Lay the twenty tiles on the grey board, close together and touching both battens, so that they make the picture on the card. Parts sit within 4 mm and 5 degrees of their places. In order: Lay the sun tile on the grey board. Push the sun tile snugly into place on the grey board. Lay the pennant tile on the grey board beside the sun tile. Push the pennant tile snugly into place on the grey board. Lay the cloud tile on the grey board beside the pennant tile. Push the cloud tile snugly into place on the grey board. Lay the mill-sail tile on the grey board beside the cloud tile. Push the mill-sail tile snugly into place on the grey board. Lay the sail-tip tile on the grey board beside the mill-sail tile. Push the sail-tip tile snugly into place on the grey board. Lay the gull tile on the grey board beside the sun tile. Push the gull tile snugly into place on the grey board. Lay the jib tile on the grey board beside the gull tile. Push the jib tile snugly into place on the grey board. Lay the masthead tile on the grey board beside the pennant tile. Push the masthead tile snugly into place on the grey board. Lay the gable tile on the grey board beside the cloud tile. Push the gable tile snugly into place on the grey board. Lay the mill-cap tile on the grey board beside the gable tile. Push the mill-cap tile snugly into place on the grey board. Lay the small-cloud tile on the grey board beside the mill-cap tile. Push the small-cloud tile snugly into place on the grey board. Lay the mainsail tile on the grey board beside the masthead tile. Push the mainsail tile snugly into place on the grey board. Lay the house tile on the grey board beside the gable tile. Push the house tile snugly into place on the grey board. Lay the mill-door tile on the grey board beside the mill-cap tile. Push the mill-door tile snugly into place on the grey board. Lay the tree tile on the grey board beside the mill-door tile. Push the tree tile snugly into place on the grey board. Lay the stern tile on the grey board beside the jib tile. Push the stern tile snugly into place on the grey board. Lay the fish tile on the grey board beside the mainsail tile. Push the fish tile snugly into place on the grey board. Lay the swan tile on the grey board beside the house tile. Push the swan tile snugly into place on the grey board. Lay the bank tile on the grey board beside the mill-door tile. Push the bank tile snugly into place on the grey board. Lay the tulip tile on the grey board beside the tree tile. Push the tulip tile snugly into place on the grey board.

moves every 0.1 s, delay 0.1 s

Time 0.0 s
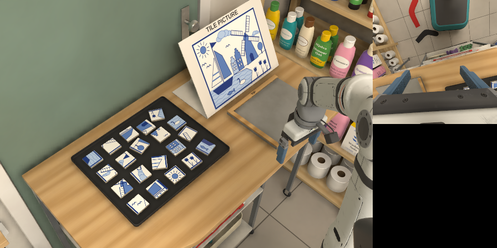C549 R573728420500600499417500445110e573613346

hold
B501500496
B504500485
B507500468
B510500449
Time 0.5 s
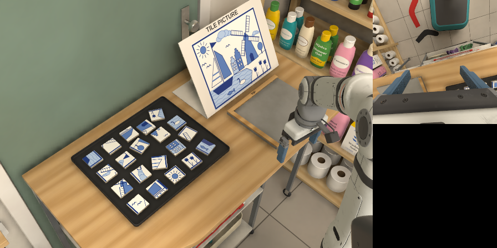C549 R574728421500600499416500446110e573613347

R501500500 B513499433
R502500500 B516499418
B518498406
B518498396
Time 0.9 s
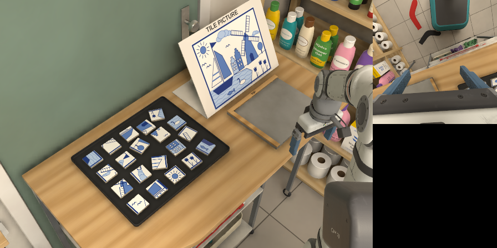C549 R586728426500600499409500458110e575613352

B519497393
B517496399
B515495406
B513494419
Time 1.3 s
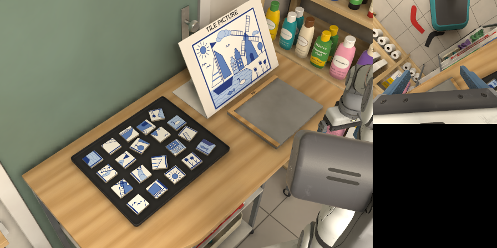C549 R606728429500600499402500479110e579613359

B512492439
B506493461
R498499499 B501493481
B501492499
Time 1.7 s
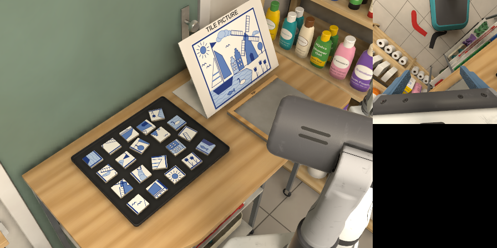C549 R618729428500600499400500492110e582613363

R500500500 B504491514
B507491532
B510492555
R499500500 B512493575
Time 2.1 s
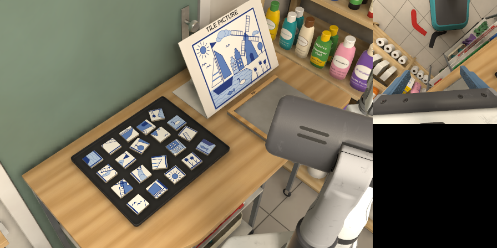C549 R615728430500600499401500490110e582613364

R499500501 B514493591
R498500501 B515494604
B516495614
R499500500500499500500 B518497623
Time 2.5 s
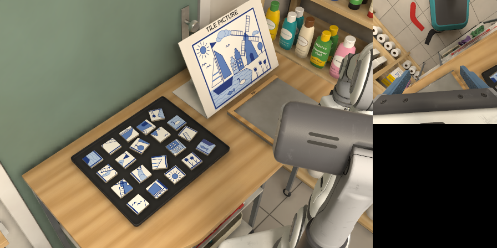C549 R599728440500600499403500475110e577613370

B518497625
B517497623
B516499615
B516501603
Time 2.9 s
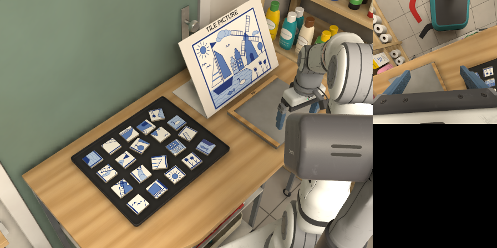C549 R578728448500600499410500456110e569613375

B511499588
R504499499 B507499569
B505503543
R498500500500501500500
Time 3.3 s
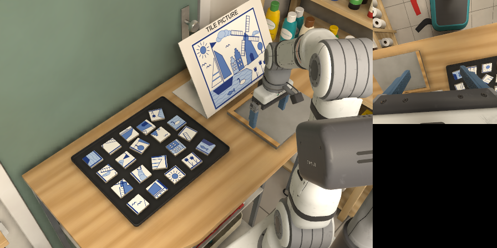C549 R557728452500600499420500440110e561613378

hold
R504500500
hold
hold
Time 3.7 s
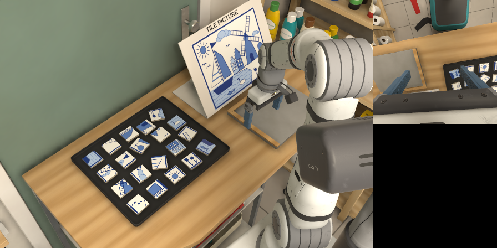C549 R553728451500600499422500438110e559613379

hold
hold
hold
hold
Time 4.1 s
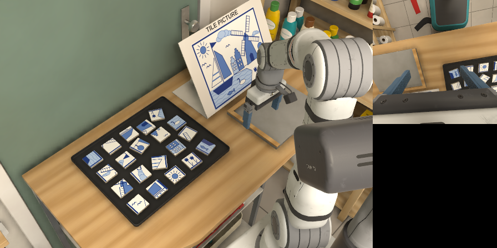C549 R552728452500600499422500438110e559613379

hold
R493505498500500500460 B500500500
R483512495500499500460
R470521492500499500460
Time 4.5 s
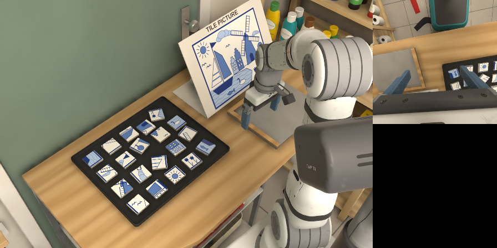C549 R550730451500600499422500438110e559613379

R460528489500499500460
R451535486500499501460
R446538486501498501500
R444540485
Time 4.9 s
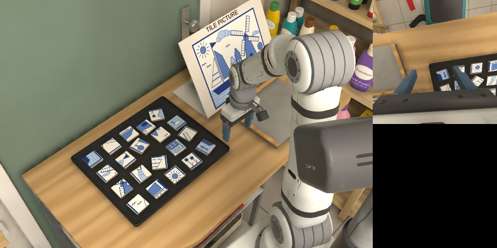C549 R533743446501600499423500436076e553615385

R444540484500498501500
R444540484
R444539485500498501500
R446537485
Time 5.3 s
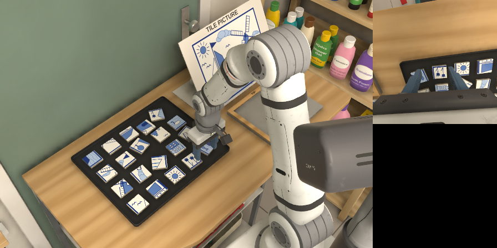C549 R509760440501600500425500434058e538621396

R451535486500499501500
R461528489500499501500
R472519492
R484510496
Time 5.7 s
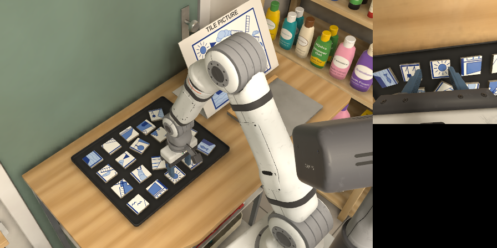C549 R491773434501600500426501433058e521631403

R493505498
R497502499
hold
hold
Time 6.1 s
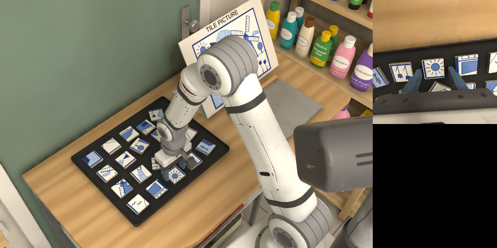C549 R487775433500600500426500433058e517633403

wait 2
R501502501500499500500
R502504501
R502505501
R501505501
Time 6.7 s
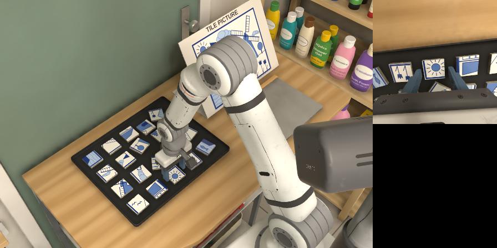C549 R488776434500600500427500432058e517634404

R501506501
R500506501
R500505500
R500503499
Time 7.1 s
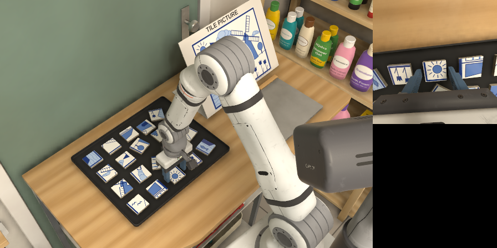C549 R488778434500600500427500432058e516636406

hold
R500500500
R500500500500500500488
hold
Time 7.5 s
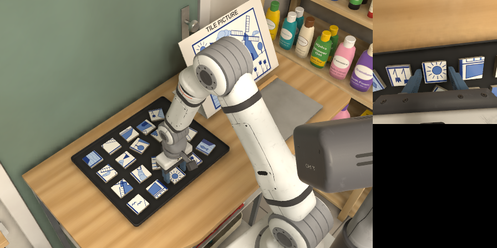C549 R488779434500600500427500432058e515636406

hold
R500500500500500500494
hold
hold
R500494500
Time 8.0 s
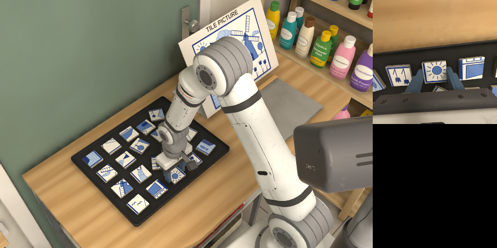C549 R488779434500600500427500432049e515636406

R501488501500499500500
R507485506500495500500
R515486514500490500500
R525487525500483500500
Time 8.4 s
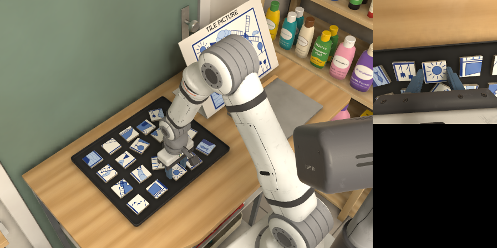C549 R490775436500600500430500428049e518634405

R534489534500477500500
R542490541501472500500
R547492545501469499500
R548494547501467499500
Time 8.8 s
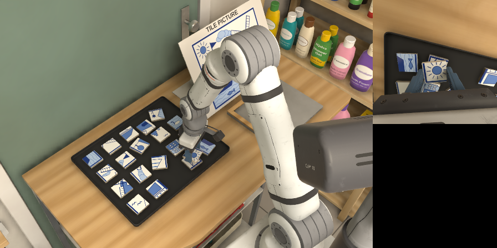C549 R505770451499600500460499409049e528631409

R548495547501467499500
R548495547501467499500
R548495547501467499500
R548497547501467499500
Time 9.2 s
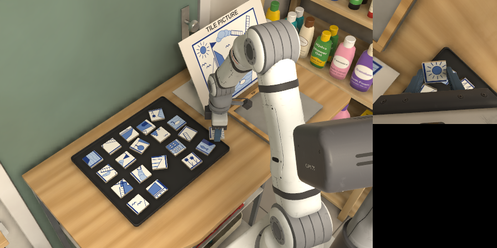C549 R525768471499600500507500400049e540633418

R548498546501467499500
R546501544500469499500
R542503541500471499500
R533505532501477499500
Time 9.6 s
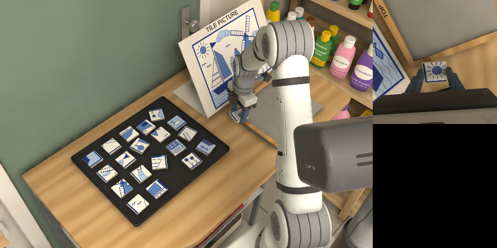C549 R545768490500600499551499414049e551639427

R523505523501484500500
R513504513501491500500
R506503506501495500500
R502502502
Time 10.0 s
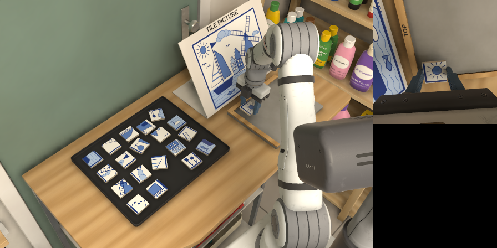C549 R553770498500600500568500427049e557645433

hold
hold
R500499500
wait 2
R500504500
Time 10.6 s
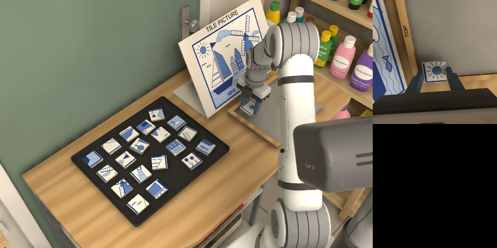C549 R554770499500600500569500427049e557645434

R499509500
R499512500
R499511500
R500509500
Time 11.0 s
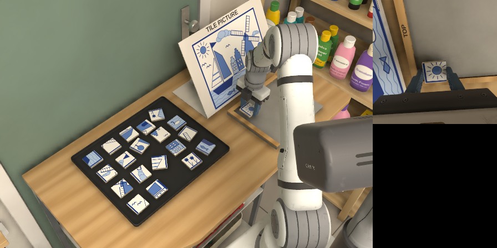C549 R553773499500600500569500427049e557647435

R500507500
R500505500
R500503500500500500510
R500502500499500500505
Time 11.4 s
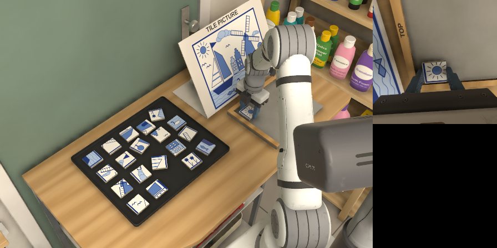C549 R553776499500600500569500427049e557649437

hold
hold
hold
hold
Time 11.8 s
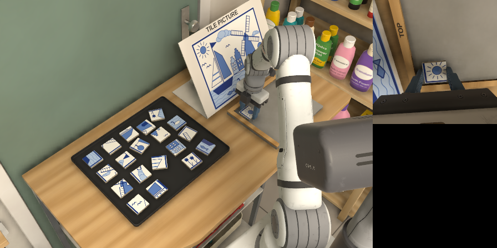C549 R553777499500600499569500427049e557649437

R500499500502500501500
R500497500506500505500
R501494500510500509500
R499494502510500509500
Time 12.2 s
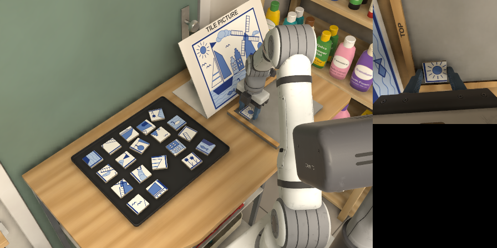C549 R553777499497600503569504428054e558648436

R494497503506500506500
R489499504
R487500504
R490500503501500500500
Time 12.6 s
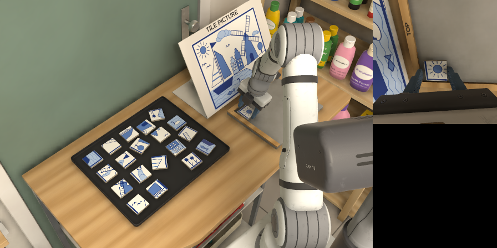C549 R551775500488598512568518429054e559645434

R493500502
hold
hold
hold
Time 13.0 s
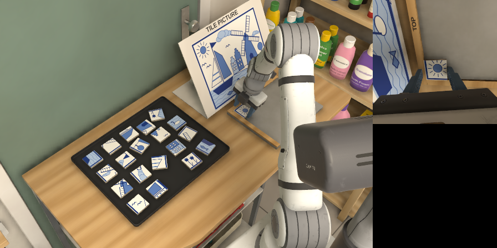C549 R548775501488598513568518429054e558646434

R500499499
R501498498
R501493498
R500487498500500500504
R494486494499500499500
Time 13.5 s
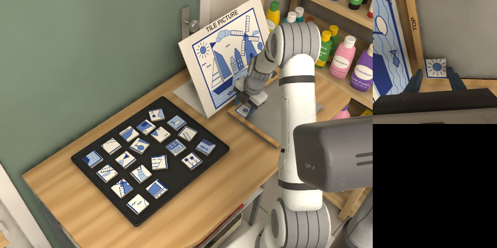C549 R548773500488598513568518429054e558645433

R486488488497500498500
R474490479496500497500
R465493471496499497500
R456496466496499497500
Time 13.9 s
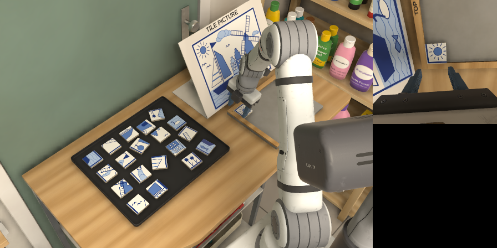C549 R540768494491599509568513428058e554640429

R451499464496499496500
R447502465496499496500
R446503466496500497500
R445503469496500497500
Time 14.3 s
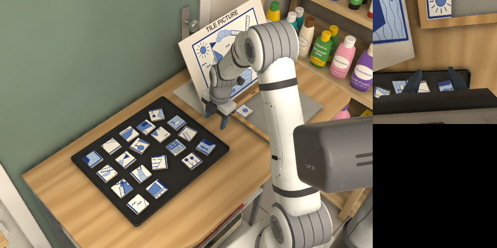C549 R519768479497600504570505429058e541637423

R444503471496499497500
R442503473
R441503475
R441502477
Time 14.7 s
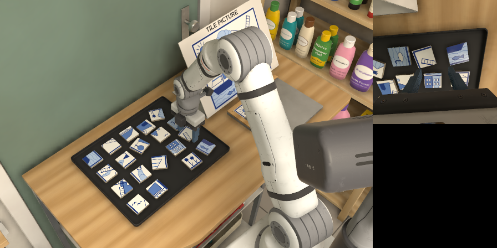C549 R495770467501600500571500429058e527638418

R441502478499499501500
R440504478
R441505478500499501500
R443507479
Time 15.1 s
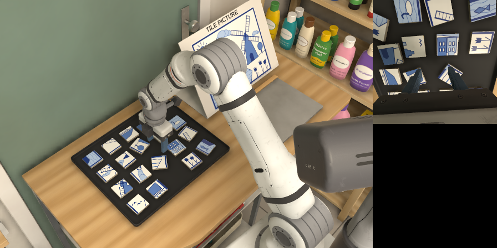C549 R470771457501600500571499430058e513642413

R448508481
R459510485
R471509490
R484506495500499501500
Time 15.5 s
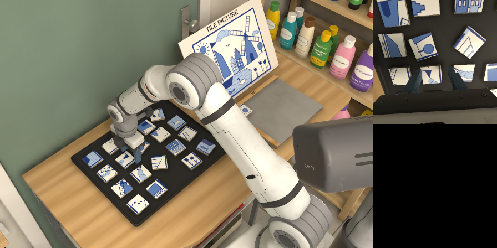C549 R450775450501600500572500430058e501649409

R493504497
R498502499
hold
hold
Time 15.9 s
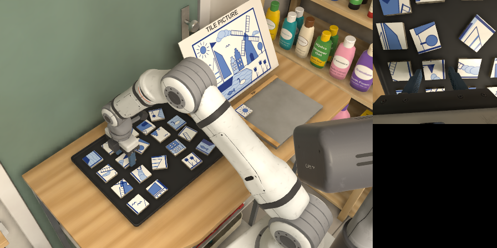C549 R447776449500600500572500431058e498651408

hold
R500501500
R500503500
R500505501
R500506501
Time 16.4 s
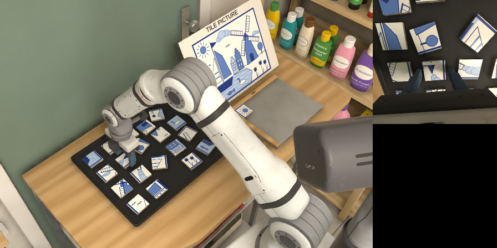C549 R447777449500600500572500431058e498652409

R500505500
R500503500
hold
hold
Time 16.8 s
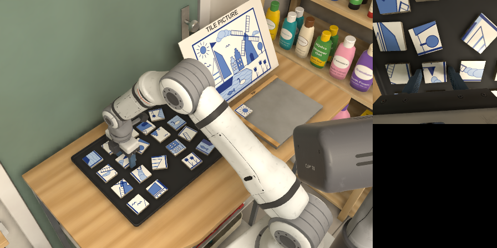C549 R447779449500600500572500431058e497653409

R500500500499500500488
hold
hold
hold
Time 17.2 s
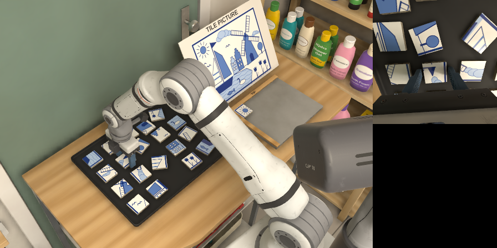C549 R447779449500600499572500431054e497653410

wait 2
R501500499500500500495
hold
R500500500
hold
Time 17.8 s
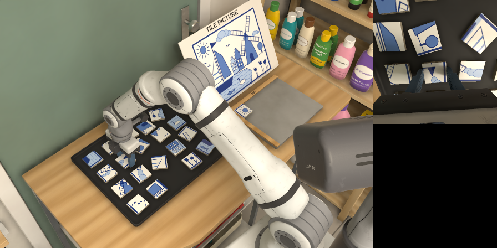C549 R447779449500600499572500431049e497653409

hold
R500494500
R502488500
R508485503501506500500
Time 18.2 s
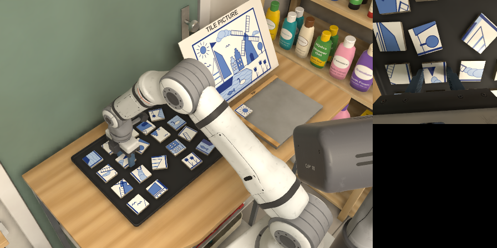C549 R447779449500600499572500431049e497653409

R517485507500513500500
R531487513500523500500
R543489518500532499500
R552492521499539499500
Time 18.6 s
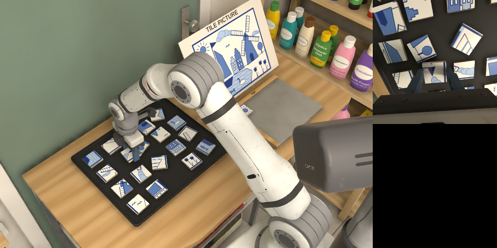C549 R454773452500600500558500418049e503647409

R557495523499544500500
R559497524500545500500
R560498523500545499500
R560498522500545499500
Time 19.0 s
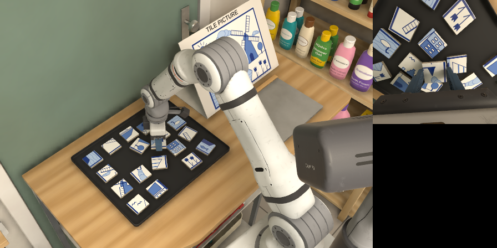C549 R477770462499600500499500400049e516641414

R560498522500545500500
R560498523500545500500
R559498524500545500500
R558498525500545499500
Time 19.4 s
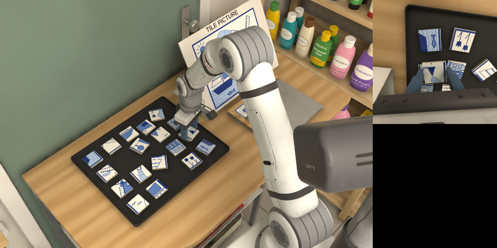C549 R503770471499600500437499422049e530638420

R558498527500545499500
R557498530500545500500
R555498532500545500500
R553499535500545500500
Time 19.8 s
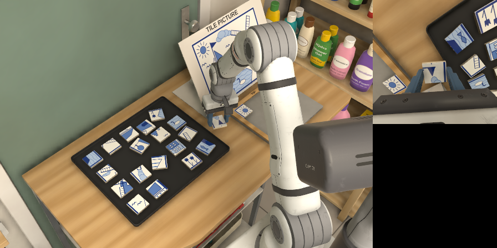C549 R524769481500600500405500470049e543639425

R552502536500544500500
R549505536500543500500
R544507534500539499500
R534508527500531499500
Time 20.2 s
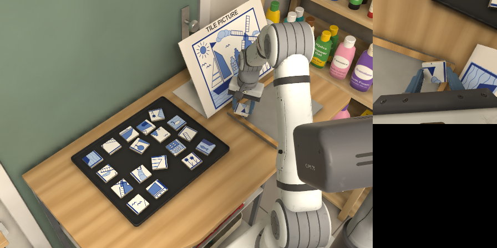C549 R549770498499600500410499543049e555645433

R524508519500522500500
R513506511501513500500
R506504506501506500500
hold
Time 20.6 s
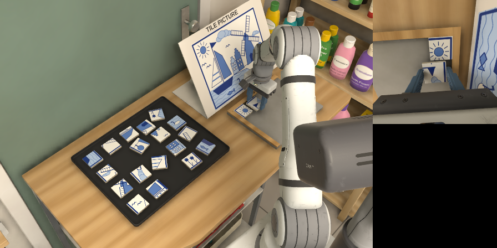C549 R560773507500600500430500571049e561651439

hold
hold
hold
hold
R500502500
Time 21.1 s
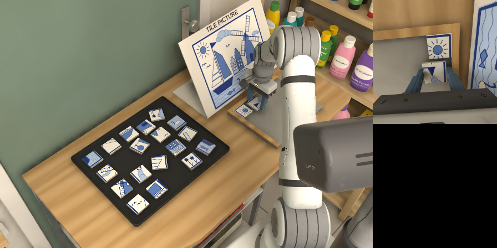C549 R561774508500600500431500572049e561652439

R499504500
R499506500
R500506500
R500505500
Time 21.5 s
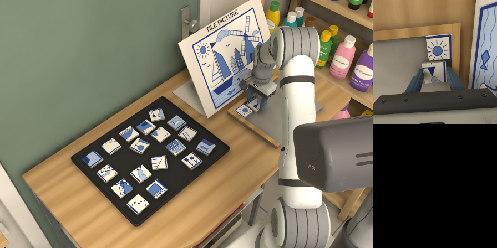C549 R560776507500600500431500572049e561653440

R500503500500500500510
R500501500500500500505
hold
hold
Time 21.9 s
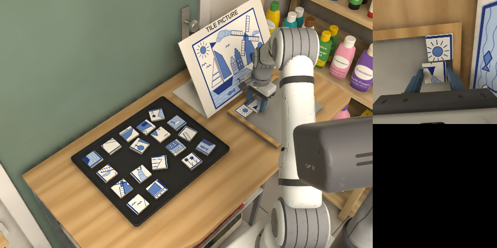C549 R560777508500600500431500572055e561653440

R500500500501500501500
R502498501506500506500
R503495503510500510500
R502494504510500508500
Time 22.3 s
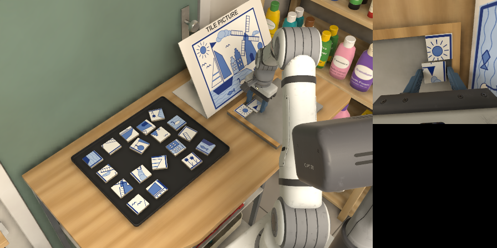C549 R561776508494600506431492572054e562652440

R497497504506500505500
R492499504
R491499504501500501500
R492499503
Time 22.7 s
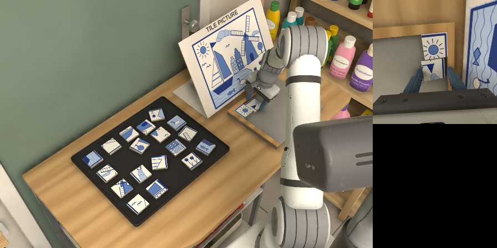C549 R559775510488598513432482571054e564650438

R494500503
hold
hold
R500500499
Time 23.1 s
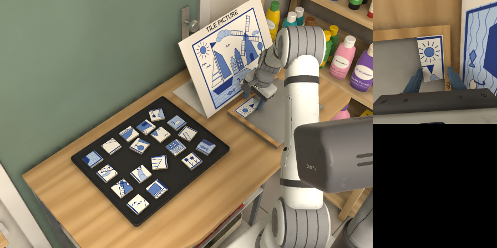C549 R557775510488598513432482571054e563650438

R501498498
R501493498
R500487498500499500504
R494486493499497499500
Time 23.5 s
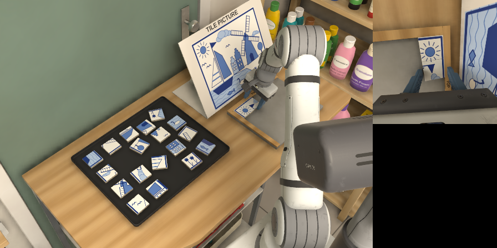C549 R558773510487598514432482571054e563649437

R485488486498493497500
R474490475498488495500
R464493466498483495500
R456496460498479495500
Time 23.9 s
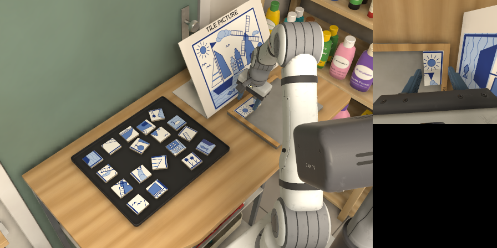C549 R550768502491599510422487562058e559644433

R451499457498477495500
R448502456497476495500
R447503456497476495500
R447503458497476496500
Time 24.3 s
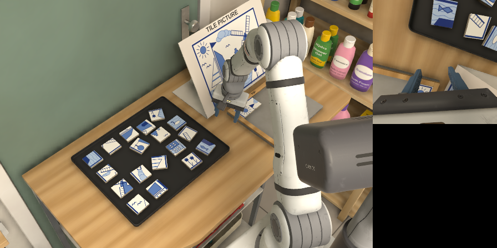C549 R532768486495600505407494536058e547638425

R446503458496476496500
R445502460497476498500
R444502461499476499500
R444502462500476500500
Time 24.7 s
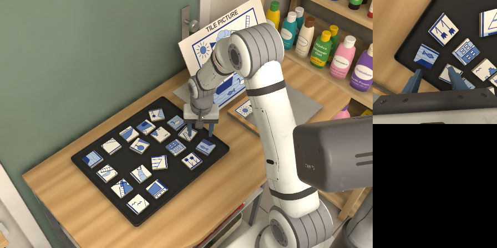C549 R506769466500600500400500497058e533636418

R443503461500476501500
R443504462499476501500
R443506463499476501500
R445508465500477501500
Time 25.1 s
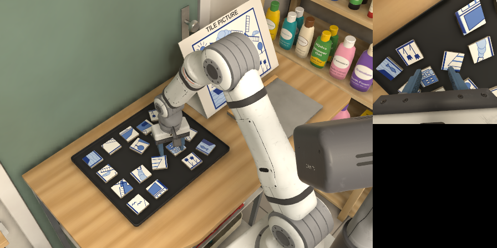C549 R485771452500600500406501466058e519636410

R450510468500479500500
R461510475500484500500
R472509482499488501500
R484506490499493501500
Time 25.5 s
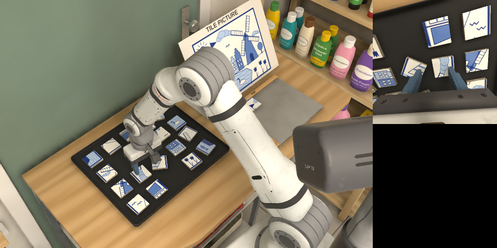C549 R463775438501600501422501438058e506641403

R492504495500497501500
hold
hold
hold
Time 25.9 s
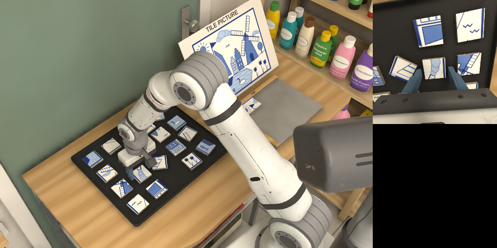C549 R460777435500600500425500434058e503642402

hold
R500500500
R500502501
R499505501500499500500
R499506501
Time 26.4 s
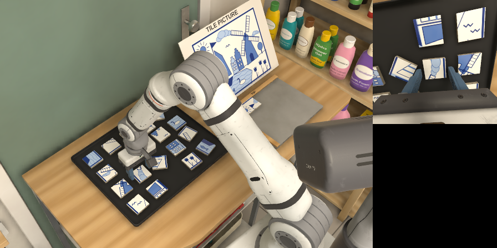C549 R460777436500600500425500434058e503643403

R499505500
R500504500
hold
hold
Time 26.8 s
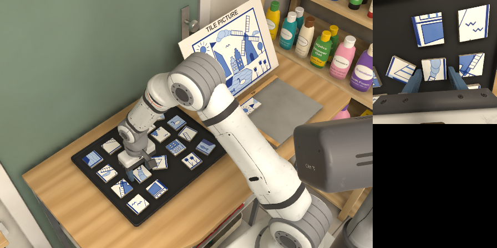C549 R459779436500600500425500434058e502644404

R501500499500500500488
hold
hold
hold
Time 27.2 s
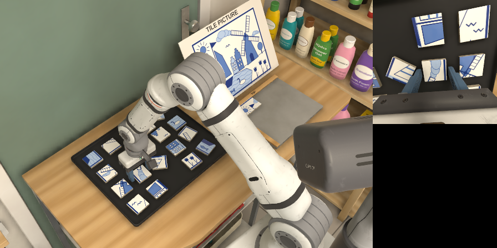C549 R460779436500600500425500434058e502644404

hold
hold
R500499500500500500495
hold
hold
R500500500
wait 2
R500495500
R501489500
R507486504500502500500
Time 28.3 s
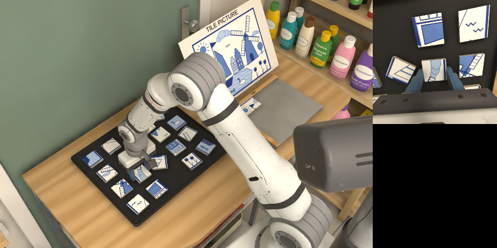C549 R460779436500600500425500434049e502644403

R515485509500506500500
R527486518499511500500
R539488526500515500500
R549492532500518499500
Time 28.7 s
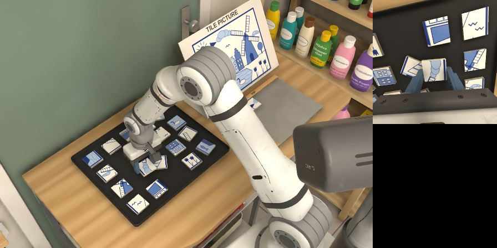C549 R466773440499600500420499440049e508639404

R555495535500520499500
R557497536500521500500
R558498537500522500500
R558498538500522499500
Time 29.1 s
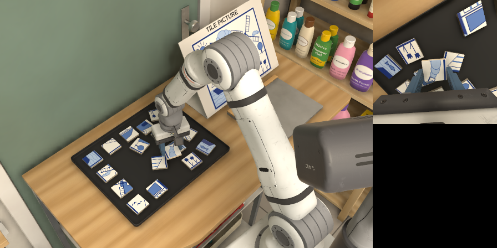C549 R488770454499600500406499465049e521636411

R557499538501522499500
R557499538501522499500
R557498539500522500500
R556498540500521500500
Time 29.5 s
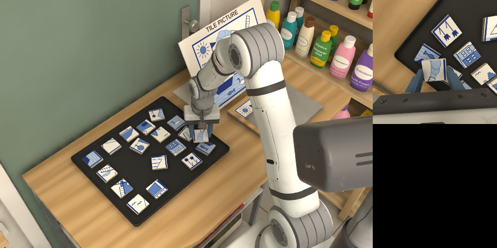C549 R512770470500600500400500497049e534636419

R555498541500521499500
R554498541500522499500
R554498543501522499500
R553499544501522500500
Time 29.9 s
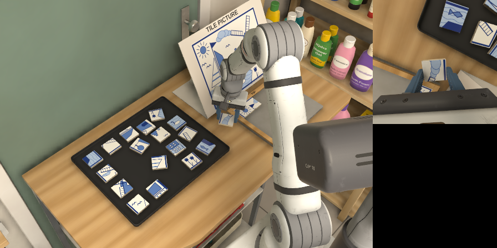C549 R535769487500600499404500529049e548640428

R552501544500521500500
R549504543500520500500
R546506540501519499500
R537508532501516499500
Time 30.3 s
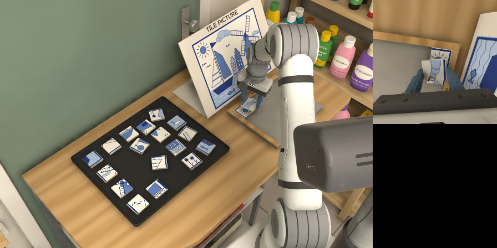C549 R557770506499600499418500557049e559649437

R527508523501512500500
R516507514500507500500
R508504507500503500500
R502502503
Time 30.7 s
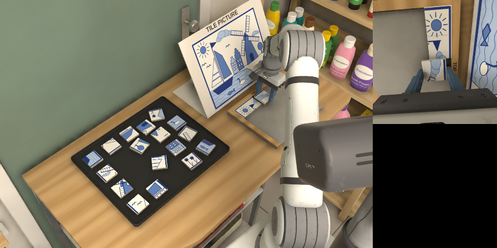C549 R570773516499600500430500572049e566657443

hold
R500500500
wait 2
R500501500
R500503500
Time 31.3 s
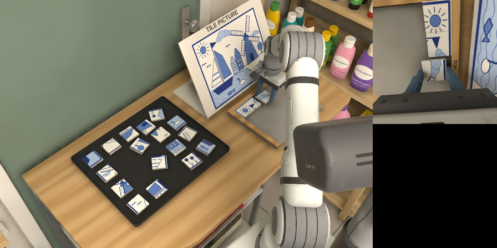C549 R570774517500600500431500572049e566658444

R500506500
R500507499
R500506499
R500503500500501500510
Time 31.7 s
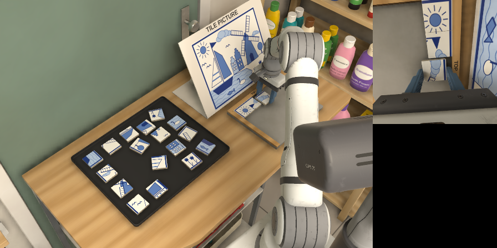C549 R570776517500600500431500572049e566659444

R500501500500501500505
R500500500
hold
hold
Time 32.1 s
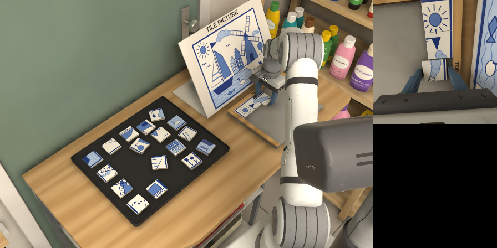C549 R570777517500600500431500573058e566660445

hold
R500500500501500500500
R500498500505500504500
R500495500510499509500
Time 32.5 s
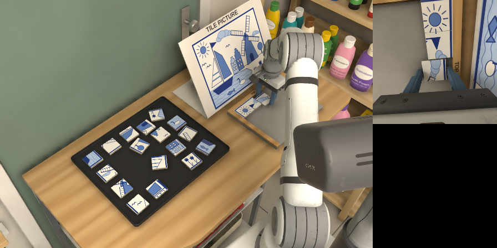C549 R570777517499600501431498572054e566660445

R499495500510500509500
R497496502507500506500
R493499504503500503500
R491500504
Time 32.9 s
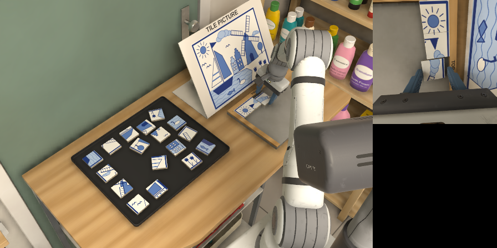C549 R569775518488598513432482571054e569655441

R491500503
R493500502
R497500502
R499500501
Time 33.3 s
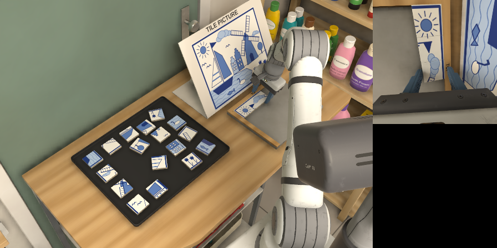C549 R566775519488598513432482571054e568656442

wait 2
R500499500
R501498499
R501492498
R500487498500500500504
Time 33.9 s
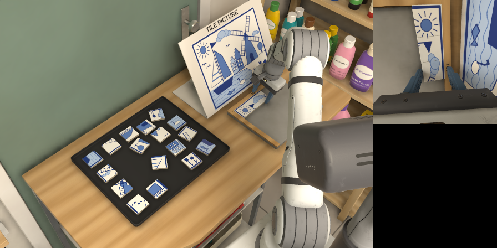C549 R566775519488598513432482571054e568656442

R494486493499500499500
R486488486498500498500
R475490475497500498500
R466492466496500497500
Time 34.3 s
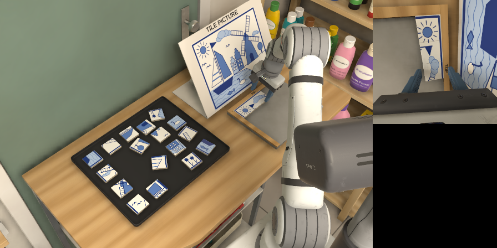C549 R564770516489599512432484571058e566651438

R458496459496500496500
R453499455496500496500
R451501454496500497500
R450502455496500497500
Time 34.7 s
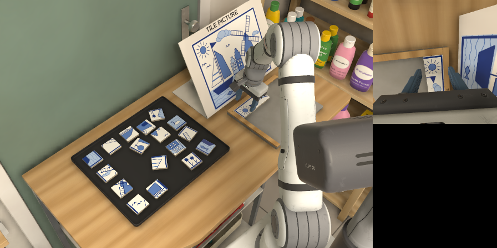C549 R547768499494600507431491572058e555642431

R448503458495500497500
R445503463495499497500
R441503469
R438503475
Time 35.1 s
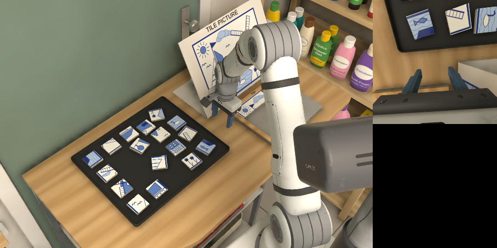C549 R525769481500600501431499572058e542638424

R436502480
R434502484
R433502487
R433502489
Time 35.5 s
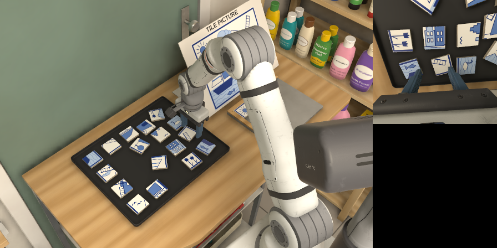C549 R498770472500600500430500572058e527640420

R434501490
R434502491
R433503492
R434504492
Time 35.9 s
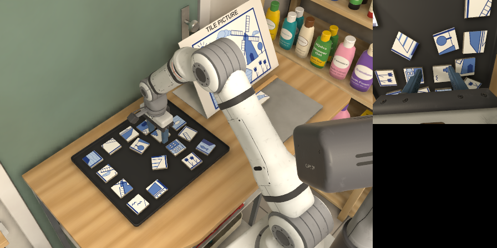C549 R470771468501600500430500572058e512646417

R437506492
R442508493
R454509495
R468509497
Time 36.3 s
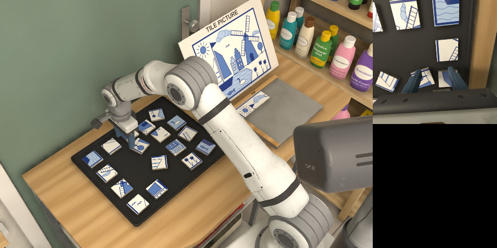C549 R443773464501600500430500572058e498658415

R482506498
R492504499
hold
hold
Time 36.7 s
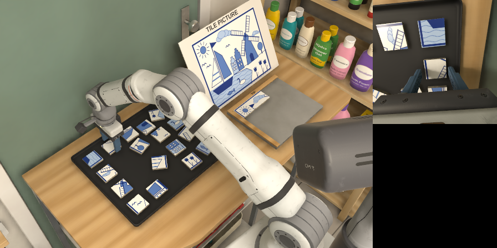C549 R433776463500600500430500572058e492665415

hold
R500500500
hold
R499502500
R499504500
R499506500
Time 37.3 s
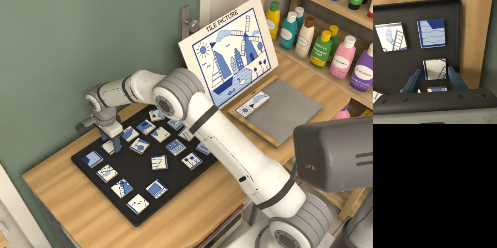C549 R433777463500600501430500572058e492665415

R500505500
R500504500
R500503500
hold
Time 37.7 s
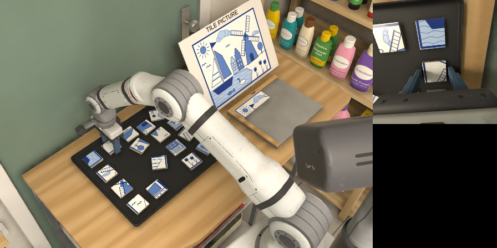C549 R433779463500600501430500572058e492666415

hold
R501500500499500500488
hold
R500500500500500500500
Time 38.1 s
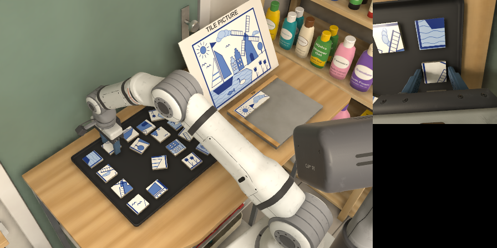C549 R433780463500600500430500572058e492667415

hold
hold
hold
R500499500500500500495
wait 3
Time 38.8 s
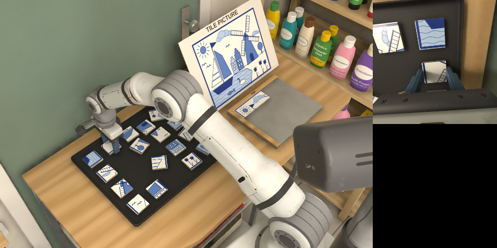C549 R433780463500600500430500572049e491667415

R501494500
R502488500500499500500
R509485501500495500500
R519485502500490500500
R535487503500482500500
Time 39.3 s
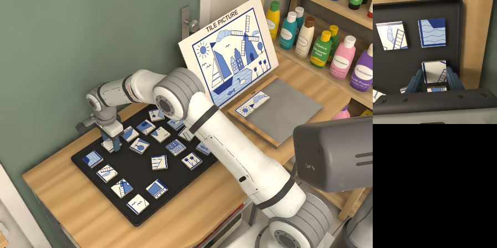C549 R434776464500600500428500570049e493664415

R548489505500474500500
R559492506500468500500
R564495507500465499500
R567498507501463499500
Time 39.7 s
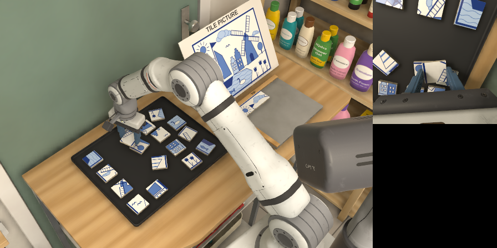C549 R453771466499600500408499540049e504652416

R567499508501463499500
R567499509500463499500
R566498511500463499500
R566499513501463499500
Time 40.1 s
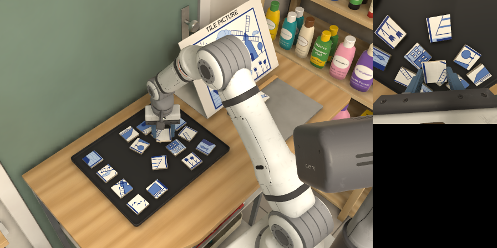C549 R478771468499600500400499494049e518643418

R566499514501463499500
R565498517500463499500
R564498521500463499500
R562498526501463499500
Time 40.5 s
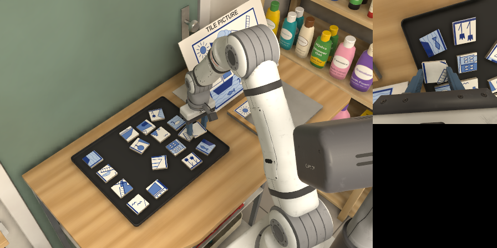C549 R509770475499600500422499437049e533639422

R560498530501463499500
R558498535501463499500
R555498539500464499500
R553498542500464499500
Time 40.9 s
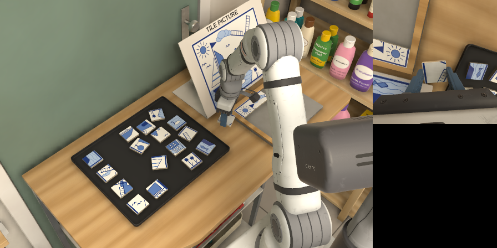C549 R535769487499600500466500406049e547640428

R551499544501463499500
R550500545501463499500
R549502545501463499500
R547504543501465500500
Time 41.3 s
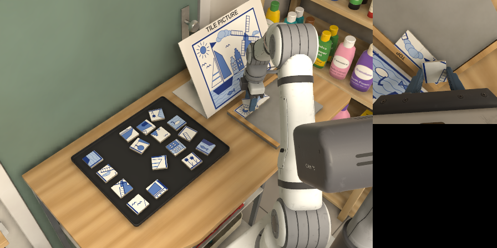C549 R557769505500600499519499402049e559648436

R543507538501468500500
R534508530501474499500
R524508521501481499500
R514506512501489500500
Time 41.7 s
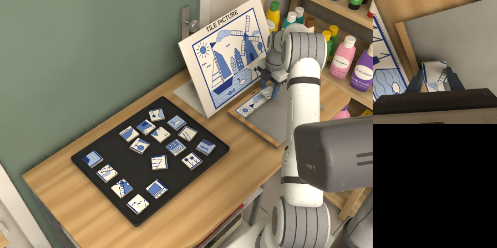C549 R575772521500600499561500421049e568661445

R507504506
R502502502500499500500
hold
hold
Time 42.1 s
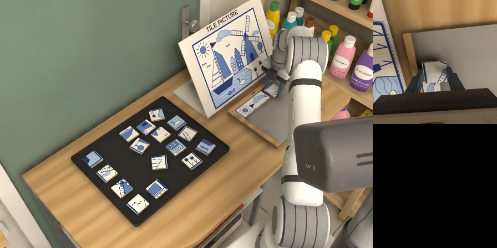C549 R579774525500600500569500427049e571665447

hold
R501502500
R501504501
R501506500
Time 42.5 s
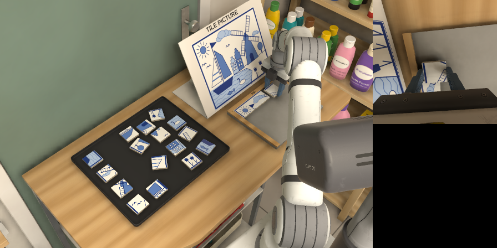C549 R579774525500600500569500427049e571665447

R500506500
R500505500
R500503500500500500510
R500502500500500500505
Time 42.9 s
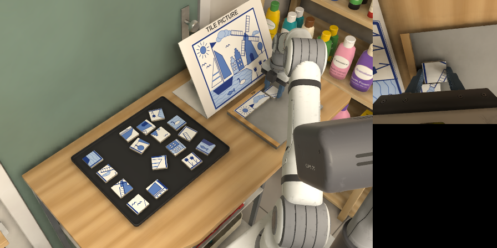C549 R579777525500600500569500427049e571667448

hold
hold
R500499500501500501500
R502497501506500505500
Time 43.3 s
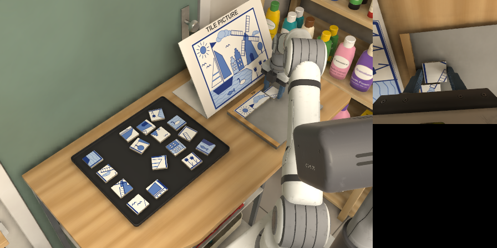C549 R579777525500600500569500427054e571667448

R503495502511500510500
R501494503510500509500
R497496503506500505500
R491499504
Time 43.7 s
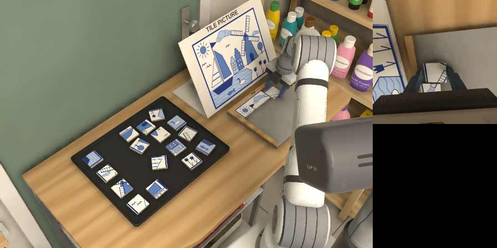C549 R580776526490599511568515428054e574663445

R490500504501500501500
R492500503
R494500503
hold
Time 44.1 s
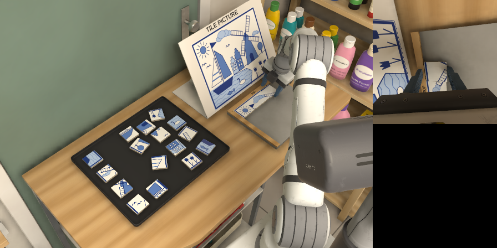C549 R576775527488598513568518429054e573662445

hold
R501499499
R502498498
R502493498
R500488498500500500504
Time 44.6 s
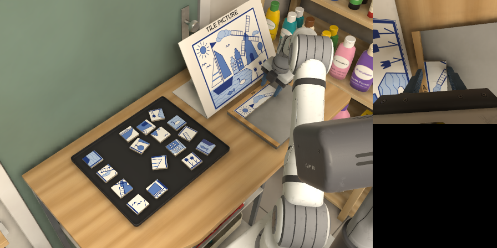C549 R576775527488598513568518429054e573662445

R494486492498503499500
R486487484497508499500
R476489472495515499500
R466492462494520499500
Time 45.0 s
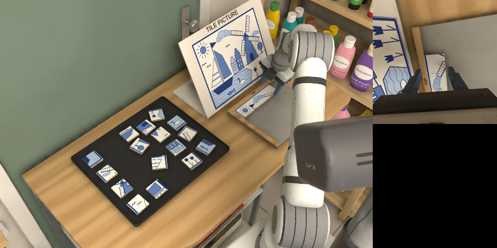C549 R574771525489599512565517426058e571657442

R459496455494524499500
R454499451494527499500
R452501450494528498500
R450502451494528498500
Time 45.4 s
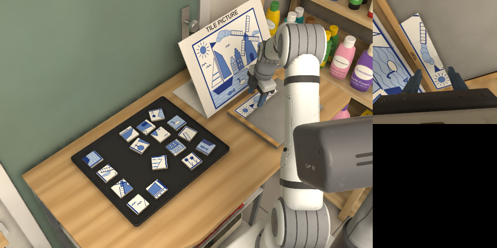C549 R557768506494600507535509407058e561645434

R447503453494528498500
R445504456495529498500
R441506463497529499500
R438508472498528500500
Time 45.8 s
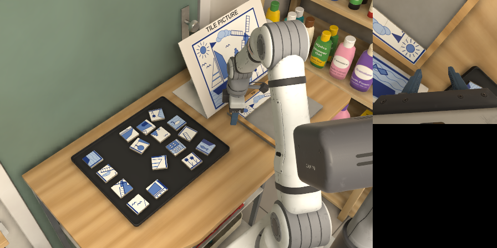C549 R535769486500600501494501400058e547639427

R437510483499527501500
R440512492499525501500
R452512498499519501500
R465510502500514501500
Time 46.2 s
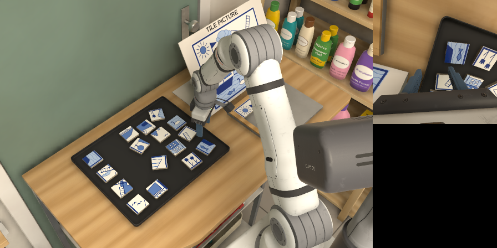C549 R509773477501600500456500410058e532642424

R480507503500509501500
R491505501
R497502500
hold
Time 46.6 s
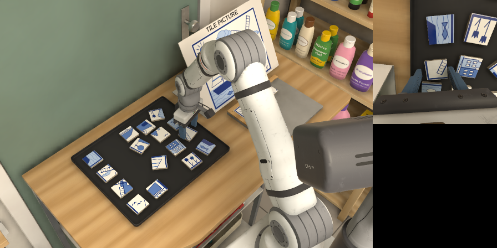C549 R499777478500600500444500417058e526646426

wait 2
R500500500
R500502498
R500504497
R500505498
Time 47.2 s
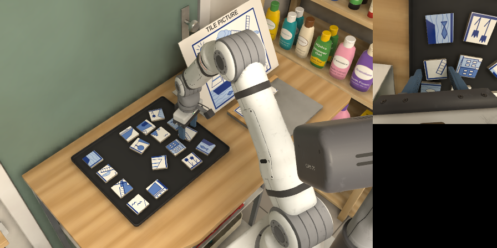C549 R498777477500600500444500417058e526646426

R500505500
R500504500
R500502500
hold
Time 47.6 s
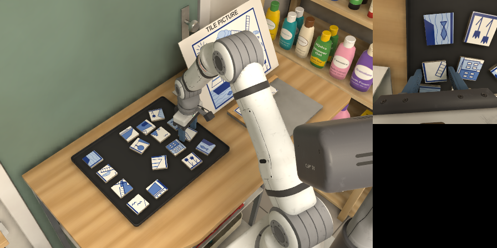C549 R498779477500600500444500417058e525647427

R500500500500500500488
hold
hold
hold
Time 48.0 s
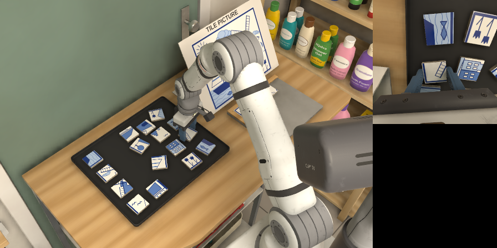C549 R498779477500600500444500417050e525647427

hold
R500499500500500500495
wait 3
R500494500
R502488499
R510485498
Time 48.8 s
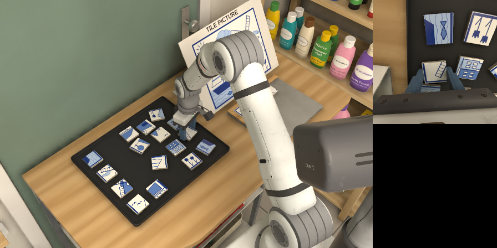C549 R498778477500600500444500417049e525647426

R521485498500501500500
R537486499500502500500
R551488501500503500500
R560490511500503500500
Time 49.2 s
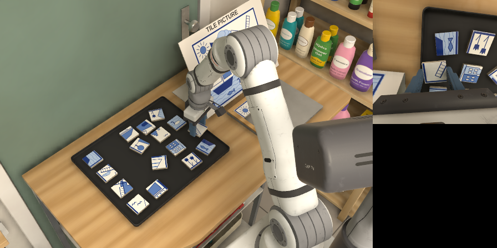C549 R510772476500600500442500418049e531641424

R563493523500504499500
R561496534500504499500
R558497541500504499500
R556498546500504499500
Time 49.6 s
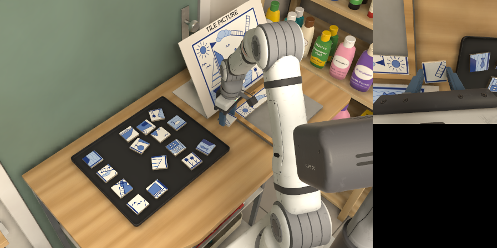C549 R535769487499600499438499422049e546639427

R554499548501504499500
R552499549501504500500
R551499549500504500500
R551500550500504499500
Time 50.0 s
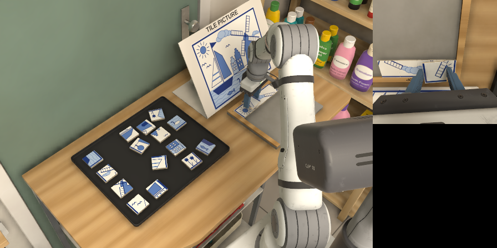C549 R558768507499600500433499425049e558648436

R550503550501504499500
R547505547501504500500
R543508543501503500500
R534509535501502499500
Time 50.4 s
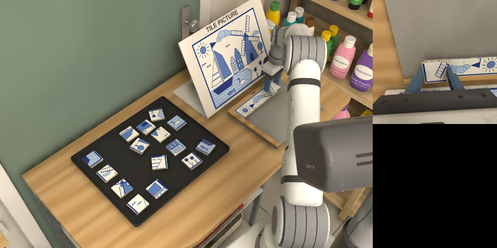C549 R579770528499600499429499429049e569664446

R524509525501502499500
R513506514
R506504507
hold
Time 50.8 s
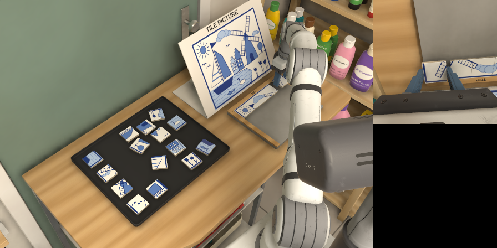C549 R588773537500600500428500431049e575678452

hold
R500500500
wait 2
R499502500
R499504500
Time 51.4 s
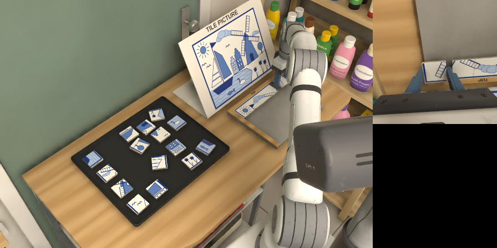C549 R588774538500600500428500431049e575679453

R499506501
R500506501
R500505500
R500503499500500500510
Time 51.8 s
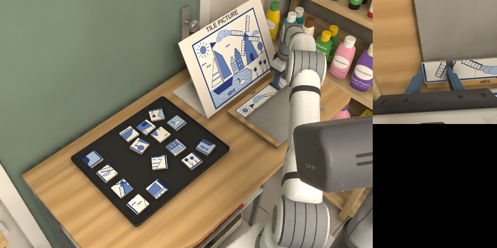C549 R588776538500600500428500431049e575681453

R500501499500500500505
R500500500
hold
R500500500499500501500
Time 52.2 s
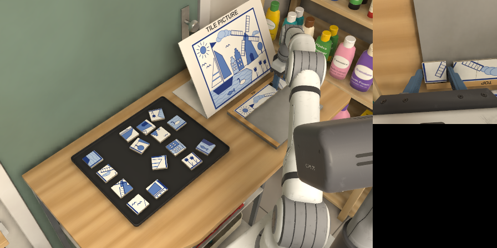C549 R588777538500600500428500431054e575681453

R501498499494500506500
R502496497490500511500
R500496497491500510500
R496497496495500506500
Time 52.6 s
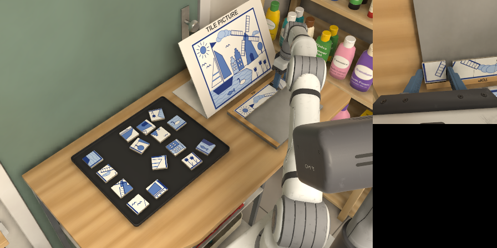C549 R588776538492599492428489431054e578689455

R491498496498500503500
R491499496499500501500
R492500497
R494500498
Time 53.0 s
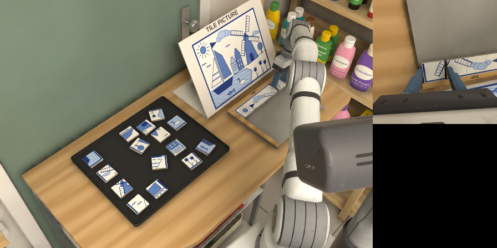C549 R586775536487598487429482432054e578691455

hold
hold
R500500500
R501498501
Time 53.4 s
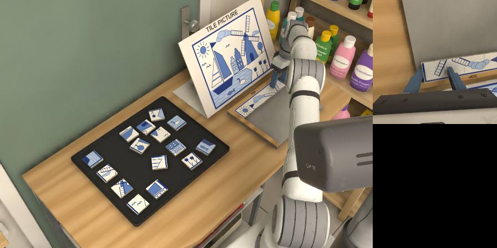C549 R584775536487598487429482432054e577690455

R502493501
R500488500500500500504
R494485494501500499500
R487486487502500498500
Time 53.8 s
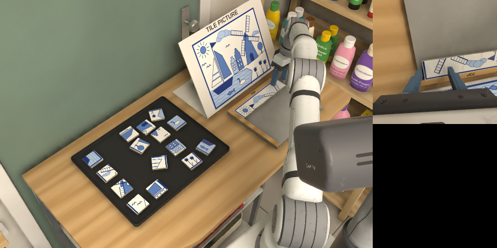C549 R584772536487598487429482432058e577689455

R476489476503500497500
R467492466504500496500
R459495458504499496500
R455497453503499496500
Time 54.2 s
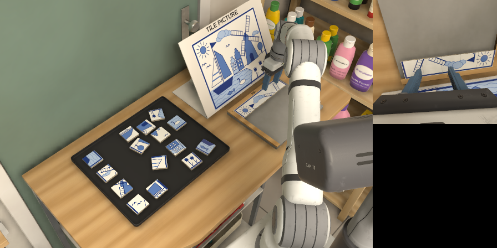C549 R575768527491599492428488432058e571668449

R454500452503499496500
R454501452503500496500
R454502451502500497500
R453502451502499497500
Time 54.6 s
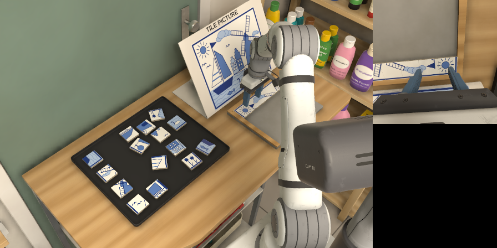C549 R556768506497600498428496430058e559649437

R453502452
R453501451
R453501451
R452502451500499500500
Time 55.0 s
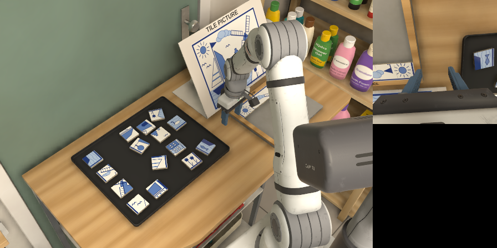C549 R533769483500600500429500430058e548639427

R452502452
R452502452
R452501451499499501500
R452501451
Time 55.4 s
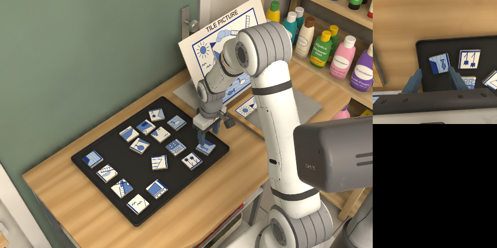C549 R513770462501600501430501429058e536634417

R452502451
R452502451
R452501451
R452501451499499501500
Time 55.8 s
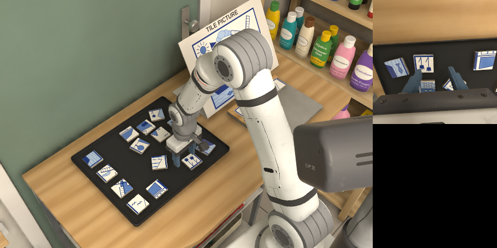C549 R493770441501600501430501428058e524631406

R452503451
R452505452
R454507454
R457509457499499500500
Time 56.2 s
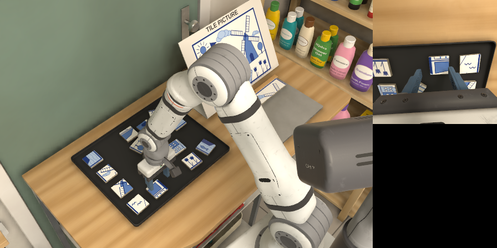C549 R473772420500600501431501428058e512632395

R466510466
R476510476
R486507487
R493504494
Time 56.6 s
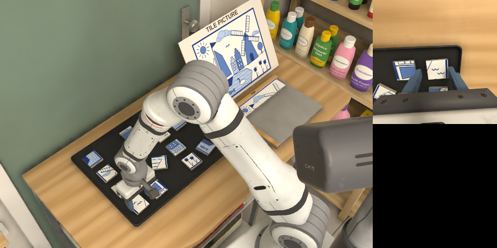C549 R461776407501600500431501427058e502636388

hold
R499500500
hold
hold
R500501501
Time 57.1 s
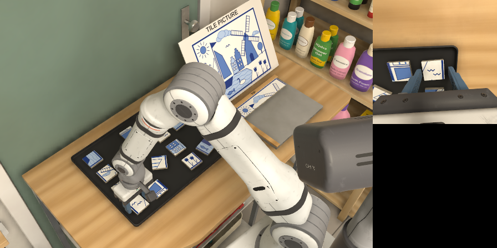C549 R460776406500600500431500427058e501637387

R501503502
R502504503
R502505502
R501505500
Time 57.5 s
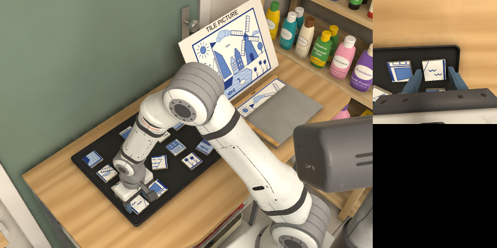C549 R460778407500600500431500427058e500637388

R500504500
R500502500
R500501500
R500500500500500501488
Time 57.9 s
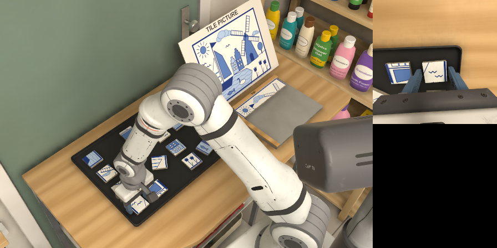C549 R460779407500600500431500427058e499638388

hold
hold
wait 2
R500500500500500500495
hold
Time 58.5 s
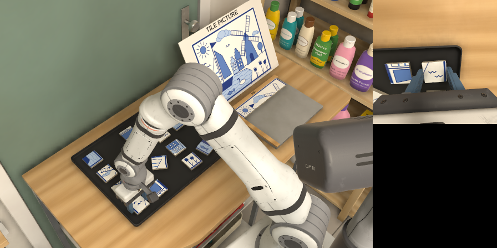C549 R460779407499600500431500427049e499638389

hold
R500494500
R501488501
R507485505
R515485512
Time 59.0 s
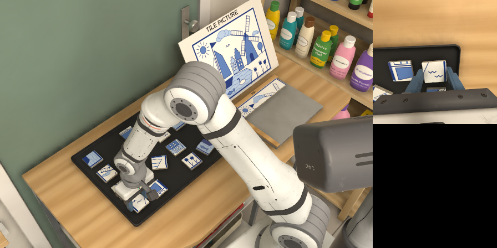C549 R460777408499600500431500427049e501637388

R526487523
R536489531
R544492538500501499500
R548495542
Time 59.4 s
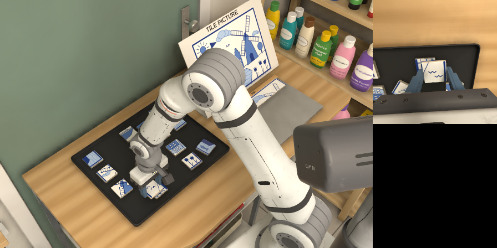C549 R473771418499600499431499427049e510632392

R550497544501501499500
R550498544
R551498543
R551499543500501499500
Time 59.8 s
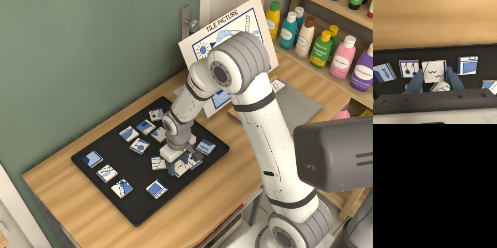C549 R493770437499600500431499428049e522630401

R550499544
R550499544501501499500
R550499544
R551499543501501500500
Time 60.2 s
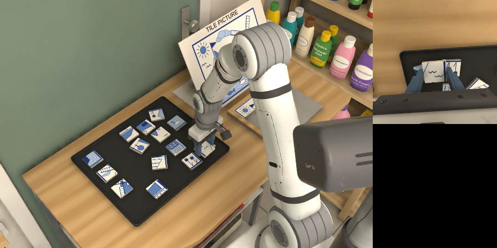C549 R515769455500600500430499429049e534630411

R551499544
R550499544500501499500
R550500544
R550502543501501499500
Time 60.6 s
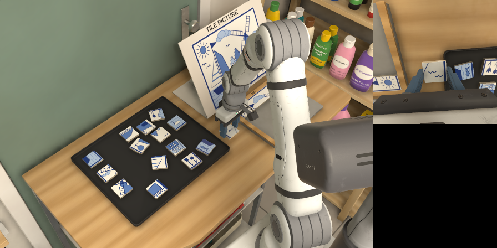C549 R536769473499600499429499430049e546634420

R548505541
R543507538500501499500
R534509530500501499500
R524509522
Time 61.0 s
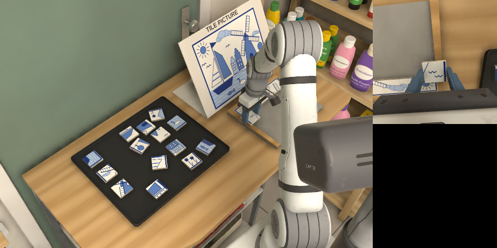C549 R555771490500600499428499431049e557640429

R514507512
R507504506
hold
hold
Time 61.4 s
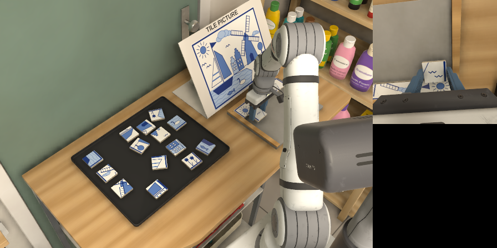C549 R560774495500600500428500431049e561645434

hold
hold
R500502499
R500504498
R500506499
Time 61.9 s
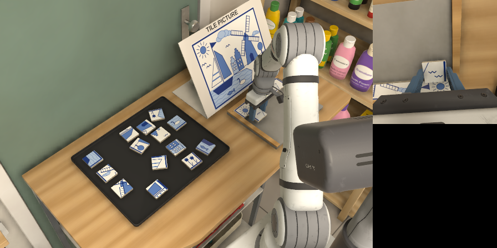C549 R560775495500600500428500431049e561645434

R500507500
R500505500
R500503499500500500510
R500501499500500500505
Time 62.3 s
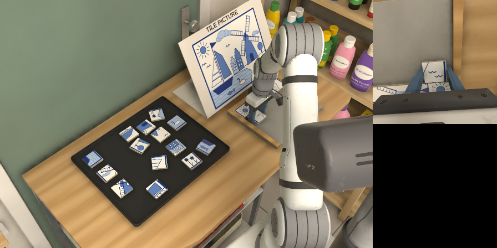C549 R560777494500600500428500431049e561646435

hold
hold
R501500500499500501500
R502497499494500506500
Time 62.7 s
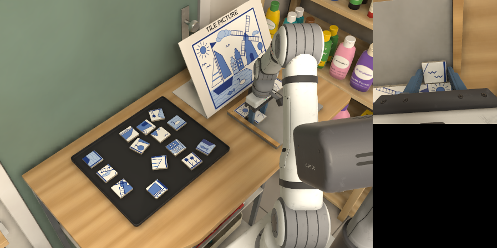C549 R560777494500600500428500431054e561647435

R503495497490500511500
R500495497492500510500
R495497497495500506500
R491499496
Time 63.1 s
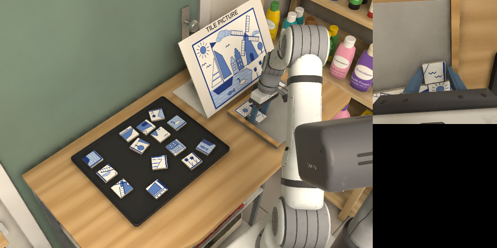C549 R560776493488599489428484432054e565649437

R491500497
R493500497
R495500497
R497500498
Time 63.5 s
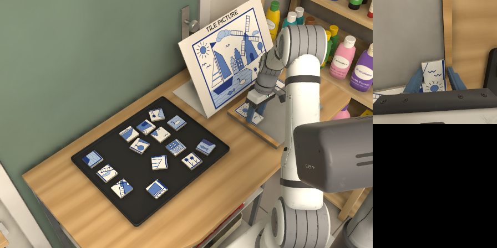C549 R557775492487598488429482432054e563649437

hold
R499500500
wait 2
R500499501
R501498502
R502493501
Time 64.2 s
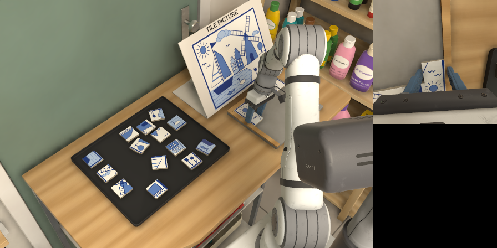C549 R557776492487598488429482432054e563649437

R500488499500499500504
R492486495501497500500
R482487491502494499500
R469490483504490498500
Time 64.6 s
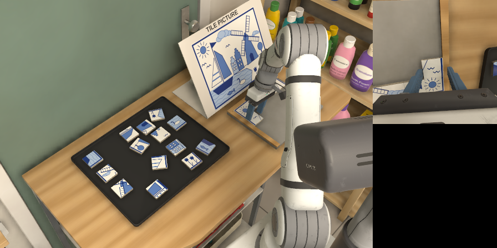C549 R556771491487598488430483431056e562646435

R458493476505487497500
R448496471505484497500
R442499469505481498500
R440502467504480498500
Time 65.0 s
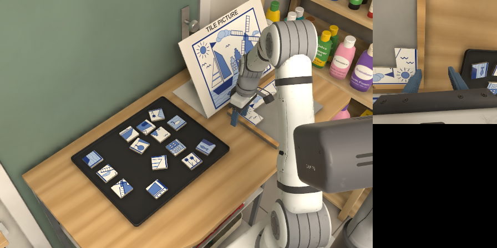C549 R539768482493599493443490418058e552639427

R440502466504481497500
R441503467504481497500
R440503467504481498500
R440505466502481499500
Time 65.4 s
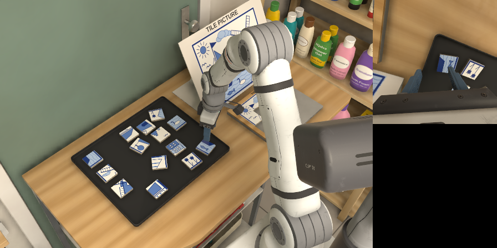C549 R514769468499600498469498405058e536635419

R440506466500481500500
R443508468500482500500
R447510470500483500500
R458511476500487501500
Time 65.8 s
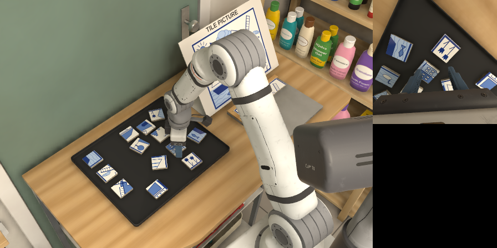C549 R489772454501600500497500400058e521637412

R471510483499491501500
R484507492499495501500
R492505496500497500500
R497502498500499500500
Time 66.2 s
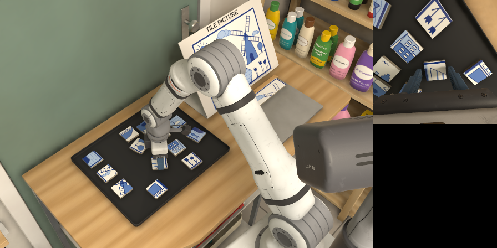C549 R476776446500600500511500401058e512640409

hold
hold
hold
hold
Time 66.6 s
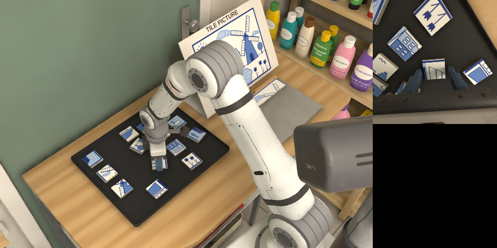C549 R474776446500600500513500401058e511641409

R501502501
R502504502
R502505502
R501505501
R500504500
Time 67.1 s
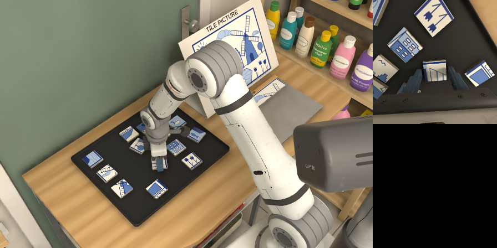C549 R475778446500600500512500401058e511641410

R500503499
R500502499
R500501500
hold
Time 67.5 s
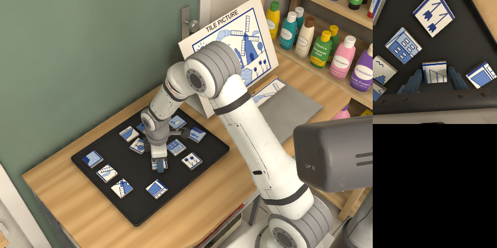C549 R475779446500600500512500401058e510642410

R500499500500501500488
hold
hold
hold
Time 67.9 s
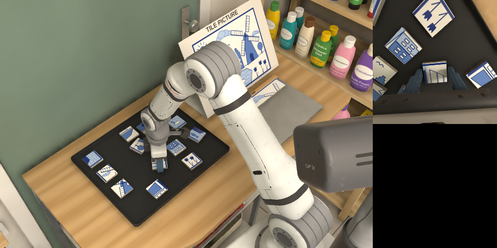C549 R475779446500600500512500401051e510642410

hold
hold
R500494500500499500495
R502488500500500500500
R509485503500506500500
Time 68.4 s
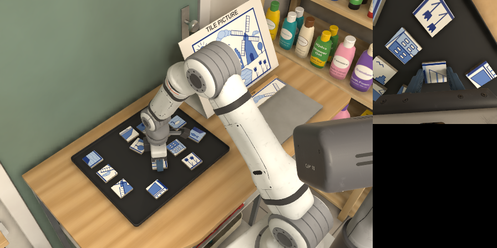C549 R475779446500600500512500401049e511642410

R518486506500514500500
R530487511500523500500
R542488516500532500500
R552491519499539500500
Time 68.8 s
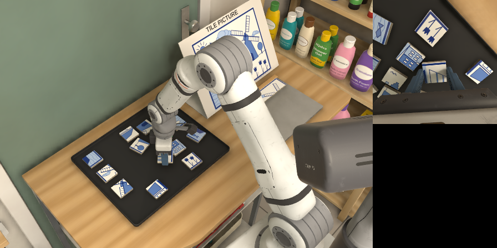C549 R482773449500600500493500400049e517637409

R557495521500543500500
R559497522500544500500
R559498522500545500500
R560498522500545499500
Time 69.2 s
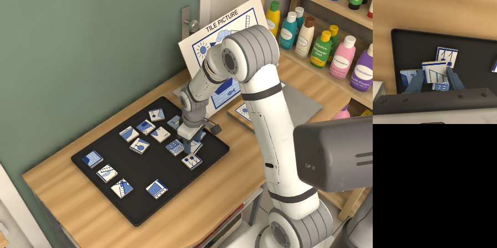C549 R505770458499600500437499423049e531633413

R560498522500545499500
R559498522500545500500
R559499522500545500500
R559500522500545499500
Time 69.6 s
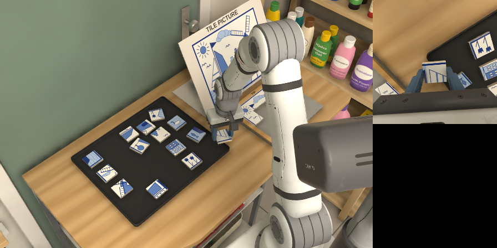C549 R530769467499600500402499479049e545632418

R559502521500544499500
R557504520500542500500
R552507519500539500500
R540508516500531499500
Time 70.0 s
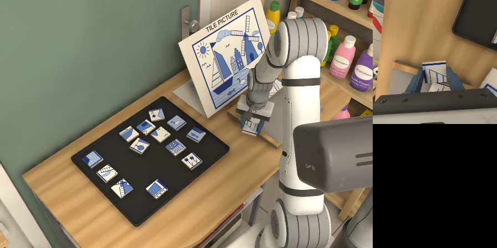C549 R555770476499600500410499543049e558635423

R528509511500522499500
R516506506500512500500
R508504503500506500500
R503502501
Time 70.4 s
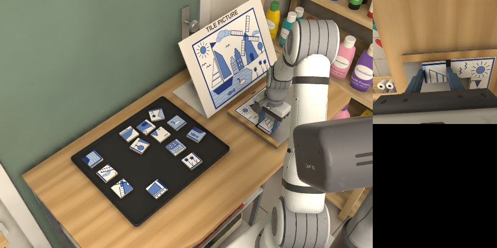C549 R568773481500600500430500571049e565639427

hold
R500500500
hold
hold
R500502500
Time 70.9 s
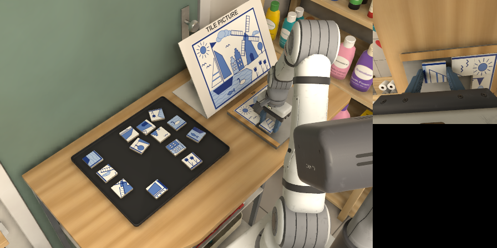C549 R569774481500600500431500573049e566639428

R500504500501499500500
R500506500
R500507499500500500500
R500505500
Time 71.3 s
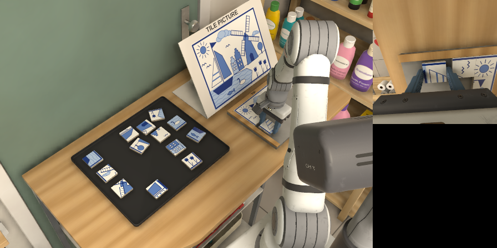C549 R569776481500600501431500572049e566640429

R500503501500500500510
R500502500500500500505
hold
hold
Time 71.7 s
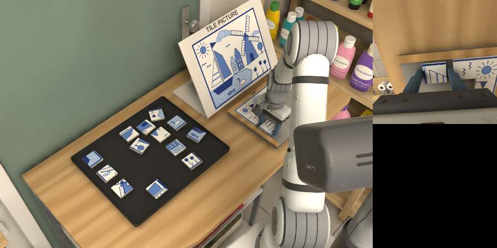C549 R569777481500600500431500572054e566641430

R500499501501500501500
R501497502506500506500
R503495503511499510500
R501495503510500509500
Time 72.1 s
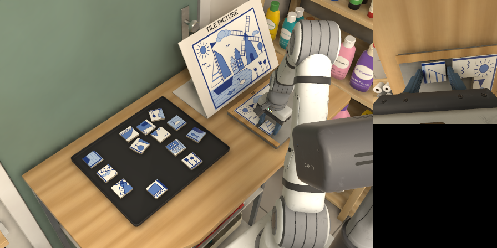C549 R569776481494600506431492572054e567640429

R497497503506500505500
R492499504
R491500504501500501500
R492500504
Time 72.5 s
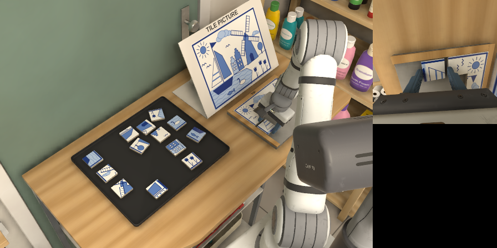C549 R567776483488598513432482571054e569638427

R494500503
hold
hold
R500499499
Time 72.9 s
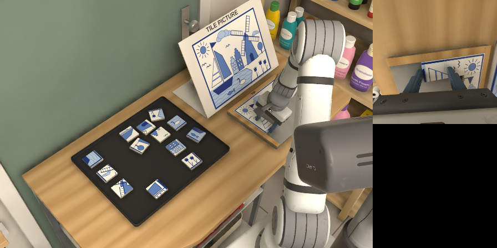C549 R566776484488598513432482571055e568639427

R501498498
R501493498
R499487499500500500504
R491486499499500499500
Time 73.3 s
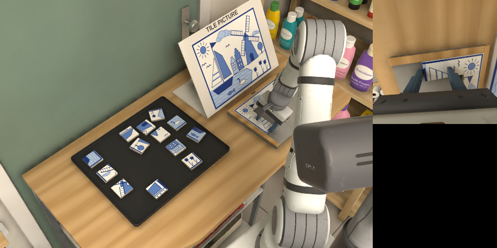C549 R566774483487598513432482571054e568638426

R481488497498500498500
R465490496497500497500
R452492494496500497500
R441496493496500497500
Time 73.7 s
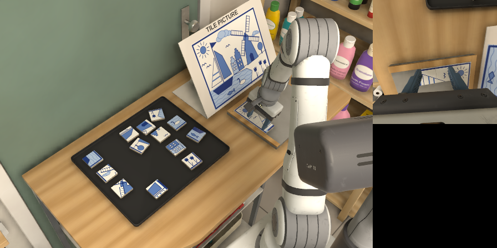C549 R558769482490599511431485571058e562634423

R436499493496500497500
R433501492496500497500
R433502493496501497500
R433503493496501497500
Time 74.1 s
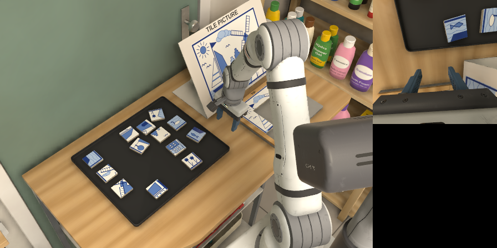C549 R532768479496600505431493572058e547635422

R433503494496500497500
R433502495
R432502496499500500500
R432502496
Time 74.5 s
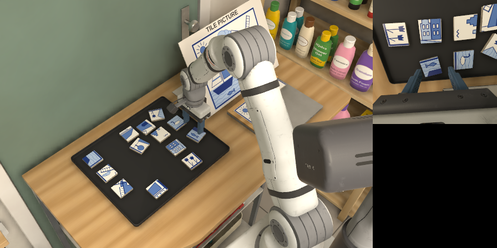C549 R500769476501600500431500573058e530640422

R432503496
R433503497
R433505498
R436507498
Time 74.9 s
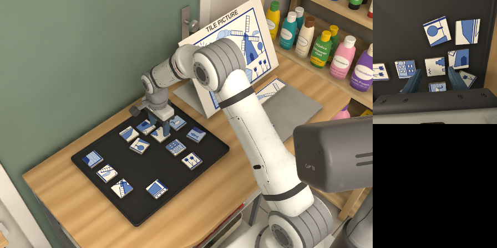C549 R471771475501600500431500573058e514648421

R441510498500501501500
R454510499
R468509499
R482507500
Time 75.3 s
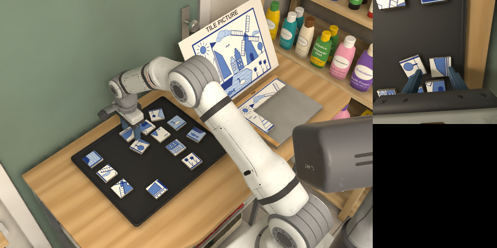C549 R448775474501600500432500573058e501660421

R491504500
hold
R500500500
hold
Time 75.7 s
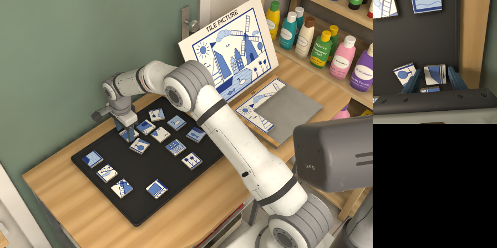C549 R444776474500600500432500573058e498664421

hold
R500500500
R499502500
R499504501
R499506501
R500505500
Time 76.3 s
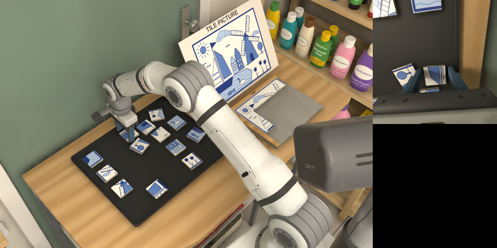C549 R444777475500600500432500573058e498665421

R500504500
R500503500
hold
hold
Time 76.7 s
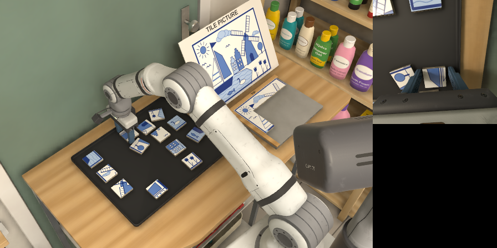C549 R444779475500600500432500573058e497666421

R500499499500500500488
hold
R500500500
hold
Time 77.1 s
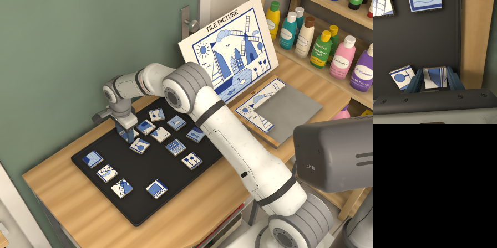C549 R444780475500600500432500573050e497666421

hold
R500500500500500500495
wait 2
R500494500
R502488500
R509485500500497500500
R519485501500493500500
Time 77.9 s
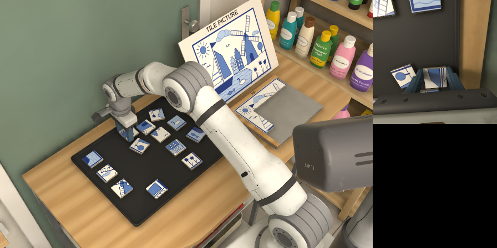C549 R444777475500600500432500573049e498665421

R534487503500488500500
R547489504500484500500
R557492505500481500500
R563495505500479499500
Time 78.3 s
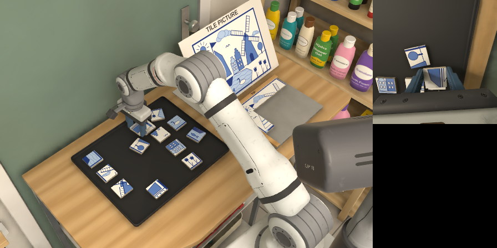C549 R457772476500600500421499561049e506655421

R565498505500478499500
R565499505500477499500
R565499505500477499500
R565498506500477499500
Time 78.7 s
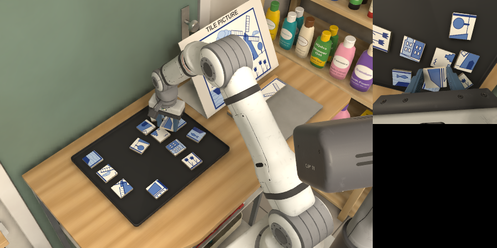C549 R484771478499600500405499533049e520646423

R565498507500478499500
R565498508500478499500
R564498510500477499500
R564498513501477499500
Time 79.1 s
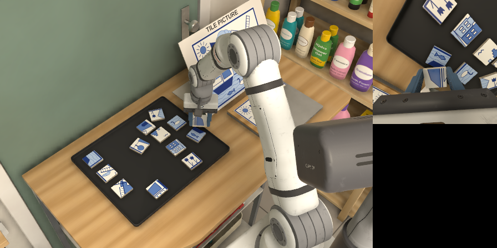C549 R512770481500600500400500500049e535641425

R563498517501478499500
R562498519500478499500
R562500522500477499500
R561502523500477499500
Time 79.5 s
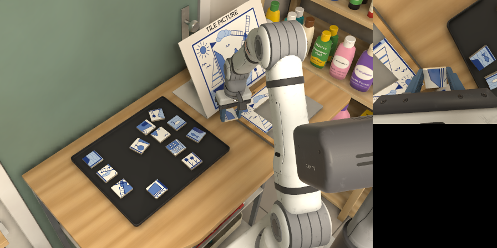C549 R539769487500600500406500467049e549640428

R558504522500479499500
R553506520501481500500
R541508516501484500500
R530509512500488499500
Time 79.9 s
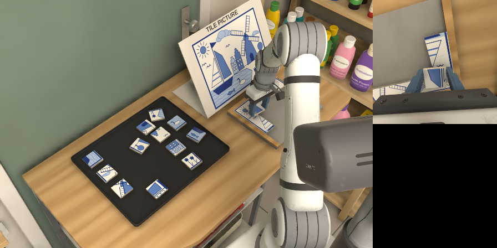C549 R563771497499600500420499440049e562644433

R517507507500493499500
R507504503
R502501501
hold
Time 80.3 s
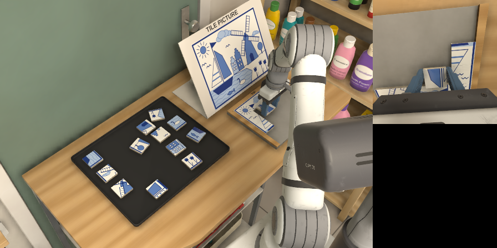C549 R572774500500600499428499431049e567648436

hold
R500502500
R500504500
R500506500
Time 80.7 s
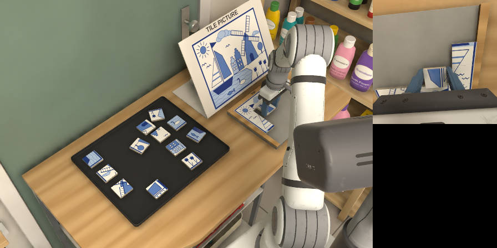C549 R572774500500600500428500431049e567648436

R500507500
R500505500
R500503500500500500510
R500502500501500500505
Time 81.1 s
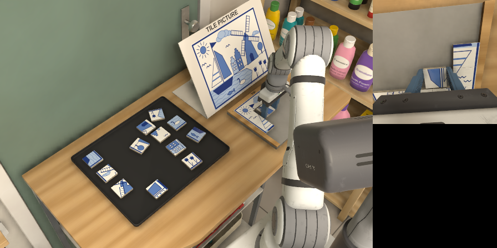C549 R572777500500600499428499431049e567650438

hold
hold
R500499500499500501500
R499497502494500505500
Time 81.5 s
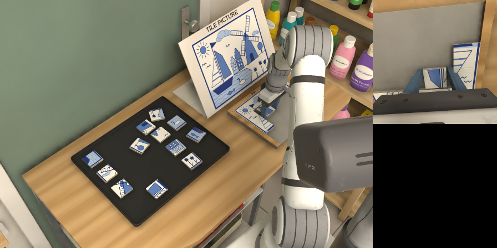C549 R572777500500600500428500431054e567650438

R497495504490500510500
R495496502491500510500
R493497498495500506500
R492498496498500503500
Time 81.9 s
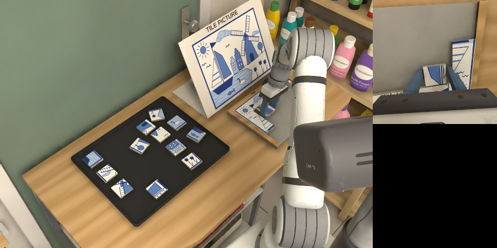C549 R571776501489599489429485432054e570654440

R491500497
R493501498
R494500498
hold
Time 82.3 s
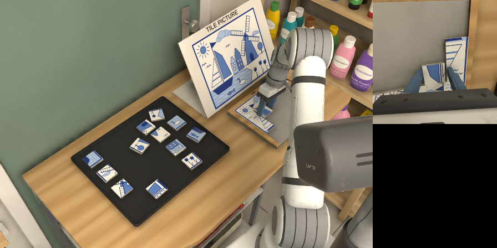C549 R567776500487598487429482432054e569654440

R499500499
hold
hold
R501499500
R502498501
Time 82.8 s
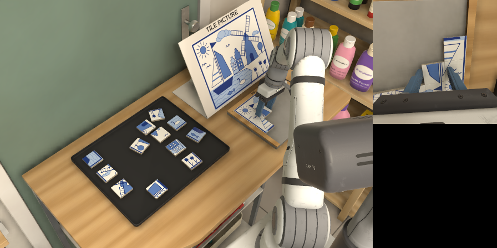C549 R567776499487598488429482432054e568653440

R502493501
R499488500500500500504
R491485497501500499500
R481487492502500497500
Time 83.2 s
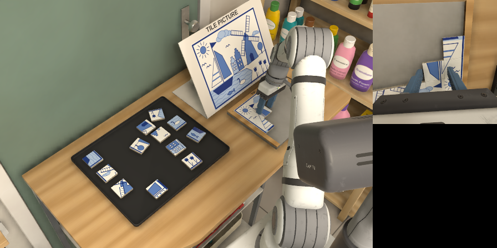C549 R567772500487598488429482432054e569652439

R467490485503500497500
R455493479503500497500
R445496474503500496500
R439499471504499496500
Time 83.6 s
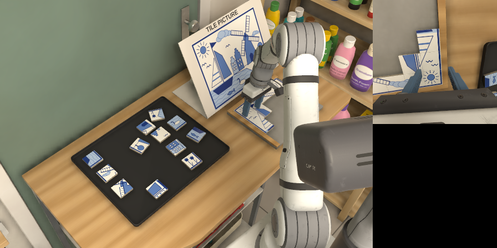C549 R551768493491599492428488431058e560645433

R436501470504499497500
R436503471503500497500
R435504475503500497500
R433504480503499497500
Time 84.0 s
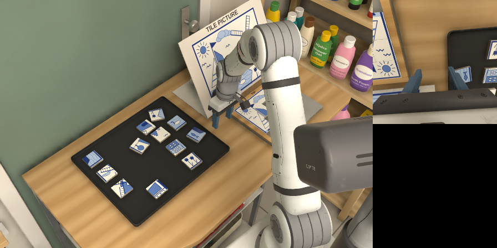C549 R524769480497600497428496430058e544639426

R431505486
R430507491
R433509497
R438510501
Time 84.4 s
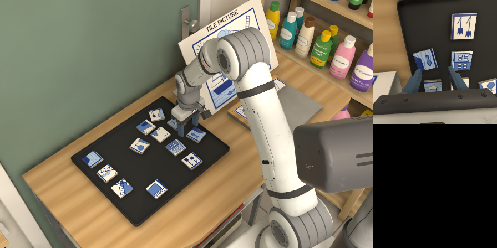C549 R495772475500600500429500430058e527642422

R452510502
R466509503
R481507502
R491505502
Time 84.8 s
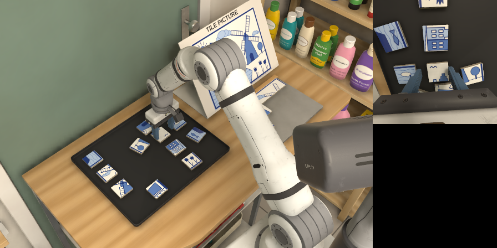C549 R476776476500600500429500430058e515650423

R497502501
hold
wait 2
R500501500
R499503500
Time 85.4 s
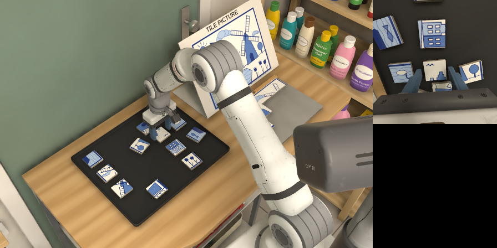C549 R475777476500600500429500430058e514652424

R499505500
R499505500
R500505500
R500503500
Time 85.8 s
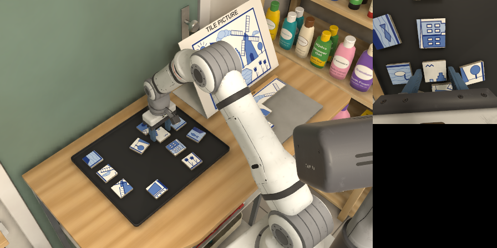C549 R475779476500600500429500430058e513653424

hold
R500500500500500500488
hold
hold
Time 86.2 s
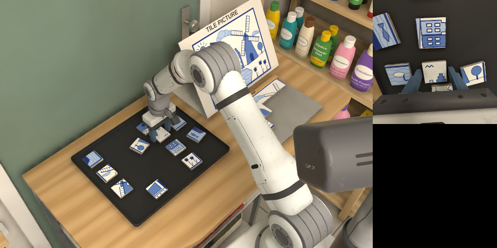C549 R474780476500600500429500430058e513653424

hold
hold
hold
R500494500500500500495
R502488500500501500500
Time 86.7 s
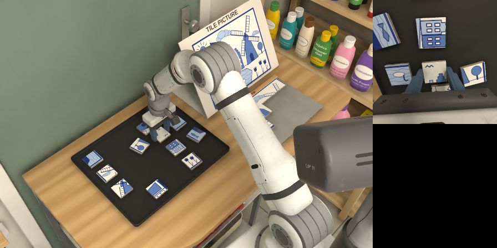C549 R474779476500600500429500430049e513653424

R508484500500506500500
R517484500500513500500
R529487500500523500500
R540489500500532500500
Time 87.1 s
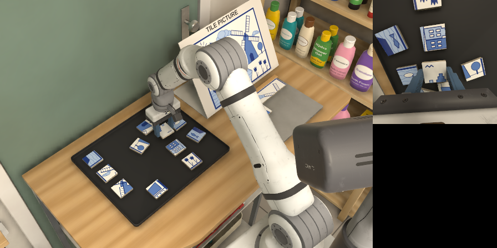C549 R479773476500600500420500440049e516649423

R549492500499539500500
R554494500499543500500
R556497501499544499500
R557497502500544499500
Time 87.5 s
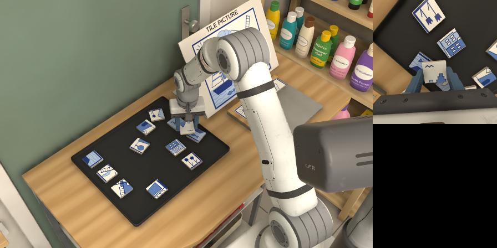C549 R500770476499600500400499495049e527642422

R556498506500545500500
R555498510500545500500
R554498515500545500500
R553498519500544499500
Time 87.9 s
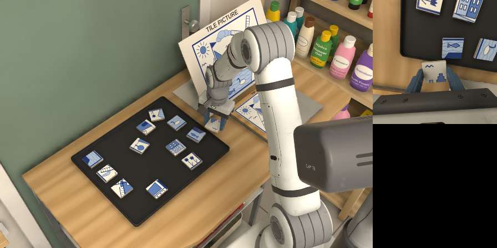C549 R524770479499600500418500557049e540638424

R551498523500544500500
R550499525500545500500
R549499527500545500500
R548499528500544500500
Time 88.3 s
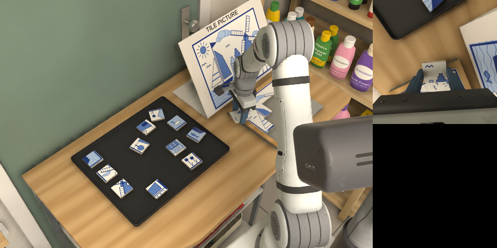C549 R546769489500600500471500596049e552640428

R547500530500544500500
R546502531500544500500
R544505530500543499500
R540508527500539499500
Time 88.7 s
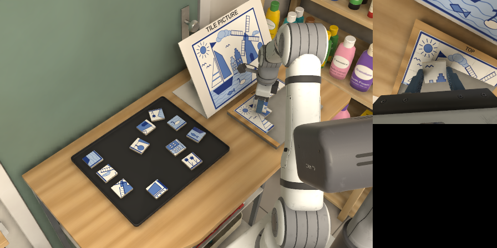C549 R566769502500600500536500593049e562645434

R531509521500531500500
R522508516501522500500
R512506509501513500500
R506504505500506500500
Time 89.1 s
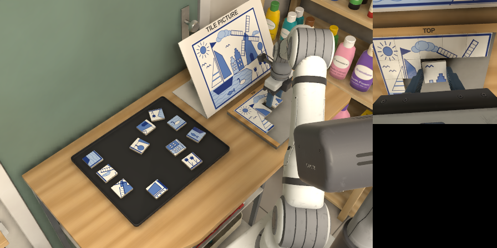C549 R578773511500600500570500571049e570653440

hold
hold
hold
hold
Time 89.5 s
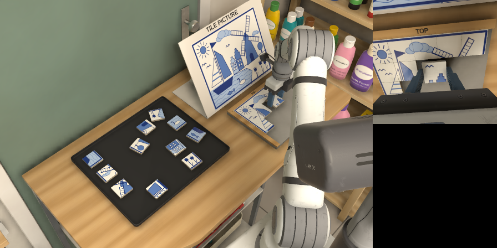C549 R578774511500600500572500569049e571655441

R500500500
R500501500
R500503500
R500505501
R500506501
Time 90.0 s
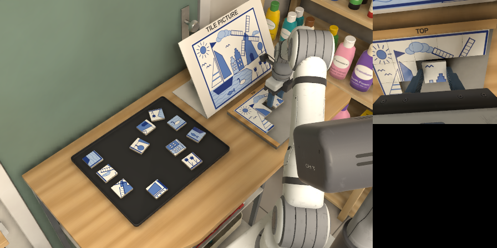C549 R578775511500600500572500569049e571655441

R500506500
R500504499
R500502499500500500510
R500501500500500500505
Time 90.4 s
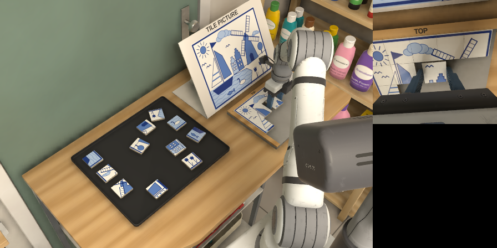C549 R578777512500600500572500569049e571657442

hold
hold
R501498499497500503500
R502495498492500509500
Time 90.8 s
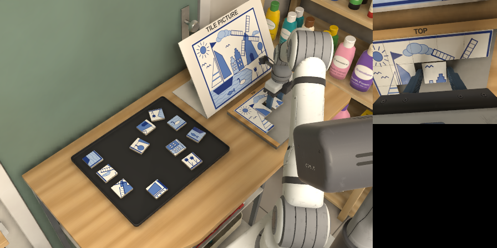C549 R578777512499600499572501569054e571657442

R502495497491500511500
R498496497493500508500
R493498497496499504500
R490499497
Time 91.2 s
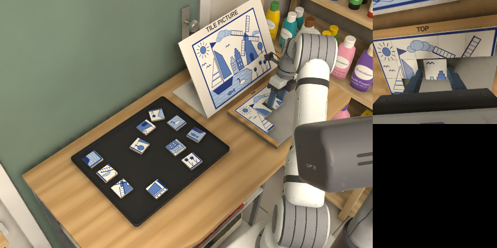C549 R578775510487598488571517568054e574661444

R491500496
R493500497
R496500498
hold
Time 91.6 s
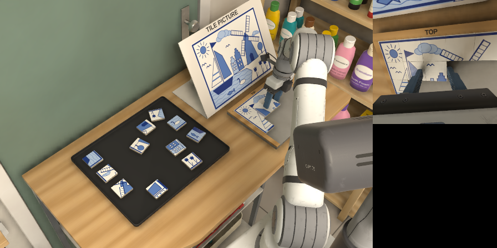C549 R575775509487598487571518568054e573660444

hold
R501499500
R502498501
R502493501
R500488500500500500504
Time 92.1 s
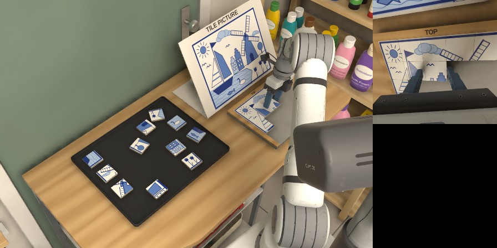C549 R575775509487598487571518568054e573660444

R493485495501498499500
R483487488503494498500
R470490480504490498500
R458492472505486498500
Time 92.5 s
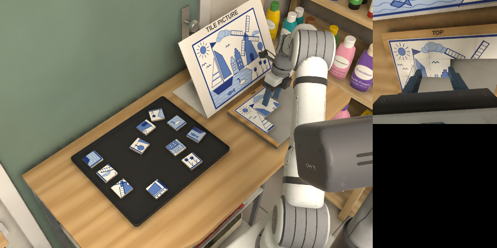C549 R572770507489599489568516571058e570655441

R450495467505483498500
R445498463505481497500
R443501461504480497500
R442502460504480497500
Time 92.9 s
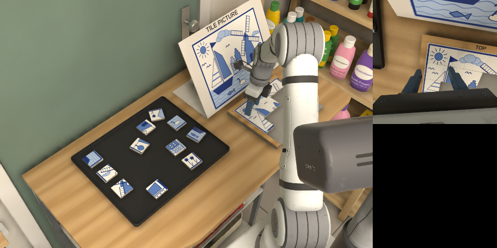C549 R552768494494600495549508587058e558643432

R443502461504480497500
R443502461503480497500
R442502460502480499500
R441502460500480500500
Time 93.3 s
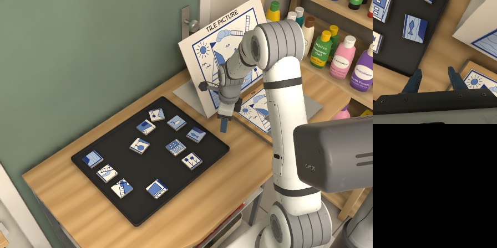C549 R528769477500600500522500598058e543636423

R441501460500481500500
R441502460500480501500
R442502460499480501500
R442502460499480501500
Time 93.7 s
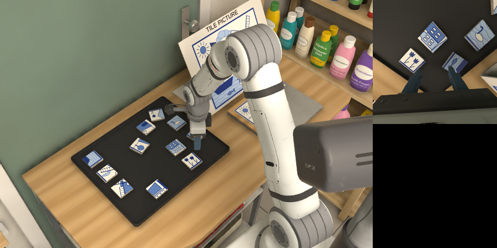C549 R503770460501600501492499600058e529634414

R441502460499480500500
R441502460500480500500
R441503460500480501500
R442505460499481501500
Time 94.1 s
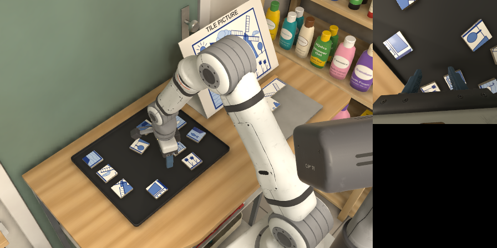C549 R478771443501600501463500593058e515635405

R444507462499482501500
R448509465499483500500
R459510472499486500500
R471509481499490501500
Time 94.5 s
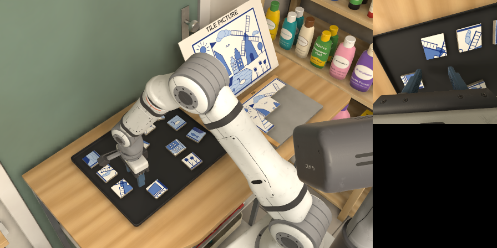C549 R455773426501600501439500579058e501640396

R484507490500494501500
R492504495
R497502498
hold
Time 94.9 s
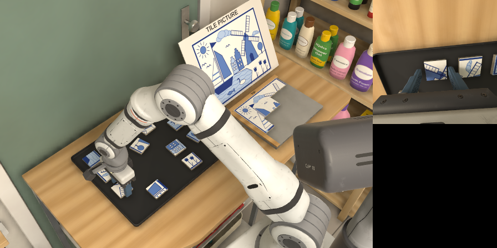C549 R446777421500600501431500573058e496644394

hold
hold
R501501502
R501503503
R501505503
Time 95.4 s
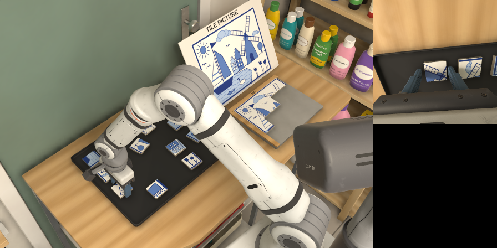C549 R446777421500600500432500573058e496644394

R500505501
R500504500
R500503500
hold
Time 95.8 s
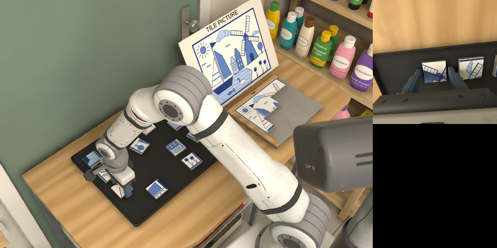C549 R446779421500600500432500573058e495645395

hold
R500500500500499500488
hold
hold
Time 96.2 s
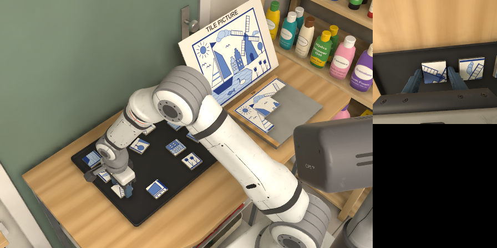C549 R446779421500600500431500572057e495646395

hold
hold
R500500500500501500495
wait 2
R501494500
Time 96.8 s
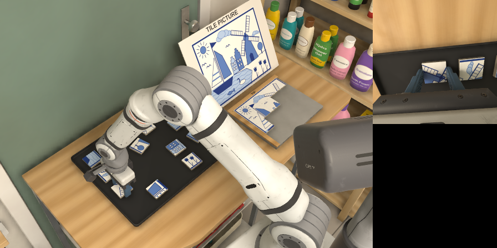C549 R446780422500600500431500573049e495646395

R502488501
R508485505
R517485511
R530487520
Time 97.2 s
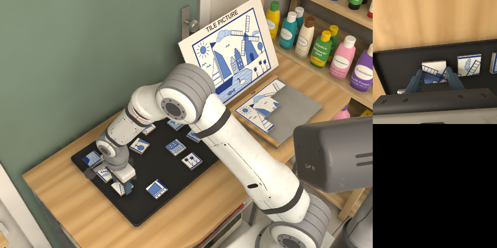C549 R448776422500600500431500573049e497643394

R541489528
R551492534
R556495537
R558497538
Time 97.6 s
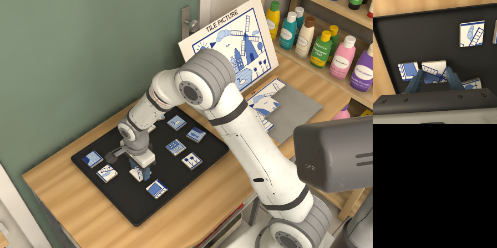C549 R464771433499600500432500573049e508637400

R558498539
R559499539
R559499539
R558499539
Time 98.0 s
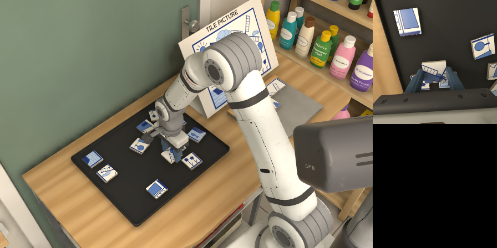C549 R488770450499600500432500573049e521634409

R558499539501499499500
R559499539
R559498539
R558498539
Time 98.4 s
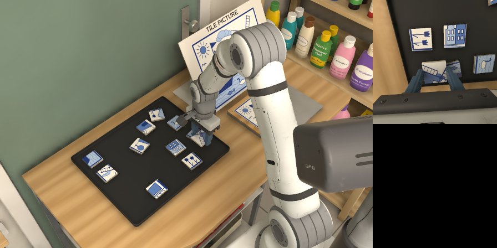C549 R513770466499600500431500572049e535635418

R558499539
R559500539
R559499540
R558499539
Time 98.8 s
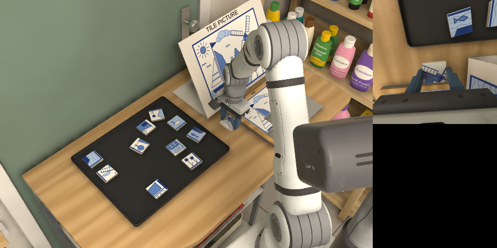C549 R537769482499600500431500572049e549638425

R558499539
R558500539
R558502539
R555505537
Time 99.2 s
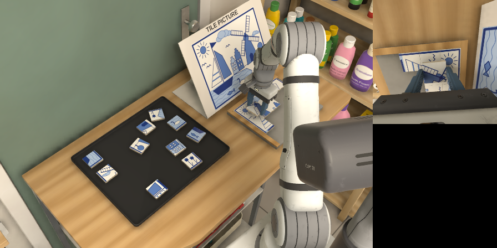C549 R562769499499600500431500572049e562644433

R550507533
R540509526
R528509519
R516507511
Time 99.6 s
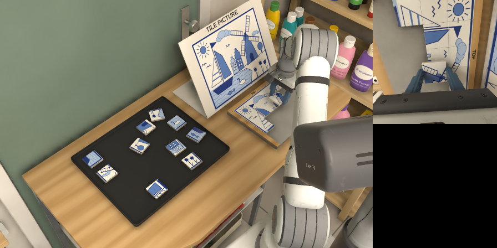C549 R583772513499600500431500572049e573655441

R507504505
hold
hold
R500500500
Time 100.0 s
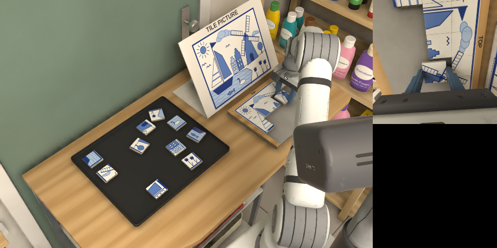C549 R587774516500600500431500572049e575659443

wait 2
R500502500
R499505500
R499507500
R500506500
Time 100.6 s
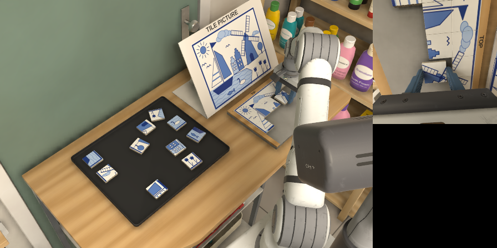C549 R587775516500600500431500572049e575660443

R500504499
R500503500500500500510
R500501500500500500505
hold
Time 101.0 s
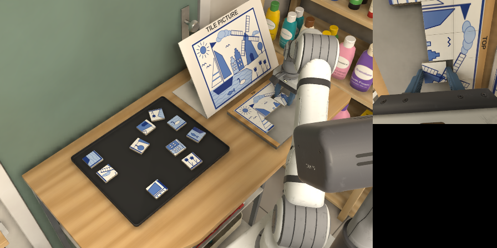C549 R587777516500600500431500572049e575661444

hold
R500500500
hold
R500500500501500500500
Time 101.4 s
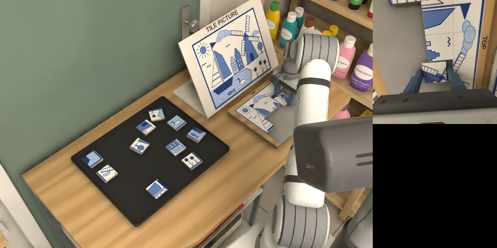C549 R587777516500600500431500572054e575661444

R502497501506500505500
R503495503510500510500
R501495504510500509500
R496497504506500506500
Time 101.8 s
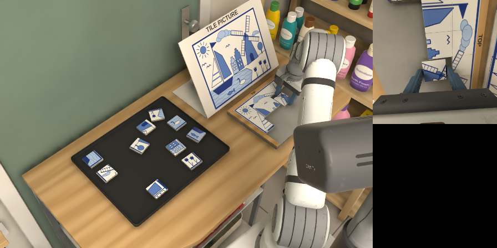C549 R588776517491599509432487572054e578658442

R491498503
R491499504501500501500
R493500503
R495500503
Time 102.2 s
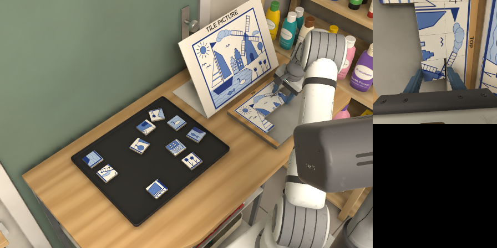C549 R585776518487598513432482571054e578657441

R497500502
hold
hold
R500499499
R501498498
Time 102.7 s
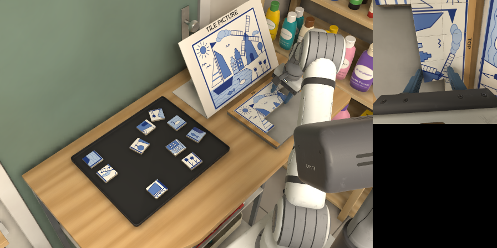C549 R584776519487598513432482571054e578658442

R502493498
R500487498500500500504
R492486494499500499500
R482487489498500498500
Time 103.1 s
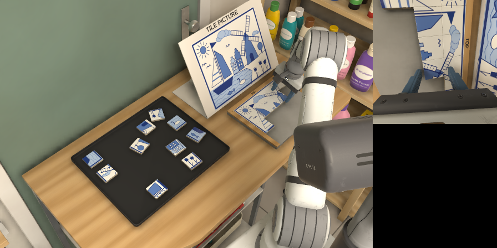C549 R584772518487598513432482571058e578655440

R469489481497500497500
R457492473496500496500
R448495467496500496500
R442498465496500497500
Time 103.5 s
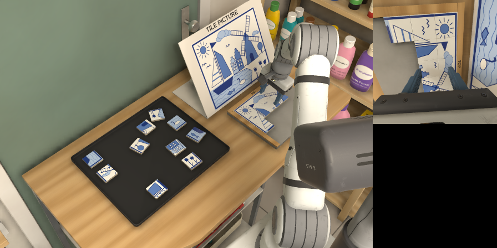C549 R569768509492599509431488572058e569648436

R440500463495499497500
R440502463495499497500
R440502463496500497500
R440502463496500497500
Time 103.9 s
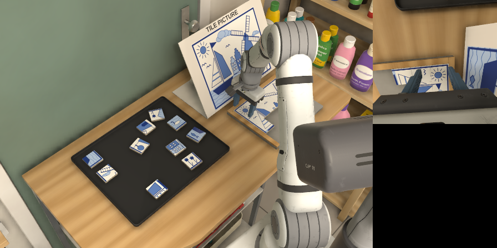C549 R544768493498600503431496572058e555641430

R439502464
R439503465
R438503466
R437502467
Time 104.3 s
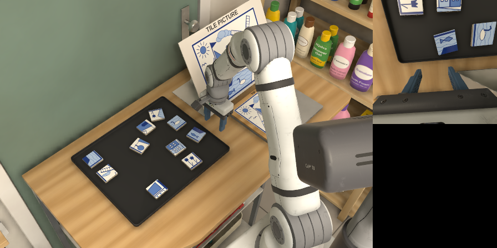C549 R518769478500600500430500572058e540638424

R436502468
R436503468499499501500
R436503469
R436502470
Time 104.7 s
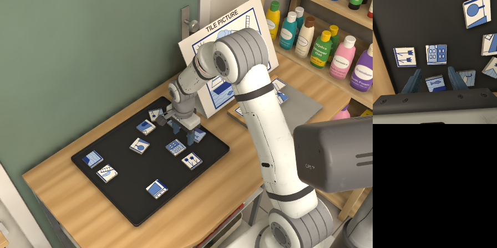C549 R495770465500600500430500571058e525638417

R436501470
R436501469
R436502469
R436504469
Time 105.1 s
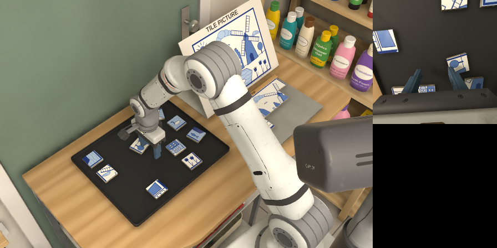C549 R464771451500600500430500571058e510642409

R439507471
R445509474
R457509479
R469508485500499501500
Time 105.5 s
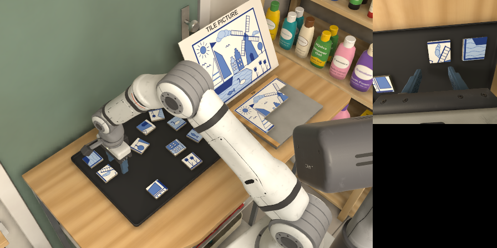C549 R440774439500600500430500571058e496649403

R482506492
R491504496
R497502499
hold
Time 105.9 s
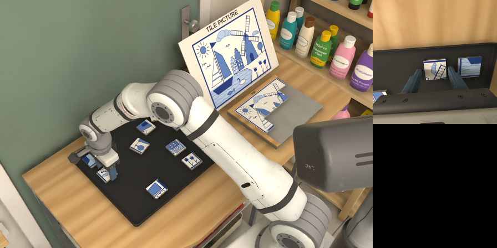C549 R433777435500600500429500571058e491654401

hold
hold
R500501500
R500503500
R500505501
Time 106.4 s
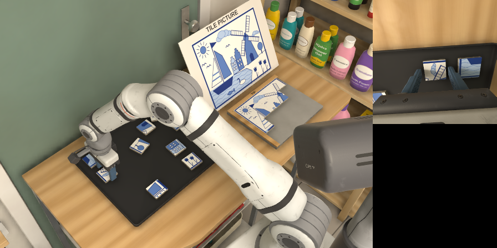C549 R433777436500600500429500571058e491654401

R500505501
R500505500
R500503500
hold
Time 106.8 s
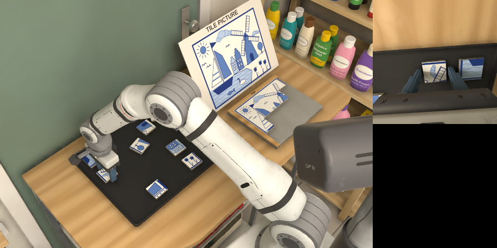C549 R433779436500600500429500571058e490655401

R500500500499500500488
hold
hold
hold
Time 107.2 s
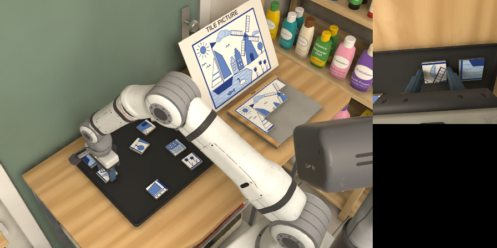C549 R433780436500600499429500571050e490656402

hold
R501500500500500500495
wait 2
R500494500
R501488500
R508484504501496500500
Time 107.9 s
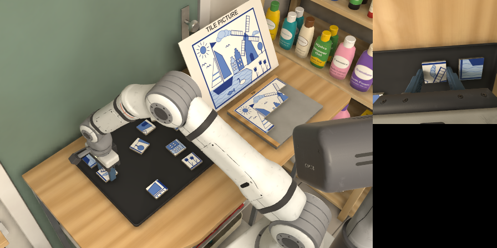C549 R433778436500600499429500571049e490655402

R519485509501490500500
R533487515500483500500
R546489521500476499500
R556492527500471499500
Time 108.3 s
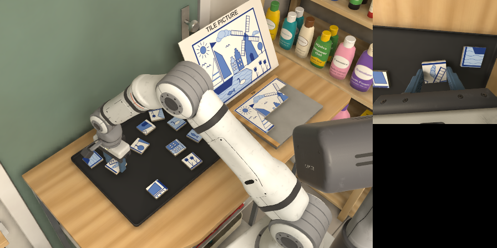C549 R443772441499600500417500556049e496649402

R561495529500468499500
R563497530500467499500
R563499531501466500500
R563499531501466500500
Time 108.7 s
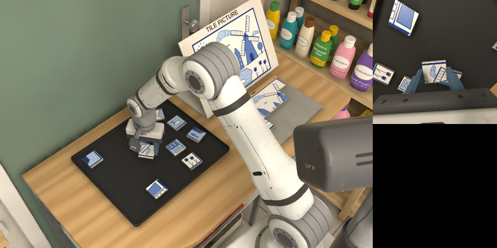C549 R469770453500600499401500512049e509642409

R563499531501466499500
R563499532501466499500
R563499532501466499500
R563498533501466499500
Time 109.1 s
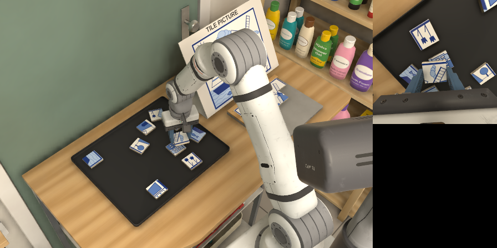C549 R495770466499600500407499463049e524638416

R563498533500466499500
R562499533500466499500
R562499534501467499500
R562499535501467499500
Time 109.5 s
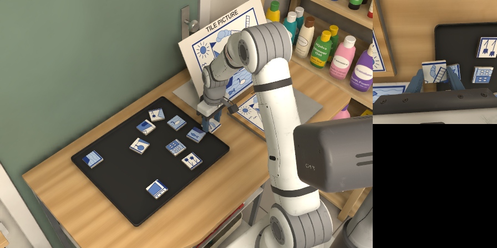C549 R522770480499600499436499423049e538639424

R562499535501466499500
R561499535501466499500
R561498536501466499500
R561499536501466499500
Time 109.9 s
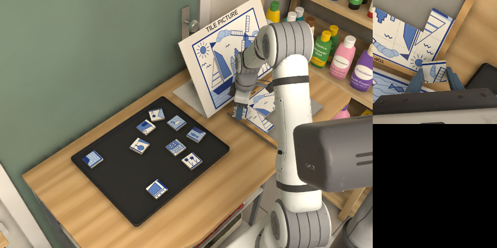C549 R544769493499600500474500403049e552642430

R561499536501466499500
R560500536500466499500
R559502536500467499500
R556505535501468499500
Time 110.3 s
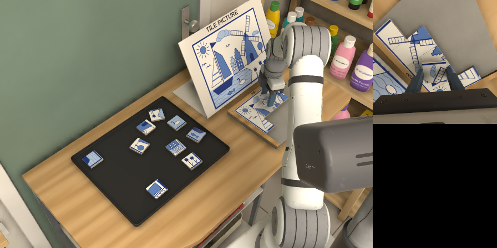C549 R573769510500600499530499405049e566650438

R552508532501470499500
R541509526501477499500
R529509519501484500500
R516506511501490500500
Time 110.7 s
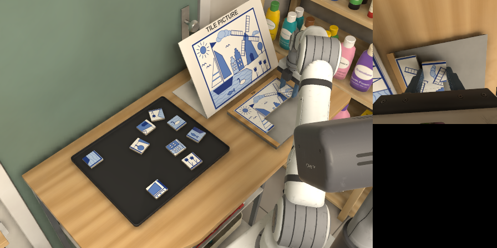C549 R593773523500600500564500423049e577663445

R507504504500495500500
R502501502
hold
R500500500
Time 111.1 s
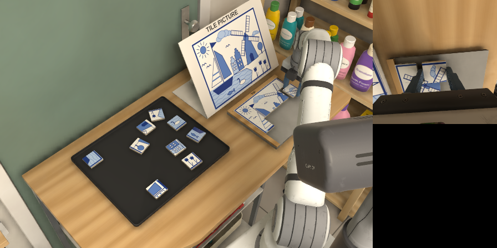C549 R596774525500600500569500427049e580667447

hold
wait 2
R500502500
R500504500
R500506500
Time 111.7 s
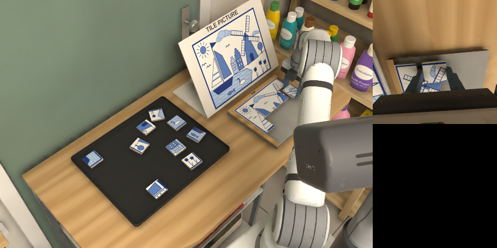C549 R596775525500600500569500427049e580668447

R500506500
R500505500
R500503500501500500510
R500501500501500500505
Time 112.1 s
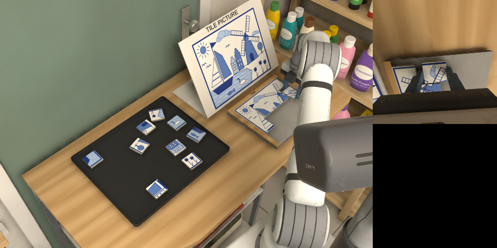C549 R596777525500600500569500427049e580669448

R500501500500500500500
hold
hold
hold
R500499500501500501500
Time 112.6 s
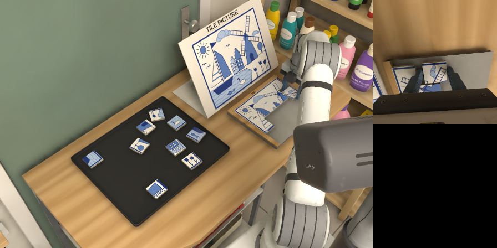C549 R596777525500600500569500427054e580669448

R502497501506500505500
R503494502510500509500
R501495503510500509500
R497497504506500506500
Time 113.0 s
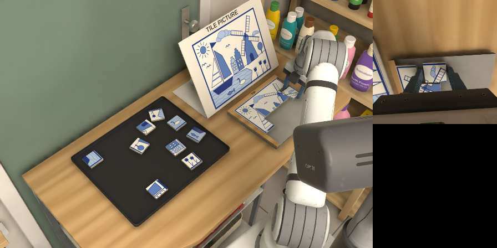C549 R597776525491599510568513428054e583666446

R492499504
R491500504
R492500503
R494500502
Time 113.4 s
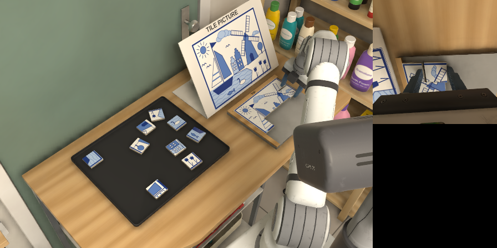C549 R594776527488598513568518428054e583665445

hold
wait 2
R500499499
R501498498
R502493498
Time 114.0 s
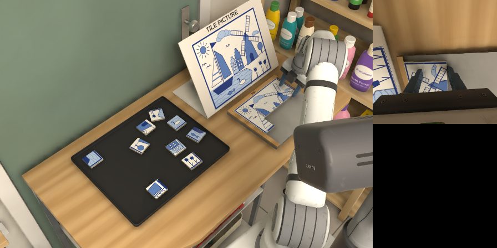C549 R593776527488598513568518429054e582665445

R500488498500500500504
R493485493
R485486486498499498500
R473490475497499497500
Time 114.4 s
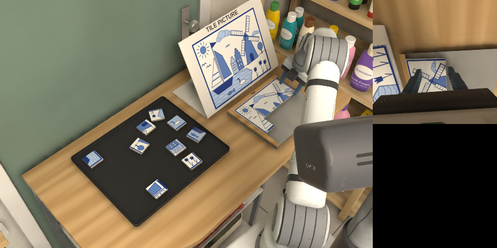C549 R592771526488598513568518429058e581661443

R462493466496500496500
R453496459496500496500
R449498454496500497500
R448501452496500497500
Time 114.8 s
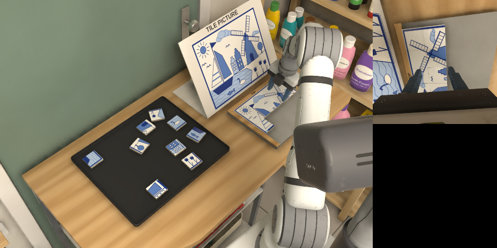C549 R577768512493599508569511428058e572650437

R448501452496500497500
R447502453495499497500
R447502453495499497500
R447502453
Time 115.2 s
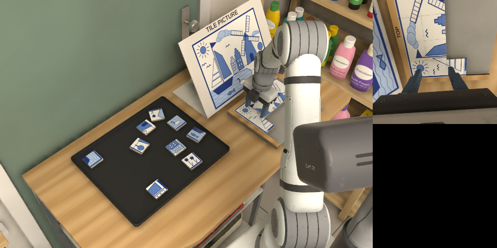C549 R555769492498600503569503428058e558640429

R446502453
R446502453
R446502454
R446502454
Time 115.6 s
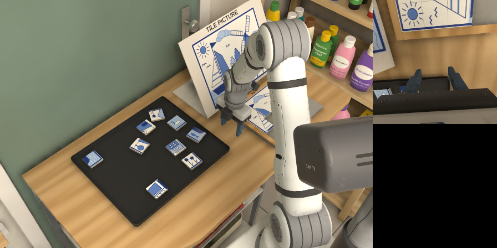C549 R532769471500600501570500428058e545634420

R446502453
R445502453499499500500
R445502453
R445503454
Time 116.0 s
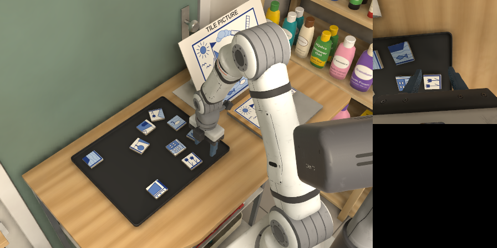C549 R510770451501600500570500429058e532631411

R446505454
R448507455
R452509459
R462510468
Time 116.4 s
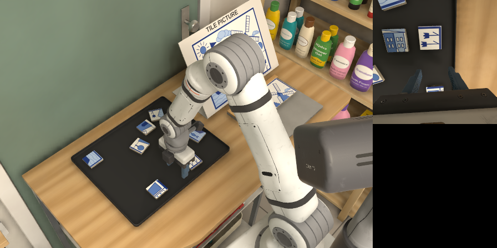C549 R490772434501600501571500429058e518631401

R472510478
R483507488
R492504494500499501500
R497502498
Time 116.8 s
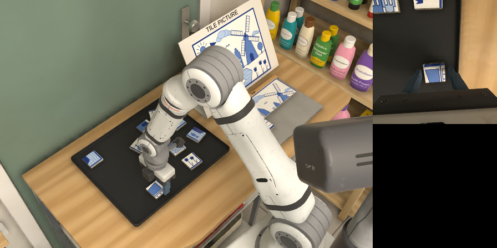C549 R475776421501600500571500429058e509635396

hold
hold
hold
hold
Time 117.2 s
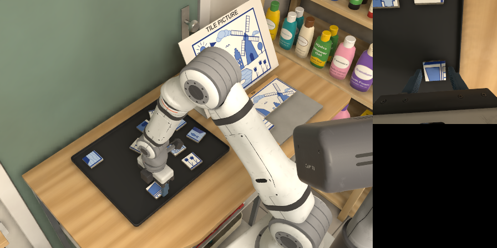C549 R475777421500600501571500430058e508635396

R500501499
R499503499
R499505499
R499505499
R500504500
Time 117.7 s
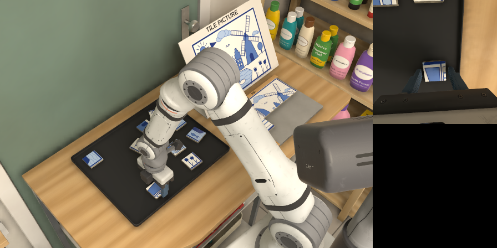C549 R474778421500600500571500430058e508636397

R500503500
hold
hold
R500500500499500500488
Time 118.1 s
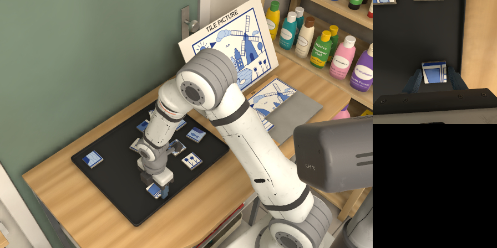C549 R474779421500600500571500430058e507637397

hold
hold
hold
hold
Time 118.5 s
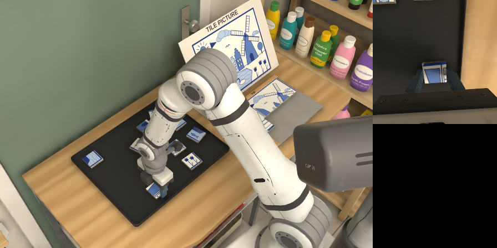C549 R474779421500600500571500430050e507637397

hold
R501494500501500500495
R502488501501501500500
R508484505500504500500
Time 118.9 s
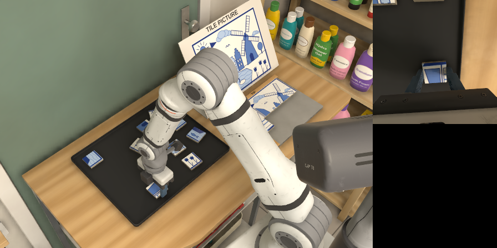C549 R474778421500600500571500430049e507636397

R517485511499508500500
R530487521500513500500
R542489529500518500500
R551492536500522500500
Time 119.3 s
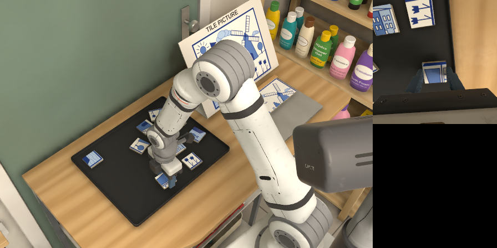C549 R484772427500600500560500420049e515632398

R556495540500524500500
R557497541500525499500
R559498540500525499500
R559499541501525499500
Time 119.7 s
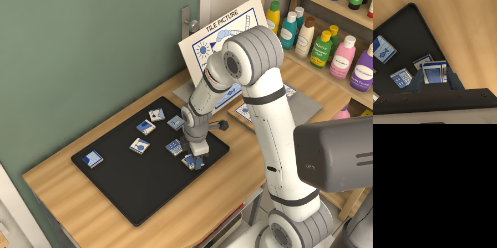C549 R507770444500600499528499404049e529629406

R559499541501526499500
R558498541500526499500
R558498541500525499500
R559499541501525499500
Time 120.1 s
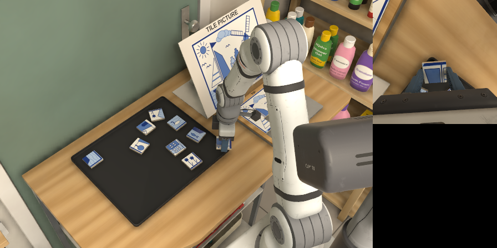C549 R531769461499600499491499400049e543630415

R559499541501525499500
R558500541500526500500
R558502541500525500500
R556505539500524499500
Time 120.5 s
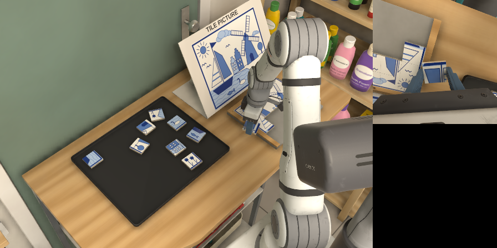C549 R556769478499600500455499411049e557634423

R551507535500522499500
R540509528501517499500
R528509520501513499500
R516507512500508500500
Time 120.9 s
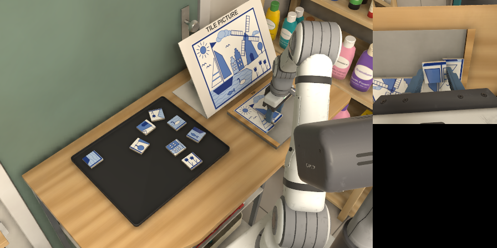C549 R575772491500600500431500427049e568642431

R507504506
R502502502
hold
hold
R500501500
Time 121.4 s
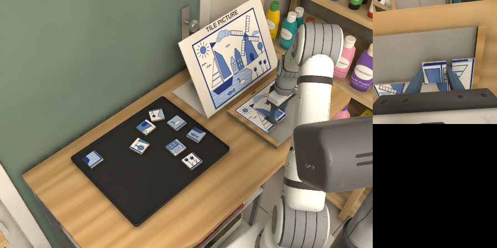C549 R578774494500600500428500431049e571645433

R500504500
R500506500
R500506500
R500505499
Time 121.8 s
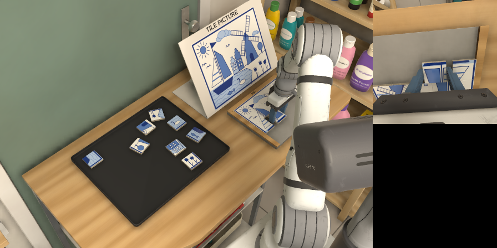C549 R578776494500600500428500431049e571646434

R500503499500500500510
R500502500500500500505
hold
R500500500
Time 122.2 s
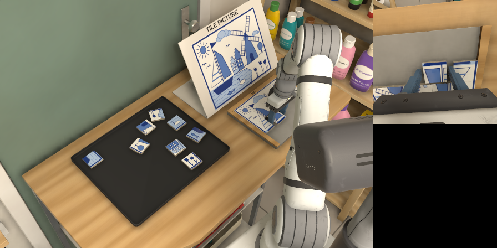C549 R578777494500600500428500431056e571647435

R501499499
R502497498495500505500
R502495498490500511500
R499495498491500510500
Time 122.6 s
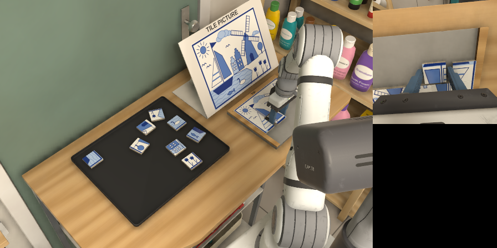C549 R578776493495600495428493431054e572647435

R495497497495500506500
R491498497
R491500497499501501500
R492500497
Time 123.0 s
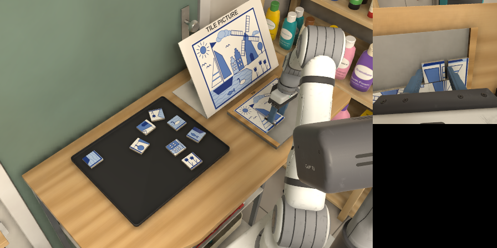C549 R576775492487598488429482432054e574650437

R494500497
hold
hold
R500499501
R501498502
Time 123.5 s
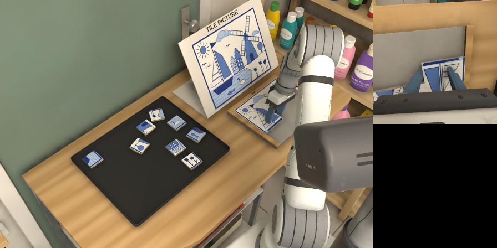C549 R574775491487598488428482432054e573649436

R501493501
R499488500500499500504
R492486497501500499500
R482487494502500498500
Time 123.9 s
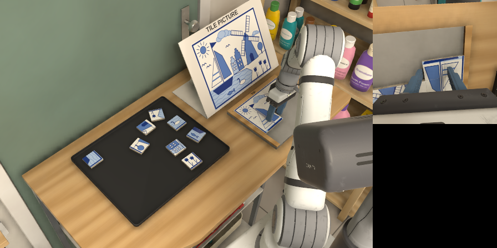C549 R575773492487598488429482432054e573648435

R468490489503500497500
R456493485503500496500
R445497482503501496500
R439500481503501496500
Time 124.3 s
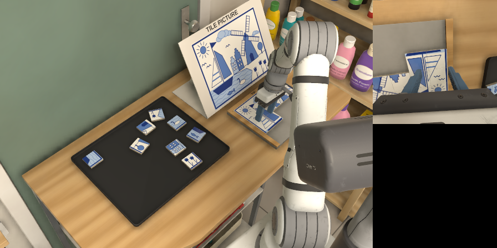C549 R562768487491599492428488432058e564641430

R438502479504501497500
R438502479504501497500
R438502479503501497500
R437503479503500497500
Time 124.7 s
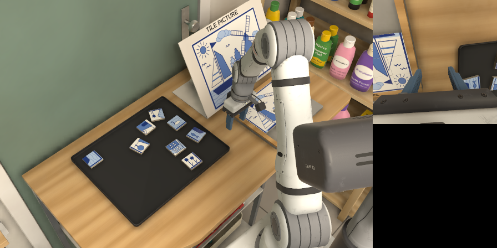C549 R536769479497600497427496432058e549637424

R437505478
R438506478
R441508480500501501500
R445510481
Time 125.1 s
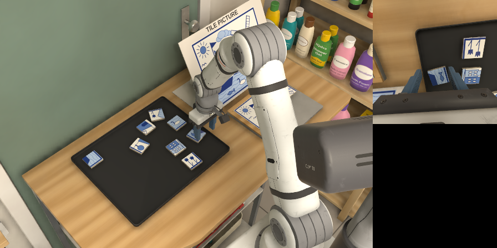C549 R510771470500600501426501432058e533637420

R456511485
R469510490
R483508494
R492504497
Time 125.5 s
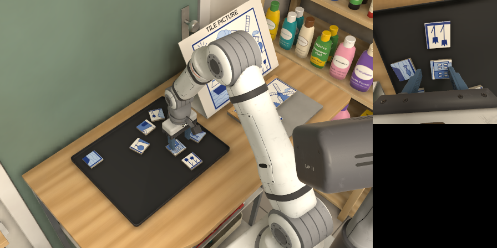C549 R491775463500600501426501433058e521641418

R497502499
R499500500499500500500
R500500500
hold
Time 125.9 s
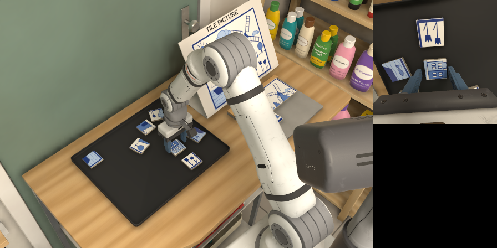C549 R488777462500600500426500433058e519642418

R501500500
hold
hold
R501499500
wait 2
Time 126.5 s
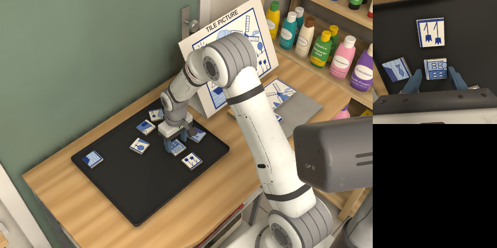C549 R489777462500600500426500433058e520642418

hold
R499501499
R499503498500501500500
R499504498
R500505499
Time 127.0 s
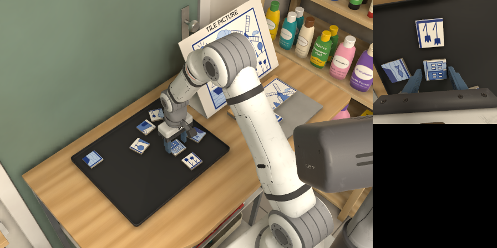C549 R488777462500600500425500433058e519642418

R500505499
R500504500
R500502500
R500501500
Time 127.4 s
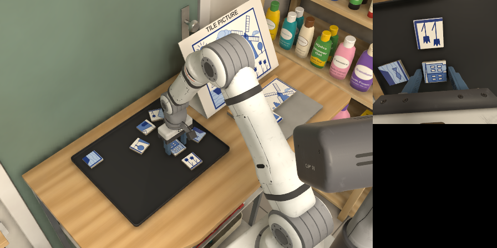C549 R488779462500600500425500434058e519644419

R500501500500500500488
R500500500
hold
hold
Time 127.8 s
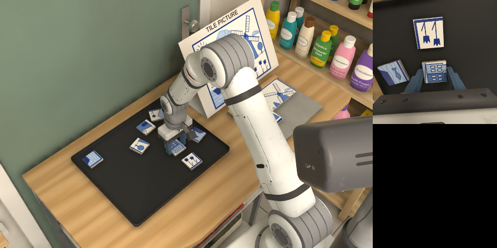C549 R488779462500600500425500434050e518644419

hold
hold
R500494499500500500495
R502488500
R509485503500504500500
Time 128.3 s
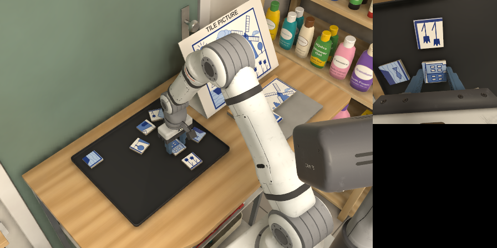C549 R488778462500600500425500434049e519643419

R518485507500508500500
R532486512500514500500
R545488516500520500500
R555492520500524500500
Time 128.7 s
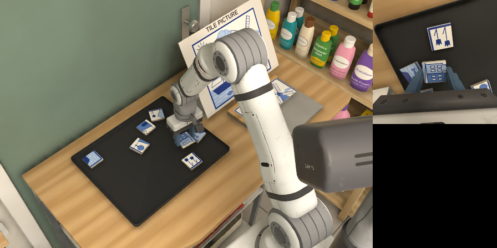C549 R498772465500600500416500446049e525639418

R560494522500526500500
R562497523500527499500
R563498523500528499500
R562498523500528499500
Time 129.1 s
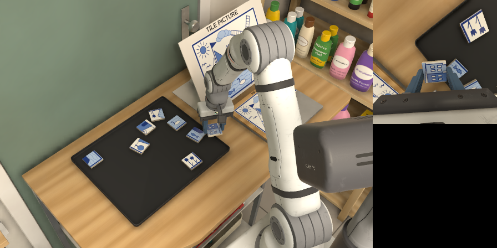C549 R523770475500600500402500482049e539636421

R562498523500528500500
R562498523500527500500
R563498523500527499500
R563500523500528499500
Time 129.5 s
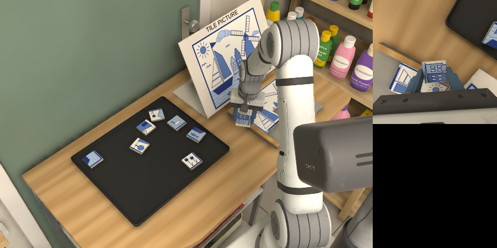C549 R550769484499600499403499523049e554638426

R561502523501527499500
R559504521501526499500
R554506519500524500500
R542508515500519500500
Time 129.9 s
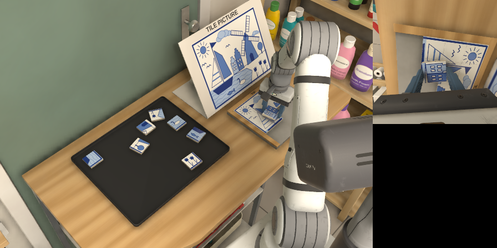C549 R575770494500600500419500559049e567642431

R530508512500513499500
R517506507500507499500
R508504503500503500500
R502502501501501500500
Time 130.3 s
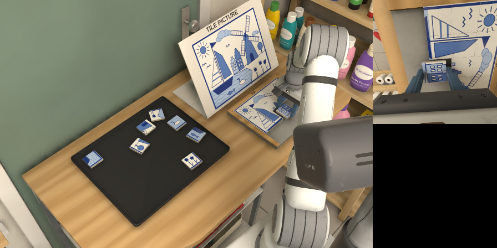C549 R587773498500600499430501572049e575648435

hold
hold
R500499500
R500500500
R500502500
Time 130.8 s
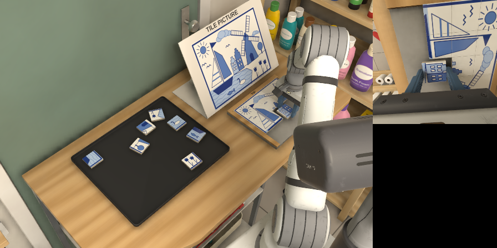C549 R587774498500600500431500572049e575648435

R500504501
R500506501
R500507500
R500506499
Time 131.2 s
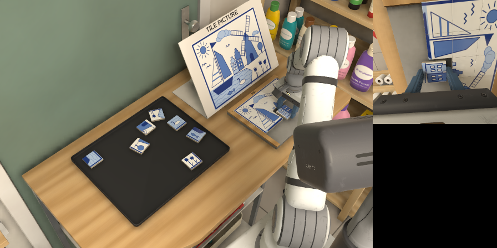C549 R587776499500600500431500572049e575649436

R500503500500500500510
R500501500500500500505
hold
hold
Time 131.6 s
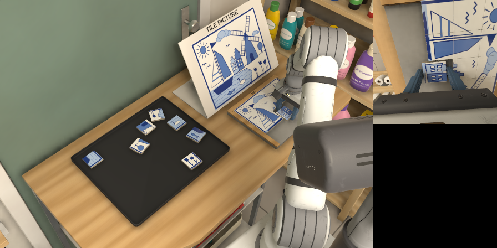C549 R587777498500600500431500572054e575650437

R500499500501500501500
R502497501506500506500
R503495503510500510500
R501495503509500509500
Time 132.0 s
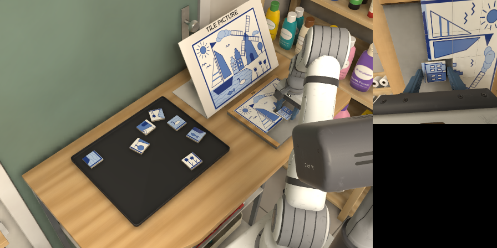C549 R587776499494600506431492572054e577649436

R496497503506500505500
R492499504503500502500
R491499504
R492500503
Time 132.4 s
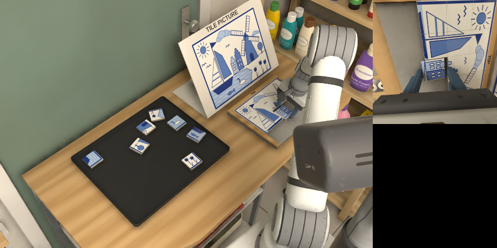C549 R585775500488598513432482571054e579647434

R494500502
hold
R499500501
hold
hold
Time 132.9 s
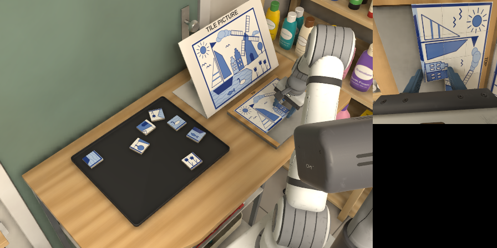C549 R583775501488598513432482571055e578647434

R500499499
R501498498
R502493498
R500488499500500500504
R492486495499500499500
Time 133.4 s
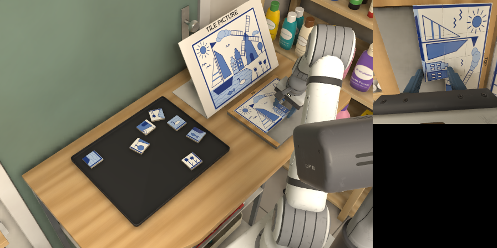C549 R584774500488598513432482571054e578646433

R482487490498500498500
R467489483497500497500
R454492478496499497500
R443496474496499497500
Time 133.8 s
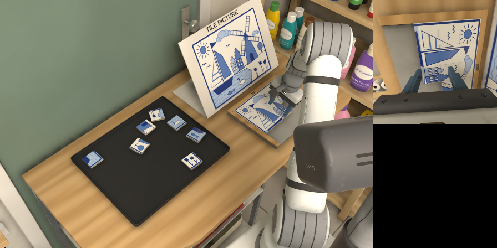C549 R576769496490599511431486571058e572641429

R438498473496499497500
R435500474496499496500
R434502477496499496500
R432503480496500497500
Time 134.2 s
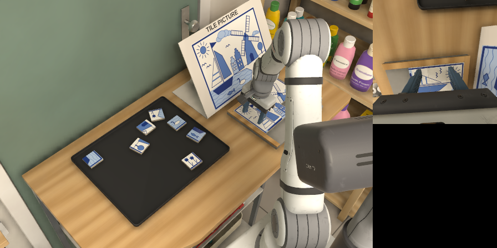C549 R554768487495600506430492571058e557636425

R432502483496500498500
R431502488497499499500
R429502493
R429503498
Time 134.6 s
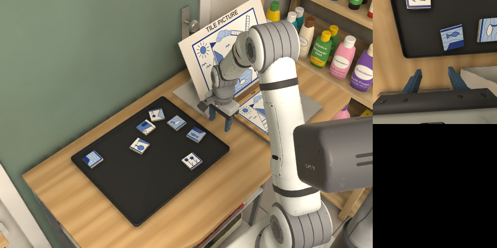C549 R522769478501600500429500570058e540637423

R429503502500499501500
R429505506
R430506510500499501500
R434508512
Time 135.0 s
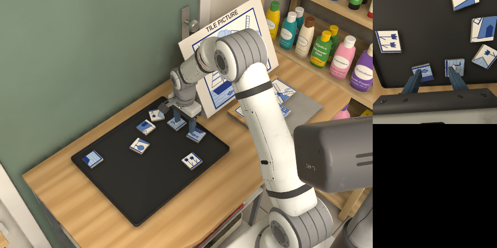C549 R492770478501600500428500570058e524644423

R440510512
R453511510500499501500
R466510508
R481507505
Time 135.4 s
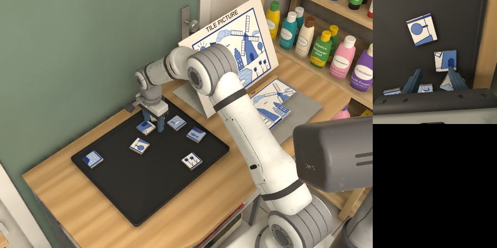C549 R467774483501600500428501569058e510657425

R491504503
hold
hold
hold
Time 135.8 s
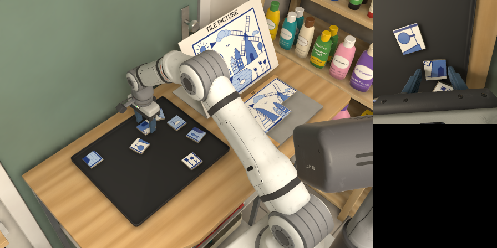C549 R461777484500600500427500569058e507661426

R500501500
R500503501
R500505501
R500506501
R500506500
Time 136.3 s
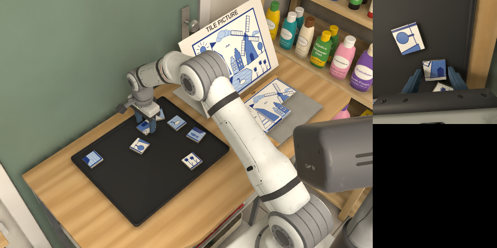C549 R461778485500600500427500569058e507662427

R500504500
hold
hold
R500500500500500500488
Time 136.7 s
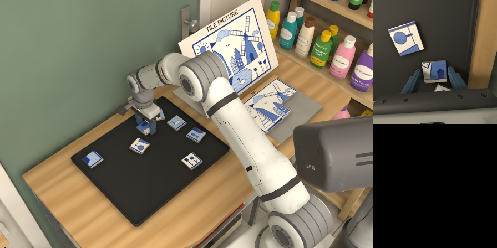C549 R461780485500600500427500569058e507663427

hold
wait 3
R501499500500500500495
hold
hold
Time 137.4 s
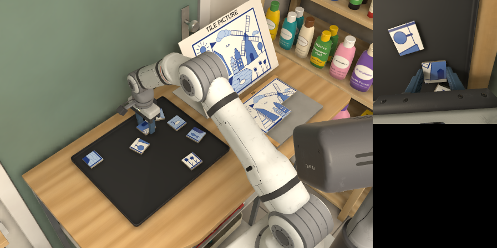C549 R461780485500600500427500569049e507663427

hold
R500494500
R501488499
R509485497500503500500
R520486495500507500500
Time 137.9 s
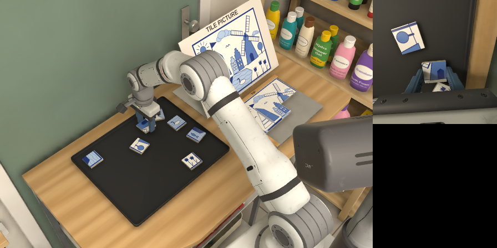C549 R462776484500600500428500569049e507661427

R536487493499512500500
R550489490499516500500
R561492488500520500500
R567494489500522500500
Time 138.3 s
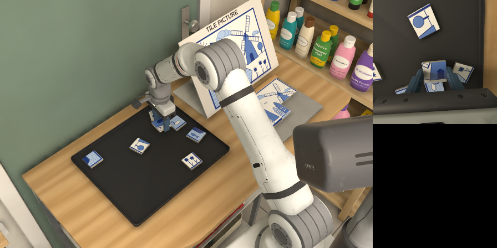C549 R479772481500600500443500582049e515651425

R570496492500523499500
R570498496499523499500
R570499501499523499500
R570499506500523499500
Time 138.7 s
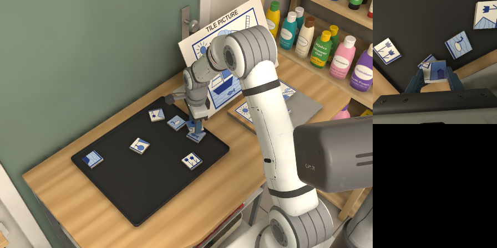C549 R504770478500600500469500595049e531641423

R570498513500523499500
R568498518500523500500
R567498524500523500500
R566498528500523499500
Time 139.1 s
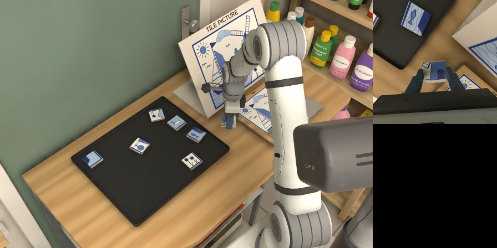C549 R537770484499600500507501600049e547638426

R564498530500523499500
R563499531500523499500
R564500532500522499500
R563502531500522500500
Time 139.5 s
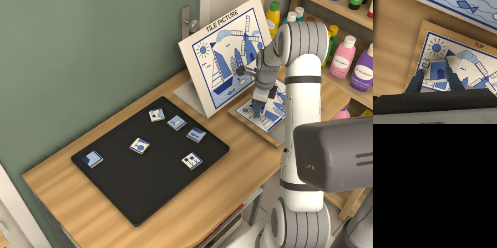C549 R564769496500600499541501591049e561642431

R560504529501522500500
R556507526501520499500
R544508520500515499500
R531508514500511499500
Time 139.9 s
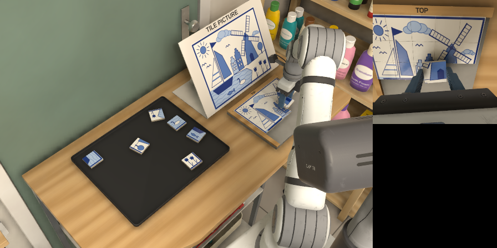C549 R586771507499600500564501577049e575651438

R518506508501507500500
R508504504501503500500
R503502501
hold
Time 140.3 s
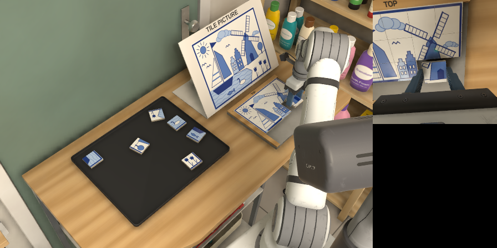C549 R596774511500600500572500569049e580656440

R500500500
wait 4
R499500500
hold
hold
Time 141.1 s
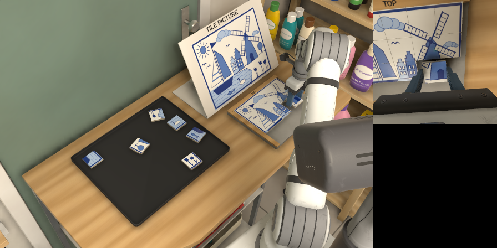C549 R596774511500600500572500569049e580657441

hold
R501501500
R501503500
R501506500500501500500
R500506500
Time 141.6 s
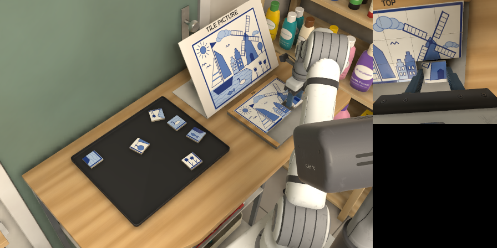C549 R596775511500600500572500569049e580657441

R500505500
R500503500500500500510
R500501500500500500505
hold
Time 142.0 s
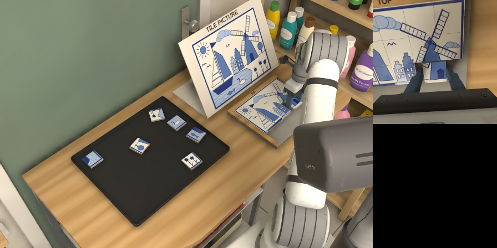C549 R596777511500600500573500569056e580659442

hold
hold
hold
hold
hold
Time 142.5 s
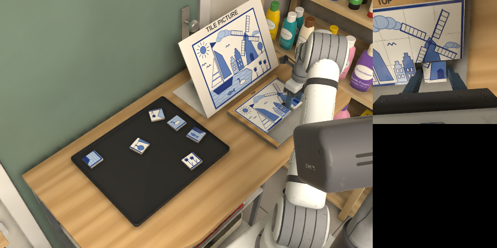C549 R596777511500600500573500569054e580659442

R501500499499500501500
R502498498494499506500
R502495497490499510500
R499496497491500510500
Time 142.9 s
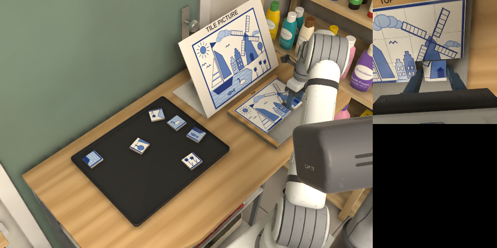C549 R596776511494600494572508569054e581660442

R495498497495500506500
R492499496
R491499497499500501500
R492499497
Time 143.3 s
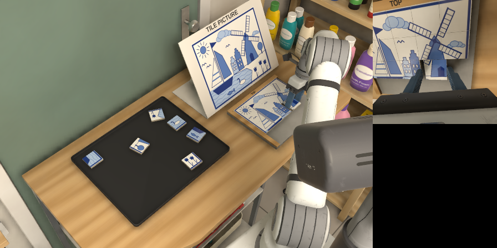C549 R594775509487598488571518568054e583663444

R494500498
hold
R499500499
hold
hold
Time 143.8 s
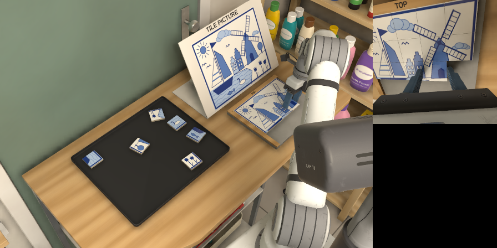C549 R592775509487598487571518568054e582662444

R500499501
R501498502
R501493501
R500488499500499500504
R493486496502497499500
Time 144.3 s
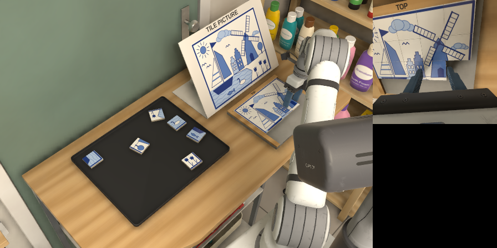C549 R593774509487598487571519568054e582662443

R483487493503493498500
R470489487504488498500
R459493481505484498500
R450496477505480498500
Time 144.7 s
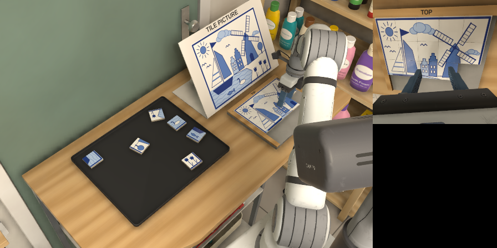C549 R583769505490599490562513577058e577654440

R444498475505478498500
R442501474505477498500
R442502474505477497500
R441502475504477497500
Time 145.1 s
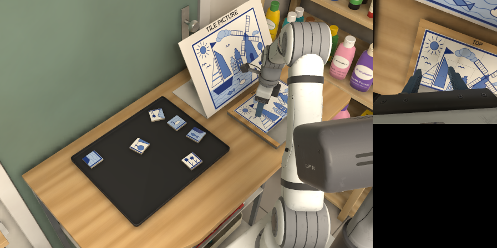C549 R560768494496600496534505594058e564644433

R440502476503477497500
R440502477502477498500
R440502477501477500500
R439502478500477501500
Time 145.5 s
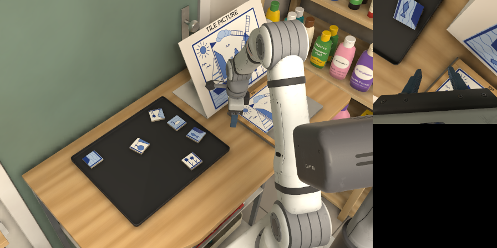C549 R534769484501600500500500600058e548639427

R438502479500477500500
R438502480500477500500
R438502481499477501500
R438501483499477501500
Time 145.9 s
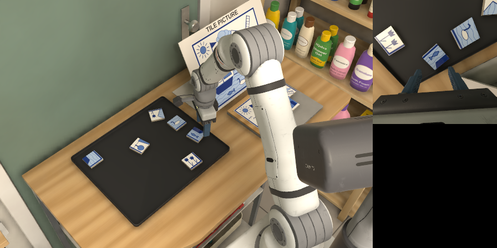C549 R511770476501600501470500595058e534639422

R437502484500477501500
R436503484500477500500
R437504485500477500500
R440507487500478501500
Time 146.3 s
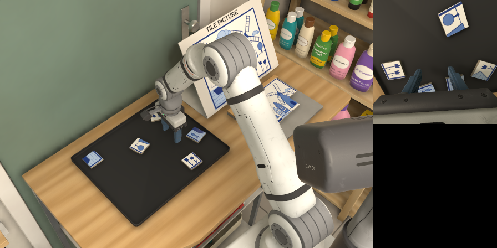C549 R481771468501600500436500577058e519643418

R445509489500480501500
R457509492499484501500
R469509495500489501500
R483507498500494500500
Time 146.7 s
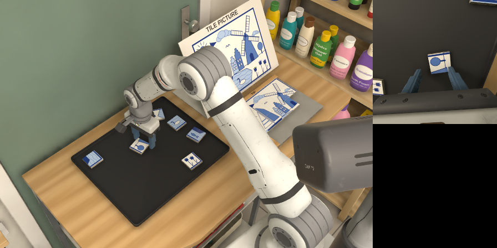C549 R460775464500600500418500557058e507650416

R492504499500497500500
R497501500
hold
hold
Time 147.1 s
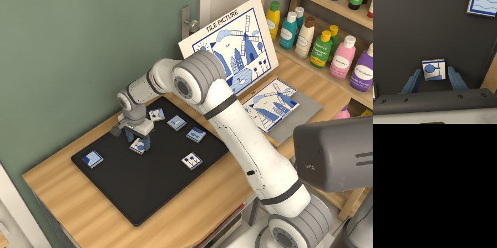C549 R457777464500600500416500554058e504653416

R501501500
R501503500
R501505500
R500506500500499500500
R500506500
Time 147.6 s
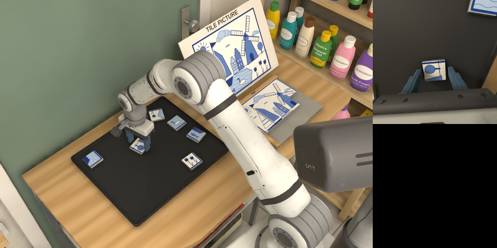C549 R457778464500600500416500554058e503654417

hold
hold
R501500500500500500488
hold
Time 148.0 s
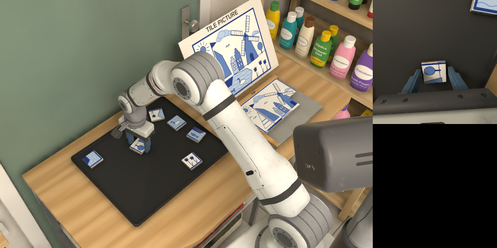C549 R457779464500600500415500553058e503655417

R500500500
hold
hold
R500500499500500500495
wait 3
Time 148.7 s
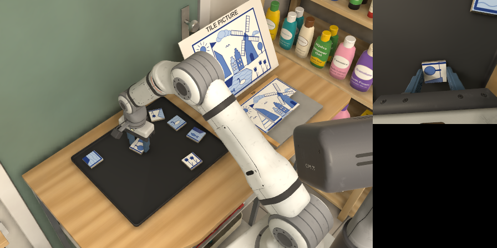C549 R457780463500600500415500553049e503655417

R500494500
R502488501
R510484502500495500500
R521484504500489500500
R536485508500481500500
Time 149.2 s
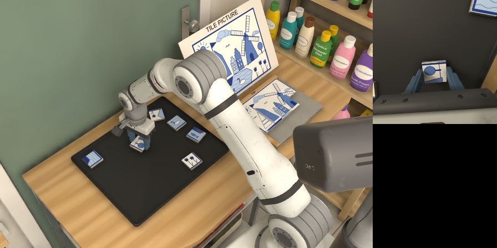C549 R459776464500600500414500551049e505652416

R550488511500474500500
R560492514500468500500
R566494516501465499500
R568496517501463499500
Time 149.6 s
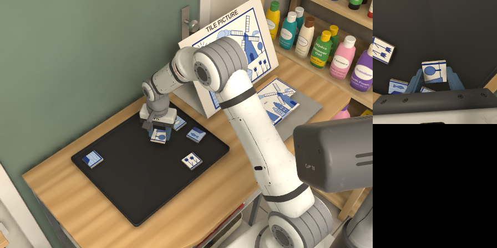C549 R478771468499600500401499517049e516644418

R568498518500462499500
R569499520500462499500
R568498522501463499500
R568498522501463499500
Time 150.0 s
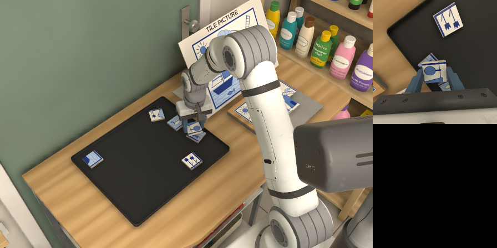C549 R507770476499600500407499463049e532639422

R567499523501463499500
R567499524500463499500
R567499525500462499500
R567499525501462499500
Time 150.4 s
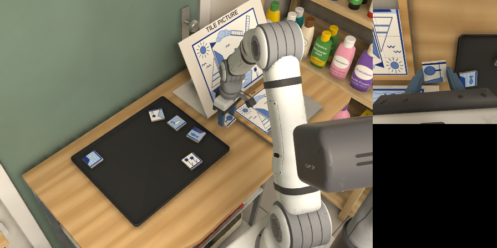C549 R535769486499600500440499420049e547639427

R566499526501463499500
R565499527501463499500
R565499528501462499500
R566500529501462499500
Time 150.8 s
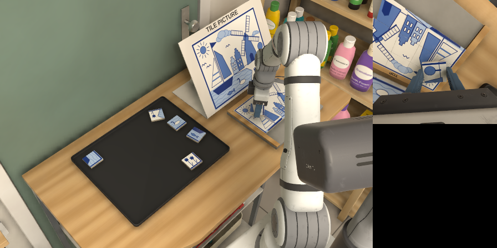C549 R563769496499600500491500400049e562643432

R565502529501463499500
R561506528501465499500
R555508526500468499500
R543509520500474499500
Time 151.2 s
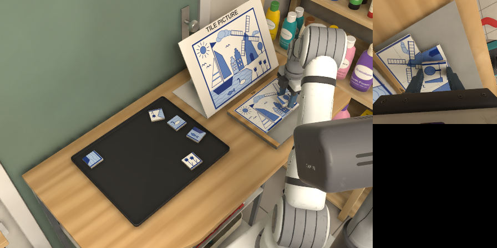C549 R590770509499600500544500410049e577652438

R531508515501481499500
R518506509501489499500
R509504504500495499500
hold
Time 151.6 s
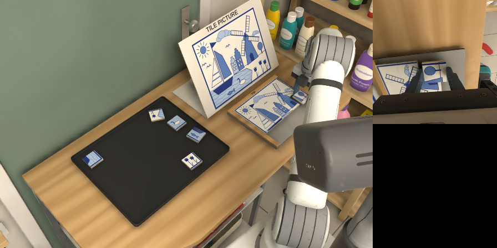C549 R604773515500600500568500427049e584661442

hold
R499500500
hold
hold
R500503500
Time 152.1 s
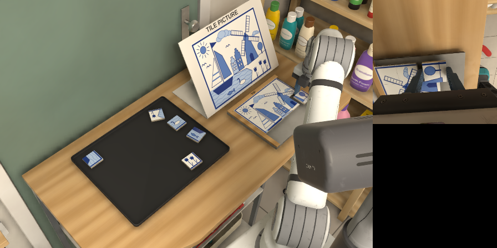C549 R605774516500600500569499427049e584662442

R500505500
R500507500
R499507500
R500505499
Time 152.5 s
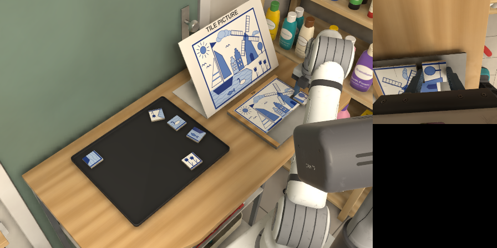C549 R605775516500600500569499427049e585663443

R500503499501500500510
R500501500501500500505
hold
hold
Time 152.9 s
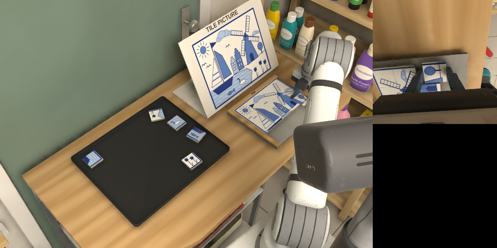C549 R605777516500600500569500427050e585663443

R500499500501500501500
R502496501506500506500
R503495502510500510500
R501495503509500509500
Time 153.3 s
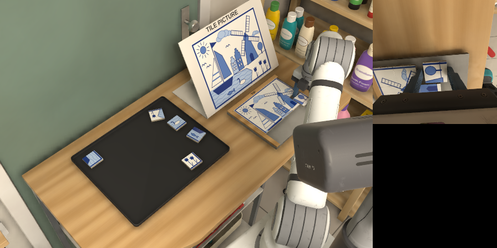C549 R605777516497600504569505428054e586662442

R496497503506500506500
R492499504
R491499504
R492500504
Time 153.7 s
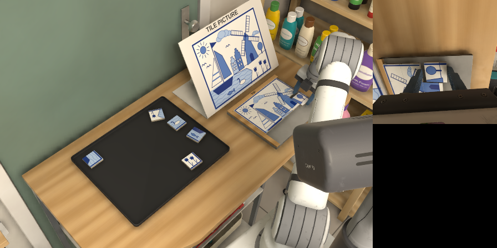C549 R604776517487598513568518429054e588660440

R494500502
R497500501
hold
hold
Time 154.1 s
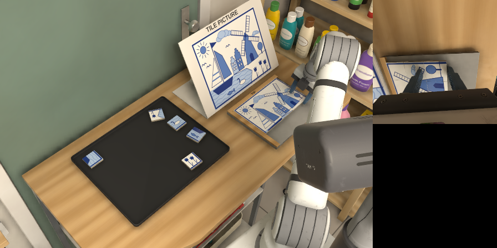C549 R601776518487598513568518429054e587660441

R500499499
R501498498
R502493498
R500487499500500500504
R492485496499499499500
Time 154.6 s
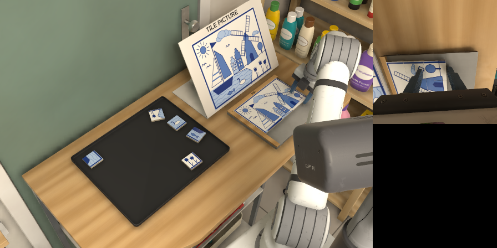C549 R602774518487598513568518429054e587659440

R482487491498499498500
R468490484497500497500
R457492478496500497500
R447495473496500496500
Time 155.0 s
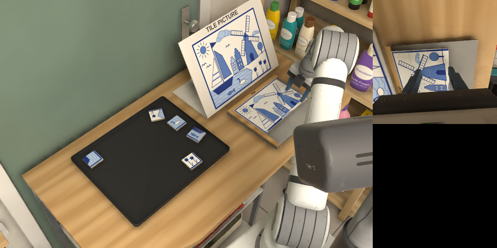C549 R594769514490599511568515429058e582653437

R441498471496500496500
R439500470496500497500
R439501469496500497500
R440501469496500497500
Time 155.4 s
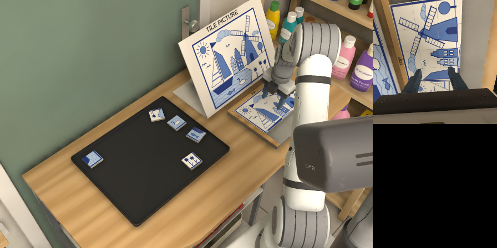C549 R570768502496600505569507428058e567644433

R439501469496500497500
R439502470
R438502471
R438502472
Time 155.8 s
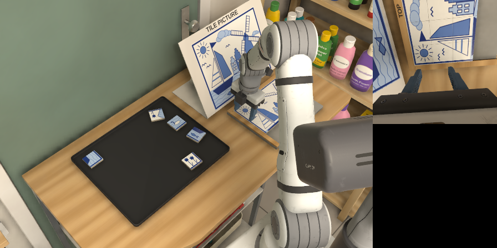C549 R545768489500600501569500428058e552639428

R437502473499499501500
R436502475
R435502477
R435503478
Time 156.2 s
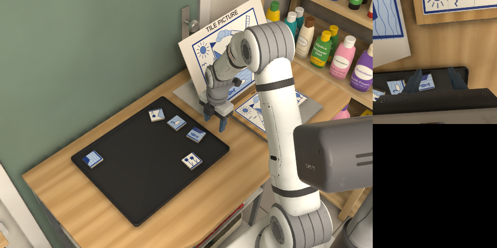C549 R518769477500600500570500428058e538638423

R434502480
R434502481
R434502482
R434501482
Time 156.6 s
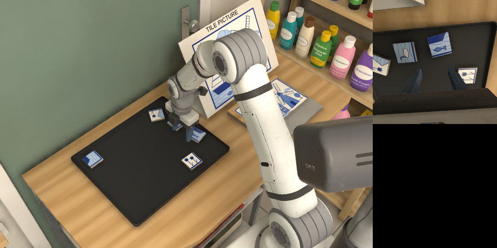C549 R490770468500600501570500428058e523640418

R434501482
R434501482
R434501482
R434502482499499501500
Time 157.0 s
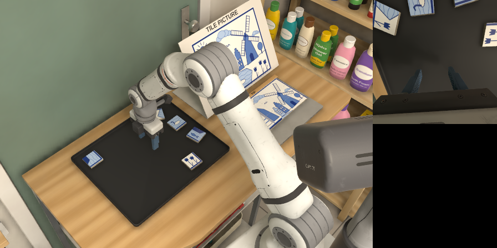C549 R466771462500600501570500428058e508646413

R435504482
R438506484
R443508485
R455509488
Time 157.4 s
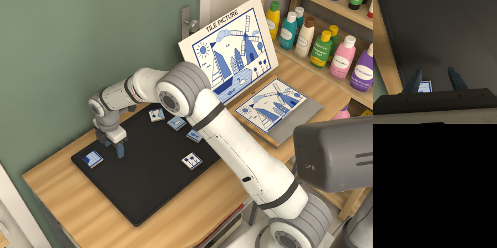C549 R434773453500600500570500429058e493657409

R468509491
R482506495
R492504498
R498501500
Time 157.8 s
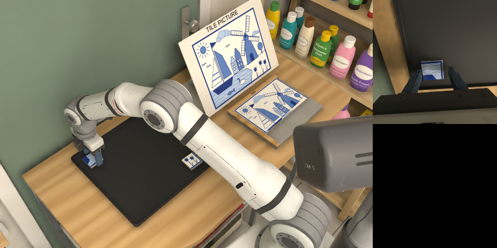C549 R420776449500600500570500429058e485667407

hold
R500500500
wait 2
R500501501
R500503503
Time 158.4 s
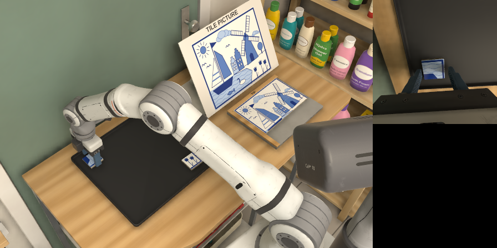C549 R419777449500600500570500429058e485668407

R500505503
R500506501
R500504500
R500503500
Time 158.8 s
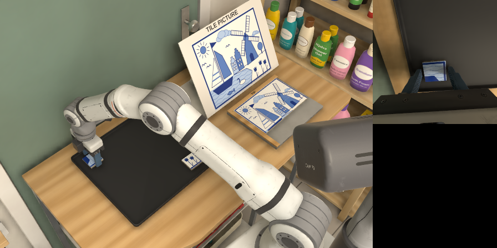C549 R419779450500600500570500429058e485669408

R500502500
hold
R500500499500500500488
hold
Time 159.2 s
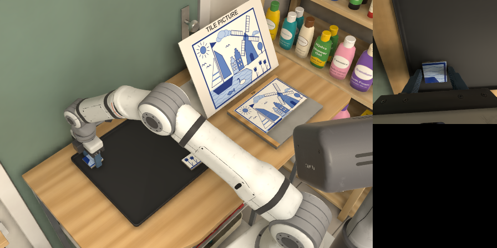C549 R419780450500600500570500429058e484670408

hold
hold
hold
hold
R501494500500500500495
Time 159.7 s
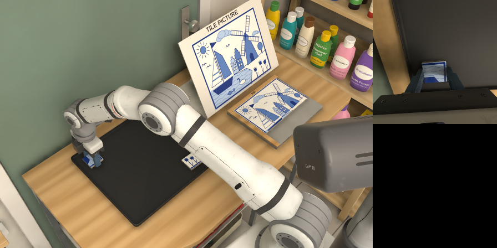C549 R419780450500600500570500429049e484670408

R502488500500501500500
R509484502500503500500
R519485504500506500500
R534487506500509500500
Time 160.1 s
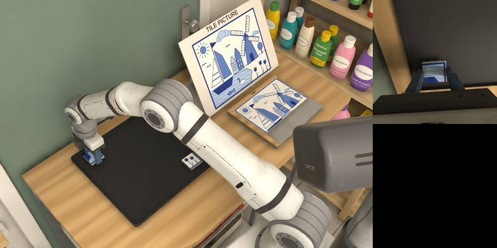C549 R421775450500600500568500427049e486666407

R546488507500513499500
R556491509500516499500
R562495510500518500500
R565497511500518500500
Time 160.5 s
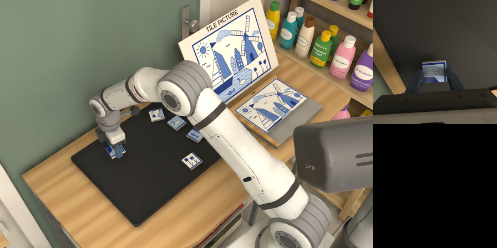C549 R442771454500600500552500415049e496654409

R565498511499518499500
R565499511499519499500
R565499511500519499500
R565498511500518499500
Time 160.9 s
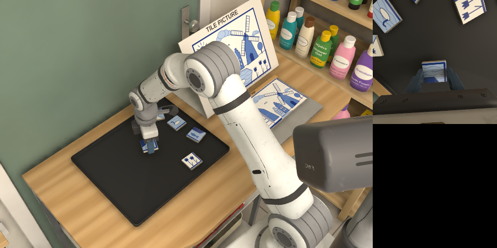C549 R470770458500600500526500403049e510644412

R565498510500518499500
R565499511500519500500
R565499511500518500500
R565499511500518499500
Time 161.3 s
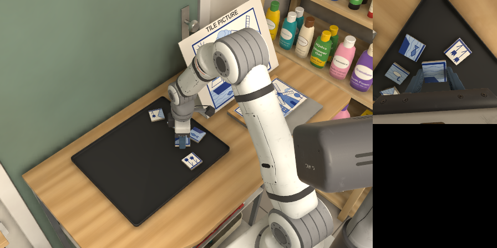C549 R497770463499600500499500400049e525637415

R565498511500518499500
R565499511500519499500
R565499511500519499500
R565499511500518499500
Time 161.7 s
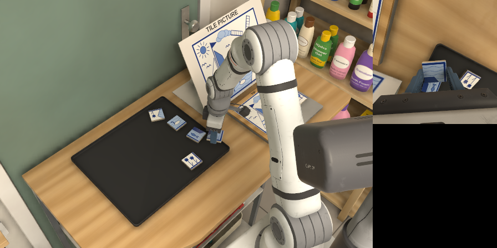C549 R525769467500600500472500404049e539634418

R565499511500518499500
R566500511500518499500
R565502511500518499500
R562505511500518499500
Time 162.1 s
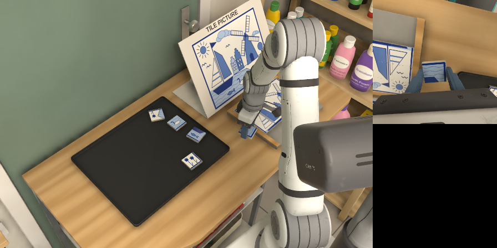C549 R552769472500600500447500415049e555633421

R557507510500516499500
R545508508501512500500
R532508506501509500500
R518507504500505499500
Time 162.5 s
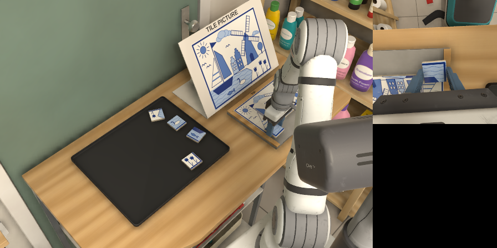C549 R574772475499600500430500428049e568635424

R508504503500503499500
R503502501
R501500500500500500500
R500500500
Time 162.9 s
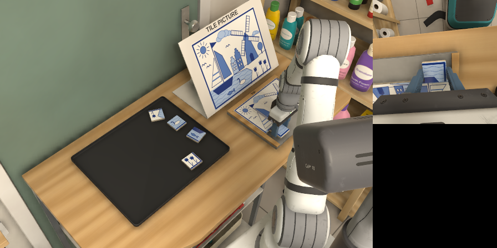C549 R577774476500600500427500431049e570637426

hold
hold
R500502500
R500504499
R500506499
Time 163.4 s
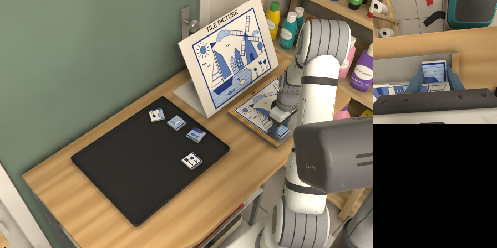C549 R577774476500600500428500431049e570638426

R500506500
R500505500
R500503500500500500510
R500501500500500500505
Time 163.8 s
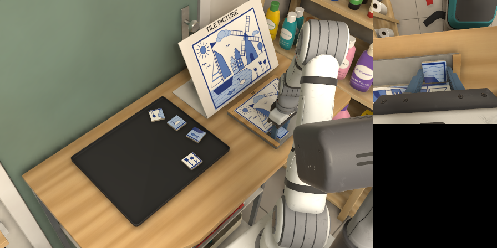C549 R577777476500600500428500431049e571639427

hold
hold
R500500499499500501500
R502497498495500506500
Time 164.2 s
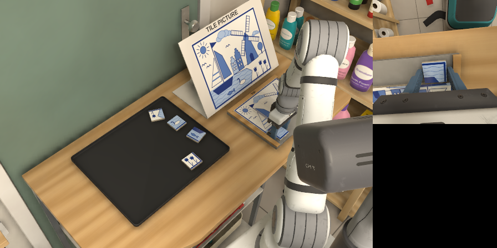C549 R577777476500600500428500431054e571639428

R503495497490500510500
R499495498491500510500
R494497498495500506500
R491499496498500503500
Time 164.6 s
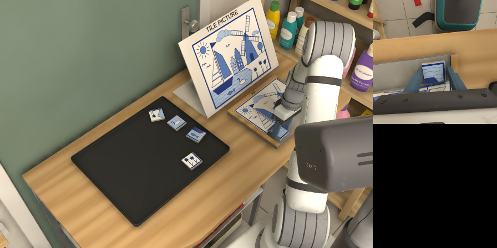C549 R577776475488599489429484432054e574641429

R491500496
R493500497
R494500498
hold
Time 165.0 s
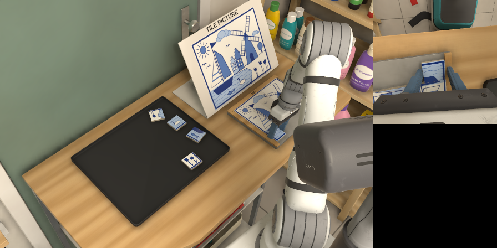C549 R574776474487598488429482432054e573641429

hold
R500499500
R501498501
R501493501
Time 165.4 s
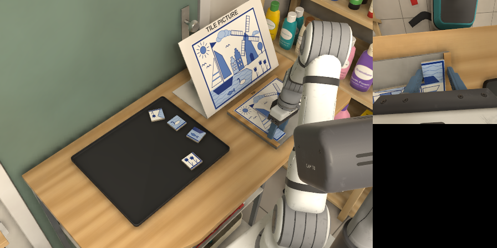C549 R574775474487598488429482432054e573641429

R499487501500500500504
R492486501500504498500
R483488501501510497500
R470491501501517495500
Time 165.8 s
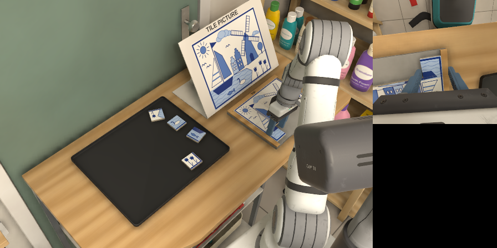C549 R572771474488599489426483435058e572638427

R458494501501524494500
R448498501501529494500
R444500502501533494500
R442502501502534495500
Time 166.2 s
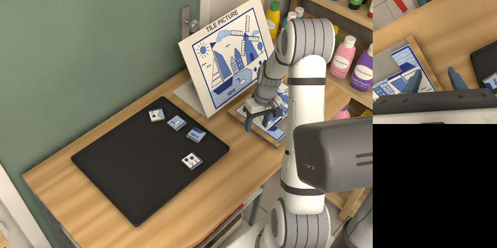C549 R553769475494600494406492466058e561635424

R441504501502534496500
R441506501502535497500
R442507502502535498500
R444509501502533499500
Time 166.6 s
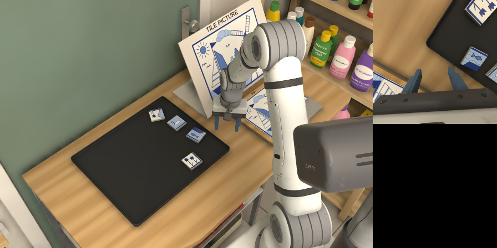C549 R528771475499600499401500516058e545636423

R449510500501530500500
R460511500500523501500
R472510500499517501500
R484507501500510501500
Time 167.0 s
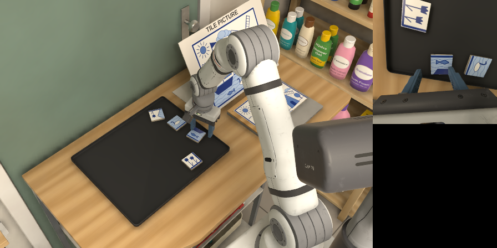C549 R509775475501600500415500552058e532641424

R492504501500505501500
R497502500
hold
hold
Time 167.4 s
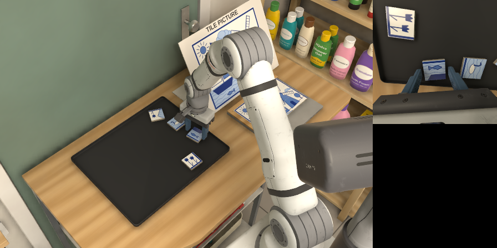C549 R506777476500600500419500559058e530644425

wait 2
R501502500
R501504500
R500506500
R500505500
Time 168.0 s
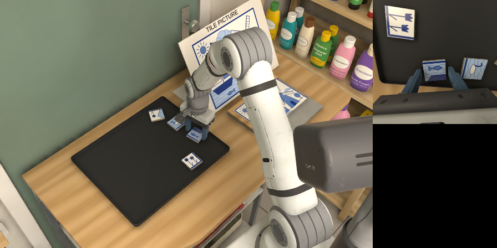C549 R506778476500600500419500558058e529644426

R500504500
hold
hold
R500499500500500500488
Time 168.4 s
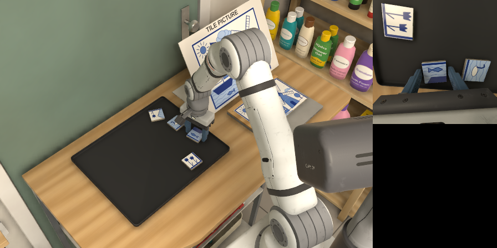C549 R506780476500600500419500558058e529645427

hold
hold
hold
hold
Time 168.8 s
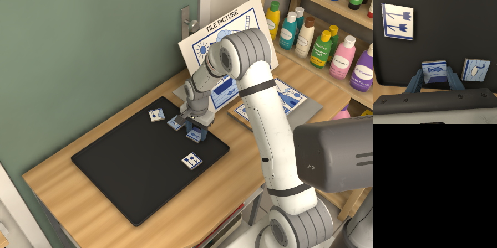C549 R506780476500600500419500558049e529645427

hold
R500494499500500500495
R502488499500499500500
R510485501501495499500
R520485502500490499500
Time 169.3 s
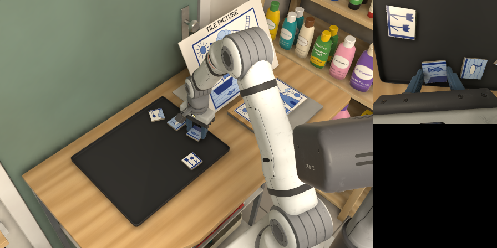C549 R506776476500600500418500557049e530644426

R536486504500483500500
R550488506500476500500
R561491507500471500500
R567494507500468499500
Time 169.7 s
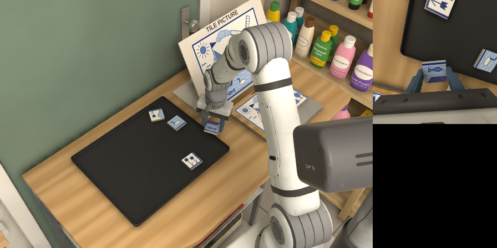C549 R523771478500600500405500532049e539639424

R569496507501466499500
R570497507501466499500
R570499507500466499500
R569501508500466498500
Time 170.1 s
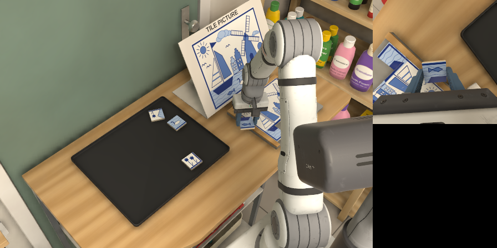C549 R552769481499600500401499483049e555636425

R566504508500467498500
R561506506500470499500
R548507505500476499500
R534508504500483499500
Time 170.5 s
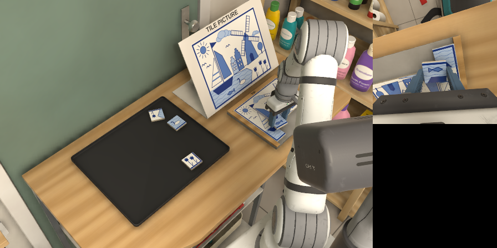C549 R579771483499600500419499441049e570639427

R519506503500490499500
R509504501
R503502500501499500500
R501501500
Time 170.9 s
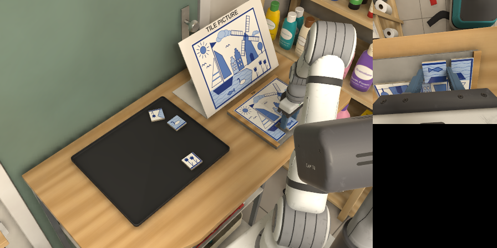C549 R586774484500600500427500431049e575641429

hold
hold
R499502500
R499504500
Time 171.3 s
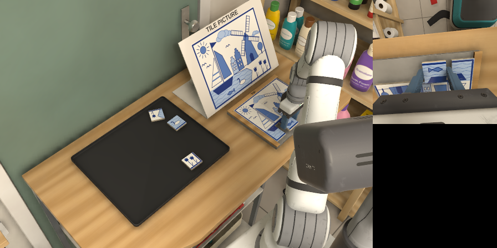C549 R587774484500600500427500431049e575641429

R500506500
R500506500
R500505500
R500503500500499500510
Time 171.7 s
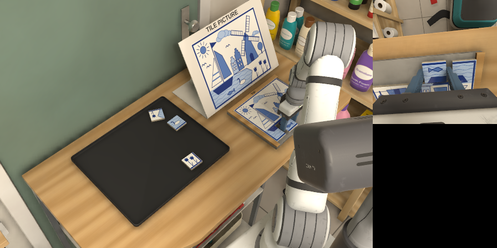C549 R586776484500600500427500431049e576643430

R500501500500499500505
hold
hold
R501500500499500501500
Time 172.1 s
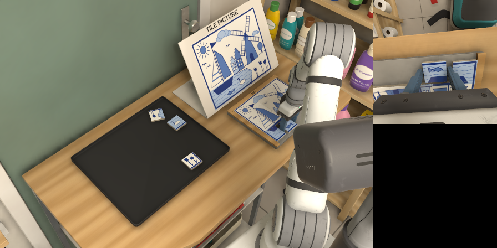C549 R586777485500600500428500431054e576643431

R502498498494500505500
R502495498490500510500
R499496498491500510500
R495498497495500506500
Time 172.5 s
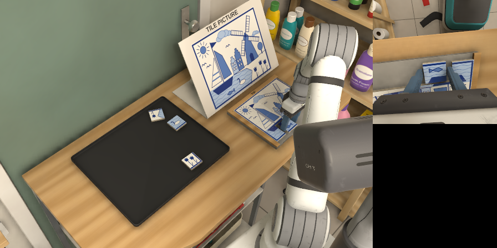C549 R587776484491599491428487431054e578645432

R491499496498500503500
R491499496499500501500
R493500497
R495500498
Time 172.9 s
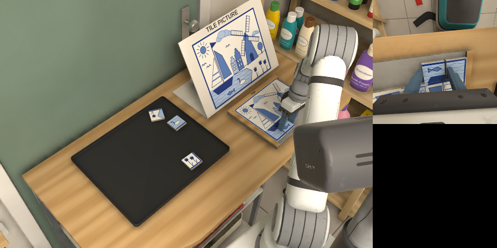C549 R584775482487598487429482432054e578646432

R497500499
R498500499
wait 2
R500499500
R501498501
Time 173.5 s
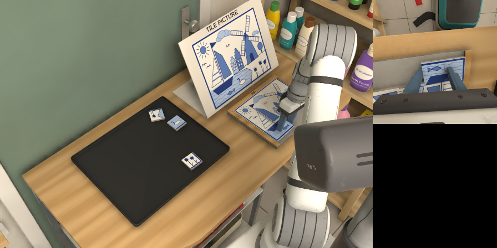C549 R583775482487598488429482432055e578645432

R501493501
R499487501500500500504
R492485499501500499500
R482488498502500498500
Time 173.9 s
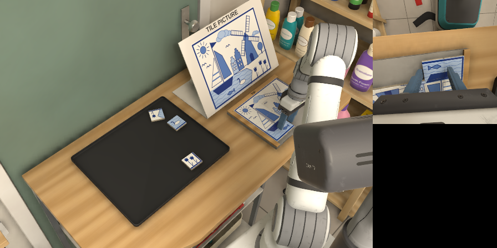C549 R583773483487598487429482432054e577644431

R468491496503500497500
R457493494503500496500
R447496491504499496500
R441499490504499497500
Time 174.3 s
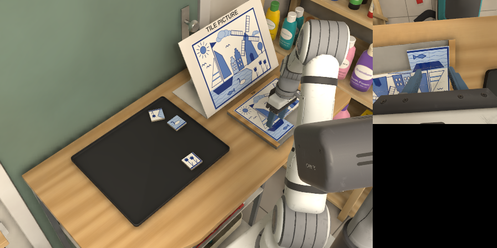C549 R573769481490599491428487432058e569639427

R439501490503500497500
R439502490503500497500
R439503492504500497500
R439503495503499497500
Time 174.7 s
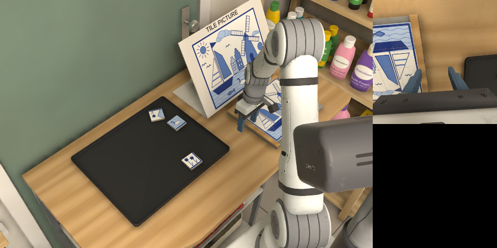C549 R545769477497600497428496430058e554635424

R439503499502499498500
R438504504
R439504511500500501500
R441506516
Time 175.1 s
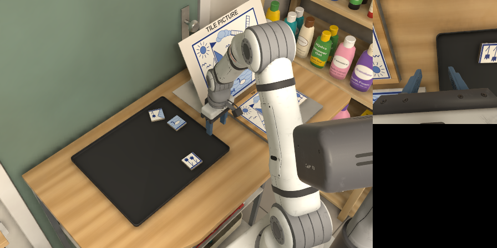C549 R519770476501600500429501430058e538638423

R445508521
R451510523
R463510521
R475509516500499501500
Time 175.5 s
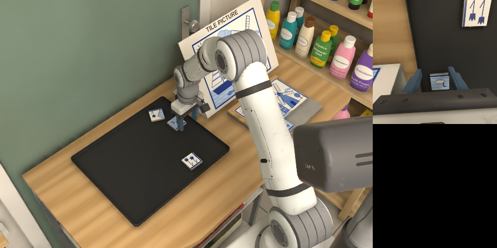C549 R496773484501600500429500430058e525648427

R486506510
R494504505
hold
R500500500
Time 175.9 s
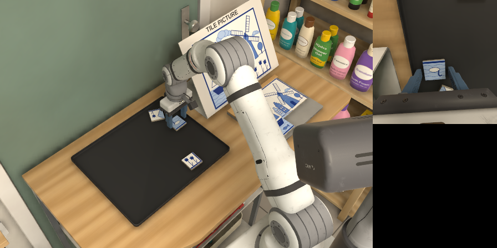C549 R488776489500600500429500429058e521654430

R500500500
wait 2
R500502500
R501504500
R501506500
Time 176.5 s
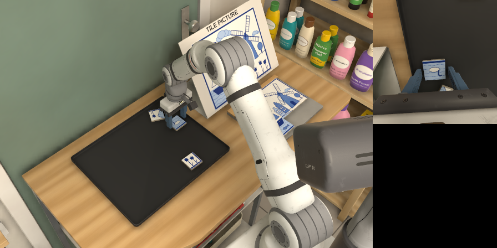C549 R488777489500600500429500429058e521654431

R500505500
R500504500
hold
hold
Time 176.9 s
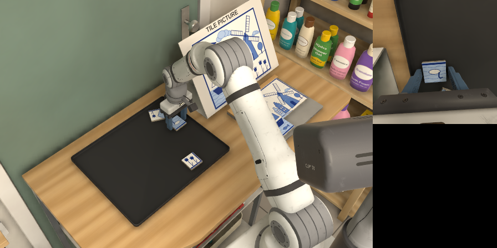C549 R488779489500600500429500429058e521655431

R500500500500500500488
hold
hold
hold
hold
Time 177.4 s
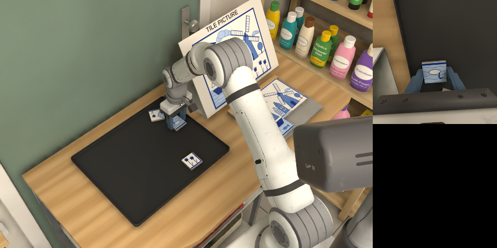C549 R488780489500600500429500429050e521656431

hold
R500494500500500500495
R502488499
R508484495
R517484489
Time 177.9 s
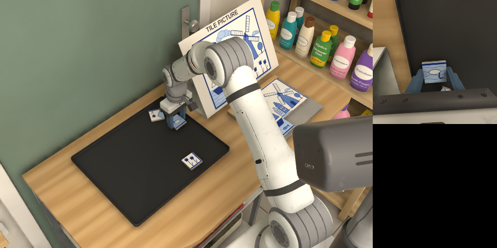C549 R489777489500600500429500429049e521654431

R531486481500501500500
R545489475
R557491475
R564493480
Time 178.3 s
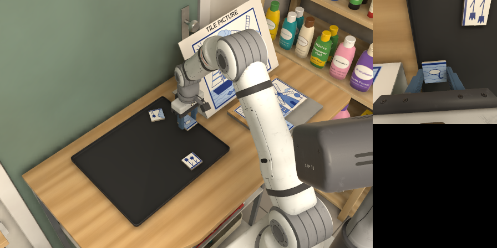C549 R501772482500600500429500430049e529644425

R568496491
R569497502
R570498510500501499500
R570498515
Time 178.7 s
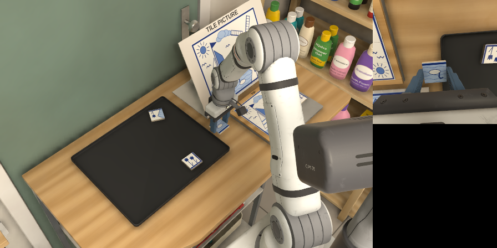C549 R529769477499600500429499430049e544637423

R570498517
R569499518
R569501518
R569503518
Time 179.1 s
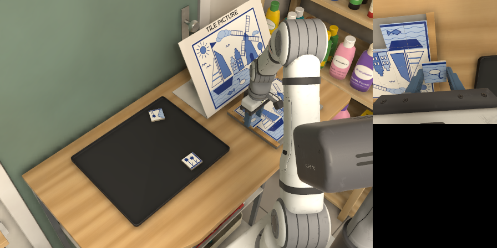C549 R558769484499600500428499430049e560637426

R566505517500501499500
R560507515
R548508512
R534509509
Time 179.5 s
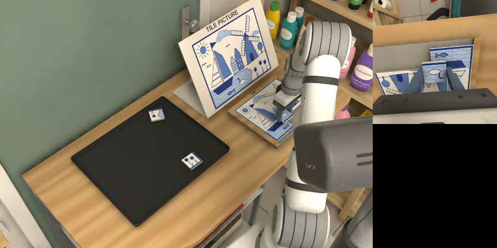C549 R585771491499600500428499431049e574642430

R520507505
R510504503
R503502501
hold
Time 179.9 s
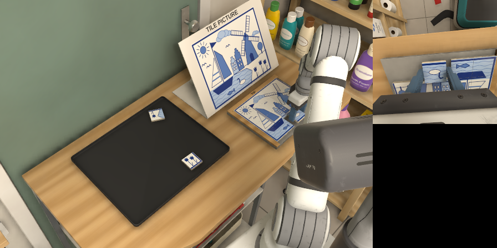C549 R595774493500600500428500431049e580646433

hold
hold
R500502500
R500504500
R500506500
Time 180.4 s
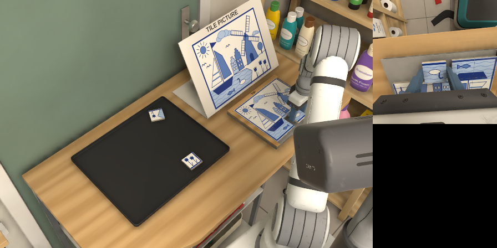C549 R595774493500600500428500431049e580647433

R500506500
R500505500
R500503500500500500510
R500501500500500500505
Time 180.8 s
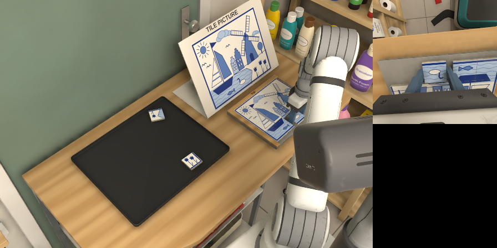C549 R595777493500600500428500431049e580648434

hold
hold
hold
R501497498495500505500
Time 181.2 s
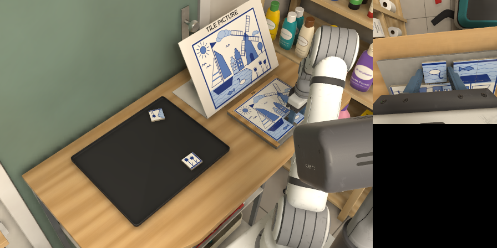C549 R595777493500600500428500431054e580648434

R502494497490500511500
R500495497491500510500
R496498497494500506500
R491499496
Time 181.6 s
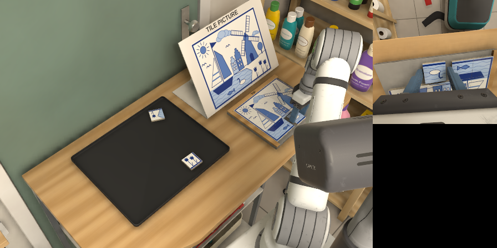C549 R596776493489599490428485432054e584651436

R491500497
R492500497
R494500498
R497500499
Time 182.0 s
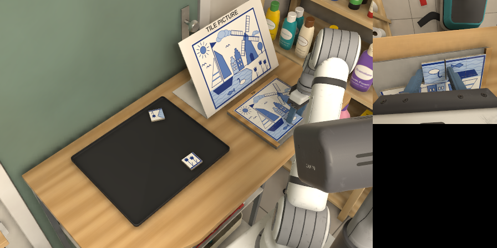C549 R592775491487598487429482432054e583651436

hold
hold
R500499500
R501498501
R501493501
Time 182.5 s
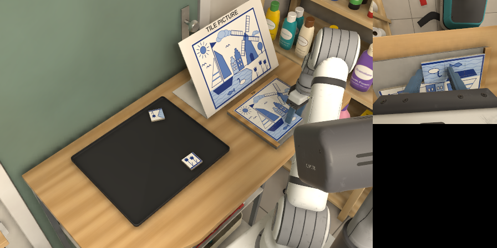C549 R592775491488598488429482432054e582651436

R499488500500500500504
R492485499501501499500
R482487497502502498500
R468490494502503497500
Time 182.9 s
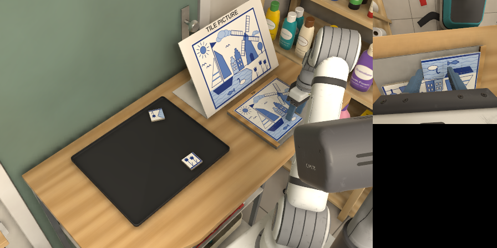C549 R591771491488599488428483433057e581648434

R456492491503505496500
R446496487503506496500
R440499484503506496500
R439501483503507496500
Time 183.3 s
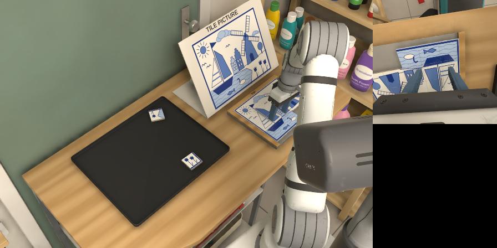C549 R573768487493599493423490437058e570641429

R438502483503507497500
R438502485503507497500
R438502487503507497500
R437502490502507498500
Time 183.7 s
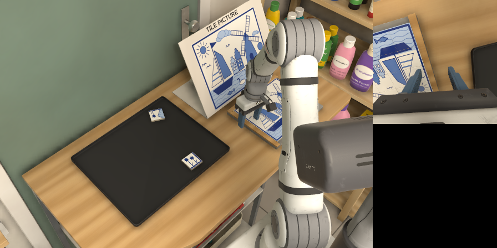C549 R547769480498600498417498445058e554636425

R436502492501507500500
R436502499500507501500
R436503504499507501500
R436503511499507501500
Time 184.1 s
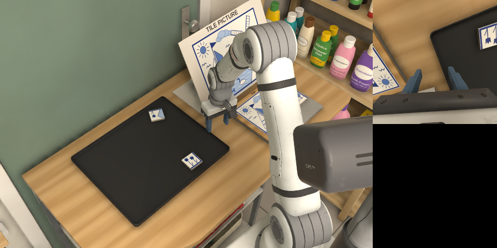C549 R520770477501600501411501454058e539638423

R438502517500507501500
R440503523500507501500
R442505527500506501500
R447508530500506501500
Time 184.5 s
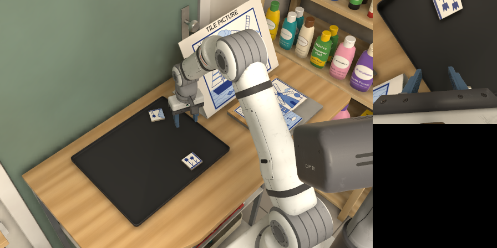C549 R494771484501600500407501463058e525647426

R453509530500506501500
R465509525500505501500
R476509519500503500500
R487506512501502500500
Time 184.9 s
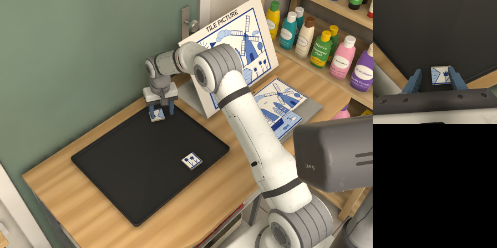C549 R474775496500600499404500471058e514662432

R493504506
hold
hold
hold
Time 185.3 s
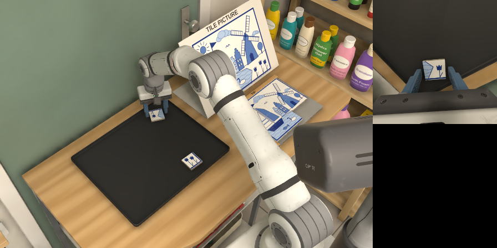C549 R470777499501600500404501473058e512667434

hold
hold
R501500500
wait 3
R500501500
R500503500
R500505500
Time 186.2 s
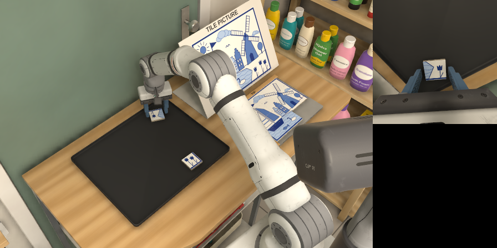C549 R470777499500600500404501473058e512667434

R500506500500499500500
R500505500
R500503500
R500501500
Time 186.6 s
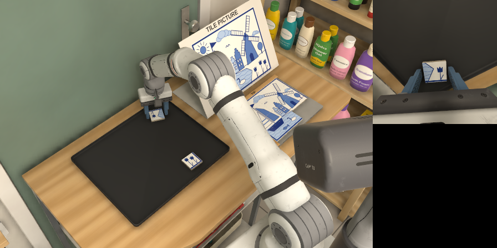C549 R470779499500600500404501472058e512668435

R500500500500500501488
hold
hold
hold
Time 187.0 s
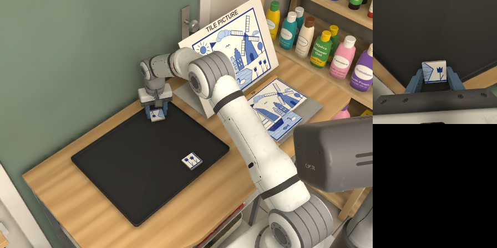C549 R470780499500600500404500472050e512668435

hold
R500500500500500500495
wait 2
R500494499
R502488499500501500500
R507484494500505500500
R515485488500510500500
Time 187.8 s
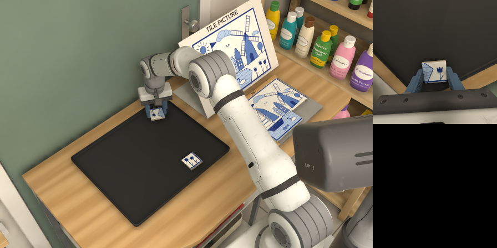C549 R470777499500600500404500473049e512667434

R527486480500517500500
R538489473499524500500
R548492470499530500500
R554495470499533499500
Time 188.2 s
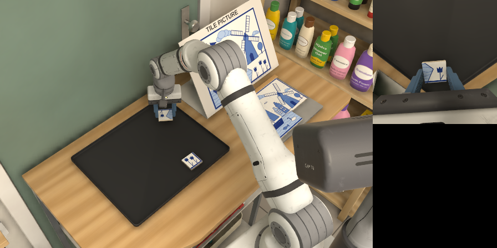C549 R481772491499600500400499496049e518654429

R559497473499534499500
R561498477500534500500
R563498484500534500500
R564498489499534500500
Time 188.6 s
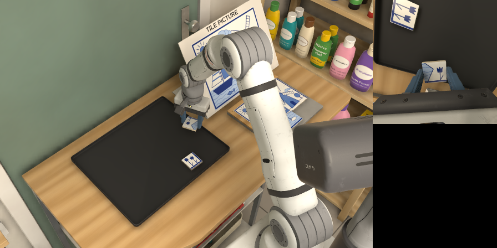C549 R505770480500600500410499545049e531642424

R565498496499534500500
R565498501500534499500
R565498506500534499500
R564499510500534499500
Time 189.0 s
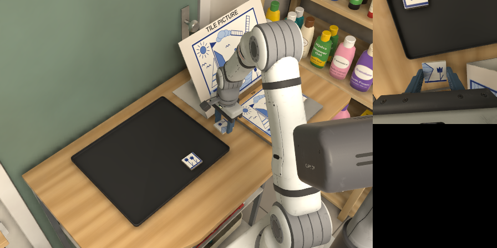C549 R532770477499600500444500583049e546636423

R564499515499533500500
R563499518500533500500
R562498521500534499500
R562498522500534499500
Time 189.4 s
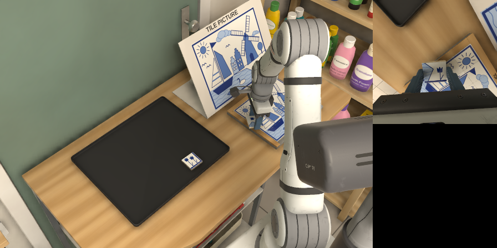C549 R556769482499600500484500599049e560637426

R561500524500534500500
R560502525500533500500
R556505525500532499500
R551507524500529499500
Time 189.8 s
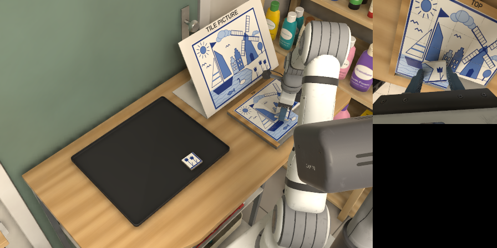C549 R585769493499600500540501592049e574642430

R541509520500523499500
R529509514501516500500
R516506508501510500500
R507503504
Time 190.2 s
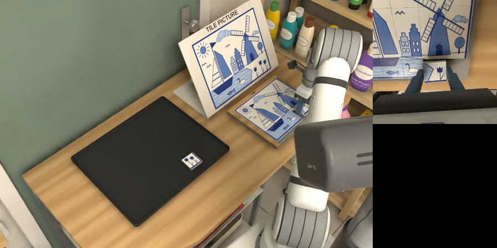C549 R603773501500600499569501572049e584651435

R502502502500501499500
hold
R500499500500500500500
hold
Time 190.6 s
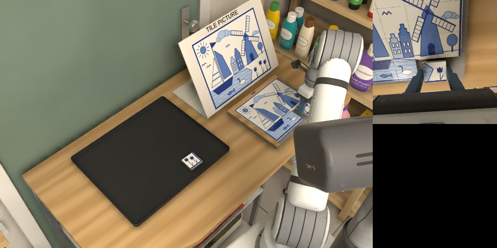C549 R605774502500600500572500569049e585652436

R500500500
R500502501
R500504501
R500505500
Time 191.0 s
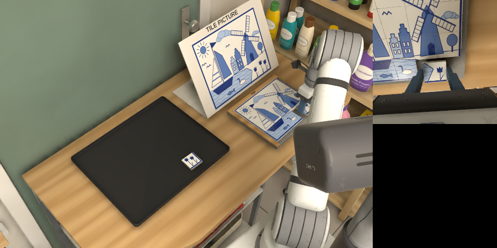C549 R605774502500600500572500569049e585653436

R500506500
R500505500
R500504500500500500510
R500502499500500500505
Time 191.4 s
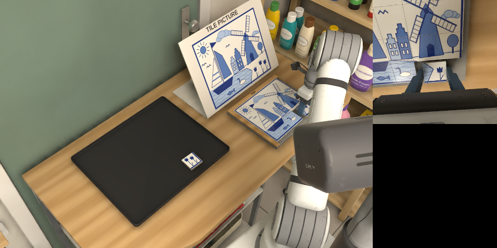C549 R605776502500600500572500569049e585654437

hold
hold
R500499500499500501500
R501497499495500506500
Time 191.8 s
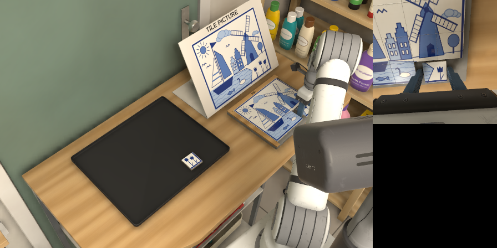C549 R605777502500600500572500569054e585654438

R502495498490500511500
R500495498491500510500
R495498497495500506500
R491499496498500502500
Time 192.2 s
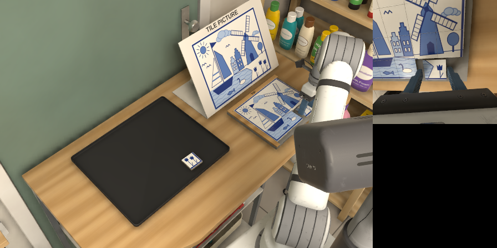C549 R605775502489599489571515568054e589659439

R490500496
R493500497
R495499498
hold
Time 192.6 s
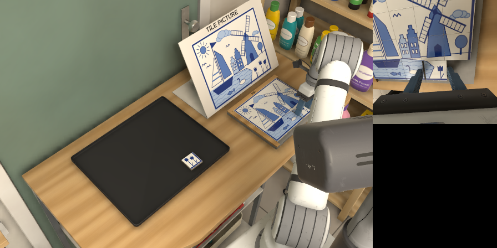C549 R602775500487598488571518568054e587658439

R499500499
hold
hold
R501499501
R502498502
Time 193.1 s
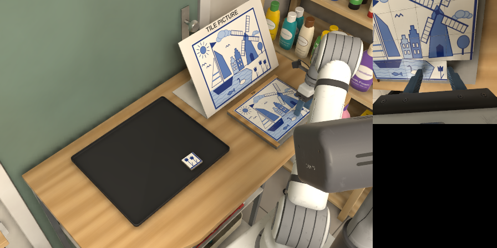C549 R601775500487598488571518568054e587657439

R502493502
R499488500500499500504
R492486496501496500500
R482488490503492499500
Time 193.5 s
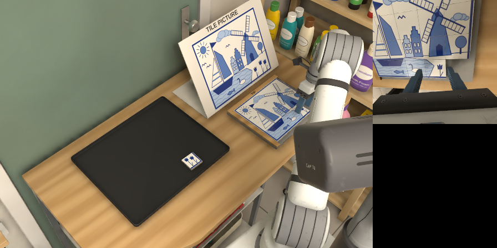C549 R601772500487598488570518569058e587656438

R468490483505486498500
R456493477505481498500
R446496472505476498500
R441499470505474498500
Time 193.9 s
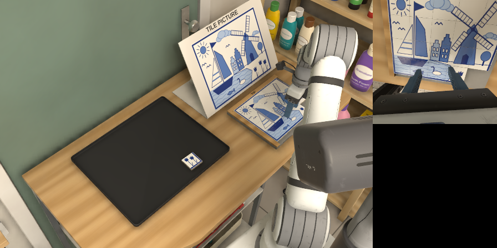C549 R586768492492599492553511584058e579646433

R439501468505473498500
R438503467505473498500
R438503467504473497500
R438503467503473497500
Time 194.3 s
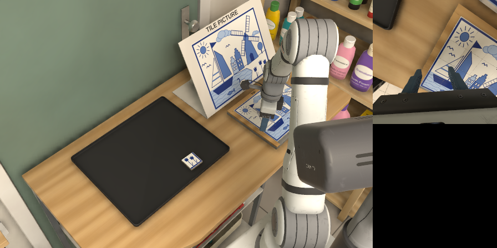C549 R560769478498600498516503599058e563636425

R438503467502472499500
R438503467501472500500
R438504467500473500500
R438506467499473501500
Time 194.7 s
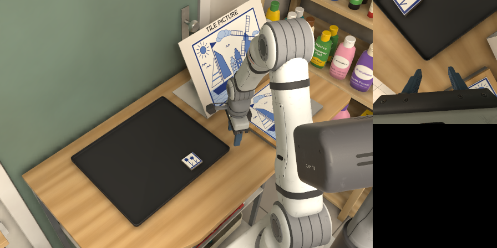C549 R537770466501600500479500598058e548632418

R440508468499474501500
R445510472500476501500
R457511477500482500500
R469510484499487500500
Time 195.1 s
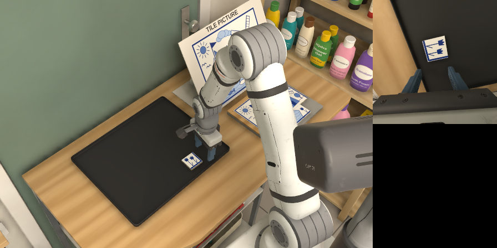C549 R510774451500600501441500581058e532632413

R482507491499492501500
R492504496
R497502499
R499501500
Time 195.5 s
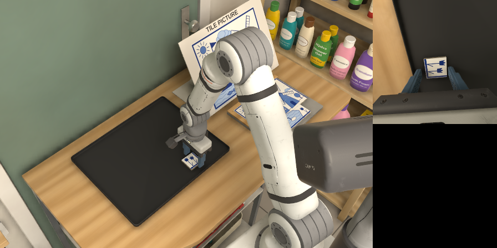C549 R503776448500600500434500575058e526635413

hold
hold
hold
R498501500
R497503499
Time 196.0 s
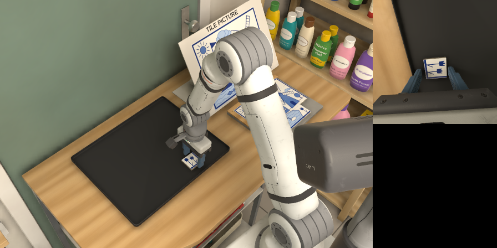C549 R503777448500600500434500575058e526635413

R497505499
R499505500
R500504500
R500503500
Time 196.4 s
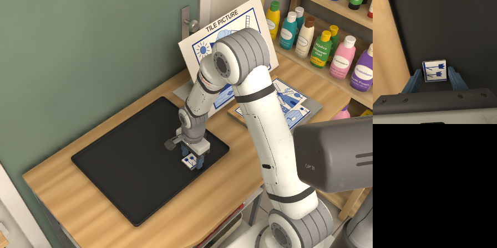C549 R502779447500600500434500575058e525636414

R500502500
hold
R500500500500500500488
hold
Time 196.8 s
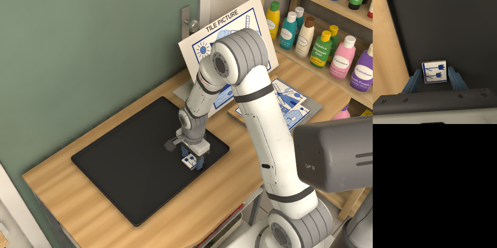C549 R502780447500600500434500575058e524637414

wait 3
R501500500500500500495
hold
R500500500
hold
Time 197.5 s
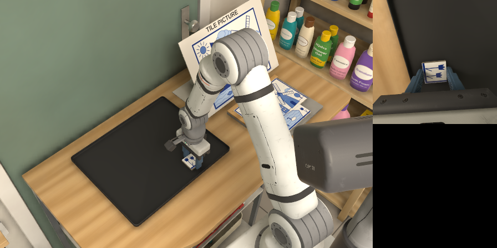C549 R502780447500600500434500575049e524637414

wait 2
R500494500
R502488501
R509485504
R518485509
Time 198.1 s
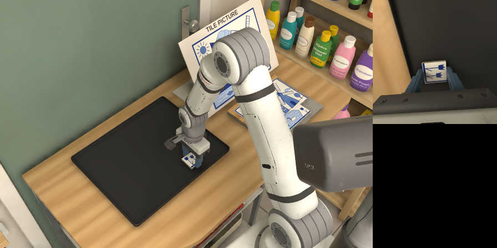C549 R502777448500600500434500575049e525635413

R532487517
R545489524500499500500
R555492529
R560494531500499499500
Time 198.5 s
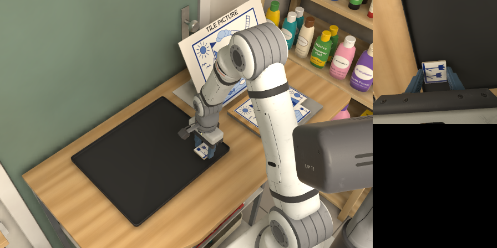C549 R515772454499600500433500575049e535632414

R562496532
R563498533
R563499533
R563498533501499499500
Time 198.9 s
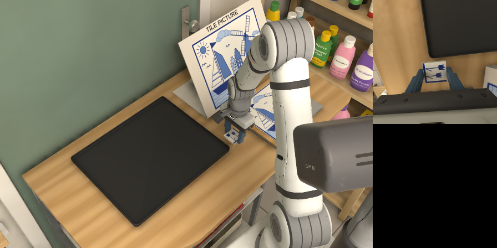C549 R540770468499600499433500574049e550632419

R563498533
R563498533
R562499533
R562499533500499499500
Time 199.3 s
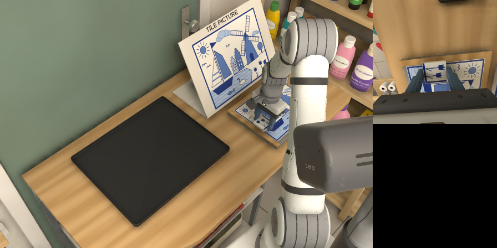C549 R567769482499600500432500573049e564637425

R562500533
R562501532
R559504531
R554507528
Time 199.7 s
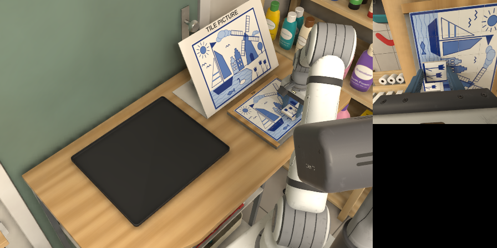C549 R593769496499600499431500573049e578645432

R542508522501499499500
R530508516
R517506510
R508505505500500500500
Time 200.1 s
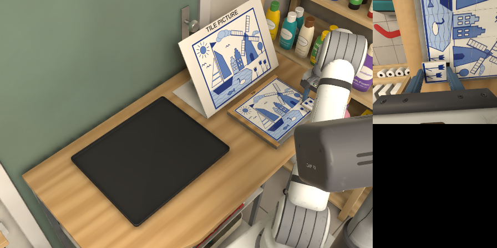C549 R611772505500600500431500572049e588655437

hold
hold
R500499500
hold
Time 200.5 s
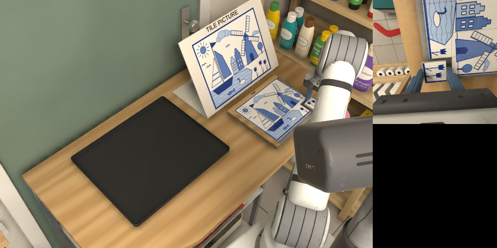C549 R614774507500600500431500572049e589657438

R500500500
R500503500
R499506500
R499507500
R500506500
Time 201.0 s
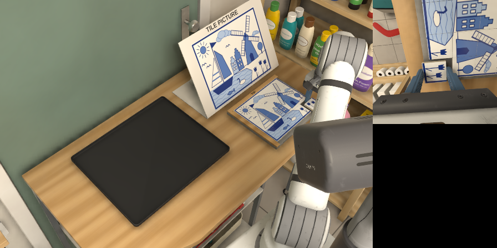C549 R613775507500600500431500572049e589658438

R500505500
R500503500500500500510
R500502500500500500505
hold
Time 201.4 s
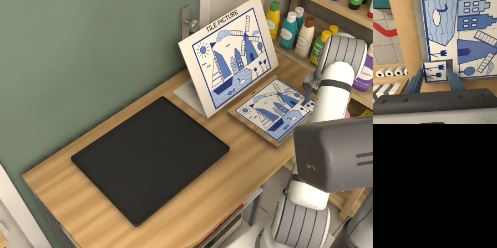C549 R613777507500600500431500572055e590659439

R500500500
hold
hold
R500499500501500501500
R502497501506500505500
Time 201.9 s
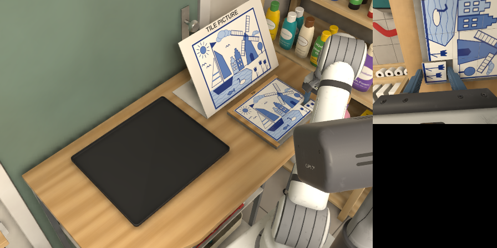C549 R613777507500600500431500572054e590659439

R503495502510500510500
R501495502509500509500
R496497504506500505500
R492499504503500502500
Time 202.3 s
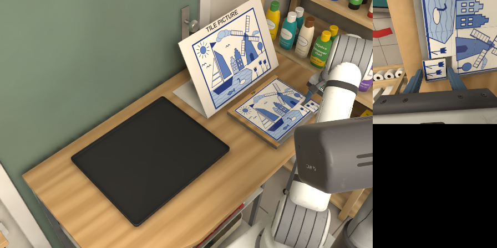C549 R614776507490599511432485572054e593657436

R491500503
R492500503
R494500503
hold
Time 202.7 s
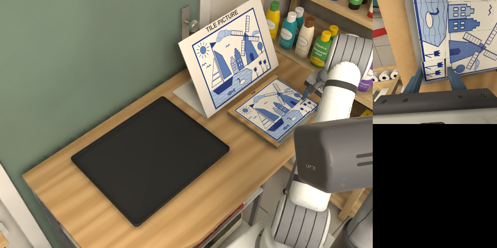C549 R610776509488598513432482571054e592656437

hold
R500499499
R501498498
R501493498
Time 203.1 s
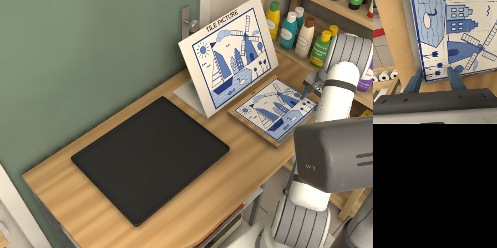C549 R610776509488598513432482571054e592656437

R501487499
R501481500
R499478500500500500540
R493481497499500499540
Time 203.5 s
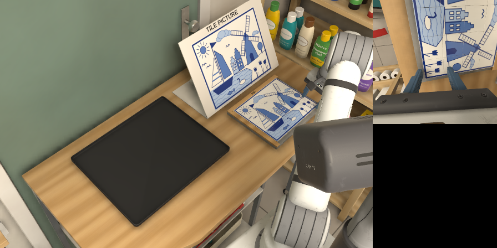C549 R610771509488598513432482571054e591653435

R484483494498500498540
R471479489496500498540
R460471486496500497537
R452465482496499496500
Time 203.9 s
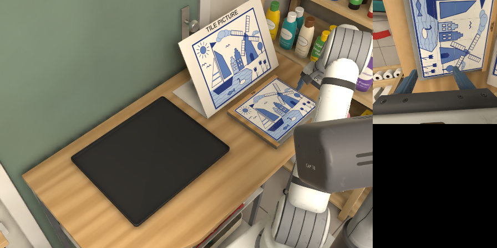C549 R604762506490599510432486572082e586646431

R447462481496499496500
R448463481495500496500
R453466482495500496500
R463473486496500497500
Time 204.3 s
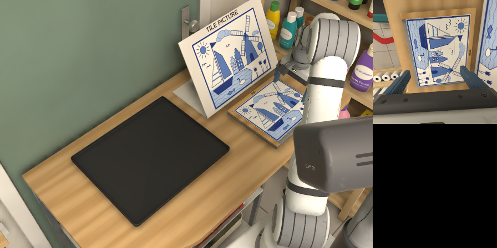C549 R583747498496600505431494572110e572634421

R473481490497500498500
R485489495
R492495498
R497498499
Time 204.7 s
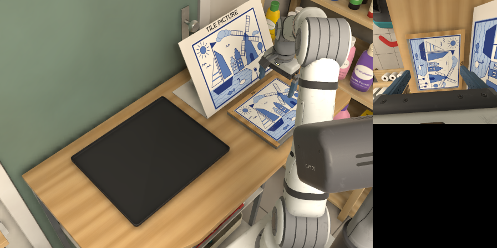C549 R571738494500600501431500572110e565629416

R500499500499500500500
hold
R500500500
hold
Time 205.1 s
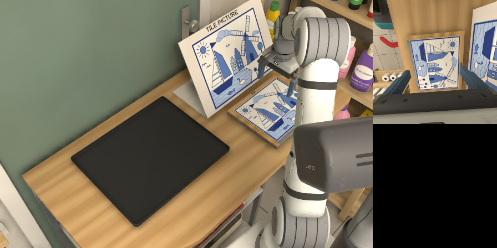C549 R570737494500600500431500572110e565629416

hold
hold
hold
hold
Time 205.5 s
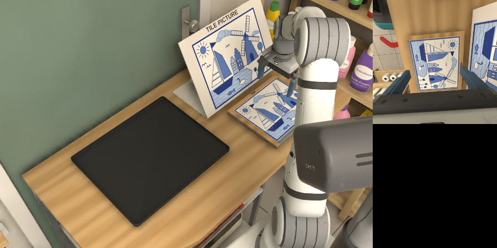C549 R570737494500600500431500572110e565629416

hold
hold
hold
hold
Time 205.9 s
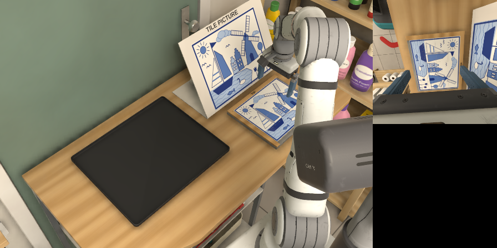C549 R570737494500600500431500572110e565629416

done
